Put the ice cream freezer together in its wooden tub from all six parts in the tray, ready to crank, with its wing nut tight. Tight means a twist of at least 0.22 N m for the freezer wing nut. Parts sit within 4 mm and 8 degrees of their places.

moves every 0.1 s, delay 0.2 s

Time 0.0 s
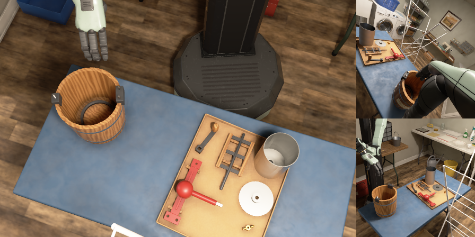C569 R449769419500600500506500400115t519487648i527625649m505626650r484626645e511759468

hold
B504500503
B515500510
B529500520
B540501528
R502502493 B546501533
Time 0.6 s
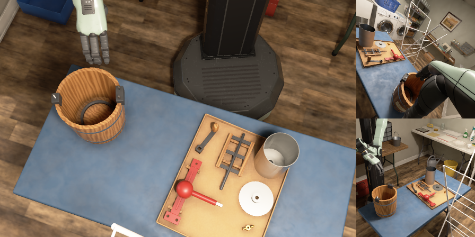C569 R450769414500600499508499400115t519487648i527625649m505626650r484626645e511759465

B547501533
B543501530
B534501525
B523501516
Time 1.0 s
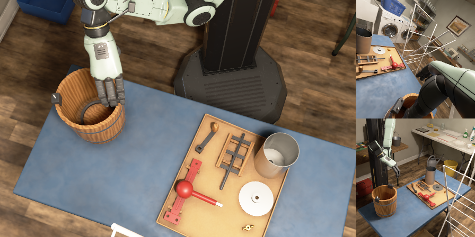C569 R463770380500600500518500402115t519487648i527625649m505626650r484626645e517759440

R499499503
hold
hold
hold
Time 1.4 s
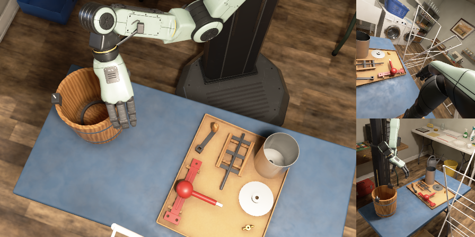C569 R468770368500600501522501402115t519487648i527625649m505626650r484626645e522759427

hold
hold
hold
hold
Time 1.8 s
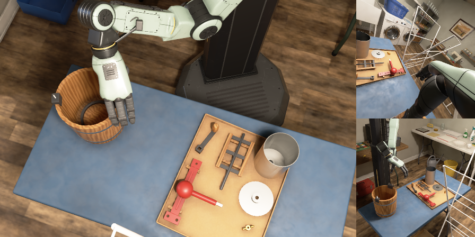C569 R468769369500600500522500402115t519487648i527625649m505626650r484626645e521759427

hold
hold
hold
Rt500495498i500507497m500503498r500501500
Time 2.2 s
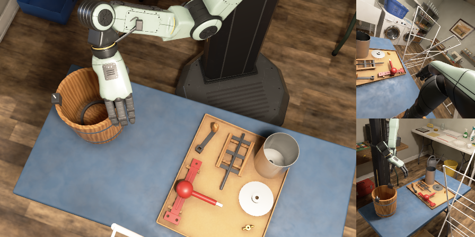C569 R468769370500600500522500402115t519487648i527625649m505626650r484626645e521759427

Rt497485493i500512494m500512493r500507496
Rt501476486i500524484m500521486r500514491
Rt503476483i500525481m500522484r500524483
Rt502484486m500518484r500523482
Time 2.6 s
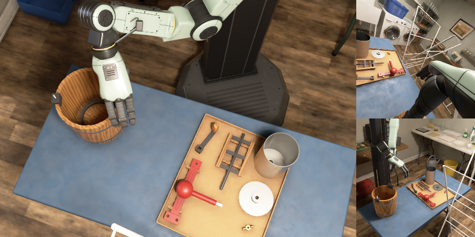C569 R468769369500600500522500402115t518477643i527631647m505633645r484630643e521759427

Rt499492491i500509490m500509491r500514487
Rt496497496i500504495m500505495r500507493
Rt499499498
R501499500499501501500t500502501i500496503m500498502r500497503
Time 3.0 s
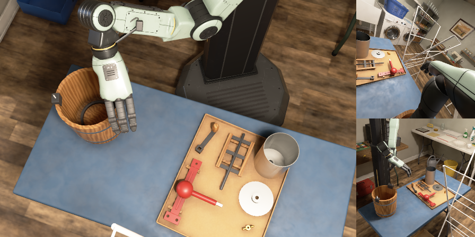C569 R468769369500600500522500402115t520457627i527654628m505654628r484654624e521759427

R503497501494504505500t501506504i500492507m500494506r500493507
R509495501490505508500t500509509i500489510m500491509r500490509
R529494497491500507500t500511510i500489510m500489510r500489509
R548496492494494506500t500510508i500496504m500495505r500494505
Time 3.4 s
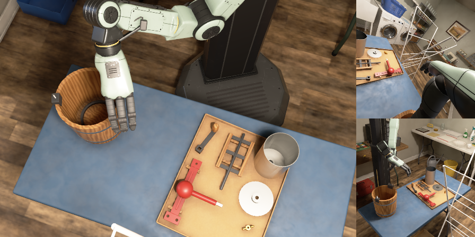C569 R468769369497600496519497402115t519458627i527651630m505653630r484653626e524761429

R557502488496489506500t501503502i500496503m500495504r500495504
R560508487497486506500m500497502
R561512488498484506500t500499499
R560513489499482506500
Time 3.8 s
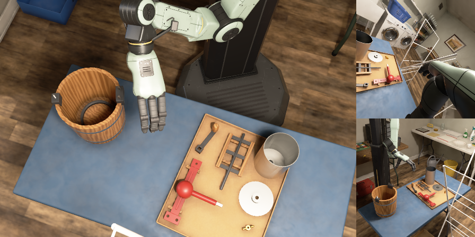C569 R489768365486598484529488405115t520469637i527642639m505643639r484642635e538770432

R560514489499481506500t500501501
R560515488499480505500
R559516488500478505500
R558517488501477504500t500501500
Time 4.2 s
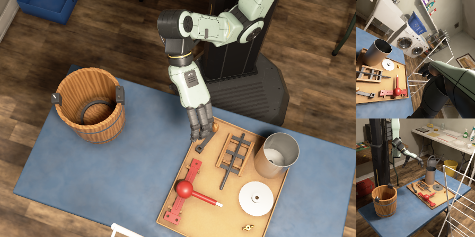C569 R515774360481596477554491417115t520469637i527640639m505641640r484641636e555776435

R558518488501477504500t500500499i500498501m500499501
R558518488500478503500t500505502i500496502m500497501
R558519488500478503500t500501501i500501500m500500499
R557520489500478502500i500502499m500501499
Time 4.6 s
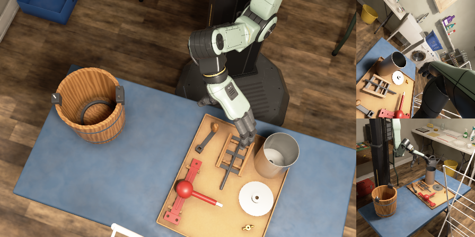C569 R541781355481594472580498440115t520471638i527639640m505640641r484641636e566779438

R557521489497480501500t500499499
R555522489495484501500
R551522491495487501500
R544522493496489500500
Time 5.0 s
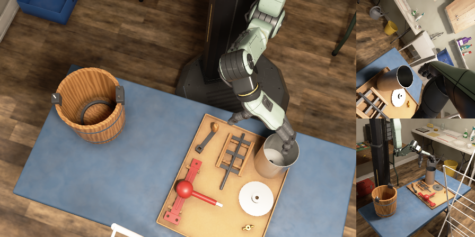C569 R566790350487593465594501466115t520472638i527640640m505641640r484641636e573780441

R530521495497492499500
R517517496498495499500
R507509498
hold
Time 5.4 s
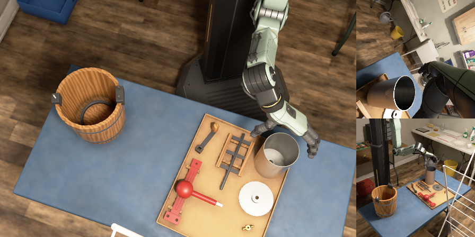C569 R583799347490591459598501479115t520472638i527640639m505641640r484641636e577781447

R501500500
hold
hold
hold
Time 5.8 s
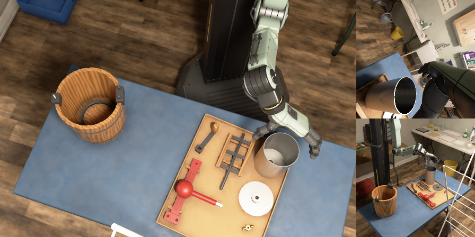C569 R584800347491591459598500480115t520472638i527640639m505641640r484641636e577781448

hold
R500507499t500502502i500498502m500499502r500498502
R500513498t500505504i500494504m500495504r500494504
R500516498t500508506i500491506m500491506r500491506
R500517499t500510506i500489506m500489506r500490506
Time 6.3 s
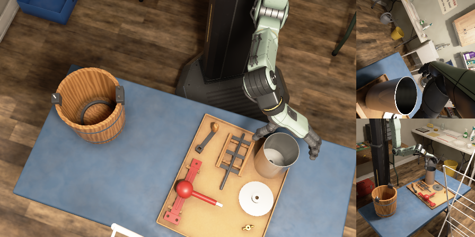C569 R584801346492591459598500480115t520472638i527640640m505641640r484641637e577781448

R500516500t500508505i500489506m500489506r500489505
R500513500t500506503i500489505m500489504r500489503
R500509500t500507503i500489503m500489502r500489502
R500506500t500508502i500490501m500489500r500490501
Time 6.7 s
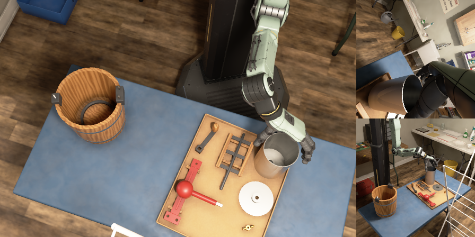C569 R584809346492591459598500480115t520483646i527627648m505627649r484627644e578781450

R500503500t500510502i501500500m500495500r500495500
Rt500509501i500503500m500501500r500496500
Rt501511503i500493501m500497500r500497500
Rt501522505i499482502m500491500
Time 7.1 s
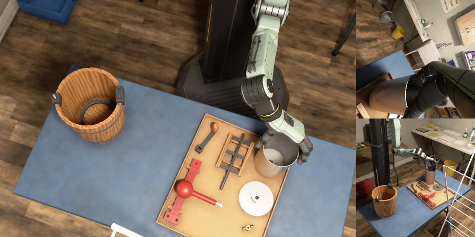C569 R584811346491591459598500480112t519489647i527621650m505619650r484616646e578781451

Rt502531505i499476502m500487500
Rt502531505i499479503
Rt501529503i500479502m500487500r500499500
Ri500478502
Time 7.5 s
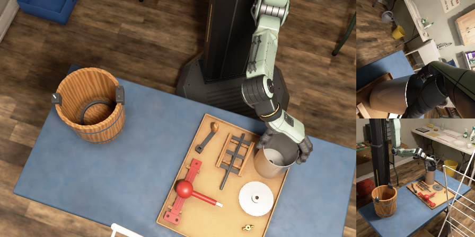C569 R584812346491591459598500480105t520495650i527618650m505618650r484613646e578781451

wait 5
Rt499527503m501487500
hold
hold
R500489500
R499478500
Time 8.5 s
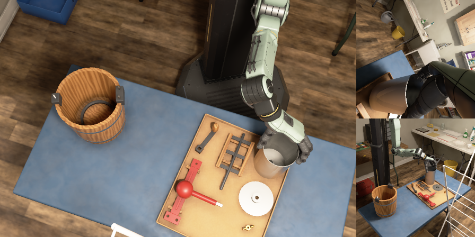C569 R584812346492591459598500480104t520495650i527618650m505618650r484613646e578781451

R493470501499501500500
R485467505500503500500
R472465508500506500500
R459465510500509500500
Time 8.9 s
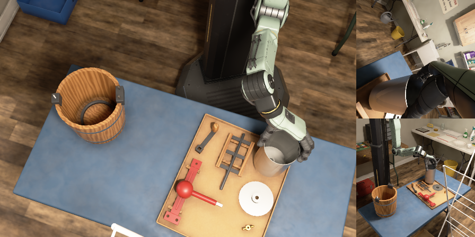C569 R583804346491590458598500480104t520494650i528618650m506618650r484613646e577781449

R452467513500511500500
R450468514501512500500
R449469513500514501500
R448471514499515501500
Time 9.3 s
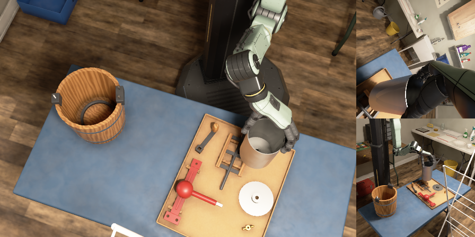C569 R567789350487590459595499468104t520494650i528618650m506618650r484613646e575780445

R448473514497516501500
R447474515496518501500
R446474515495519501500
R446475515496518501500
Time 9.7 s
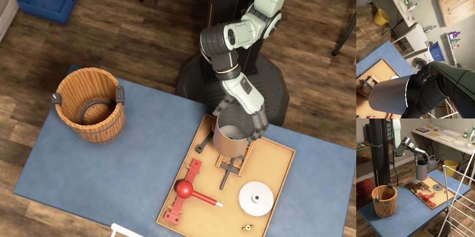C569 R547778356480590461587498451104t520494650i528618650m506618650r484613646e569780441

R446475514497518501500
R446476514497518501500
R445477514498517501500
R445477514499517501500
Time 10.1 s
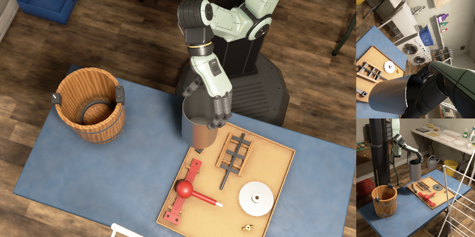C569 R519765363468587462568493427104t520494650i528618650m506618650r484613646e560778439

R445477514499517501500t499527503
R444479514500516501500
R444480514501515500500
R443480514501514500500
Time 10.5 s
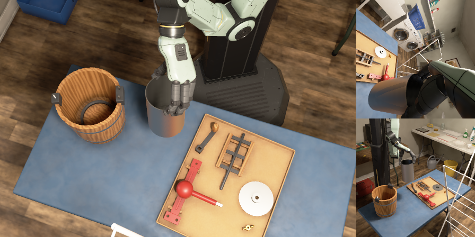C569 R495756369460586469548491413104t520494649i528618650m506618650r484613646e546774436

R443481514502513500500
R442483514503513499500
R442486514504512498500
R442489514505510498500
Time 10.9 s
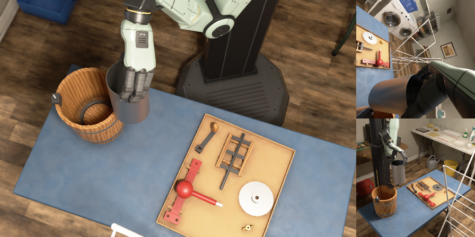C569 R469748376455587480529493404104t520494649i528617650m506618650r484613646e530766434

R446495513504508498500
R453503512503507499500
R469510508501505500500
R485514505500504501500t500526503i499478502
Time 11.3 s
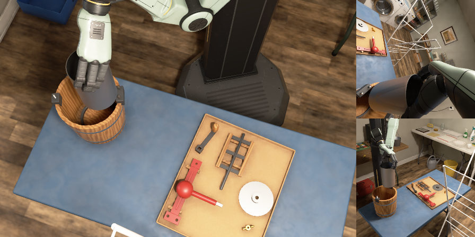C569 R444744382458590493514499401104t520494649i528617650m506618650r484613646e514755433

R496510501
hold
hold
hold
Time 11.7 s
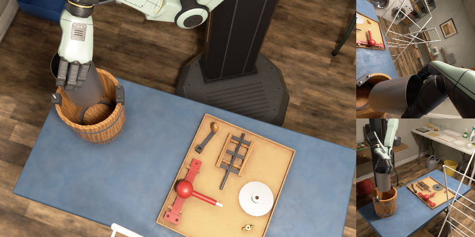C569 R435750385458591496508500400104t520494649i528617650m506617650r484613646e512754434

hold
hold
hold
hold
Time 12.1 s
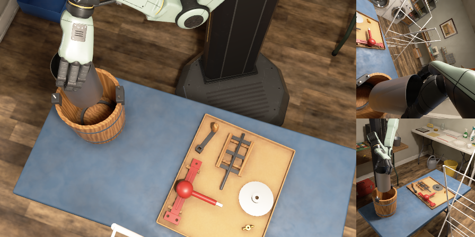C569 R435750384458591496508500400104t520494649i528617650m506617650r484613646e513754434

R501510501
R501524501
R501536500
R501543500
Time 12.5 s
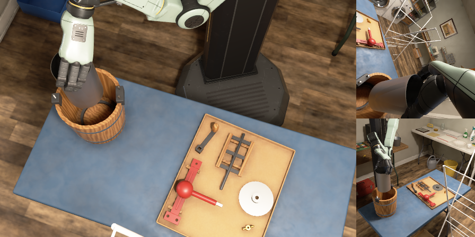C569 R435751384458590496508500400104t520494649i528617650m506617650r484613646e514755434

R501549500
R501551500
R501551501
R501550501t499525503m500488501
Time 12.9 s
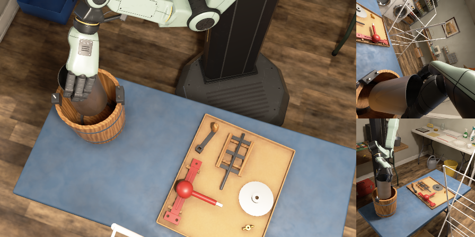C569 R435770384458591496508500400104t520494649i527617650m506617650r484613646e522762437

R501548500
R501543500
R501533500
R501523501
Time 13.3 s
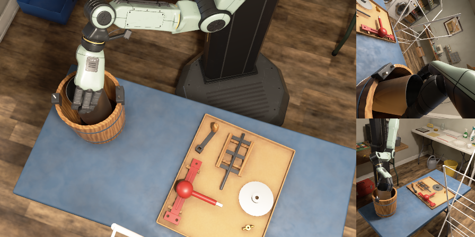C569 R435793384458591496508500400104t520494649i527617650m506617650r484613646e530768439

R501514500
R501510500
R501508500
R501507501
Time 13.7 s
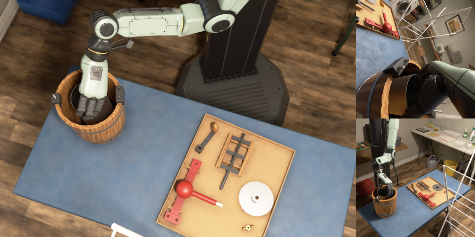C569 R435805384458591496508500400104t520494649i527617650m506617651r484613646e533769440

R501504501
hold
hold
hold
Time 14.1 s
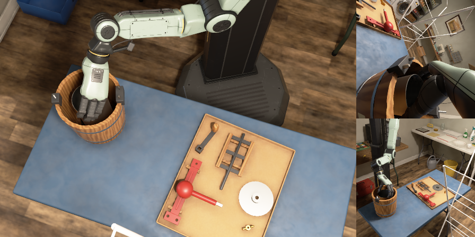C569 R435808384457590496508499400104t520494649i527617650m505617651r484613646e534770440

hold
Rt500512502i499489502m500494500
R500500500t501500500i500499500m500499500
Rt500499500i500501500m500501500r500501500
R499499500
Rt500501500i500501500m500501500r500502500
Rt500501500i500501500m500501500r500502500
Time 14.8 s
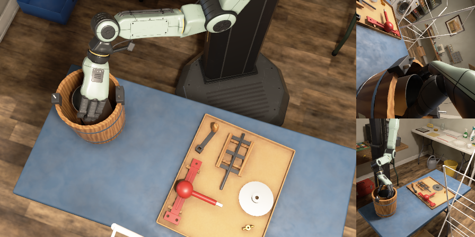C569 R436808384458590496508499400109t520491649i527619650m505618650r484613646e534770440

Rt500497499i500504500m500505500r500506500
R500499500t499491496i500510498m500510498r500512500
R501492500t499486494i500511496m500512496r500517496
R501485500t499490495i500507496
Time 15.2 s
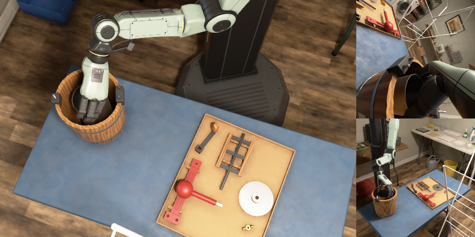C569 R435808384458590496508500400114t520490648i527623650m505622650r484618646e534770440

R500482500t500497498
R500481500
R500482500
R500485500
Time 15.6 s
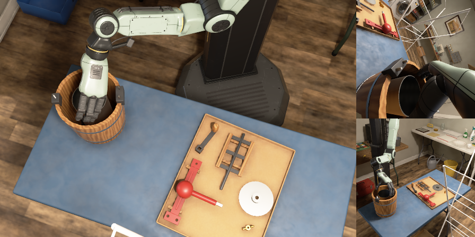C569 R436802385457590496508500400115t519479643i527632645m505632647r484633642e533769440

R500492500
hold
R500500500
hold
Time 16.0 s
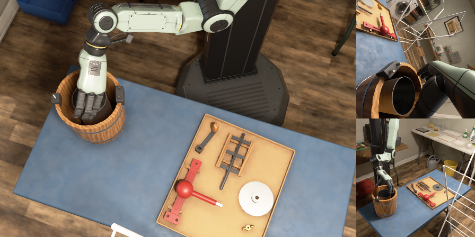C569 R435797385458590496508500400115t519480643i527632645m505632647r484633642e532768439

hold
Rt500500501i499499501m500492500r500498500
Rt500502502i496497502m500461496r500474502
Rt500506504i494495503m501434474r500436487
Rt501508503i494494502m502435449r502425457
Rt500505502r503448441
Rr503479457
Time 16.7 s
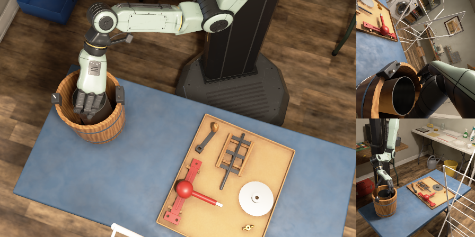C569 R435797385458590496508500400115t519481645i525631646m505606645r484616644e532768439

Rm501497492r501496482
Rm501499493r500499492
hold
hold
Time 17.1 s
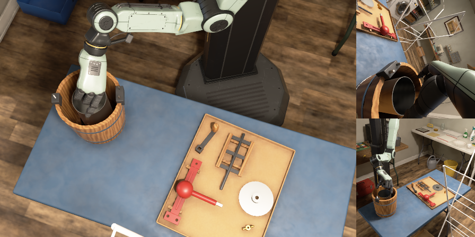C569 R435797385458590496508500400083t520487648i520625648m507553595r487548585e532768439

hold
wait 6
R501498499t500504501i499498501
R505489497500498499500t500508501i499489502
R511479493500496497500t500511501i500486502
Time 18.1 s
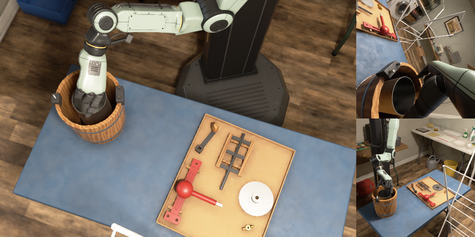C569 R435797385458590496508500400083t519487647i520625648m508553590r486548580e532768439

R525478485501493495500t500511500i500486500
R540482477501490492500t500511500i500490500
R548489472502488490500t500511500i500490500
R551495469503486489500t500511500i500490500
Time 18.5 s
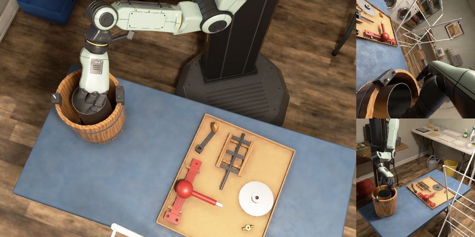C569 R442790381461592494514500401064t520499649i520611650m508553590r486548580e531768438

R552501469504485488500t500511500i500489500
R552504469504484487500t500511500i500489500
R552506468505483487500t500510500i500495500
R552508468505483488500t500503500i500495500
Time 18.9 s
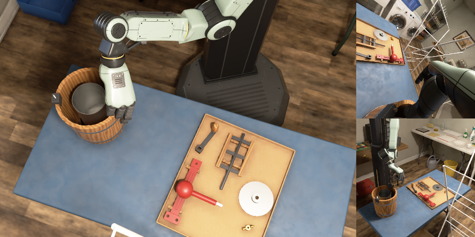C569 R465787368477597492534500406044t519512649i519598650m508553590r486548580e533767432

R553509468503485490500t500502500
R554511468501487492500
R554513469501488493500t501511498i501489498m500500498r500501498
R552513469502488493500t500502500i499500500m500499500r500501500
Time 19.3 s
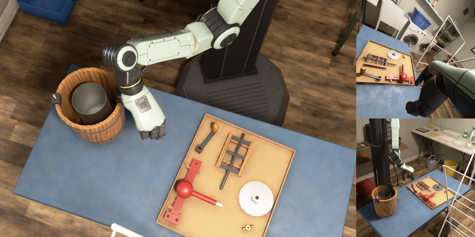C569 R485790356493600495554500416033t519520649i520591650m508553590r486548580e536767424

R552514468504487493500i500502500m500500501r500500501
R552516468506487493500
R551518468508487494500i500502500
R550518469509486494500
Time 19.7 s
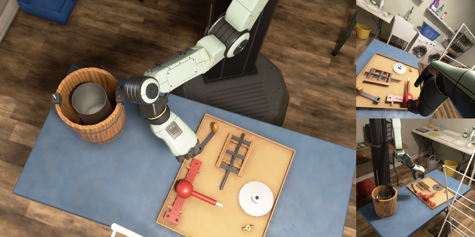C569 R512796341505600500571497429027t520524648i519588650m508552589r486549579e542767416

R541516474509487494500
R531515480509489495500
R525514483509490496500
R517512487508491496500
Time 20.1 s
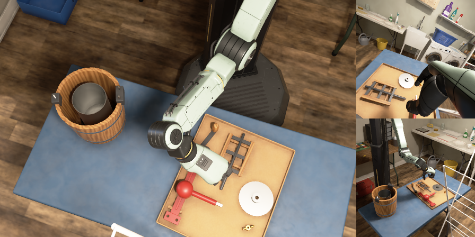C569 R534804329512598516583499445030t519522649i520589650m508553590r486548580e545761403

R510511492507492496500
R505508496505494497500
R502503498502497499500
R500499500
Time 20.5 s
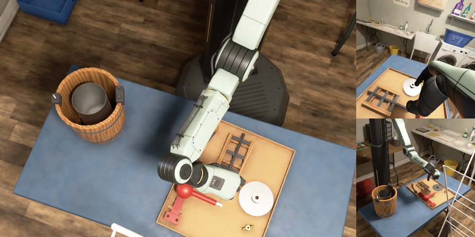C569 R542810324515594532591500458030t519522649i520589650m508553590r486548580e544751390

hold
hold
R500502500
R500508500e499506499
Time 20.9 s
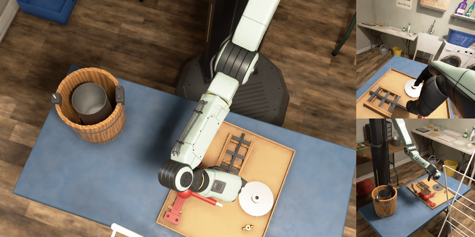C569 R542810323515593534592500460030t519522649i520589650m508553590r486548580e544749387

R500515500e499514499
R500521500e499518499
R500522500e499518499
R500520500e499518499
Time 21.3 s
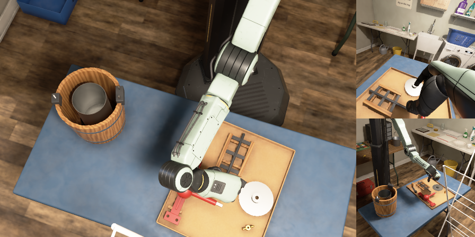C569 R543814323515593534592500460030t519522649i520589650m508553590r486548580e544752387

R500518500e499518499
R500517500e499518500
R500517500e500518500
R500517500e500518500
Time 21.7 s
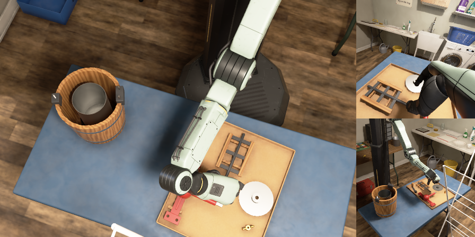C569 R542823323515593534592500460030t519522649i520589650m508553590r486548580e544760387

R500518500e499518500
R500517500e500518500
R500517500e500518500
R500515500e500519500
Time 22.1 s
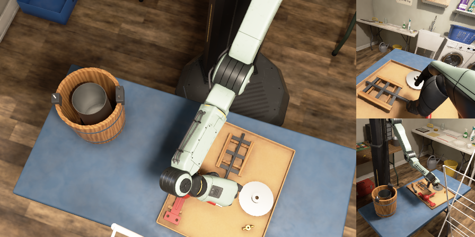C569 R542831323515593534592500460030t519522649i520589650m508553590r486548580e544768387

R500509500e500516500
Re500508500
hold
hold
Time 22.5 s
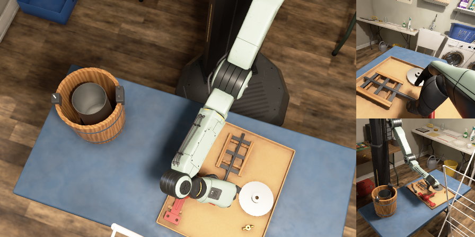C569 R542837323515593534592500460030t519522649i520589650m508553590r486548580e544775387

hold
R500501500t500501500
R500507500t500504500i500497500
R501513501501500499500t500505500i500496500
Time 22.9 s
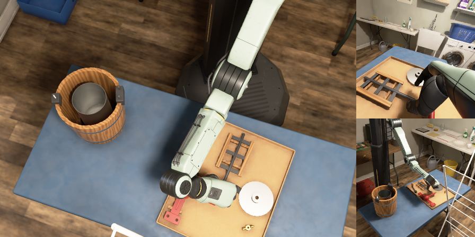C569 R542837323515593534592500460030t519522649i520589650m508553590r486548580e544776387

R501516501t500505500i500496500
R500516500t500504500i500496500
R499515499t500504500i500496500
R500513500t500504500i500496500
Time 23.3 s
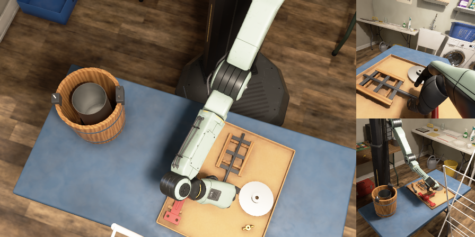C569 R543843324516592535592500460023t520528649i520586650m508553590r486548580e543774386

R500510500t500504500i500496500
R500506500t500504500i501496500
R500502500t500504500i501496500
Rt500504500i501496500
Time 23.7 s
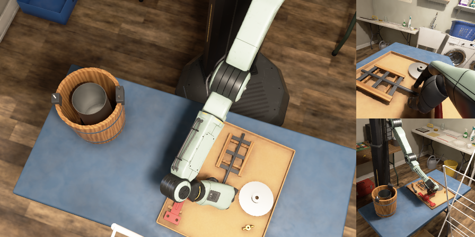C569 R543848324516592535592500460016t520532649i520581650m508553590r486548580e542771384

Rt500504500i500496500
Rt500504500i500496500
Rt500504500i500496500
Rt499504500i500496500
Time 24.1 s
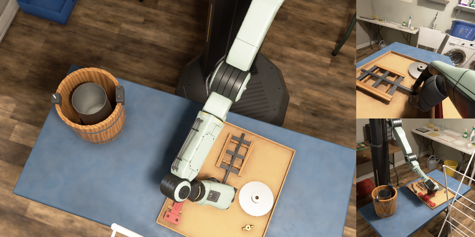C569 R543849324515593535592500460008t520537649i521576650m508553590r486548580e542771384

Rt499504500i500496500
Rt500505500i501496500
Rt500505500i500496500
Rt500505500i500496500
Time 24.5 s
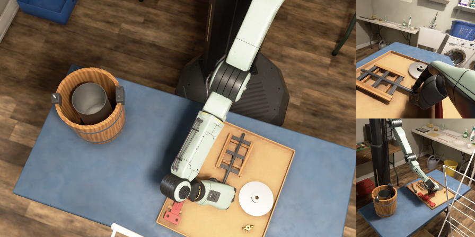C569 R543849324515593535592500460001t519542649i521571650m508553590r486548580e542772384

Rt500503499i500497499m500500499r500500499
Rt501510496i502489496m500500497r500500497
Rt502518493i503482493m500499496r500500496
Rt502520492i503481492m500500496r500500496
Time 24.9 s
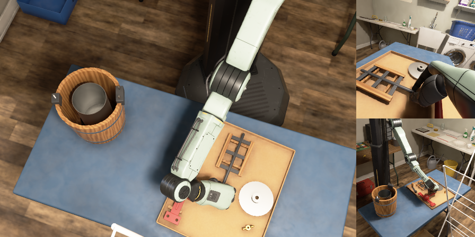C569 R543849324515593534592500460000t519544649i521570650m508553590r486548580e542772384

Rt502520493m500500496r500500496
Rm500500496r500500497
Rm500500496r500501497
Rm500500496r500501497
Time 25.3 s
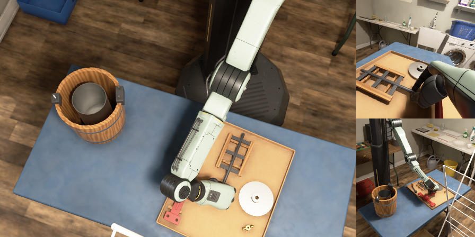C569 R543849324515593535592500460000t520545648i522568650m508553585r486548575e542772384

R500499500
R500495500497500502500m500500496r500501497
R501490501494500503500
R502487503492500503500
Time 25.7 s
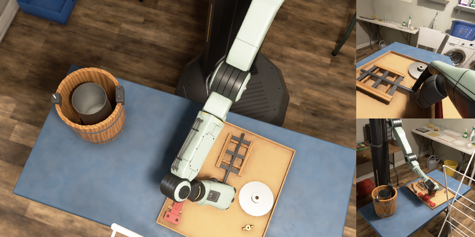C569 R543849324515593534592500460000t519545648i522568650m508553580r486549571e542772384

R502485504491500504500m500501498r500501498
R502485505491500504500
R502484506490500504500
R503483507489500505500
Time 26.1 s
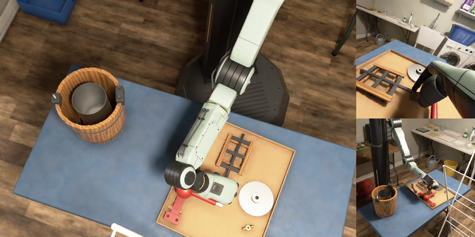C569 R543843324510597523591500460000t520545648i522568650m508553577r486551569e547783394

R504482509488500505500
R505480511488499505500
R506479512487499506500
R506477513487500506500
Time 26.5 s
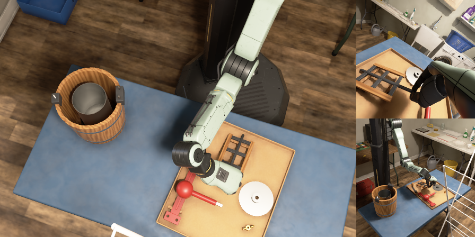C569 R544835327502600503591500459000t519545648i522568650m508554576r486551568e553792405

R507476516486500506500
R509476519485499507500
R511476521484499507500
R513476524482498508500
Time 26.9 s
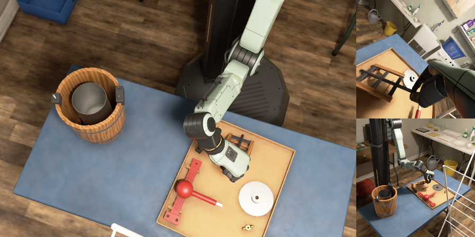C569 R546824332492598481592500460000t519545648i522568650m508554576r486551568e559800418

R515477527480496508500
R517478530480494508500
R519480532479493508500
R518482533479491507500
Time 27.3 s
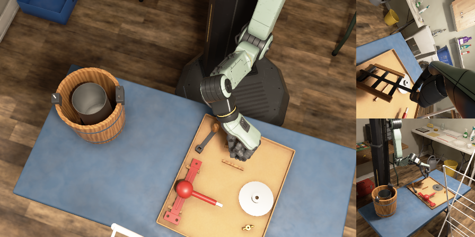C569 R552813342482586453593500464000t519545648i522568650m508554576r486551568e568806436

R516485533480489506500
R513489533481487504500
R510492532482485503500
R507496531483484502500
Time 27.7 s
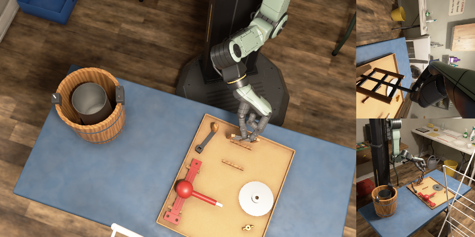C569 R560804356483565426598500478000t519545648i522568650m508554576r486551568e582807458

R503498529484484502500
R500497522488488501500
R498495514492492500500
R498489503496496500500
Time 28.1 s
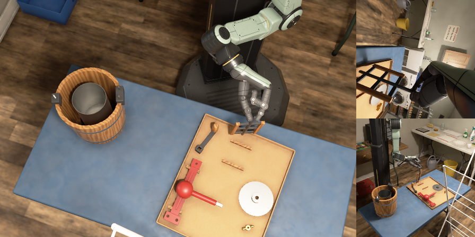C569 R563801369501543410600500501000t519545648i522568650m508554576r486551568e595806465

R496482493
R486477484
R474475478
R464476479
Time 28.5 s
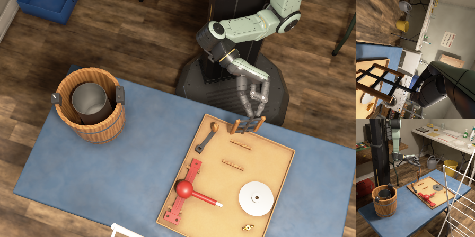C569 R562795370505538407600500506000t519545648i522568650m508554576r486551568e593806462

R458476484
R456476489500502499500
R457477492501504499500
R460479495504508498500
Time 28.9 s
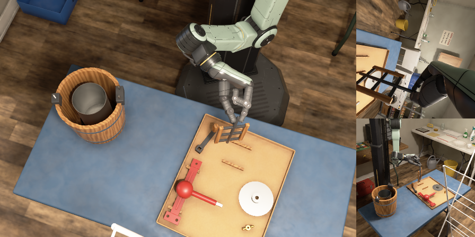C569 R545783361505538408600500506000t519545648i522568650m508554576r486551568e573807449

R463481496508513497500
R466482497510516496500
R469483498511518496500
R470484499511520495500
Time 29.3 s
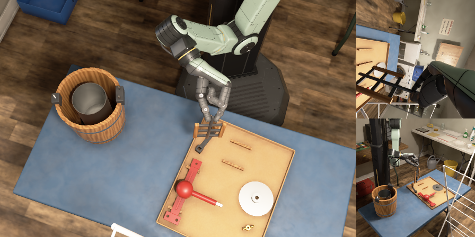C569 R527775358494546412600496491000t519545648i522568649m508554576r486551568e556804440

R471484499510521495500
R473486499509522495500
R475487499508521496500
R485491500504514498500
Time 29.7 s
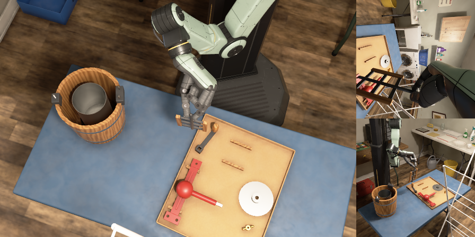C569 R513769358474562426592492461000t519545648i522568649m508554576r486551568e545800435

R495496501
hold
hold
R501500500
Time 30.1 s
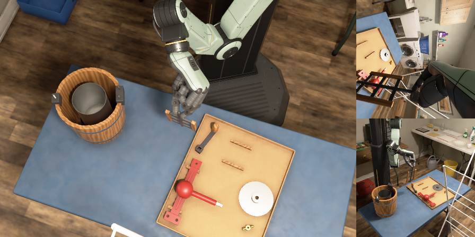C569 R507766358464566434584492446000t518546648i522568649m508554576r486551568e541798432

hold
R501500500
R501500500
R501500500501500500500
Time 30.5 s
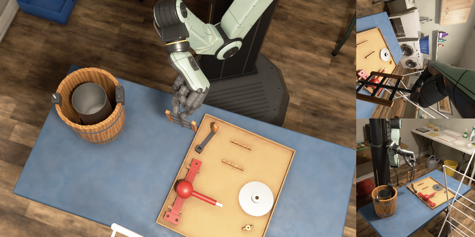C569 R507766358464566434584492446000t518546648i522568649m508554576r486551568e541798433

Rt504519493i503482493r500501500
hold
hold
R490495500502510499500
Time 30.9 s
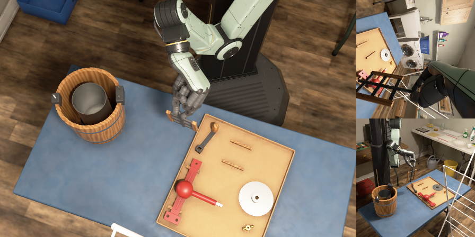C569 R507766358464567435584492446000t518546648i522568650m508554576r486551568e541798432

R479490500504520499500
R477489500505523501500
R479490500504523503500
R480491499504524504500
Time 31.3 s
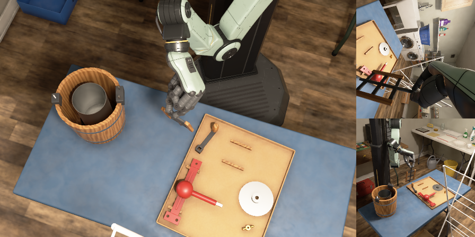C569 R500764359453569446572494430000t519545648i522568650m508554576r486552568e540797431

R481491500504524506500
R483492500504522508500
R483493500505521508500
R483493500506521508500
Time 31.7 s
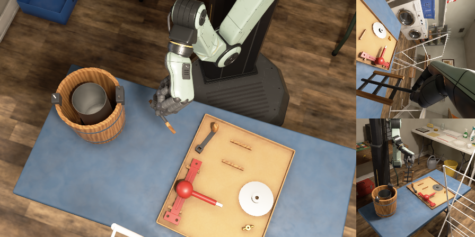C569 R490760359433568470543503410000t519545648i522568650m508554576r486552568e540795424

R483493499507521508500
R483493499509522507500
R482493500510522506500
R480493500510522504500
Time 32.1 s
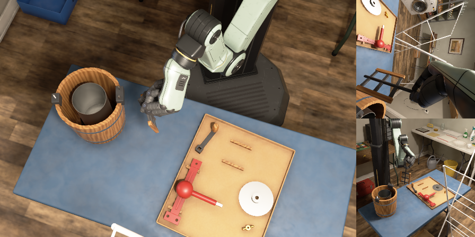C569 R482758360421561500512515402000t520545648i522568650m508554576r486552568e542793415

R479493500510522503500
R478493500510522502500
R478493500509523502500
R477493501507523502500
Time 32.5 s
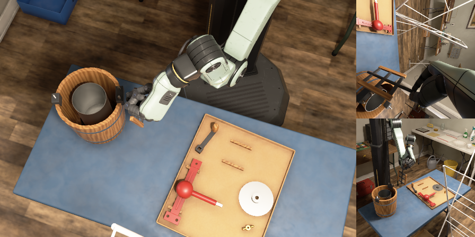C569 R473755362424555535478530407000t521545649i522568650m508554576r486552568e543787403

R476492502505523501500
R474492504504524502500
R473493505504524502500
R473494505503523503500
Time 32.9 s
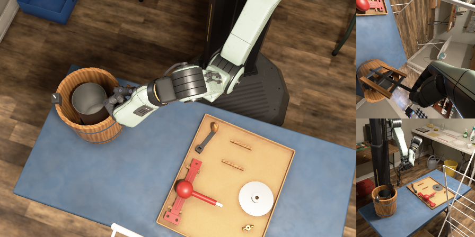C569 R463752364442549565447537424000t521545649i522568650m508554576r486552568e539778393

R473493506501523504500
R473493508500522506500
R473494510501521508500
R473495512501520511500t499520492
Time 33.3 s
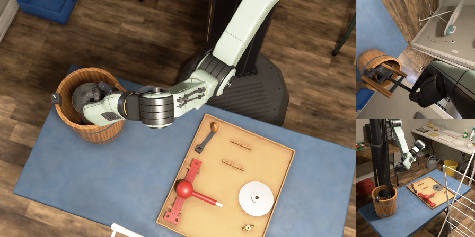C569 R452749367467545583422536450000t522545649i522568650m508554576r486552568e531767387

R473496515500518513500
R476498518500516515500
R479500520501513515500
R484501518501509514500
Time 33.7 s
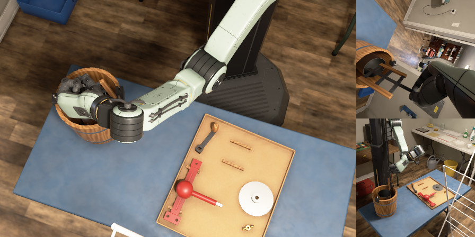C569 R442747372485541590407524473000t521545648i522568650m508554576r486552568e523759386

R490502516500507512500
R495502512500504508500
R498502508501502504500
R499501504501501502500
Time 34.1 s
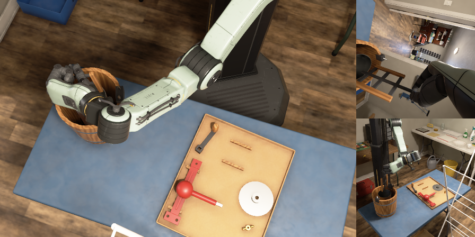C569 R435748381492539592400502491000t520546648i522568650m508554576r486552568e520760388

hold
hold
hold
hold
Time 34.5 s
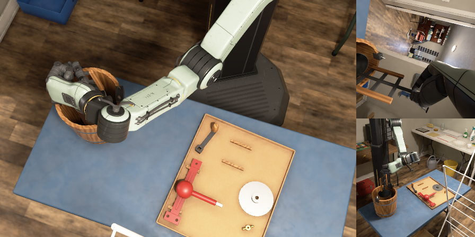C569 R434748382493538592400500492000t519546648i522568650m508554576r486552568e521761390

hold
hold
hold
hold
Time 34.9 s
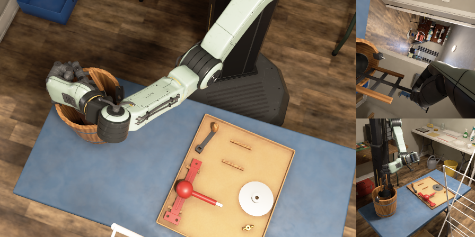C569 R434748382492538592400500492000t519546648i522568650m508554576r486552568e521761390

R501498501
hold
hold
hold
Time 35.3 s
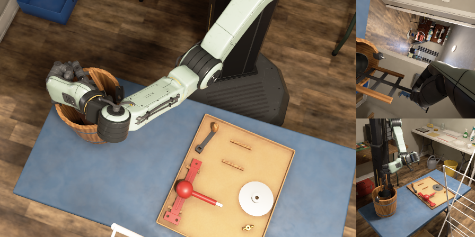C569 R434748382492538592400500492000t519546648i522568650m508554576r486552568e521761390

R500506501498501502500
R500515502497501504500
R500524502498501503500
R501531501499501502500t503519493
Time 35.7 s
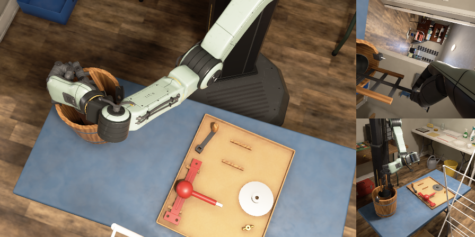C569 R434750383492539592400498493000t519546648i522568650m508554576r486552568e521762390

R501539500499501501500
R500545500499501500500
R501549500500501499500
R501550500500501499500t508516495
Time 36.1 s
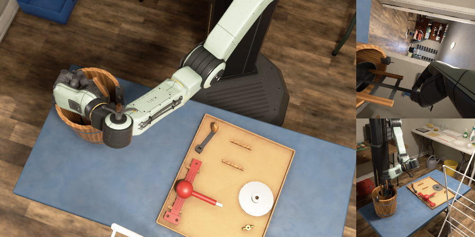C569 R434765383493541591400495494000t517546648i522569650m508554576r486552568e523767393

R500548500500501500500t505513495
R500544500
R500530500t502496502i499504502m499499514r500496512
R501512500499500500500t502498502i499502502
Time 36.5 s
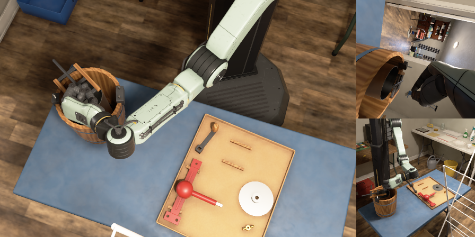C569 R434787383495540591400495496000t517552646i522564648m508554576r486552568e526772396

Ri500500502
Rt501501501i500496501m500500503
R500499501498499499500t501495501i500502500
R499497502492496497500t501491500i499509500
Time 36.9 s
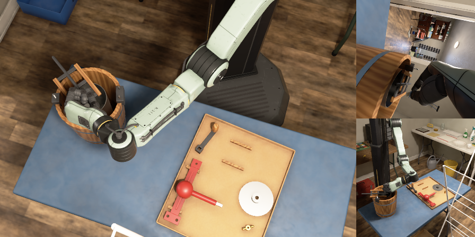C569 R434792383495541591400495497000t518549648i522566651m507553590r486548579e526773396

R499495503485494494500t501489500i499507499
R498494504481492492500i499510499
R498494506479491491500i499505499
R497493506477490491500
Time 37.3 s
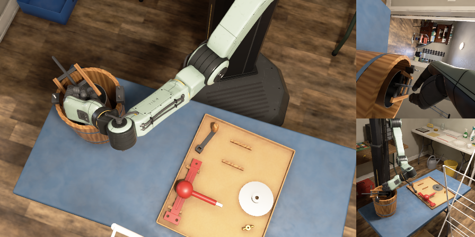C569 R434792383492552585400500491001t519541649i521570651m508552590r486548579e527776400

R496494506476490490500i500501500
R496496507475491490500
R497498507475491490500
R496501507476490490500
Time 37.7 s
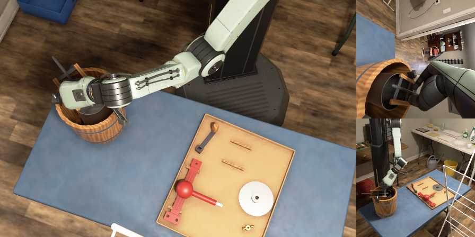C569 R432790385491581557404509472008t520537649i521575650m508552590r486548579e525780409

R496503507476490490500
R496505507476490489500
R495506508476491489500
R495506508476491490500
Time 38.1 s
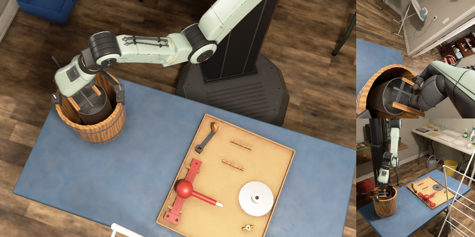C569 R431791386498597523411509454008t520537649i521575650m508552590r486548579e519782420

R496506507477491490500
R496506506480492491500
R496505505483494493500
R497503503489497495500
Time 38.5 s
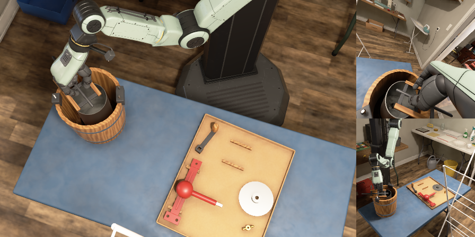C569 R430793387510599494419505441008t520537649i521575650m508552590r486548579e514783433

R499502502496499498500
R500501500
hold
hold
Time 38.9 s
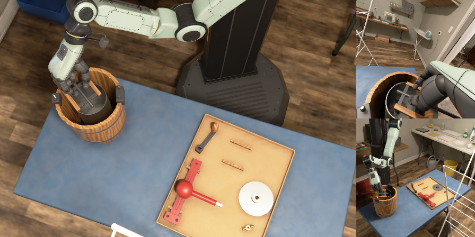C569 R429794388518596479424500436008t520537649i521575650m508552590r486548579e513782439

hold
hold
hold
R500507500
R499513501
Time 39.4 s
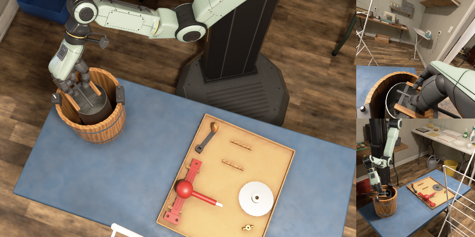C569 R429795388518596479423500436008t520537649i521575650m508552590r486548579e513782439

R499516501
R499515501
R500511501
R501507501500499500500
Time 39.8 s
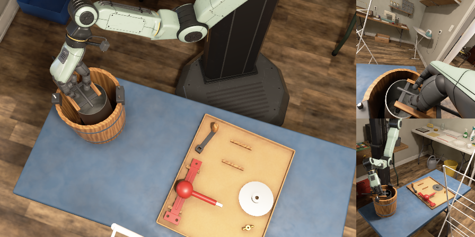C569 R429800388518596479423500436008t520537649i521575650m508552590r486548579e514784439

R502504501
R503502502500499500500
R504501503501498501500
R504501503
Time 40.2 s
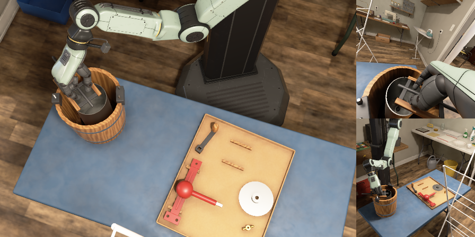C569 R429803388518596479424500435007t520538649i521575650m508552590r486548579e515785440

R503500502501499501500
hold
R502500501500499500500t500498500
hold
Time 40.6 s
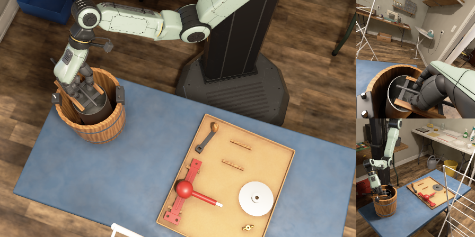C569 R430803389517597481426500433007t520538649i521575650m508552590r486548579e516785440

R500499500t499497500
R499497499
R499493499t499497500
R499489499
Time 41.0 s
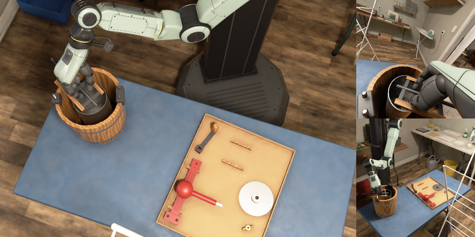C569 R431803389518597481426500433007t520537648i521575650m508552590r486548579e516785440

R499486499
R500486500t500501500
R500491500
hold
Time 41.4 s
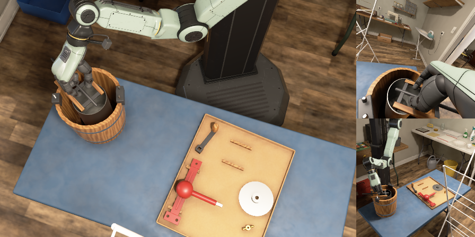C569 R430798389517597481426500433009t519535648i521575650m508552590r486548579e514784440

hold
hold
R494495507501499500500t500497500i499504500
R487490515t500493500i499508500
R480487521500499500500t500490500i498511500
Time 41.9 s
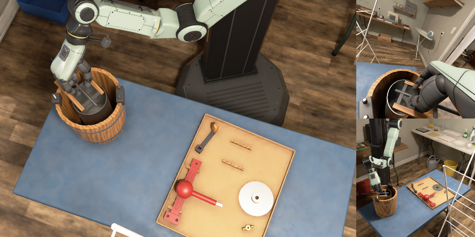C569 R430797389518597481426500433009t519536648i521575650m508552590r486548579e513783439

R475487525500499501500t500489500i499511500
R472489528501498501500
R471491529
R472491529501499501500
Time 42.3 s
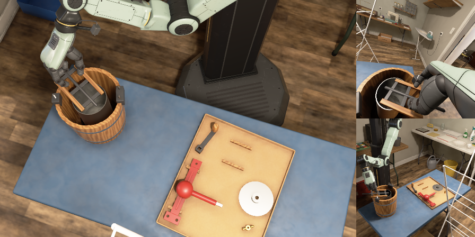C569 R422792398517597482427500431023t519527648i520586650m508552590r486548579e506777443

R475492527
R480494521500499501500
R486496514
R493498508501500501500
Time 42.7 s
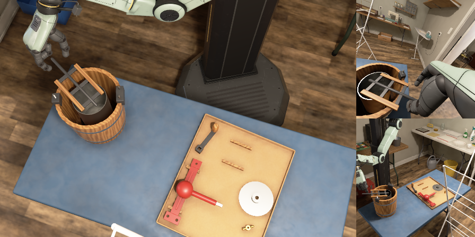C569 R409788410517597483429501430029t519523648i520589650m508552590r486548579e497766449

hold
hold
hold
hold
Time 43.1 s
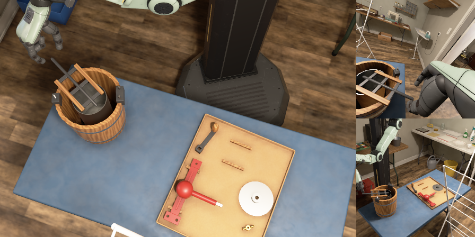C569 R405787414517597484429500429029t519523648i520589650m508552590r486548579e494763451

hold
hold
R500506499t501504500i500496500
R500513499t500506500i500495500
R500517499i500495500
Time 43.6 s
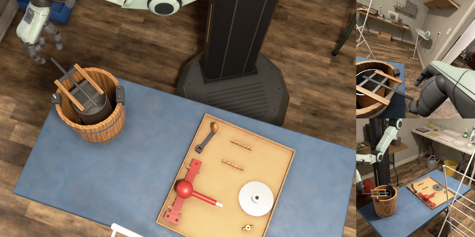C569 R405787414517597484429500429029t519523648i520589650m508552590r486548579e494763451

R500517499t500504500i500494500
R501515500t500503500i500494500
R501512500t500503500i500494500
R500509500t500503500i501494500
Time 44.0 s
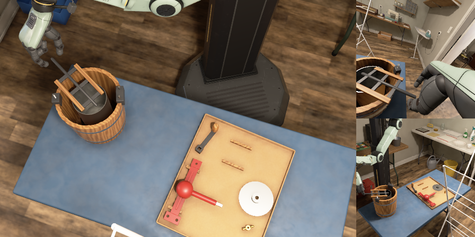C569 R405794414517597484429501429021t519529648i520584650m508552590r486548579e495765450

R500506500t500504500i501494500
Rt500504500i501494500
Rt500504500i500494500
Rt500504500i500494500
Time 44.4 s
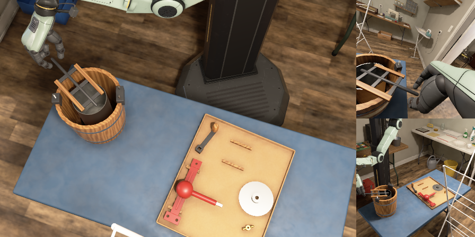C569 R405798414517597484429500429013t519532649i521577650m508552590r486548579e496766450

Rt500504500i501494500
Rt500504500i501494500
R500500500499500500500t500504500i501493500
Rt500504500
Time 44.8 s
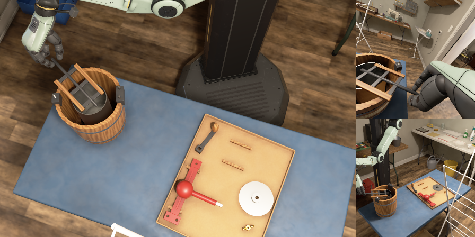C569 R405798414517597484429500429005t520537649i521569651m508552590r486548579e496766450

Rt500501500i500497499
Rt500508498i501491497m500500498r500500499
Rt501515495i503484493m500500496r500500496
Rt502520493i504479491
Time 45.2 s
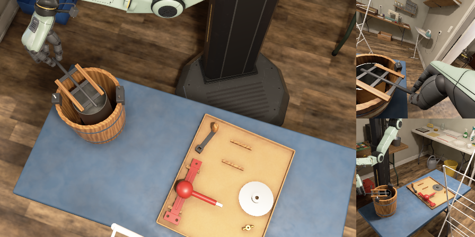C569 R405798414517597483429500429000t520539649i522565651m508552590r486548579e496766451

Rm500500496r500500496
Rt502520493i503479491m500500496r500500497
Rr500500497
Rm500500496r500501497
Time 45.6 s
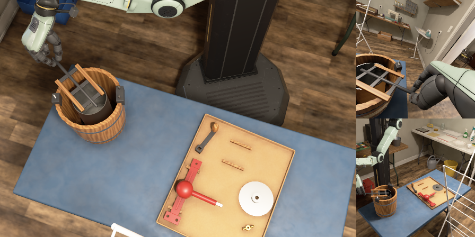C569 R405798414517597483429500429000t521541648i525564650m508552585r486548575e497766451

Ri504479492m500500496r500501497
hold
Rm501500497r500501497
hold
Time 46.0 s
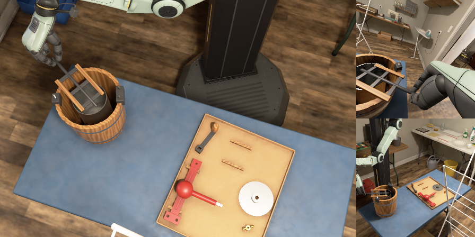C569 R405798414517597483429500429000t520541648i522564650m508552580r486549571e497766451

R501498500502500501500m500501498r500501498
R501495499503500503500
R502491498505500505500m500501498r500502499
R504488497507500507500
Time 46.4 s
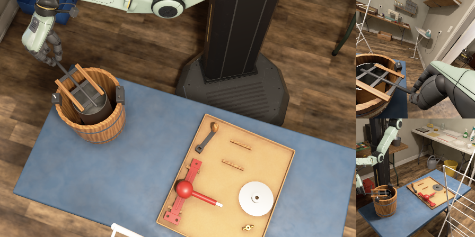C569 R405798414516597483429500429000t520541648i522564651m509552577r486550569e497767450

R505485496509500508500
R506483494510500509500
R506482493511500510500
R507483493511500509500
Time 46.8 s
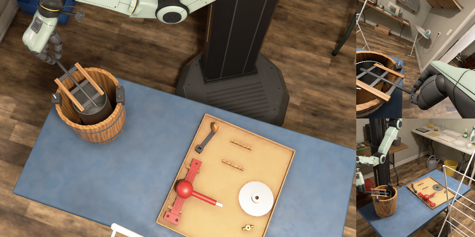C569 R406793413506600494429500430000t520541648i522564651m508554575r486552567e500770447

R507485493510499508500
R506488493509499507500
R505491495506500506500
R503493497504500504500
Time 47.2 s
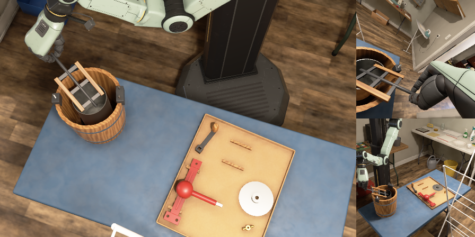C569 R409786410491599509429500430000t520541648i522564651m508554575r486552567e504774441

R502497499
hold
R500500500
hold
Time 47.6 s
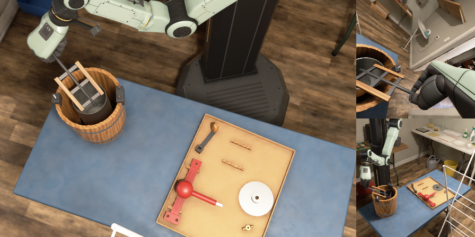C569 R410783409485597516429500430000t520541648i522564651m508554575r486552567e505775438

hold
hold
R502497499502500502500
R504494496505500504500
R508491492508500507500
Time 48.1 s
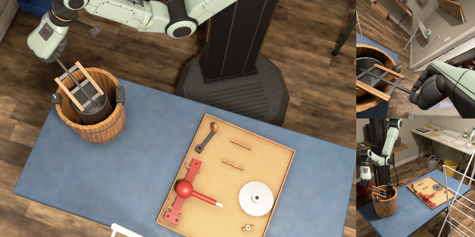C569 R410783409485598516429501430000t520541648i522564651m508554575r486552567e505775438

R511488489510500509500
R513487486512500511500
R515488484513500512500
R516489483514500512500
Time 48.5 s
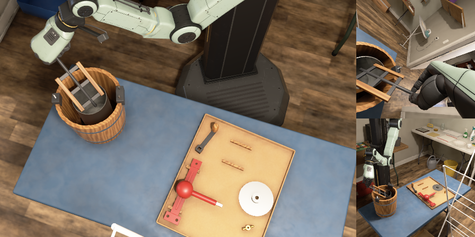C569 R412779406475593526429501430000t520541648i522564651m508554575r486552567e509778434

R517492483514500512500
R517494482514500512500
R517495482514500512500
R517497482514500512500
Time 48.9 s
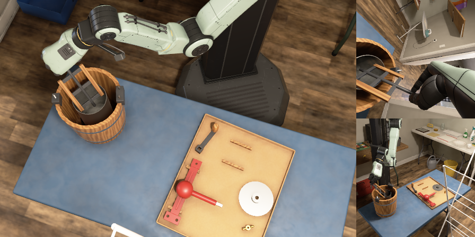C569 R419774400459580544429501430000t520541648i522564651m508554575r486552567e518783425

R516498482514500512500
R516500483513500512500
R515502485512500511500
R512502488510500509500
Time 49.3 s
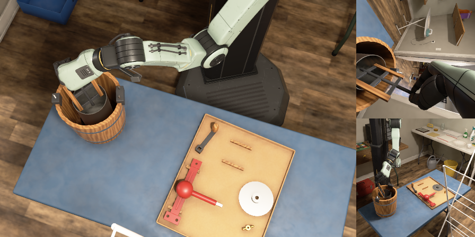C569 R425772392446560558428502431000t520541648i522564651m508554575r486552567e530789419

R509502491508500507500
R507503491506502504500
R507503491504504503500
R506502492502509502500
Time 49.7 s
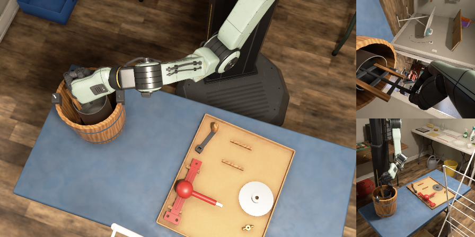C569 R430772387438542566428503431000t520541648i522564651m508554575r486552567e539793418

R504501492501513500500
R501500493500515500500
R500500494500517500500
R500500496500519500500
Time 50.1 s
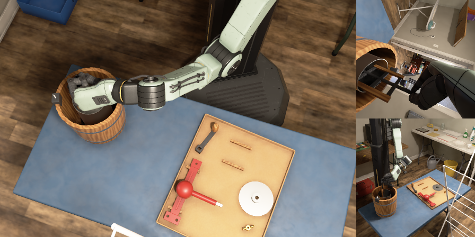C569 R433773384444538574421503439000t520541648i522564651m508554575r486552567e539790412

R499500497500518500500
R498500498500517500500
R497500499500516500500
R498500499500514500500
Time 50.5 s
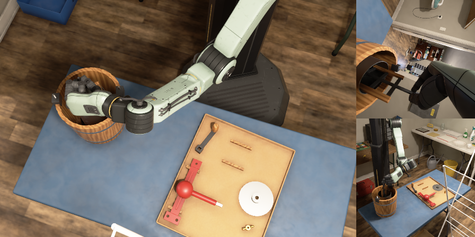C569 R434773383469537587406503465000t520541648i522564651m508554575r486552567e532782403

R498500500499511500500
R499499500499508500500
R500499500500505499500
R500499500500502499500
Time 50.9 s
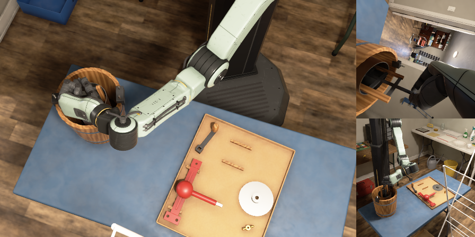C569 R434774383488538592401502487000t520541648i522564651m508554575r486552567e526772396

hold
hold
hold
hold
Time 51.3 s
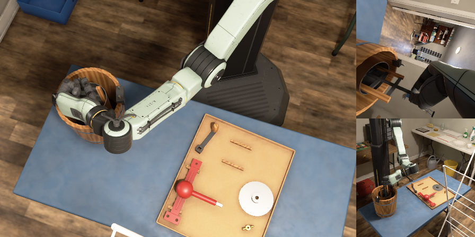C569 R433774383493538592400503491000t520541648i522564651m508554575r486552567e524769394

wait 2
R500502500
R500505500
R500509499
R499512498
R499514498
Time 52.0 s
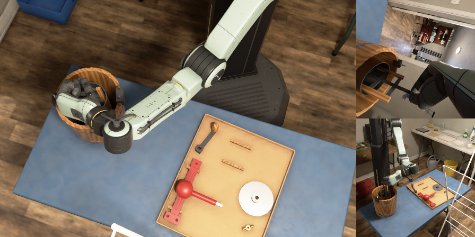C569 R433775383493538592400503491000t520541648i522564651m508554575r486552567e524770395

R499516499
R500517499
R500515499
R500513499
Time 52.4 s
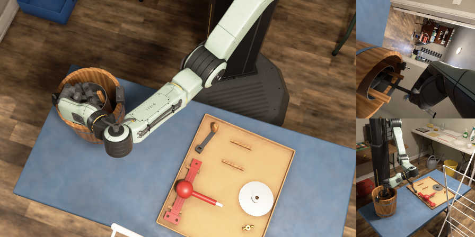C569 R433781382493538592400503491000t520541648i522564651m508554575r486552567e525770395

R500511500
R500507500
R500504500
hold
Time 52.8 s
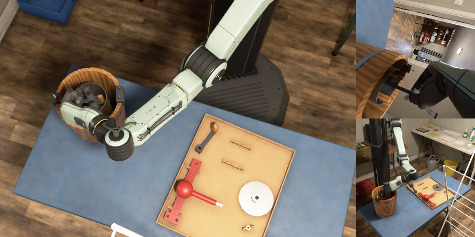C569 R433787381493538592400503491000t520541648i522564651m508554575r486552567e525771395

hold
hold
hold
hold
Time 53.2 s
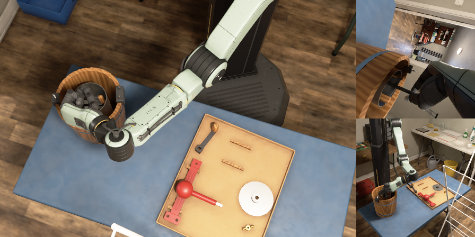C569 R433789381493538592400503491000t520541648i522564651m508554575r486552567e525771395

R501500500500500501500
R502501500500500503500
R503501501500500504500
R503501501500500503500
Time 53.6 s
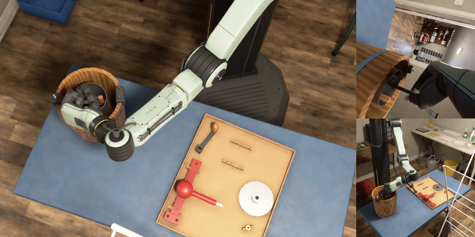C569 R433789381493538592400503491000t520541648i522564651m508554575r486552567e525771395

R502502501499500503500
R502503501
R502502501500500501500
hold
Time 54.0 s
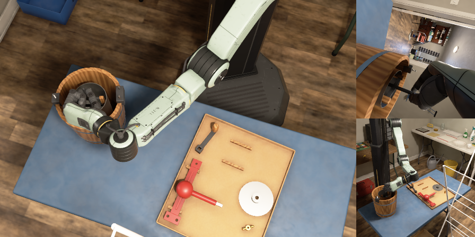C569 R433790382491538592400497491000t520541648i522564651m508554575r486552567e527773396

R501500500
hold
hold
hold
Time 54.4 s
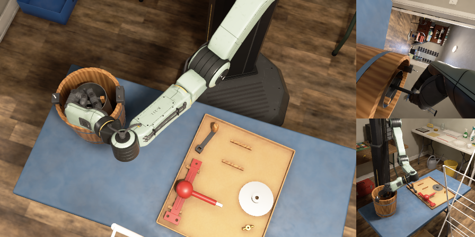C569 R434791382490538592400496491000t520541648i522564651m508554575r486552567e528774397

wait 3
R500502500
R500505500
R499507500
R499508500
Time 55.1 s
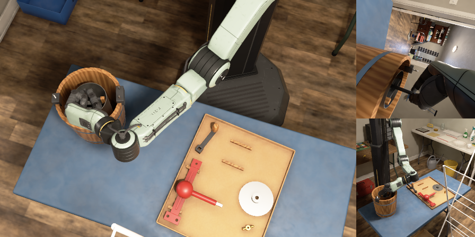C569 R434791382490538592400496491000t520541648i522564651m508554575r486552567e528774397

R500507500
R500505500
R500505500
R501504500
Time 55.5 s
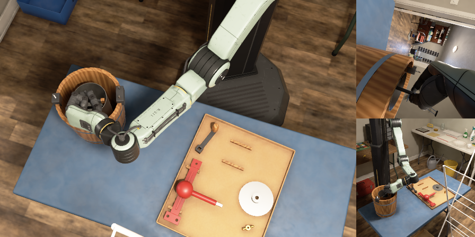C569 R434795382490538592400496491000t520541648i522564651m508554575r486552567e527774397

R501504500
R500504500
R500503500
R500502500
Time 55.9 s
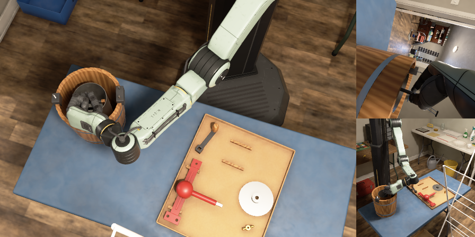C569 R434797382490538592400496491000t520541648i522564651m508554575r486552567e528774397

R501502500
R501502500
hold
hold
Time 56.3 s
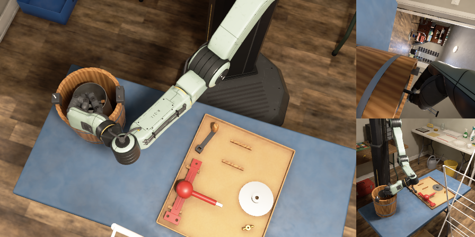C569 R434799382490538592400496491000t520541648i522564651m508554575r486552567e527774397

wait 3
Rt501510497i502489496
R500498500t499500500i500499500
Rt500499500i500501500
hold
Rt500499500i500502500
R500498500i499504500
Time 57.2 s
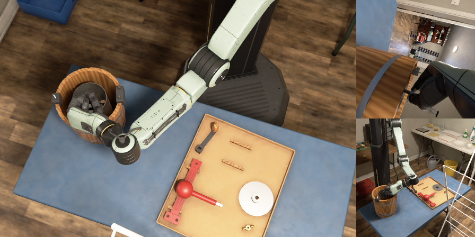C569 R434799382490538592400496491001t519540649i522565651m508554575r486552567e527774397

R500490500t500497499i499510500m500500501r500500501
R501481500t500493499i498518498m500499506r500498505
R504477499t500490500i498518499m500498509r500499506
R509478497498500500500t500489500i498514499m500499505r500499506
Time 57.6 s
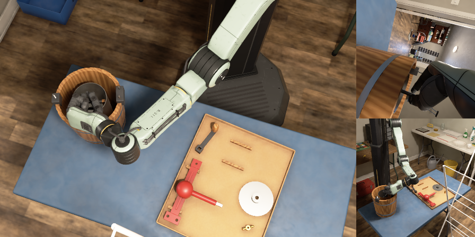C569 R433797382490538592400496491003t520538649i522565651m508554575r486552568e527774397

R522485490495499500500t500489501i499509501m500498505r500499506
R537493482492499499500t500489500i499509500m500499504r500498505
R548500476489499499500t500489500i499510500m499501506r500498504
R553504475487498499500t500489500i500510500
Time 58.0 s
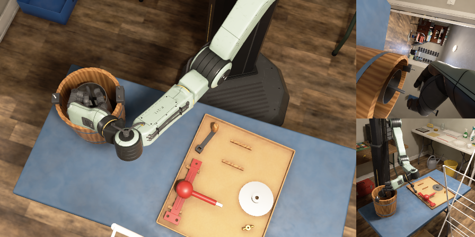C569 R436789381490541591401496491022t520527648i520583650m509552583r486550574e530776397

R554508475485498498500t500493500i500507500
R553510475484498497500t500498500r500500501
R553512476483496498500t500501500
R554513476481495499500t500502500
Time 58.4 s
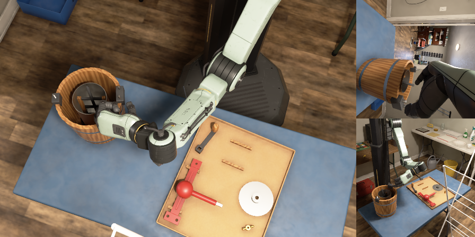C569 R461790369487560579401495487043t519512649i520596650m508552589r486548579e542783397

R554514476479494499500t500502500
R553515477479494498500
R552516478478495496500
R551516477478496495500
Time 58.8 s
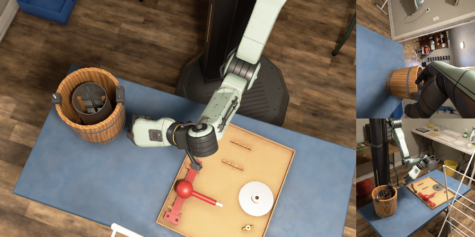C569 R481796358483577561402493482043t519513649i519597650m508553589r486548580e555791402

R551517477480497493500
R551518477481498491500
R550519477482499490500
R549520477483499490500
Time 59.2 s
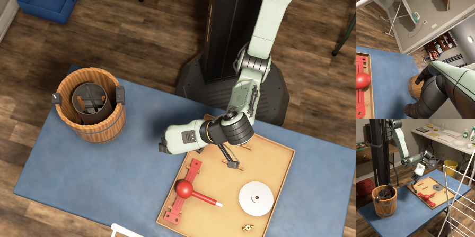C569 R507804346485595528403491476042t519514649i519597650m508553589r486548580e566798410

R549521477482498491500
R550522477481498493500
R550523477482497494500
R550524477483497494500
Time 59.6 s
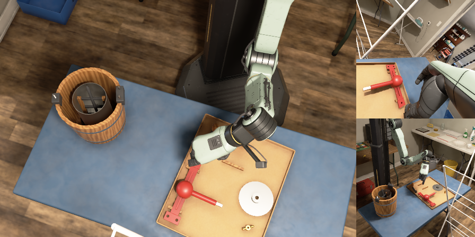C569 R530813335497600501403498475042t519514649i519597650m508553589r486548580e572801418

R549525477484497493500
R548526478485497494500
R544527480487498495500
R538526482489498495500
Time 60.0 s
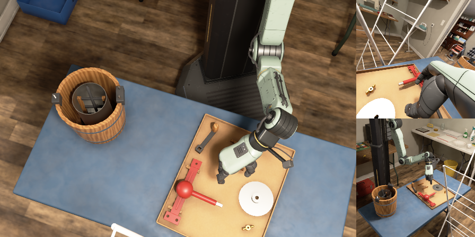C569 R552823324506597476404499471042t519514649i519597650m508553589r486548580e578805428

R526523487492499496500
R515519493495499498500
R507511497
hold
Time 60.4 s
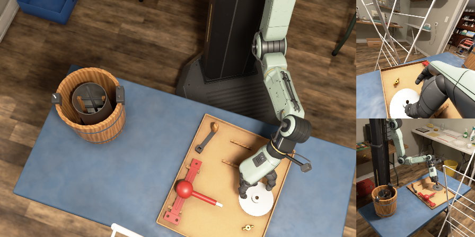C569 R568832316512592463405500469042t519514649i519597650m508553589r486548580e581806433

hold
hold
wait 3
R500507500t500504500i500496500
R500514500t500507500i500493500
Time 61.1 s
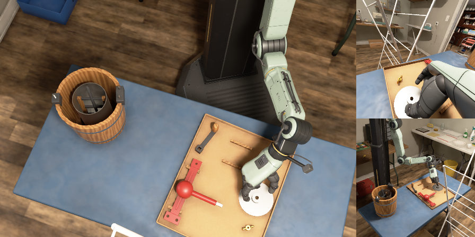C569 R570836315513591460405500468042t519514649i519597650m508553589r486548580e581806434

R499517499t500510500i500490500
R499517499t500511500i500489500
R500515500t500510500i501489500
R500513500t500509500i501489500
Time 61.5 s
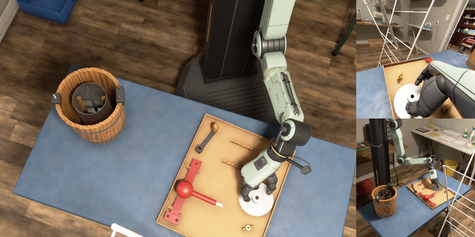C569 R570840315513591460405500468035t519519649i520593650m508553589r486548580e581806435

R500510500t500509500i501489500
R500506500t500510500i500495500
Rt500502499i500496499
Rt501512496i502486495m500500497r500501497
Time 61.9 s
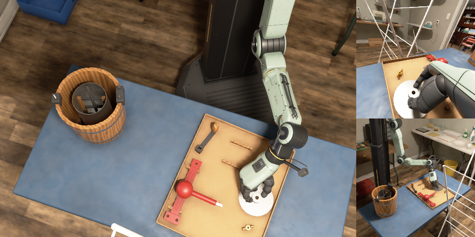C569 R570847314513591460405500468016t519531649i521580650m508552589r486548580e580806436

Rt502520493i504477492m500500496r500500496
Rt502524493i504476492
Rt502525493i504476492m500500496r500500497
Rm500500496r500500497
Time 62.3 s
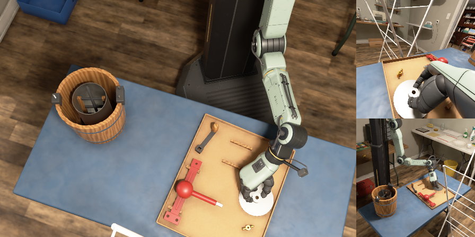C569 R570847314513591460405500468014t519532648i521577650m508553587r486549577e580806436

Rr500500497
Rm500500496r500501497
Rr500501497
Rm500500496r500501497
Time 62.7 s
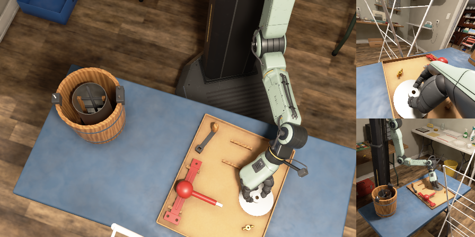C569 R570847314513591460405500468013t520533648i521577650m508553582r486549574e580806436

hold
Rm500501497r500501497
hold
hold
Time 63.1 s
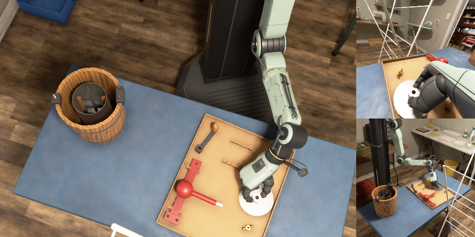C569 R570847314513591460405500468013t520533648i521577650m508553578r486550570e580806436

R500490500
R499478501
R494470503499501500500
R486468508499503500500t504524493r500501499
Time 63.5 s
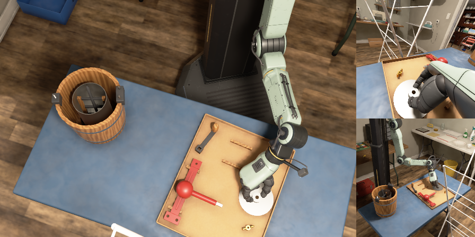C569 R570847315513591461405500468014t519533648i521577650m508554576r486551568e580806436

R474466515500505500500
R463466521500507500500
R456467525500509500500
R454469527501510500500
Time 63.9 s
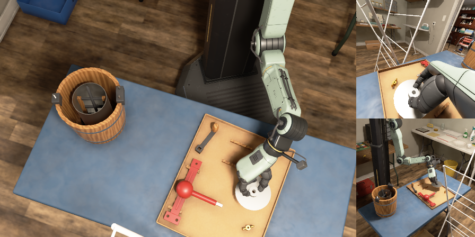C569 R564832318512590459404500472014t518533648i521577650m508554576r486551567e580806436

R454471527501511500500
R453472527500511500500
R452473528500512501500
R452474528501512501500
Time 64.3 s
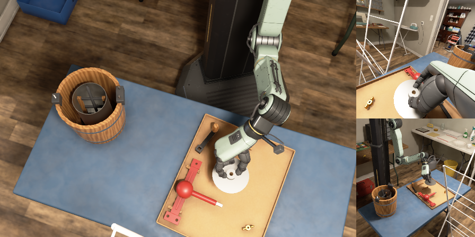C569 R544818330507590458401501486014t518533648i521577650m508554576r486552567e577807438

R451474528501513501500
R450475528501513501500t505524493
R450476528500514501500
R450477528500514501500
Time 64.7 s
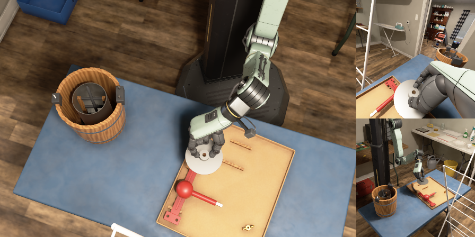C569 R522806342499590457400501504014t518533648i521577650m508554576r486552567e574806436

R451478528501513501500
R450478529501514501500
R449478529501514501500
R449480529500513500500
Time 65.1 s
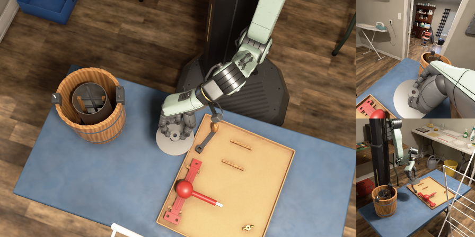C569 R500797354491590458403501523014t520533648i521577650m508554576r486552567e566804430

R449481529500513500500
R449481529501513501500
R449483529501512501500
R448485530501511501500
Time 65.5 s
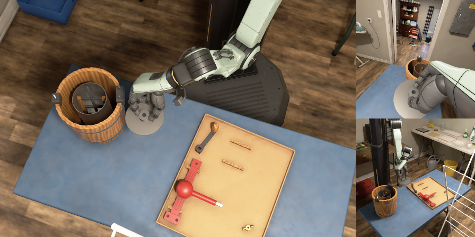C569 R477788367483590461409502542014t520533648i521577650m508554576r486552567e554801424

R447487530500510501500
R447490530500510501500
R451497528500509501500
R458505524500507501500
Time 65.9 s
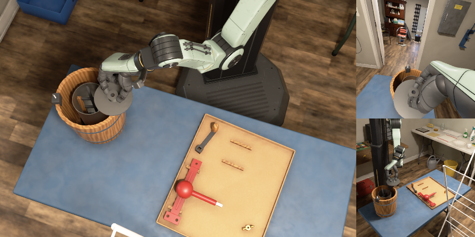C569 R454781380477591464417501556014t520532648i521577650m508554576r486552567e540795422

R472512516501505501500
R486516508501503501500
R496511503
hold
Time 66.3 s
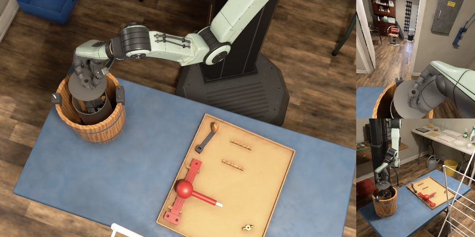C569 R437782390474591467423501564014t520533648i521577650m508554576r486552567e531791424

R500500500
hold
hold
hold
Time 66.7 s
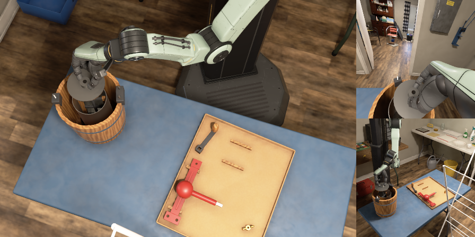C569 R435786391473591468424501565014t520532648i521577650m508554576r486552567e532792425

hold
R501500500
R500502500
R500504500
R500505500
R500504499
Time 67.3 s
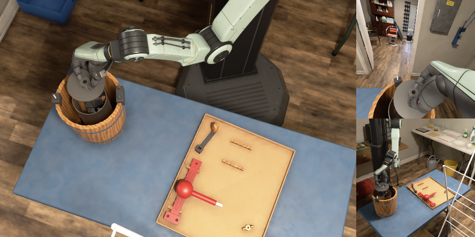C569 R435786391473591468424500565014t520532648i521577650m508554576r486552567e532792425

R500504499
R501504500
R501504500
R500504500
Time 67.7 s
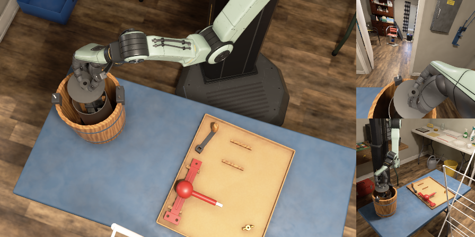C569 R435788390473591468424500565014t520532648i521577650m508554576r486552567e533793426

R500504500
R500503500
hold
hold
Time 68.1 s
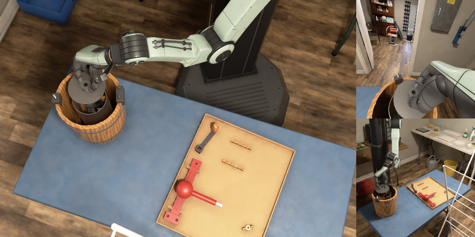C569 R435791390473591468424500565014t520532648i521577650m508554576r486552567e534794426

hold
R501501496
R501503492
R500503490
R500503491
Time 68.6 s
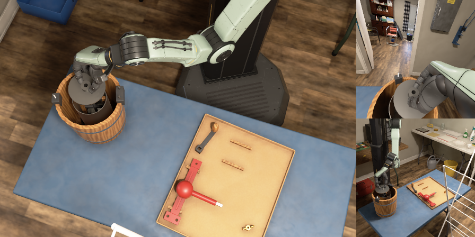C569 R435791390473591468424500565014t520532648i521577650m508554576r486552567e535794426

R500507493
R501511496
R501512498
R500511500
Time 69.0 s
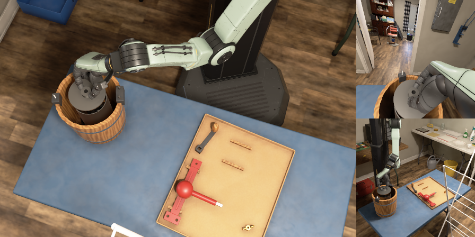C569 R435794386473591468424500565014t520532648i521577650m508554576r486552567e535794425

R500508500
R501507500
R501507500
R500506501
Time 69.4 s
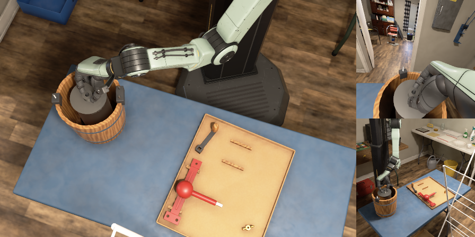C569 R435799385473591468424500565014t520532648i521577650m508554576r486552567e537795426

R500504500
R500501500
hold
hold
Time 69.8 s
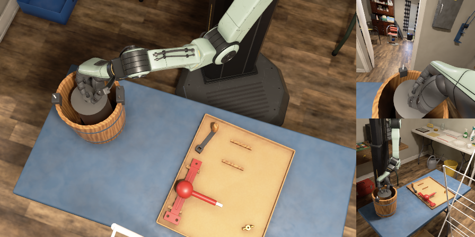C569 R435801385473591468424500565014t520533648i521577650m508554576r486552567e538796427

hold
Rt502513497i501488497
R500500500t500499500i500499500
Ri500501500
R500500500
Rt501500500i500501500
R500498500t500499500
R500489500t500495500i499505500m500500501r500500501
R500480500t500491500i499510500m500499506r500498506
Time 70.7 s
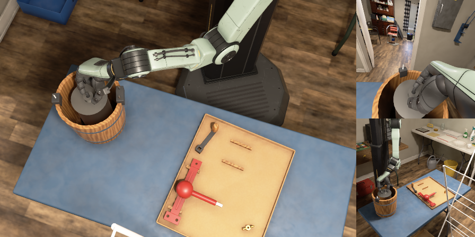C569 R435801385473591468424500565017t520530649i521580650m508554576r486552567e538796427

R500477500t500490500i499512500m500500507r500497508
R500480500i499509500m500500507r500497508
R500488500m500500507r500499506
Rm500499506r500500505
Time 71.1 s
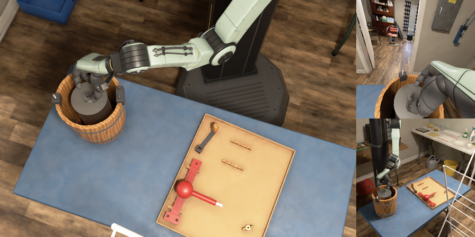C569 R435793385473591468424500565032t520521649i520591650m508553582r486549574e535794425

hold
Rm500500502
hold
Rt500496501i501505501m500500506
Rt499487502i503512502m499503523
Rt500477501i507523501m498527549
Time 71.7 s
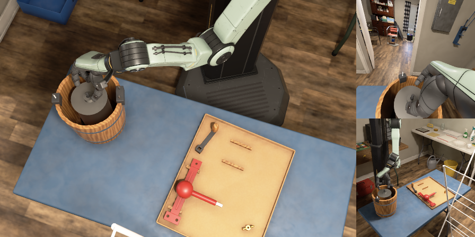C569 R435791385473591468424500565035t520519649i519593650m508553589r486548580e534793424

Rt500474498i508522499m500564552
Rt500481497i507518497m501561534
Ri505509498m502545510
Rm501519500
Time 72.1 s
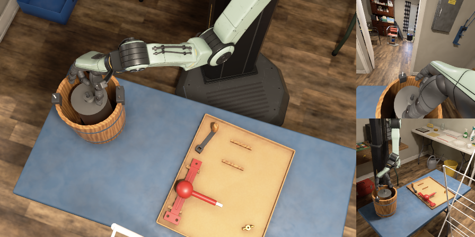C569 R435791385473591468424500565082t519496650i526616652m506579640r486548580e534793424

hold
hold
hold
R500497500
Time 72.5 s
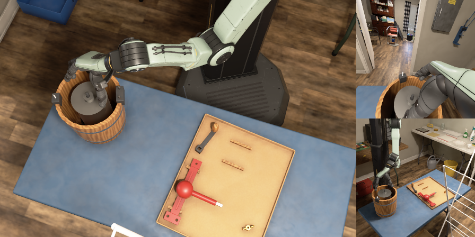C569 R435791385473591468424500565115t519487647i531625649m508625650r486548580e534793424

R500491500e500491499
R500484500e501483500
R500480500e501479500
R501482500e501481500
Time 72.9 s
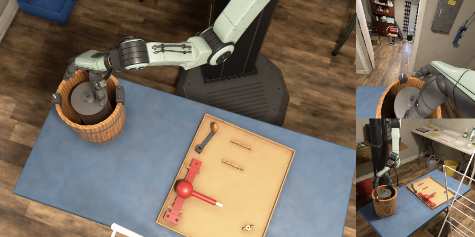C569 R435788385473591468424500565115t519487647i531625649m508625650r486548580e534791424

R500488500e501487500
R500496500
hold
hold
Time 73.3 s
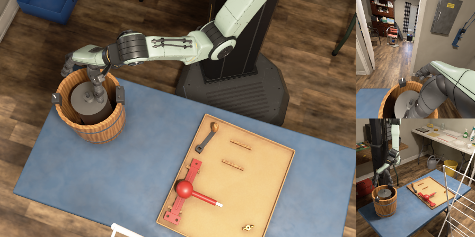C569 R435782385473591468424500565115t519487647i531625649m508625650r486548580e534783424

hold
hold
R500499500
hold
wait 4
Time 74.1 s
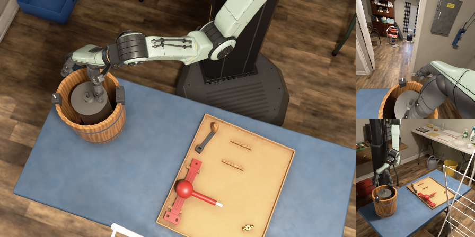C569 R435782385473591468424500565115t519487647i531625649m508625650r486548580e534783424

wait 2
R502499499t500504501i500499500
R508496493500501500500t500508501i500494501m500496500
R517494485500503500500t500511501i500491501m500493500
R528500475500504500500t500511500i500489500m500490500
R538510467500505500500t500505500i500489500m500489500
R543516463501506500500t500505500i500496500m500490500
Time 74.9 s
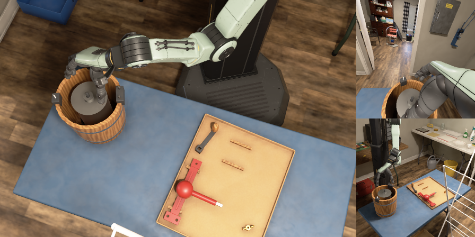C569 R439780382472591468425500567106t519495649i531619650m508622650r486548580e535783422

R544519462501507500500i500497500m500495500
R544522462500508499500t500504500m501500500
R543524462499509499500t500511500i500494500m500497500r500500498
R543525463499508500500t500501500i500499500m500499500r501500500
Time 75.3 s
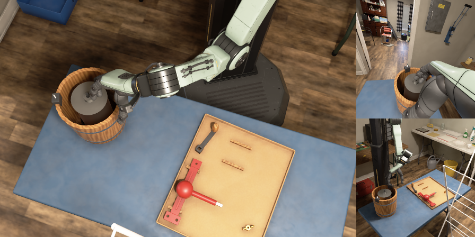C569 R457786367469591472432499573088t519503649i531610650m508610650r486548580e545785416

R543526463499507501500m500498500r500500501
R543527464498506502500
R542528464497505502500
R541529465496504501500
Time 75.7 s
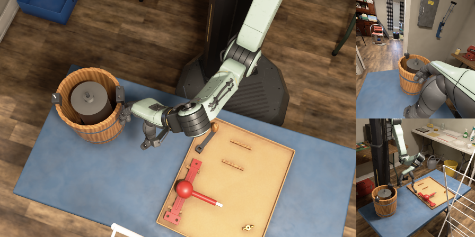C569 R476797350464590475442500582082t519506649i531607650m508608650r487548579e555785410

R541530465495504500500
R540532466496505499500
R537533468498506498500
R530531473500506497500
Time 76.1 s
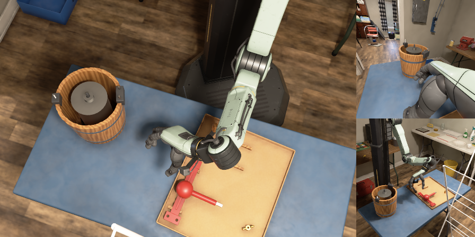C569 R494810335459587473449502586084t519505649i531608650m508608650r486548580e563784404

R523527478501507496500
R517524483503507496500
R511521489504506496500
R506516494504505497500
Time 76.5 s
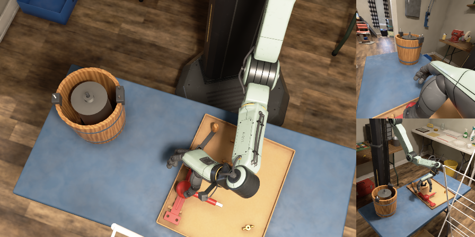C569 R508824323458588477459504591084t519505649i531608650m508608650r486548580e566778393

R503508497
hold
R500500501500500499500
hold
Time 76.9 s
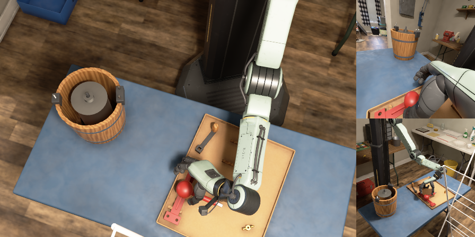C569 R512831320459590486466500594084t519505649i531608650m508608650r486548580e565770384

hold
hold
hold
R500506500t500501500i500499500m500499500
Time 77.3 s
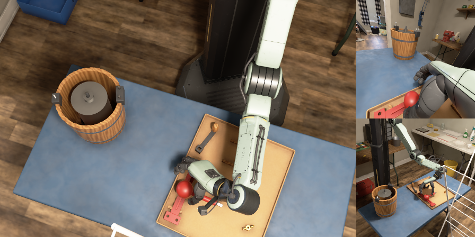C569 R512831320460591486466500594084t519505649i531608650m508608650r486548580e565770384

R500513500t500505500i500496500m500495500
R500516500t500508500i500492500m500492500
R500516500500499500500t500510500i500490500m500490500
R500515500t500511500i500489500m500489500
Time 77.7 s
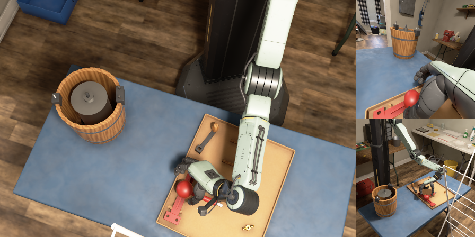C569 R512834320460591486466500594082t519506649i531606650m508607650r486548580e565770383

R500513500t500511500i500489500m500489500
R500509500t500510500i500489500m500489500
R500506500t500504500i500489500m500489500
Ri500499499m500498499r500500499
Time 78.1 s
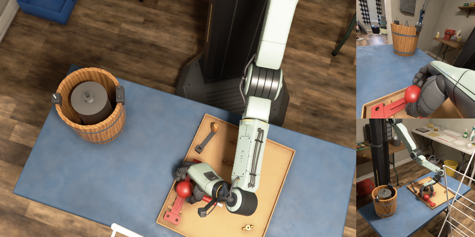C569 R512841320460591486465500594055t519519649i531593650m508593650r486548580e565768382

Rt501515497i499495498m500495497r500500497
Rt502528494i498490497m499490496r500500496
Rt502530493i498488498m499488496
Rt502530493i498484497m499484496r500500497
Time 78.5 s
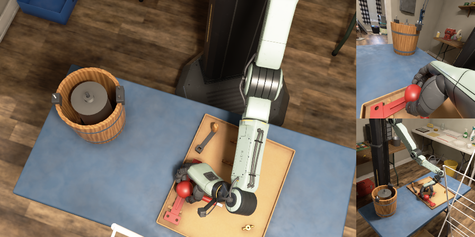C569 R511842320460591485465500594050t520520649i531589649m508589649r486548579e565768381

Rm500484496r500500497
Rr500500497
Rr500501497
Rr500501497
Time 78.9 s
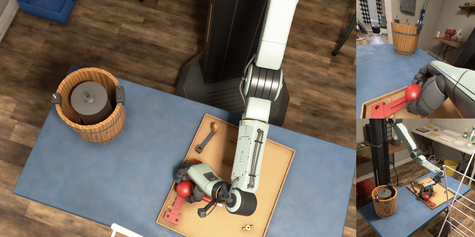C569 R511842320460591485465500594048t519522648i530588649m508589649r486549575e565768381

hold
Rr500501497
hold
hold
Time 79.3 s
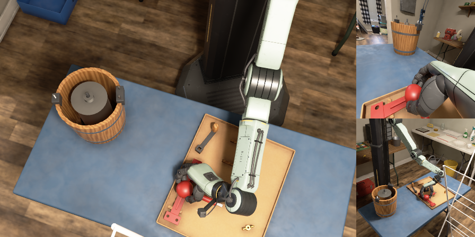C569 R511842320460591485465500594048t520522649i531588649m508589649r486549571e565768381

R501490500r500501498
R500478500
R499468500499496500500
R498462502499493500500
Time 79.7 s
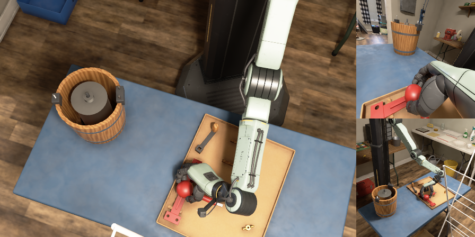C569 R512842320460591485465500594048t519521649i531588649m508589649r486550569e565769382

R496463506500490500500
R493467508500488501500
R491470509499488501500
R490469509499488501500
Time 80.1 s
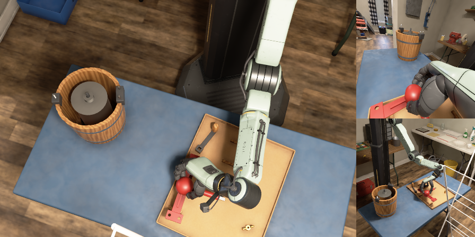C569 R511826321463591481456500590048t518521649i530588649m508589650r486551567e566776390

R486468513500485501500
R481467517501483501500
R477466520501481501500
R474467523500479500500t504531493r500501500
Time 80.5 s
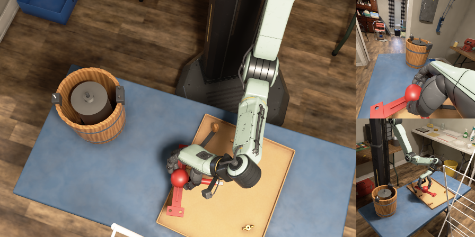C569 R506813325467591473438501578048t518521649i530588649m508589650r486551567e566783400

R470468526500476500500
R467471528500474500500
R466474529499473501500
R466476529499473501500
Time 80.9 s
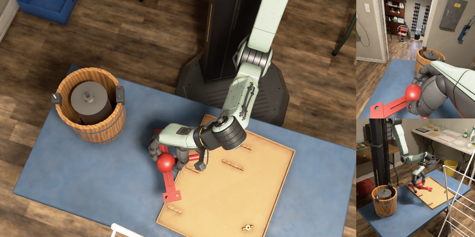C569 R495800334478591465415501553048t518521649i530588649m508589650r486552567e563789413

R467479528500475501500
R469482527500476501500
R469484526500477500500
R467485526500477500500
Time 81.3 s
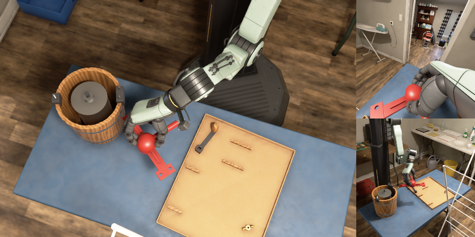C569 R480790346494591459401501515048t519521649i530588649m508589650r486552567e556791424

R466487528500477501500
R464487530499477501500
R463488530499476500500
R460489533500476500500
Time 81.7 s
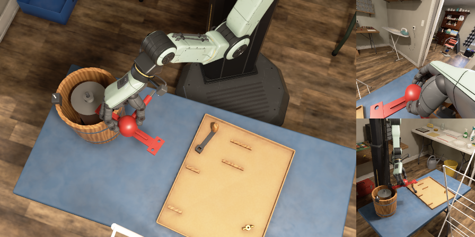C569 R466784358509591459402500478048t519521649i530588649m508589650r486552567e544789429

R457491535500476500500
R457494535500477500500
R460497534500480500500
R468501527500486500500
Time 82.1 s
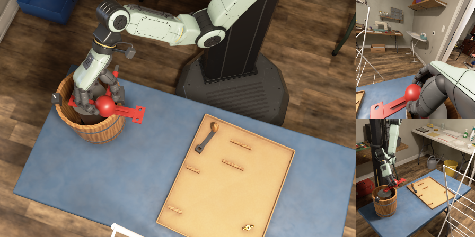C569 R451781370522591464415500448048t519521649i530588649m508589650r486552567e524781435

R479505518500492501500t505531492
R490506509501496501500
hold
hold
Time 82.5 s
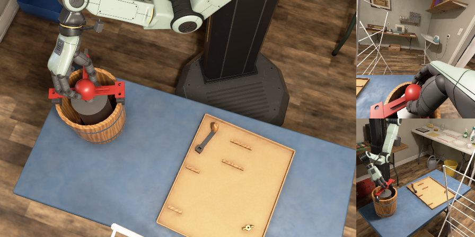C569 R434782384532590471433500426048t519521649i530588649m508589650r486552567e509770440

R501497500500500500500
R500498501500500500500
R500498501
hold
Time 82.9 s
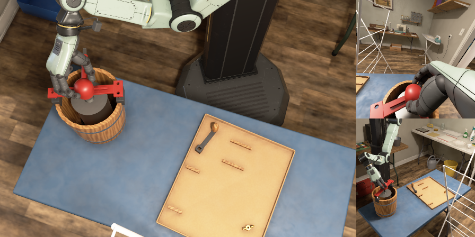C569 R434783385532591472434500425048t520522649i530588650m508589650r486552567e509770440

hold
hold
R501500500501500501500
R501502499502499503500
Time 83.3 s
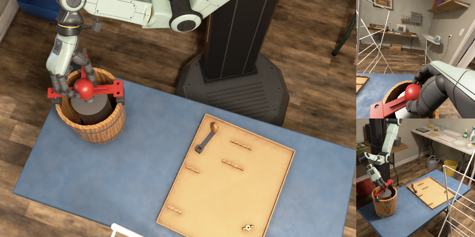C569 R434783385532591472434500425048t520522649i530588650m508589650r486552567e509770440

R501504499502499502500
R501505500
R501505500
R501504501
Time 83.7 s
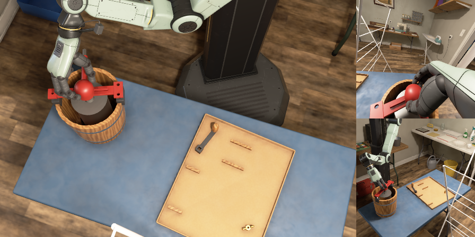C569 R434785384530592474434500425048t520522649i530588650m508589650r486552567e510770440

R500504501
R500505501
R500505500
R500504500t502531492
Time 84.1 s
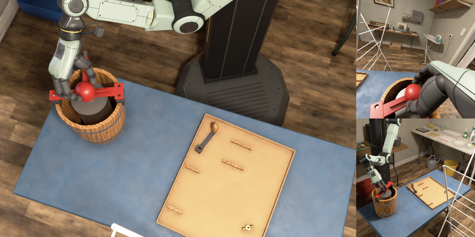C569 R434788384530592474434500425048t520522649i530588650m508589650r486552567e511771440

R501504500
R501504501
hold
hold
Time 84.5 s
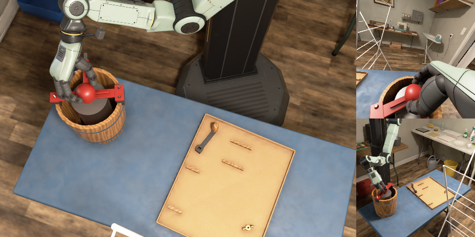C569 R434791384530592474434500425048t519522649i530588650m508589650r486552567e512772440

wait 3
R501502500t501516497i499492499m500492498
R501501500t500499500i500499500m500499500
Ri500501500m500501500
hold
Rt500500499i500501500m500501500
R501499500t500499500
R500491500t500495500i500504500m500504500r500500501
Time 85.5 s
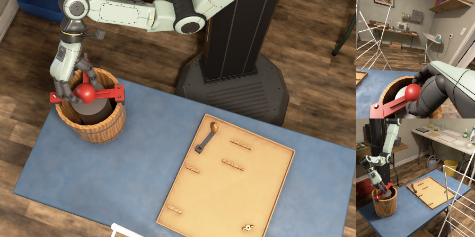C569 R434791384530592474434500425052t519520649i531590650m508591650r486552567e512772440

R501481499t500493501i500509500m500509500r500498505
R506477496500499501500t500494500i500509500m500509500r500499506
R513478490501498501500t500497500i500505500m500504500r500499506
R526485480501497501500i500501500r500499506
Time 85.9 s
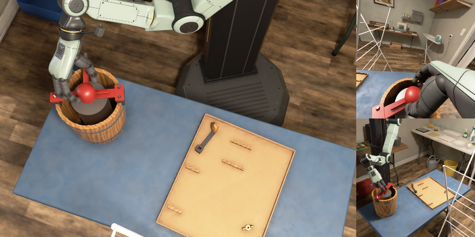C569 R434786384529592474434500425064t519514649i531597650m508597650r486551570e511771440

R538492471501495502500r500498505
R546498465502493502500r500498504
R549501463502493502500r500499503
R548504463502493502500
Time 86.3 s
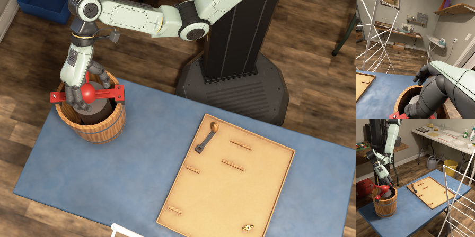C569 R448780374528593478439499421068t519513649i531600650m508600650r486549578e515774435

R548506463502492503500
R548507464502491503500
R548508464503490503500
R548509463502490504500
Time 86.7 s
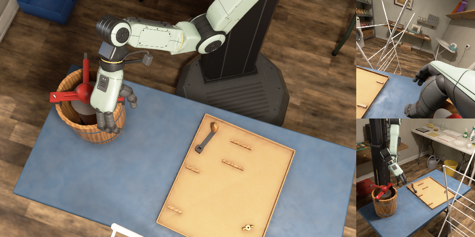C569 R469782358525595484448499414068t519513649i531600650m508599650r486548580e526780428

R548509463502491504500
R548510464502491504500
R548510464501490504500
R548511464501490504500
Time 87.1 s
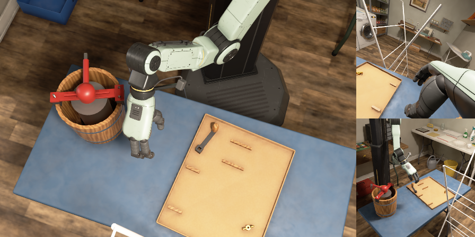C569 R490786342521597492461500408068t519513649i531600650m508599650r486548580e537784421

R548511464501490504500
R548512465501490505500
R548513465500491505500
R547513465500491504500
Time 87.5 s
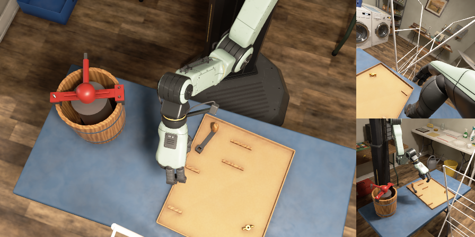C569 R512791327515599497476501403068t519513649i531600650m508599650r486548580e547785415

R547514465500491504500
R547515465500492504500
R547515465500492504500
R546516465499492504500
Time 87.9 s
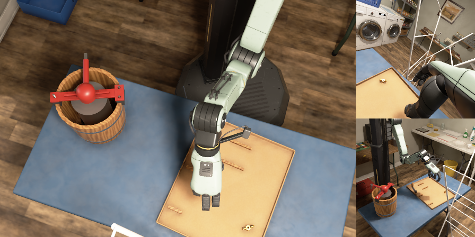C569 R533798311508600500490501401068t519513649i531600650m508599650r486548580e557786409

R545517466499493503500
R542518469499494503500
R536519474499496502500
R524518482498497501500
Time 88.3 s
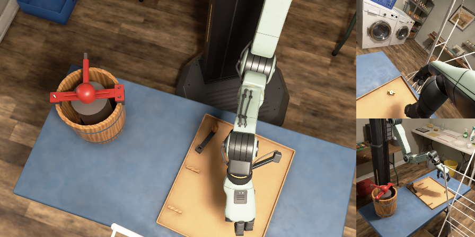C569 R553805296502600501501501400068t519513649i531600650m508599650r486548580e565784402

R513515489498498501500
R505509495
hold
hold
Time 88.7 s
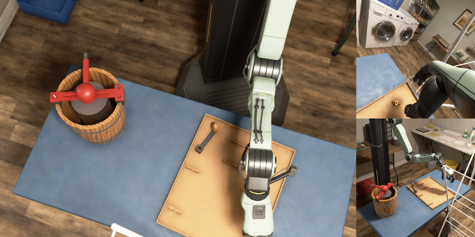C569 R563813289499600501506501400068t519513649i531600650m508599650r486548580e570783399

hold
hold
R500502500
R500507500e500508500
R500515500e500516499
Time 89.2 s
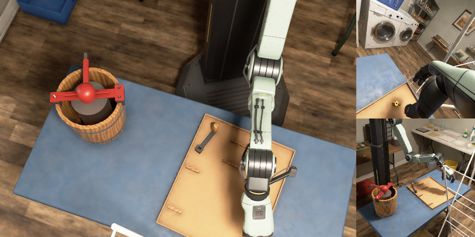C569 R563813289500600500506500400068t519513649i531600650m508599650r486548580e570783399

R500521500e500521500
R500525500e500521501
R500525500e500521501
R500521500e500520500
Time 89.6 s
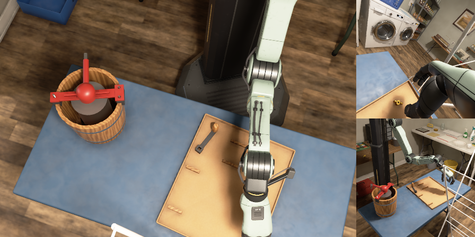C569 R563819289500600500505500400068t519513649i531600650m508599650r486548580e570789400

R500520500e500520500
R500519500e500520500
R500519500e500520500
R500519500e500520499
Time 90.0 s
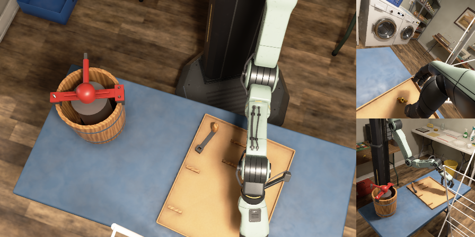C569 R563830289500600500505500400068t519513649i531600650m508599650r486548580e570798400

R500517500e500520499
R500511500e500517498
R500504500
hold
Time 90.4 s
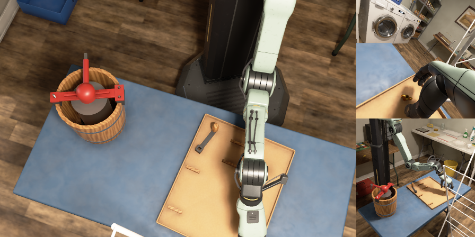C569 R563838289500600500505500400068t519513649i531600650m508599650r486548580e570807400

hold
hold
hold
R500504500t500502500i500498500m500498500
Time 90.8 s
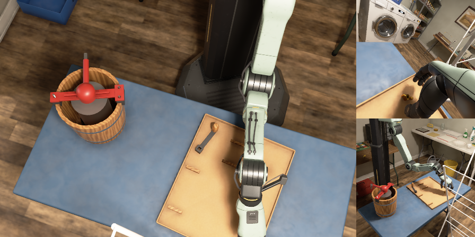C569 R563839289500600500505500400068t519513649i531600650m508599650r486548580e570809399

R500507501t500505500i500495500m500495500
R500509501t500505500i500495500m500495500
R500509500t500505500i500495500m500495500
R500510500t500504500i500495500m500495500
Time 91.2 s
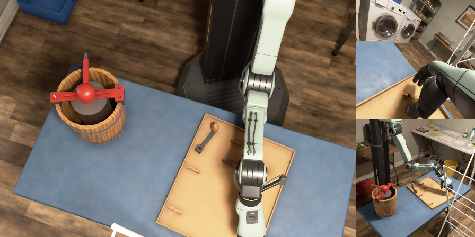C569 R563841289500600500505500400062t519515649i531596650m508596650r486548580e570809400

R500510500t500504500i500495500m500495500
R500509500t500504500i500495500m500495500
R500509500t500504500i500495500m500495500
R500509500t500504500i500495500m500495500
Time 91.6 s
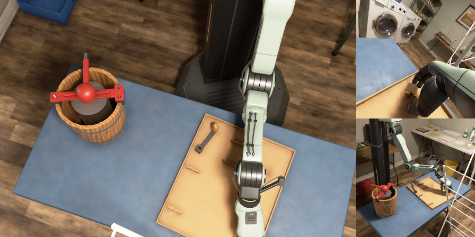C569 R563845289500600500505500400051t520520649i531590650m508590650r486548580e570810401

R500507500t500504500i500495500m500495500
R500505500t500504500i500495500m500495500
R500504501t500504500i500495500m500495500
R500503501t500504500i500495500m500495500
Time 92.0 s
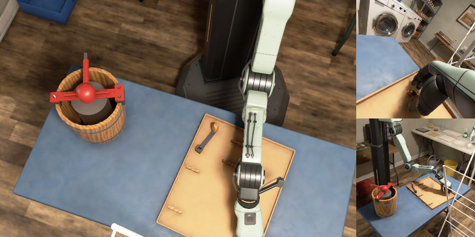C569 R563849289500600500505500400040t520525649i531584650m508584650r486548580e570810402

R500502500t500504500i500495500m500495500
Rt500504500i500495500m500495500
Rt500505500i500495500m500495500
R500500500t500505500i500495500m500495500
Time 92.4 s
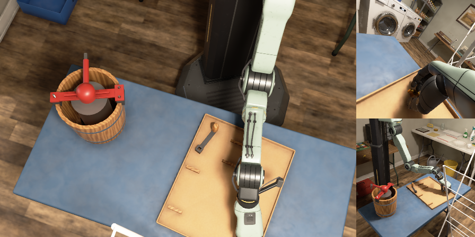C569 R563850289500600500505500400029t520530649i531578650m508577650r486548580e570811402

Rt500505500i500495500m500495500
Rt499505500i500495500m500494500
Rt499505500i500495500m500494500
Rt500505500i500494500m500494500
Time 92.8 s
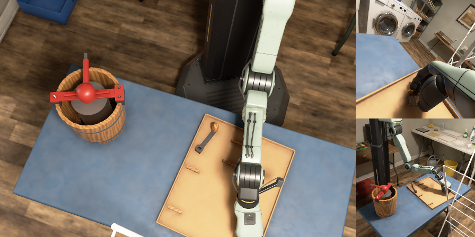C569 R563850289500600500505500400017t520536649i531571650m508571650r486548580e570810402

Rt500501500i500494500m500499500
Ri500494500m500500499
Rt500507498i499498499m500496498r500500499
Rt501513496i498497498m500493497r500500496
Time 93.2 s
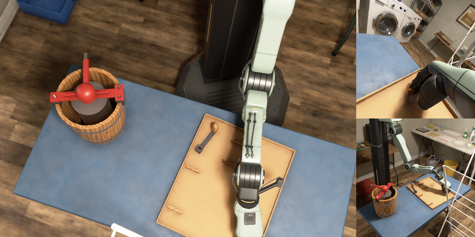C569 R563850289500600500505500400009t520538649i531565651m508567651r486548580e570810402

hold
Rt501512497i499496498r500500496
Ri499495498m499493497r500500497
Rr500500497
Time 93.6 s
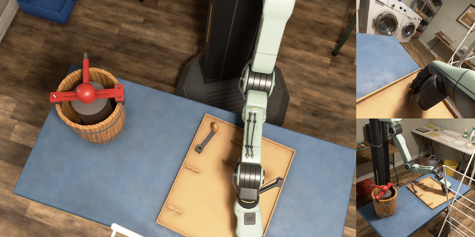C569 R563850289500600500505500400007t520540648i530566650m508566650r486548576e570811402

Rr500501497
Rr500501497
hold
R500498500t500512497r500501497
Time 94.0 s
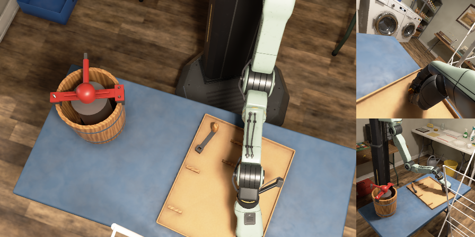C569 R563850289500600500505500400007t520540649i530565650m508566650r486549572e570811402

R500489500
R499479500
R494472504501503499500r500501498
R487469509501506499500
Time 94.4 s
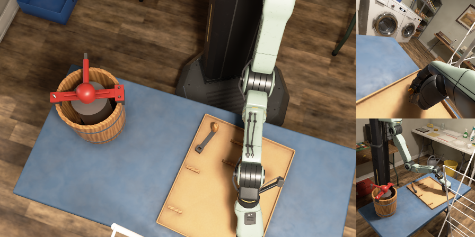C569 R563847289500600500505500400006t520540649i530565650m508566650r486550569e570810402

R475467515500510500500r500501499
R464467522500513500500t500514496i499494498m500492497
R457469527501516500500t500516495i499493497m500491496
R454471528501518500500
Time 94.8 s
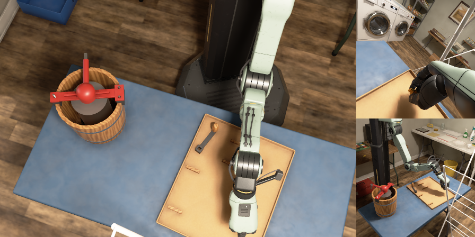C569 R557835293500600500496500400006t520540649i530565650m508566650r486551567e568810402

R453472528501519500500
R453473529501520500500
R452474530501522500500
R452475530501523501500
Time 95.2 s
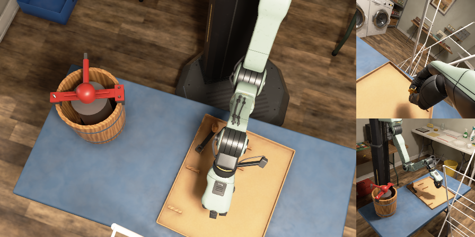C569 R534820306501600499467499406006t520541649i531565649m509566650r486551568e563811404

R451476529501523501500
R451477529501524500500
R451478530502525500500
R451478531501526501500
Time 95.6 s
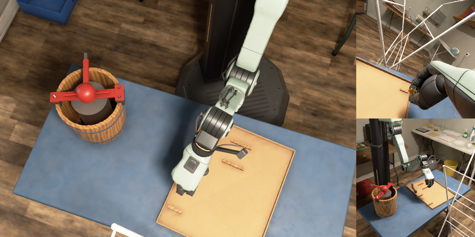C569 R513809319501600499437500422006t520541649i531565649m509566650r486551568e557810404

R451479531501526501500
R450479531500526501500
R450480530499525503500
R451481531498525504500
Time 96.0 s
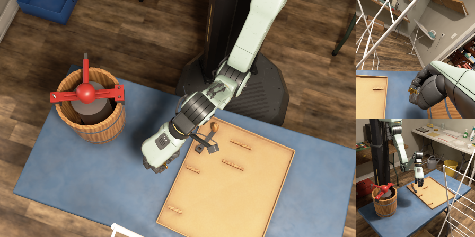C569 R492800332501600499412500452006t520541649i531565649m509566650r486551568e548806402

R451481531498524505500t501516495i499495498
R450482532498524505500
R450483532499523504500
R450484531499523503500
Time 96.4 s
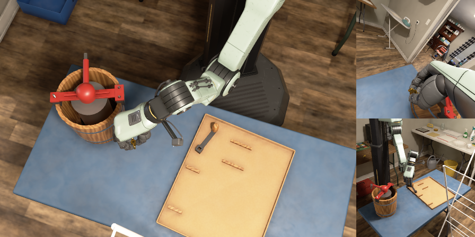C569 R472792344496600496402495483006t520541649i531565649m509567650r486551568e539801401

R449485531499522502500
R449486532499521502500
R449488532500521501500
R448490532500521499500
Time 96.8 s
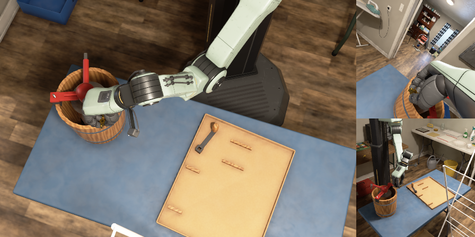C569 R447785359491599496403492522006t520541649i531565649m509567650r486551568e527794401

R449492531500520497500
R451495530500518496500
R456501527500516495500
R461507524500514495500
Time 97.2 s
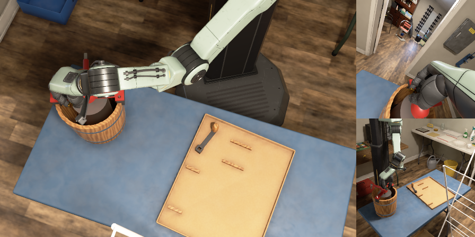C569 R425781373494600499414495550006t520541649i531565649m509567650r486551568e512781402

R470512518501511497500
R482517511501508500500
R492515505500504501500
R498507502
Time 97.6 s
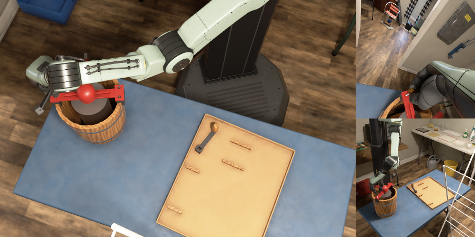C569 R410785382501600500425501566006t520541649i531565649m509567650r486551568e501768405

hold
hold
hold
Rm499490495
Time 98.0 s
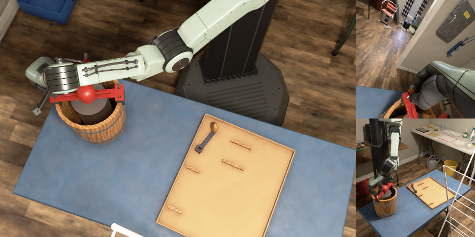C569 R409788383500600500426500567006t520541649i531565649m509567650r486551568e500768406

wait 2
R501502499
R501503499501500501500
R501504499
R500504499501500500500
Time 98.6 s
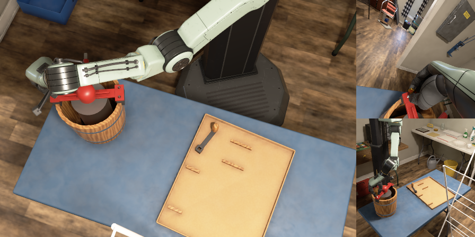C569 R409788383500600500426500567006t520541649i531565649m509566650r486551568e501768406

R500505499
R500504500
R501506500
R500507500
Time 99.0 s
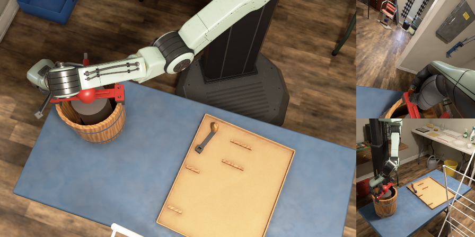C569 R409790382499600501426499567006t520541649i531565649m509566650r486551568e501769405

R500505500
R500504500
hold
hold
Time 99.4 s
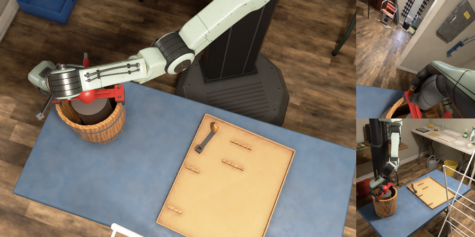C569 R409793382500600501426499567006t520541649i531565649m509566650r486551568e502771406

hold
hold
Ri499496499
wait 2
R500501500t500508498i499498499m499495498
R500500500t499500500i500500499m500499500
R499500501t500499500i500501500m500501500
hold
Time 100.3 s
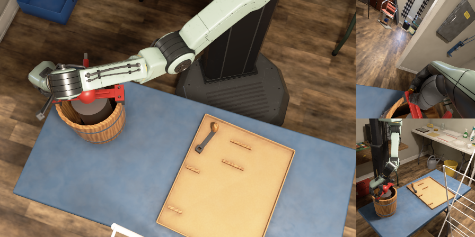C569 R409793382499600501426499567006t520541649i531565650m509566650r486551568e502771406

R498499502t500500499i500501500m500501499
R497499503499500500500i500502500m500502500
R497498503t500497499i500506500m500505500r500500501
R497498504t500494499i500511500m500511500r500498505
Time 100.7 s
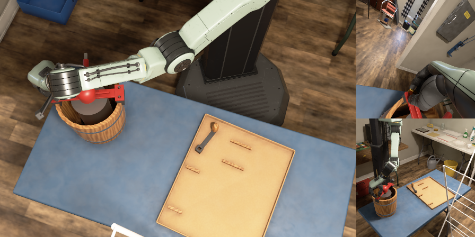C569 R409792383500600501426499567011t520537649i531566649m509567650r486551568e502770406

R497497504t500491499i500513500m500512500r500497508
R496497503t500489499i500513500m500512500r500497508
R491498498499497500500t500488499i500511500m500510500r500499506
R486500494499494500500t500494500r500500504
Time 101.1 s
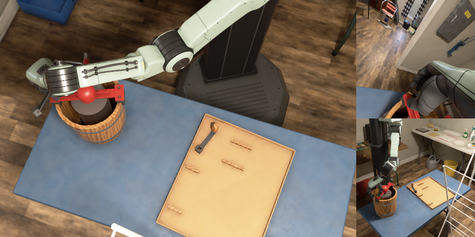C569 R407792384500600500426500567032t520527648i531579649m509579650r486549574e501770407

R483500496500493500500t500500501
R482500501500493500500t500504501
R485500507500493500500t500505500r500500501
R489499512500493501500t501507500
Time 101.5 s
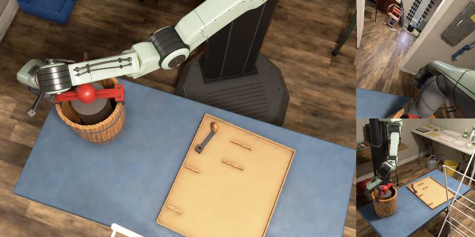C569 R401792383500600500421500561050t519519648i531587649m509587650r486548579e498765407

R494499515500493501500t500508500
R500500517499493500500t499508500
R506500515499493500500
R512500511500493500500
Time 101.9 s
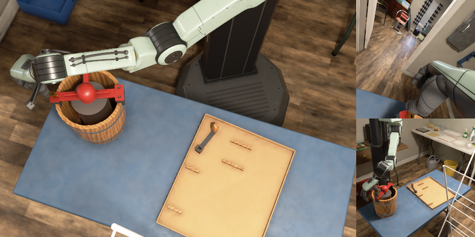C569 R397791387500600500414500552044t521524649i531588649m509587650r486548580e496766411

R515501506500493500500
R516501500500493500500t497499499
R516501493500493500500t497497500
R514501488500493500500t497495500
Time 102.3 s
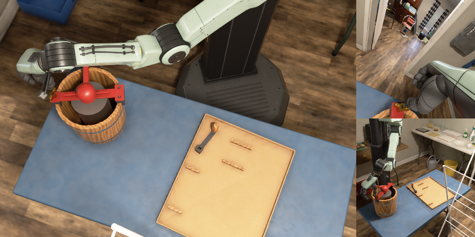C569 R401791391500600499409500542038t521530649i531588649m509587650r486548580e499774415

R509501484501493499500t498493501
R503500481500493500500t500493501
R497499480500493500500t501493501
R492500482500493500500t503495500
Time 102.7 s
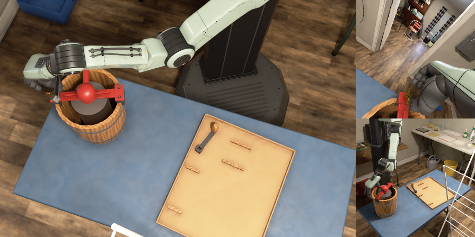C569 R406792386500600500405500532041t516528648i531588649m509587650r486548580e502778414

R487500486500493500500t504497500
R484500492500494500500t505500500
R482499499499494501500t505503500
R483500505499493501500t504505500
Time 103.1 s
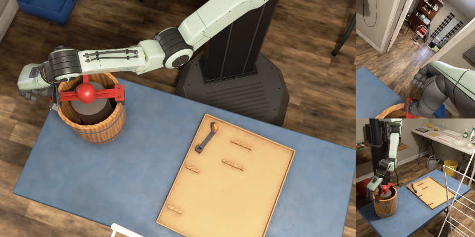C569 R402792379501600501402501522049t517519649i531588649m509587650r486548580e501775412

R487500510499493500500t503507500
R492500514500493500500t501508500
R498500516500493501500t499507499
R503500516500493501500t497505499
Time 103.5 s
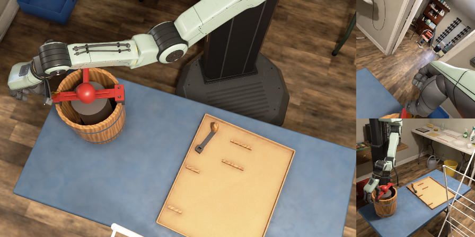C569 R396792381501600500401501511047t523521649i531588649m509587650r486548580e497771414

R509500514500493500500t496503499
R515500510500493500500t495500500
R518501503500493500500t495498500
R518501497500493499500t496496501
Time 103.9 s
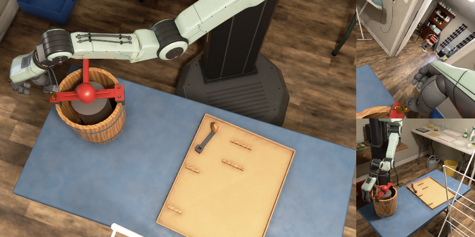C569 R398791387500600500400500500039t522529648i531588649m509587650r486548580e498775419

R515501490500493499500t497495501
R512501486500493500500t499494501
R508501482500493500500t501494501
R502500480500493499500
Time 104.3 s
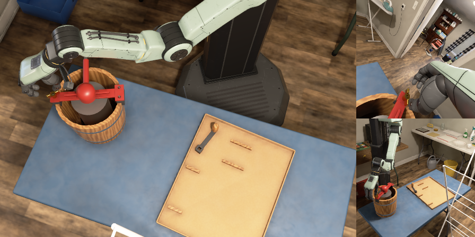C569 R405792385500600500401500490040t516528648i531588649m509587650r486548580e501780421

R496499481500493499500t504496500
R490499484500493500500t505499500
R486500489499493501500t506502500
R485500494499494501500t505505500
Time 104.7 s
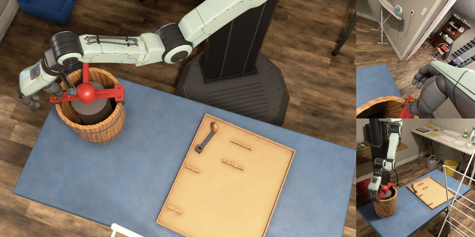C569 R405792377501600501402501479049t516520649i531588649m509587650r486548580e501779418

R490500499t503506500
Rt501507499
Rt500507499
R500500500t499506499
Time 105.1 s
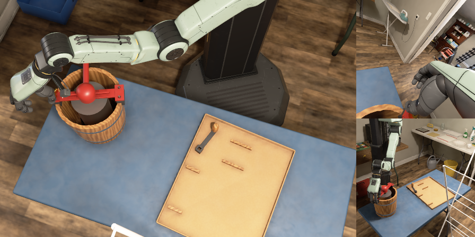C569 R400792374500600500404500472048t522521649i531588649m509587650r486548580e498774418

R498500501500499500500
R493500504500496500500t498504500
R489500508500494500500t497503500
R491500512500493500500t496502500
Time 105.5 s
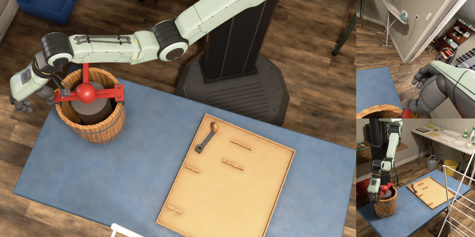C569 R399792375500600500404500471043t523525648i531588649m509587650r486548580e497774418

R495499515500493500500
R501499516500493500500t496500500
R507500515500493500500t496498500
R513501511499493500500t496497500
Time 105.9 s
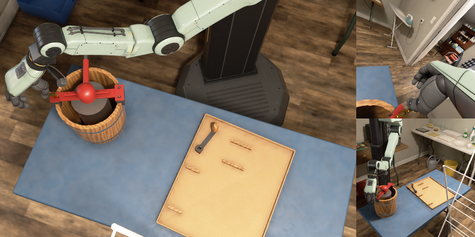C569 R396792379500600500407500462040t521528649i531588649m509587650r486548580e495772422

R516501507499493500500t497496500
R518501501500493499500t498494500
R518500494500493499500t500494500
R516500488500492500500t502495500
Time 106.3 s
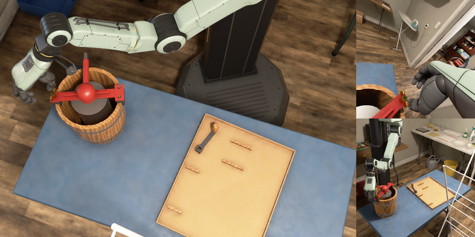C569 R402792384500600499413499452040t517528648i531588649m509587650r486548580e497777426

R512500484500493500500t503496501
R506500481500493499500t504497501
R500500481500493499500t505499501
R493500483500493500500
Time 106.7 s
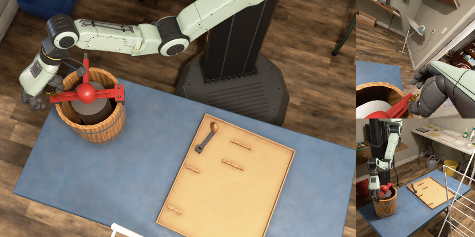C569 R408792378500600500419500442047t516522648i531588649m509587650r486548580e499780425

R489500486500493500500t504504500
R486500492500494500500t503506499
R484499498499494501500t502507499
R485499505499493501500t500507499
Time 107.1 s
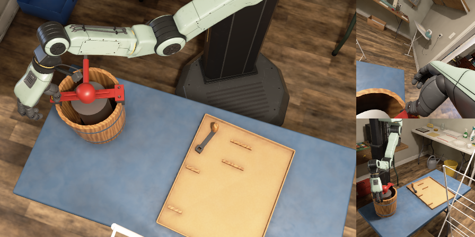C569 R405792371501600500426501433049t521519649i531588649m509587650r486548580e496774422

R488500510500493500500t498506500
R493500514500493500500t497504500
R498500517499493501500t496502500
R505500517499493501500t495499500
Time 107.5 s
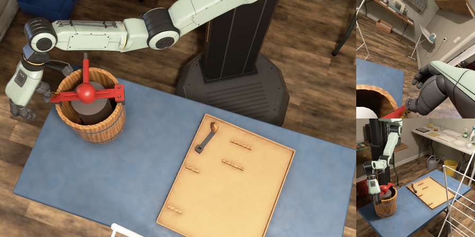C569 R399792373501600500433501426041t524527649i531588649m509587650r486548580e491767424

R511501516500493500500t495497500
R516501510500493499500t496495500
R518501504500493499500t498494500
R519501498501493500500t500494501
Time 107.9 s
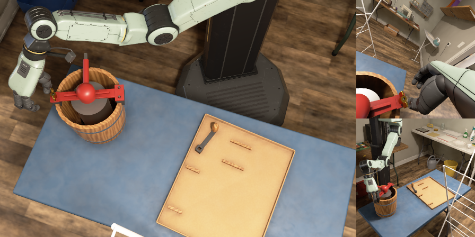C569 R401792380500600500441500419038t518530648i531588649m509587650r486548580e491769428

R518500493500493500500t502494501
R515500487500493499500
R510500483500493499500t504497500
R504500481500493499500t505500500
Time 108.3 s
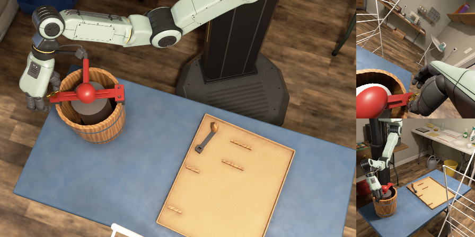C569 R409792379500600500450500413045t515523649i531588649m509587650r486548580e493774429

R497499482500493500500t505503500
R492499485500493500500t504505500
R488500489500493500500t503507500
R485500496499494500500t501508500
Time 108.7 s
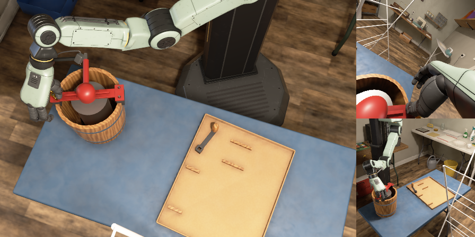C569 R410792371501600500461501408050t520518649i531588649m509587650r486548580e492770425

R485499501499494501500
R491495501t497505499
R497492499t496503499
R500488499t495501499
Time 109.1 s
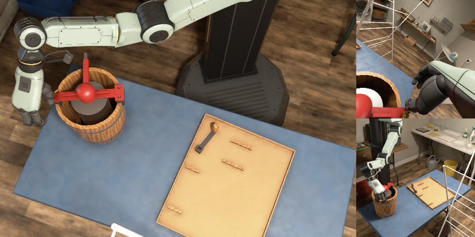C569 R404792369501600500470500405042t524526649i531588649m509587650r486548580e487759424

R502486503500498500500t498498500
R508490516500490500500t499497500
R515495529500482500500
R516499532500475500500
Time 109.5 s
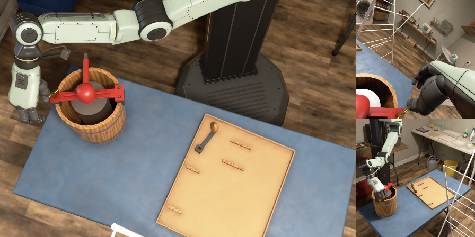C569 R405787370500600500473500404041t519527648i531588649m509587650r486548580e486756424

R513501526500471499500
R508500514500481499500
hold
hold
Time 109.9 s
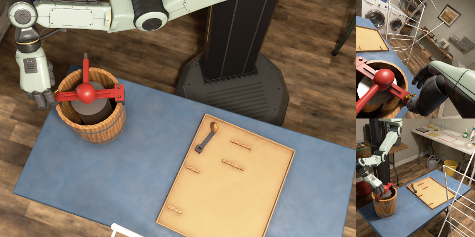C569 R410786382499600500509500400043t519525648i531588649m509587650r486548580e484753430

hold
hold
R500504500t500501500m500498500
R500507500t500504500i500496500m500495500
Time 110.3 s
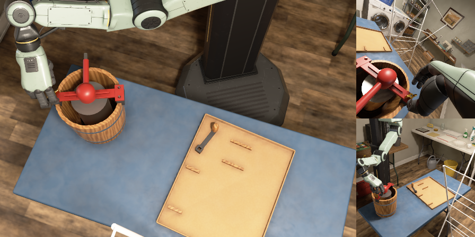C569 R411786382500600500511500401043t519525648i531588649m509587650r486548580e483751431

R500509500500501500500
R500508500500502500500t500504500m500495500
R501508501t500503500i500496500m500495500
R501507501m500495500
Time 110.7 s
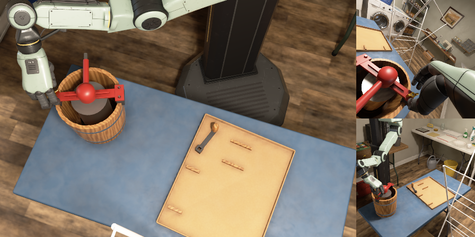C569 R411789382500600500510500401037t519528648i531585649m509583650r486548580e483753431

R500505500t500503500i500496500m500495500
R500503500500502500500t500503500i500496500m500495500
R500501499500508500500t500503500m500495500
R500500499500515500500t500503500i500496500m500495500
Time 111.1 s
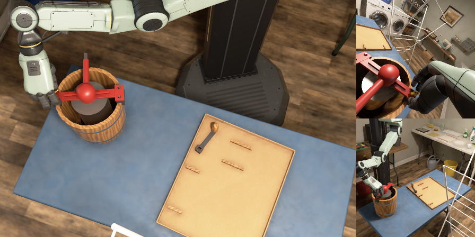C569 R411792382500600500509500400029t519531648i531581649m509577650r486548580e484755431

R500500500500518500500t500503501i500496501m499500500
R500500500500518500500t500504500m499501499
R500500500500518500500t500505500i499495500
R499500500500518500500t500500499i499493500
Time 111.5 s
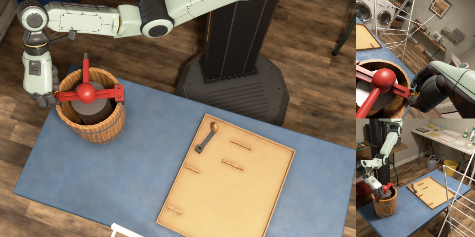C569 R411792382500600500486500401022t519535649i531575650m508575651r486548580e487763432

R499500499500518500500t500499500i500494500
R500500499501518500500i500494500
R499500499501518500500i500493499
R499500500500518500500t501505499i499497499m500497499
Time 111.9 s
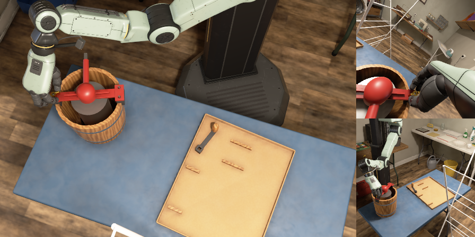C569 R410792382501600500459500409019t519535649i531568650m508577650r486548580e492772431

R500500500500518500500t502517495i499494497m500493497r500500497
R499500500500518500500t502518495i499495497m500491497r500500496
R499500499500518500500t502511497i499497499m499493498
R500499499501518501500t502512497i499497499m499492497r500500497
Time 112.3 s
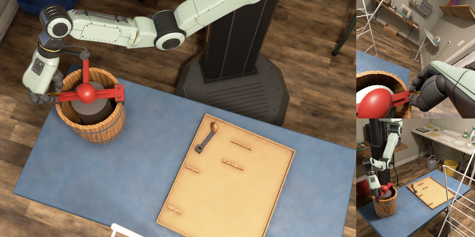C569 R410792382501600500438500421013t519538648i530563649m508576650r486548579e496778429

R500500499501519501500t503515495i499496498m499491496r500500497
R499500499500519500500t503518494i499494497m499489495r500500497
R499500499500518500500t504521493i499493497m499488495r500501497
R499500499501518500500t505523491i498493497m499487494r500501497
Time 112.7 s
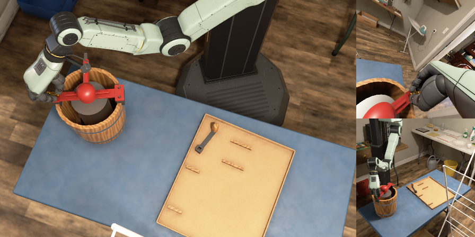C569 R410792381501600500417500445008t518540647i530560648m508575649r486548574e500782426

R498499499501518500500t505524491m499486494r500501497
R498499500500519500500t506526490i499494498m499484493r500501497
R498499500500519501500i499494498
R498500500501519500500t508526490r500501498
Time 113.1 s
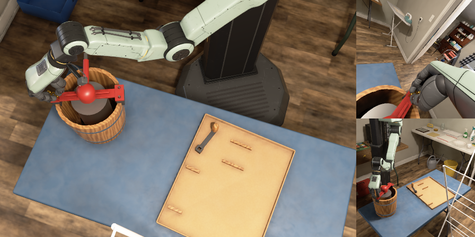C569 R410792381501600499405501469006t516541647i529558647m508575649r486550570e502783422

R498500500501519500500i499496498r500502499
R498500501501518500500
R498500501501511500500
hold
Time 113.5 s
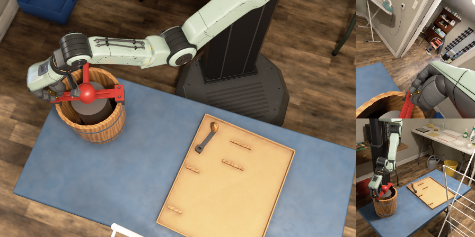C569 R410792381500600499400500493006t515541647i529556647m508575649r486551568e504783418

R499500501500502500500t511527490i499498499m499482492
hold
hold
R500500500500500500500
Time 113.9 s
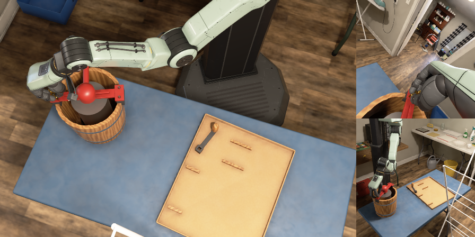C569 R409792381500600499400500503006t515541647i529556646m509575650r486552568e504782417

hold
Rt512527490
hold
R500500500500500500500
hold
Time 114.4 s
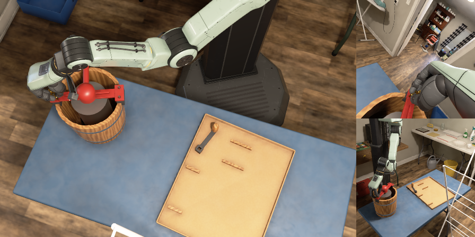C569 R410792381500600499400500502005t515541647i529556646m509575650r486552568e504783417

hold
Rt513527490m497481491
Rt513525491m498482492
R499500500t506512497i500499500m499491497
R498500501501503499500t499500500i500500499m501500500
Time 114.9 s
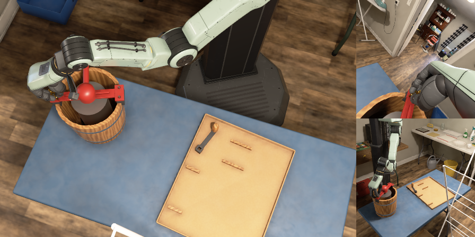C569 R410792381500600499400500501005t516541647i529556647m509575650r486552568e504783417

Rt500499500i500501500
Rm500501500
Ri500502501m500501500
R500500501t501500500i500503501m500502500
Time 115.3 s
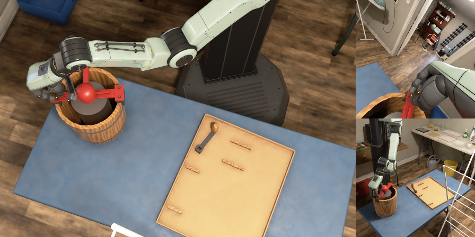C569 R409792381500600500400500503009t514539648i529556646m509576650r486552568e504782416

Rt502496500i501509501m500506500r500499501
Rt504492500i502520502m500510499r500498505
Rt505487500i502526502m499511499r500497508
Rt503488501i501522502m499510500r500497508
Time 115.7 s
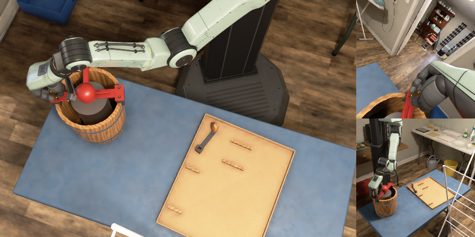C569 R409792381500600500400500503013t515537648i529560647m509579650r486552568e504782416

Rt501489500i500515501m499509500r500499506
Rt500490501r500500504
Rt500489501m500502500
Rt500489501m500499500
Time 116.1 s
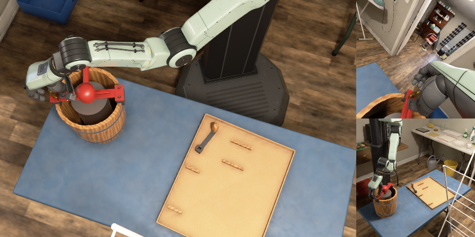C569 R409792381500600500400500504044t519527648i531588649m508592650r486548577e504782416

Rt501491501m500497501
Rm500497500
R500500500m500498500
R500499500t501499500
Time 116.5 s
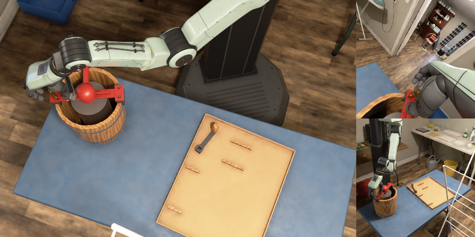C569 R409792381501600500400501504056t519517649i531591649m508594650r486549579e504782416

Rt501501500
R500498500t500503500
R500497500t500504500
R500496500t499504500
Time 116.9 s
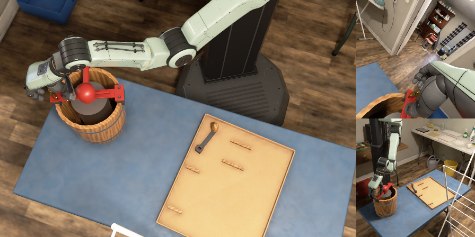C569 R409792381501600500400501503056t520516649i531591649m508592650r486549579e504781416

R500491500
R500483500
R506477499500499500500
R514474497500497500500
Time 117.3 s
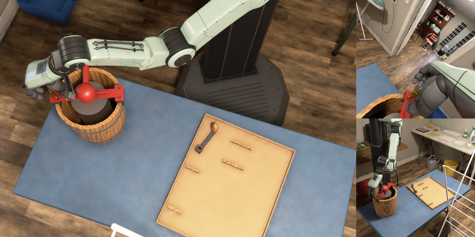C569 R409789381501600500400501503052t519520649i531591649m508592650r486549579e503780416

R528478493501495500500
R544487489502493499500
R553497487502491501500
R555505488501489504500
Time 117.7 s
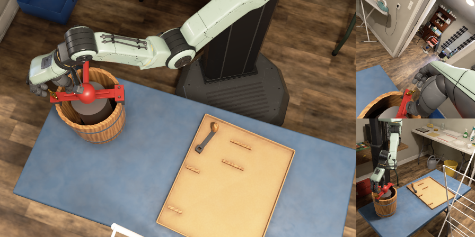C569 R415779380500600500400500499052t519520649i531591649m508592650r486549579e503779414

R555511488500488505500
R557515488501488505500
R558517487501487505500
R557520487502487504500
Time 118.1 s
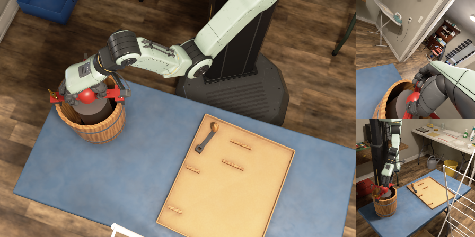C569 R442781374492600501402492481052t519520649i531591649m508592650r486549579e516793413

R556522487503487502500
R555524488503486500500
R554525488504486499500
R553527488504487498500
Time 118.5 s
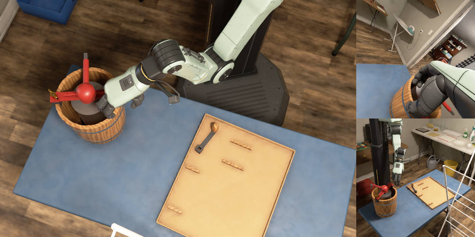C569 R464788369485599501407487465052t519520649i531591649m508592650r486549579e535807415

R552528487505487497500
R552530487506487496500
R550533488506488495500
R548535488507489494500
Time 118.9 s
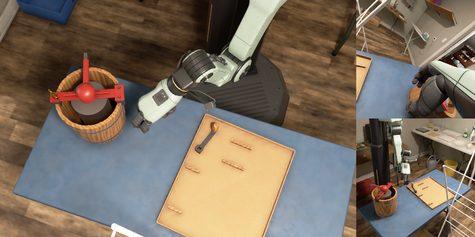C569 R487800364486599504417490446052t519520649i531591649m508592650r486549579e551815420

R546538488507489495500
R544541489505489497500
R538542491503491498500
R530543494502492499500
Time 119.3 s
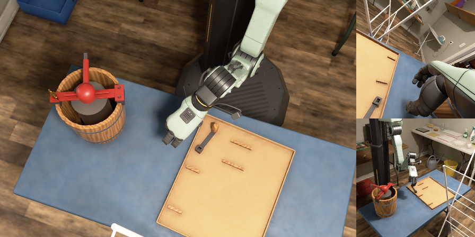C569 R511817359490599514428503430052t519520649i531591649m508592650r486549579e563820427

R521539496501494500500
R511530498500496500500
R504520499
R501509500499499499500
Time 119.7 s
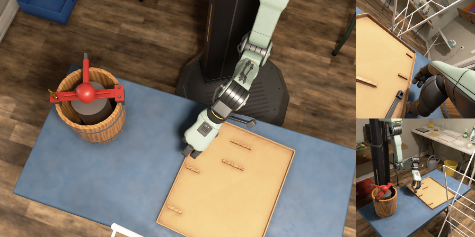C569 R523835356489598516436505423052t519520649i531591650m508592650r486549579e572823438

hold
hold
R500500500
hold
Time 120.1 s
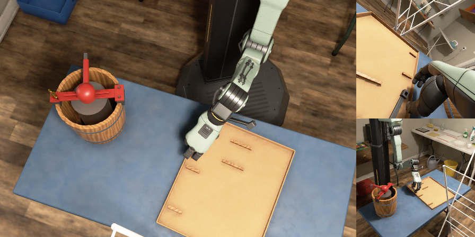C569 R523838356490598515437505422052t519520649i531591649m508592650r486549579e574824442

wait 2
R500505500t500503500i500498500m500497500
R500510499t500505500i500496500m500495500
R500513499
R501514500t500505499i500496500m500495500
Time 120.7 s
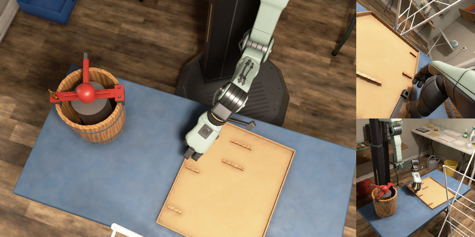C569 R523840356490598515437505422049t519522649i530590649m508590650r486549579e574824442

R501514500t500505499i500496500m500495500
R501513500t500504500m500495500
R500511500i500497500m500495500
R500508500t500503500i500497500m500495500
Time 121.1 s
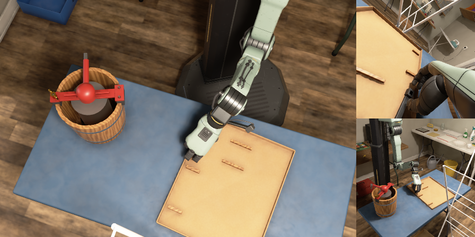C569 R524845356490598515437505422039t519527648i530585649m508584650r486549579e575824445

R500506500500499500500t500504500i500497500m500495500
R500504500t500504500i500497500m500495500
Rt500504500i500497500m500495500
Rt500505500i500497500m501500500
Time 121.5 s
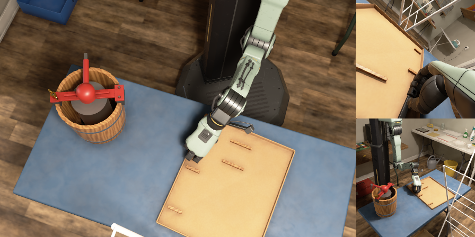C569 R524849356490598515438505422030t519530649i530581649m508577650r486549579e576824446

Rt500506500i500497501m500501500
Rt501507500i500497501
Rt501508499i500496500
Rt501509499
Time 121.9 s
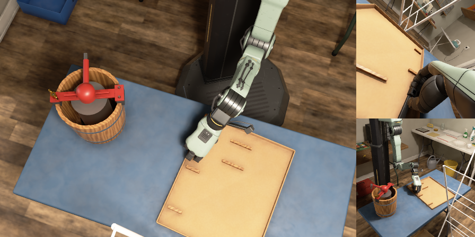C569 R524848356490598515438506422027t519531649i530578650m508577650r486549579e576824446

Ri500499499
hold
Rt501507500
Rt501507500
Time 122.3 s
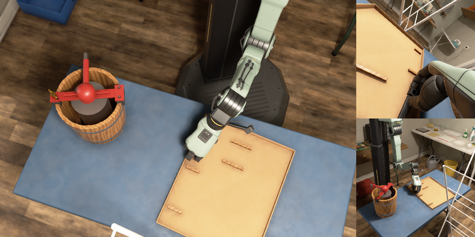C569 R524848356490598515438506422023t518535649i531577650m508577650r486549579e576824446

Rt502508499i500499500
Rt502509499i500499500
Rt502505499m500499500
Rt503515496i499494499m500494498r500500499
Rt504526491i498488496m499488495r500500496
R500501500t505534487i498485495m499485494
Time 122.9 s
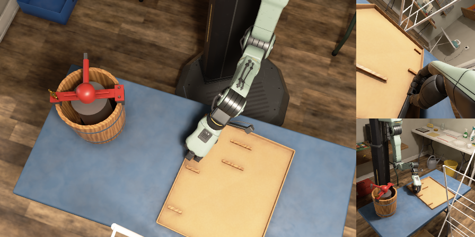C569 R524848356490598515438506422020t518538650i531577650m508577650r486549579e576824446

R500498500m499486494r500500496
R501497499500497500500i498485495r500500497
R503496498500493500500r500501497
R505497497500488500500r500501497
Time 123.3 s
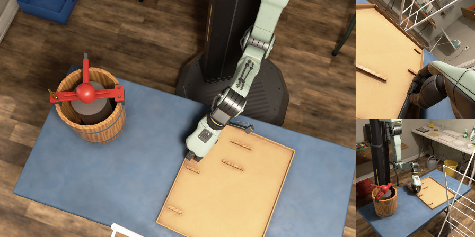C569 R524848356490598515438506422016t518541649i531576650m508576650r486549575e576824446

R507499497500485500500
R507499496500484500500r500501497
R507499496500483500500
R507500497500483500500r500501497
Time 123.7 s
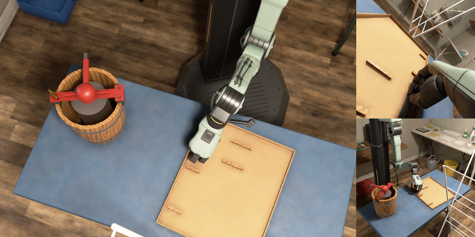C569 R526847354487598513455506411016t518541649i531576650m508576650r486550571e576824447

R506501497500485500500
R505501498500489499500
R503501499500493499500
R502501499
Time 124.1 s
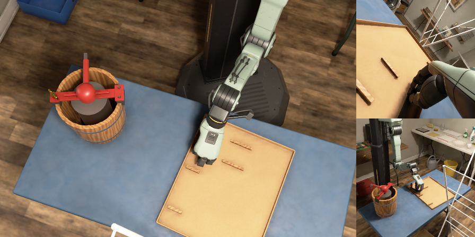C569 R529847353484598509477506403016t518541649i531576650m508576650r486551568e576824448

R501501500500499500500
hold
R500500500
hold
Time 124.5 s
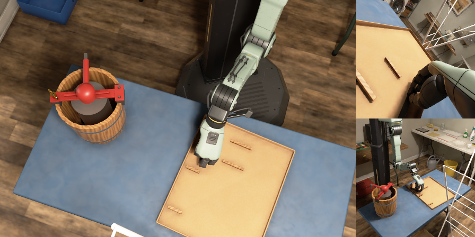C569 R530848352483598509482505402016t518541649i531576650m508576650r486551568e576824448

hold
R500500500t503524491i498488496m500489495r500501500
Rt501508498i499496499m500496499r500501500
Rt500499500i500501500m500501500r500499500
Rr500499500
Ri500501500m500501500
Rt500500499i500501500m500501500
Rt500498500i500503500m500503500
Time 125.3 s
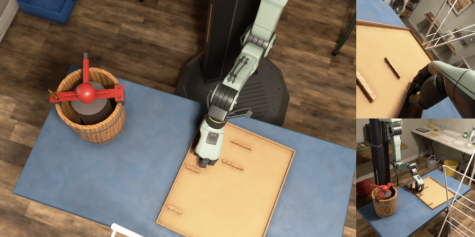C569 R530848352484598509482506402020t518538649i531578650m508578650r486551568e576824448

Rt501492500i500506500m500507500r500499503
Rt502488500i500509500m500509500r500499506
Rt501488500i500510500m500510500r500499506
Rt501489500i500511500m500510500r500499507
Ri500507500r500499506
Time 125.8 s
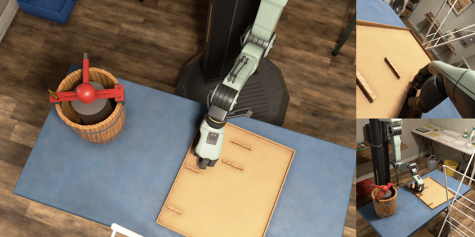C569 R530848352484598509482506402037t519529649i531585650m508586650r486550572e576824448

Ri500503500m500503500
Ri500499500m500499500
Ri500498500m500498500r500500501
hold
R500499500
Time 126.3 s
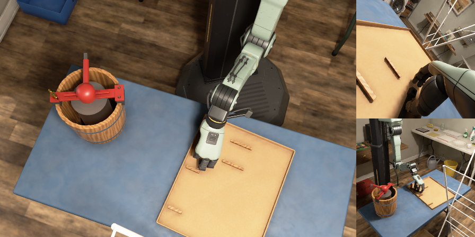C569 R530848352484598509482506402053t519521649i531593650m508593650r486548579e576824448

R500498500
R500497500
R500492500
R500487500500502499500
R499490500499509498500
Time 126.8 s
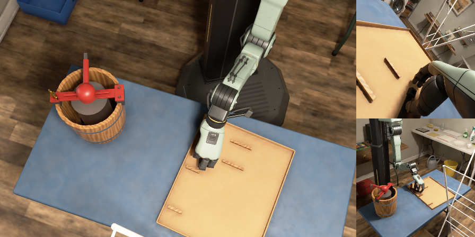C569 R530847352484598509482506402052t519520649i531592650m508592650r486548580e576824447

R499494500499516496500
R499496500498523495500
R498496500496527495500
R498496500495528495500
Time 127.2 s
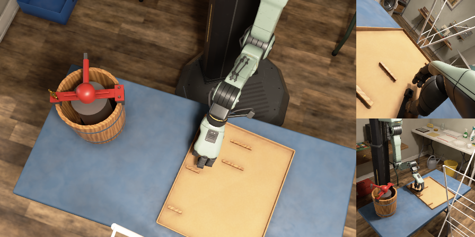C569 R530843353488599509469505405052t519520649i531592650m508592650r486548580e575824446

R499496501495528495500
R499496501495528496500
R499497501494528496500
R500497501494528497500
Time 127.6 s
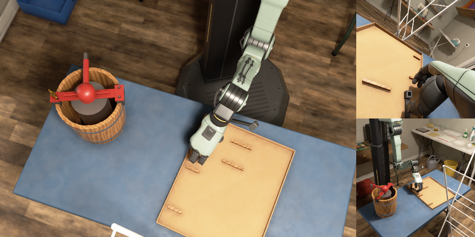C569 R529842353500600505433504426052t519520649i531592650m508592650r486548580e575824445

R500497501494529498500
R500497501493528498500
R501497501493528499500
R501497502494528500500
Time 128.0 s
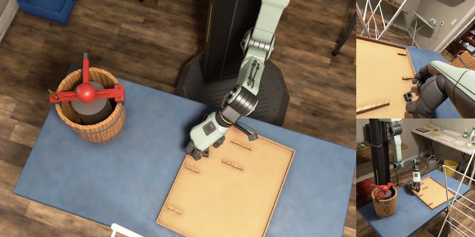C569 R529840353505600494408502462052t519520649i531592650m508592650r486548580e576824444

R501497501494526501500
R501498500495520501500
R500500500497514500500
R500500500499507500500
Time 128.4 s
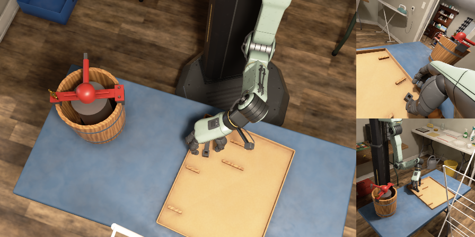C569 R529839353500598482400500503052t519520649i531592650m508592650r486548580e576824441

R500500500
hold
hold
hold
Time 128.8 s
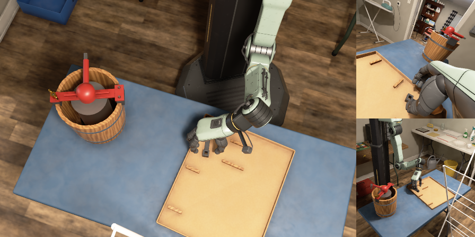C569 R529838353497598479401500516052t519520649i531592650m508592650r486548580e576823439

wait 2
R500506500t500505500i500496500m500496500
R500513500t500506500i500495500m500495500
R501517500i500495500m500495500
R501517500t500506500i500495500m500495500
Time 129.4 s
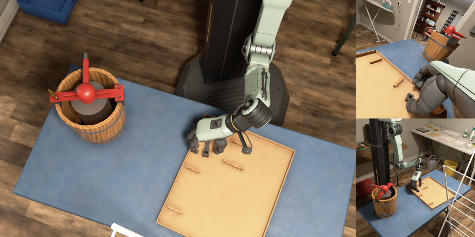C569 R529840353497598479401500516048t520523649i531590650m508590650r486548580e576823439

R500515500t500505500i500495500m500495500
R500512501t500506500i500494500m500494500
R500509500t500506499i500494500m500494500
R500506500t500506499i500494500m500494500
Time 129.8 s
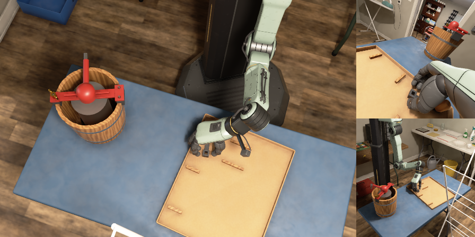C569 R529847353497598479401500516035t520529649i531583650m508583650r486548580e577824442

R500503500t500505500i500494500m500494500
Ri500494500m500494500
Rt500504500i500494500m500494500
Rt500501500i500498500m500499500
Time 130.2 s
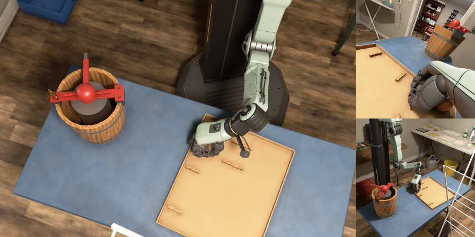C569 R529849353497598479401500516021t520536649i531576650m508576650r486548580e577824443

Rt501512496i499495498m500495497r500500499
Rt502524492i498490496m500490495r500500496
Rt503531488i497485494m499486493
Rr500500496
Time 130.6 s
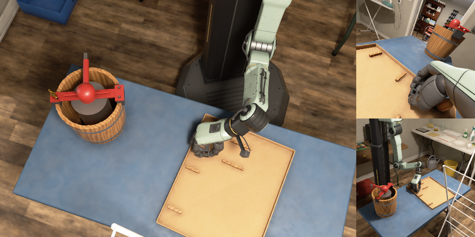C569 R529849353497598479401500516019t520536649i531574650m508574650r486548579e577824443

Rt502523492i498488496m499489496r500500497
Rt502520493i499489496m500490496r500500497
Rr500501497
Rt502521493r500501497
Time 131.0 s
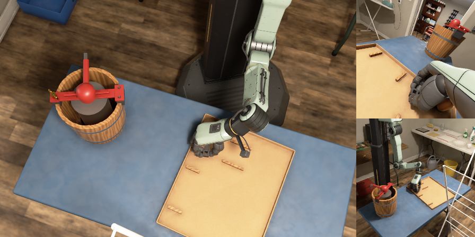C569 R529850353497598479401500516016t520538648i530573650m508574649r486549574e577824443

hold
Ri498490497r500501497
hold
hold
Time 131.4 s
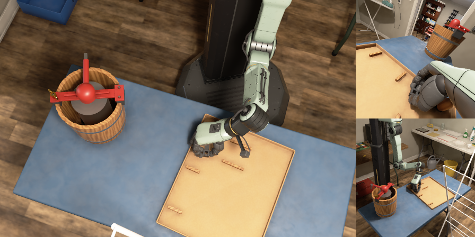C569 R529850353497598479401500516016t520538648i531573650m508574649r486550571e577824443

R500490500r500502498
R500480500
R500474500t502522493i499489497r500501499
R499473501
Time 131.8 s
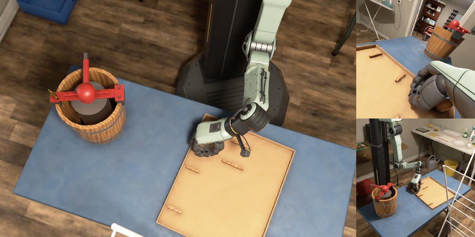C569 R529847353497598479401500516017t520538648i530573650m508574650r486552568e577824443

R495471506497500500500t503525492i498487496m499488495
R488471514493499501500t503528490i497486495m499486494
R479472524490498502500t503530489i497485495
R472475532487498502500
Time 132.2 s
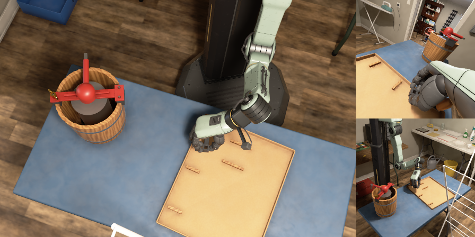C569 R528834354497597475401500516016t520538648i531573650m508574650r486552567e576823440

R472480531486498502500
R475485528487498502500
R477488525487499502500
R479490523488499502500
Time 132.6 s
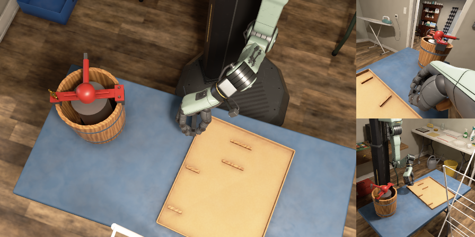C569 R516824366496590457401501512016t519538648i531573650m509574650r486552567e578824453

R480491521489499502500
R481492520489499502500
R482493520489499502500
R482493519489499501500
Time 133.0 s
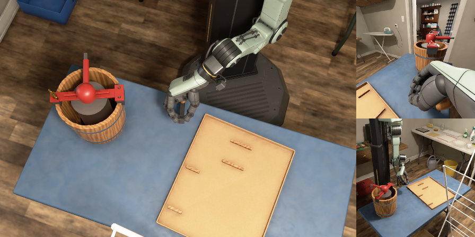C569 R506819375496580441400501509016t519538648i531573650m509574650r486552567e587824462

R482494519489499501500
R482494519490499501500
R482495519490499501500
R481495519489499501500t505529489m498485493
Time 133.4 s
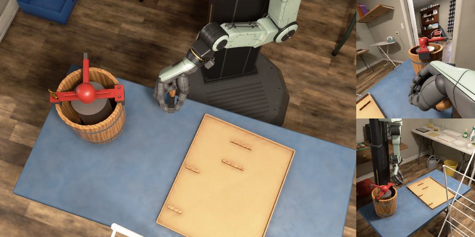C569 R498816383497569428400502506016t519538648i531573650m509574650r486552567e595822463

R481494519488499501500
R480494519488499501500
R479494521487499500500
R475493524485498500500
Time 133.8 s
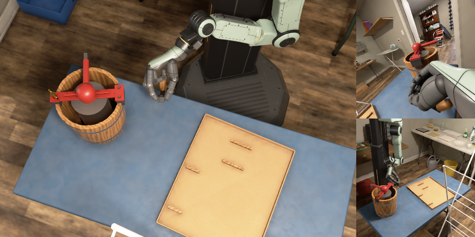C569 R490813391498555416400501503016t520538648i530573650m507573650r486552567e597822457

R472493526484498501500
R468493529482498500500
R464491532480498499500
R461490534480497500500
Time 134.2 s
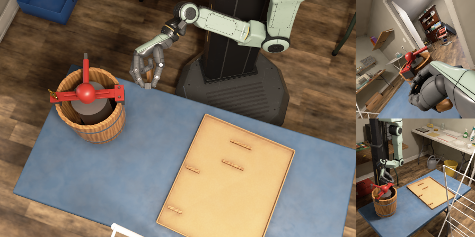C569 R478809402501533406400501500016t520538648i530573650m507573650r486552567e590824452

R461491534480497500500
R460491533481498499500
R460490531483498499500
R459490530486498499500
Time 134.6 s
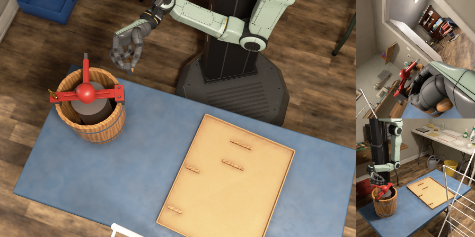C569 R461804416505502400400501495016t520538648i530573650m507573650r486552567e573824454

R458490529488499499500
R457489523492500499500
R457488516
R468490502
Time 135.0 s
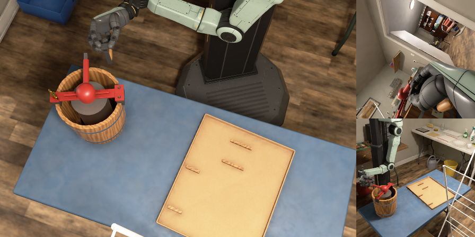C569 R443798430509481402400501491016t520538648i530573650m507573650r486552567e552821461

R483494486
R494498480
R500499482
R502500490t503529489i498484494m500487494
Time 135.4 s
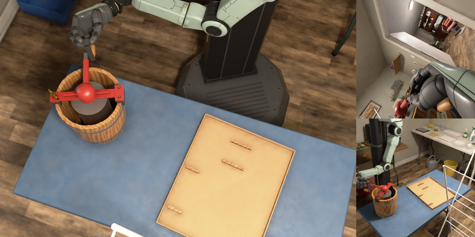C569 R430795428509480402400501491016t520538648i530573650m507573650r486552567e539816464

hold
hold
hold
hold
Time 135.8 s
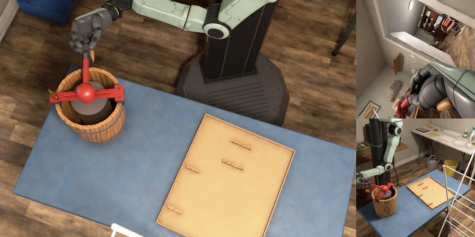C569 R431795425508480402400501492016t520538648i531573650m508573650r486552567e540816462

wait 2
R500500499
R501500497499500500500
R501500496498501499500
R501500496
R501499496499501500500
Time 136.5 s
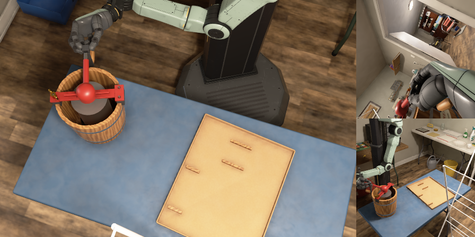C569 R431795424508479402400501492016t520538648i531573650m508573650r486552567e540816462

R500500496
R500500495
R501500495
R501499495
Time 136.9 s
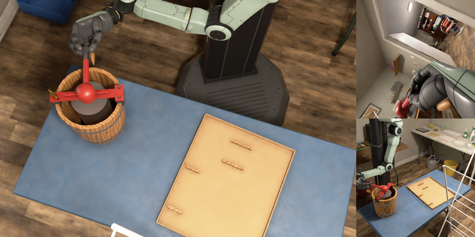C569 R431795422506478403400502493016t519538648i531573650m508573650r486552567e542817461

R501499495
R501499495
R501499495
R501499495
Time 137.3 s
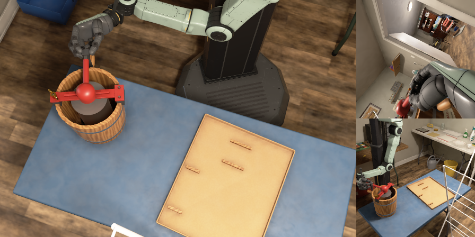C569 R431795420506478403400502493016t519538648i531573650m508573650r486552567e542817460

R501499495
R501499495
R500499495
R500499496
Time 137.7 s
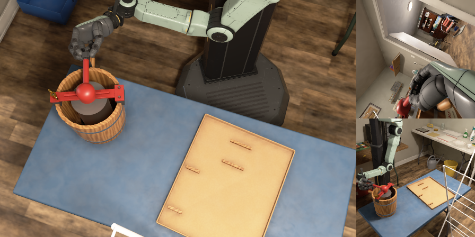C569 R431795418506478403400502493016t519538648i531573650m508573650r486552567e543818459

R501499497
hold
hold
hold
hold
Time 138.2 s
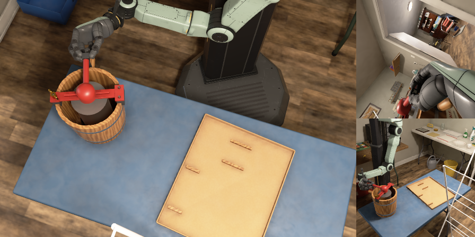C569 R431795417506478403400502493016t519538648i531573650m508573649r486552567e543818459

R500499499
hold
hold
hold
R500499500
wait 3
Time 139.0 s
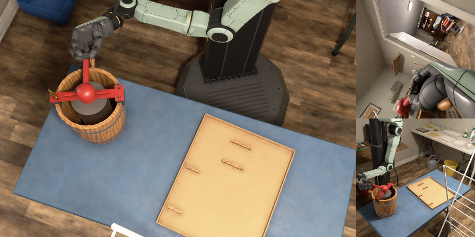C569 R431795417506478403400502493016t519538648i531573650m508573649r486552567e543818459

R501500499t503525491i498487495m500489495
Rt501511497i499494498m500495498
R500499498t500499500i500501500m499500500
Rm499500500
Ri500501500m500501500
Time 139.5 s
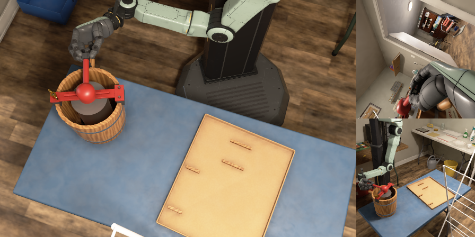C569 R432795417506478403400502493016t519538648i531573650m508574650r486552567e543818459

R501500498t501500500i500501500
Rt500499500i500502500m500502500
Rt500494500i500507500m500506500r500499502
Rt500490500i500509500m500511500r500497507
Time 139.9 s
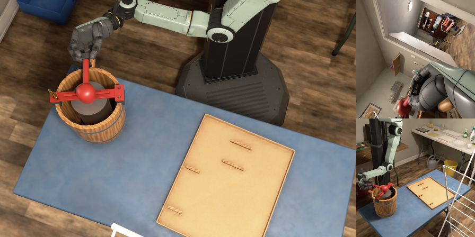C569 R432795417506478403400502493020t519536649i531575650m508575650r486552567e543818459

Rt500490500i500511500m501511500r500497508
Ri500507500r500498508
Rm500502500r500499506
hold
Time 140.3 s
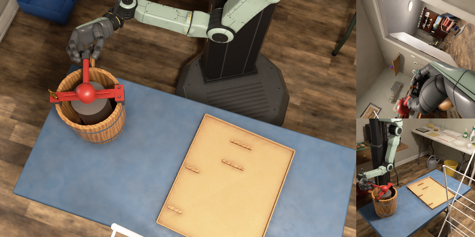C569 R432795417506478403400502493039t519527649i531584650m508585650r486549573e543818459

hold
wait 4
R500499501
R499497507
R499493515
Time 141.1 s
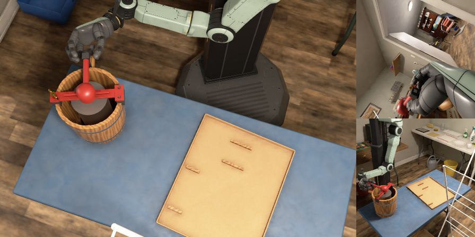C569 R432795417506478403400502493044t519524649i531588650m508588650r486548579e543818459

R499485520
R499477522
R499468520
R499459516
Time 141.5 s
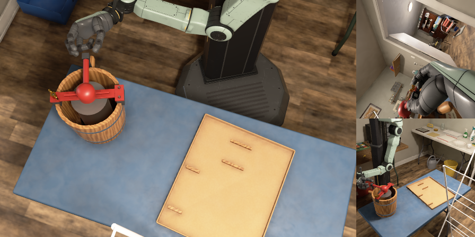C569 R431791422506478403400502493044t519524649i531588650m508588650r486548579e542817461

R499455514
R499457514
R499464512
R499473508
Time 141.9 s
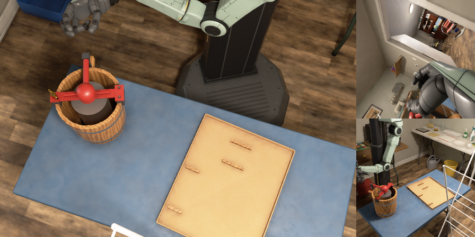C569 R430774430506478403400502493044t519524649i531588650m508588650r486548579e537815465

R500485505
R500494502
hold
hold
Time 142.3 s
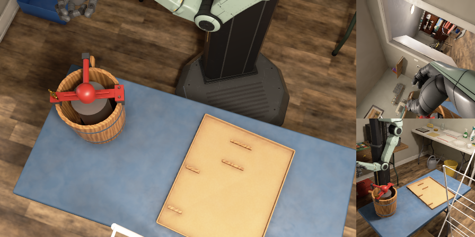C569 R430762434506478403400502493044t519524649i531588650m508588650r486548579e533812467

hold
hold
hold
hold
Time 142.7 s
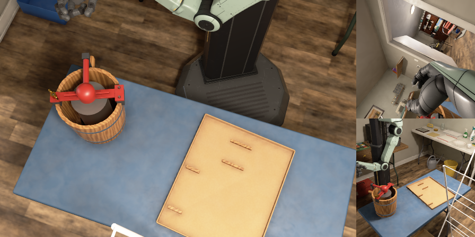C569 R430762434506478403400502493044t519524649i531588650m508588650r486548579e532812467

hold
hold
hold
hold
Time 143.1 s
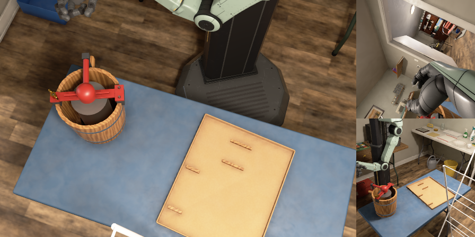C569 R430762434506478403400502493044t519524649i531588650m508588650r486548579e532812467

done
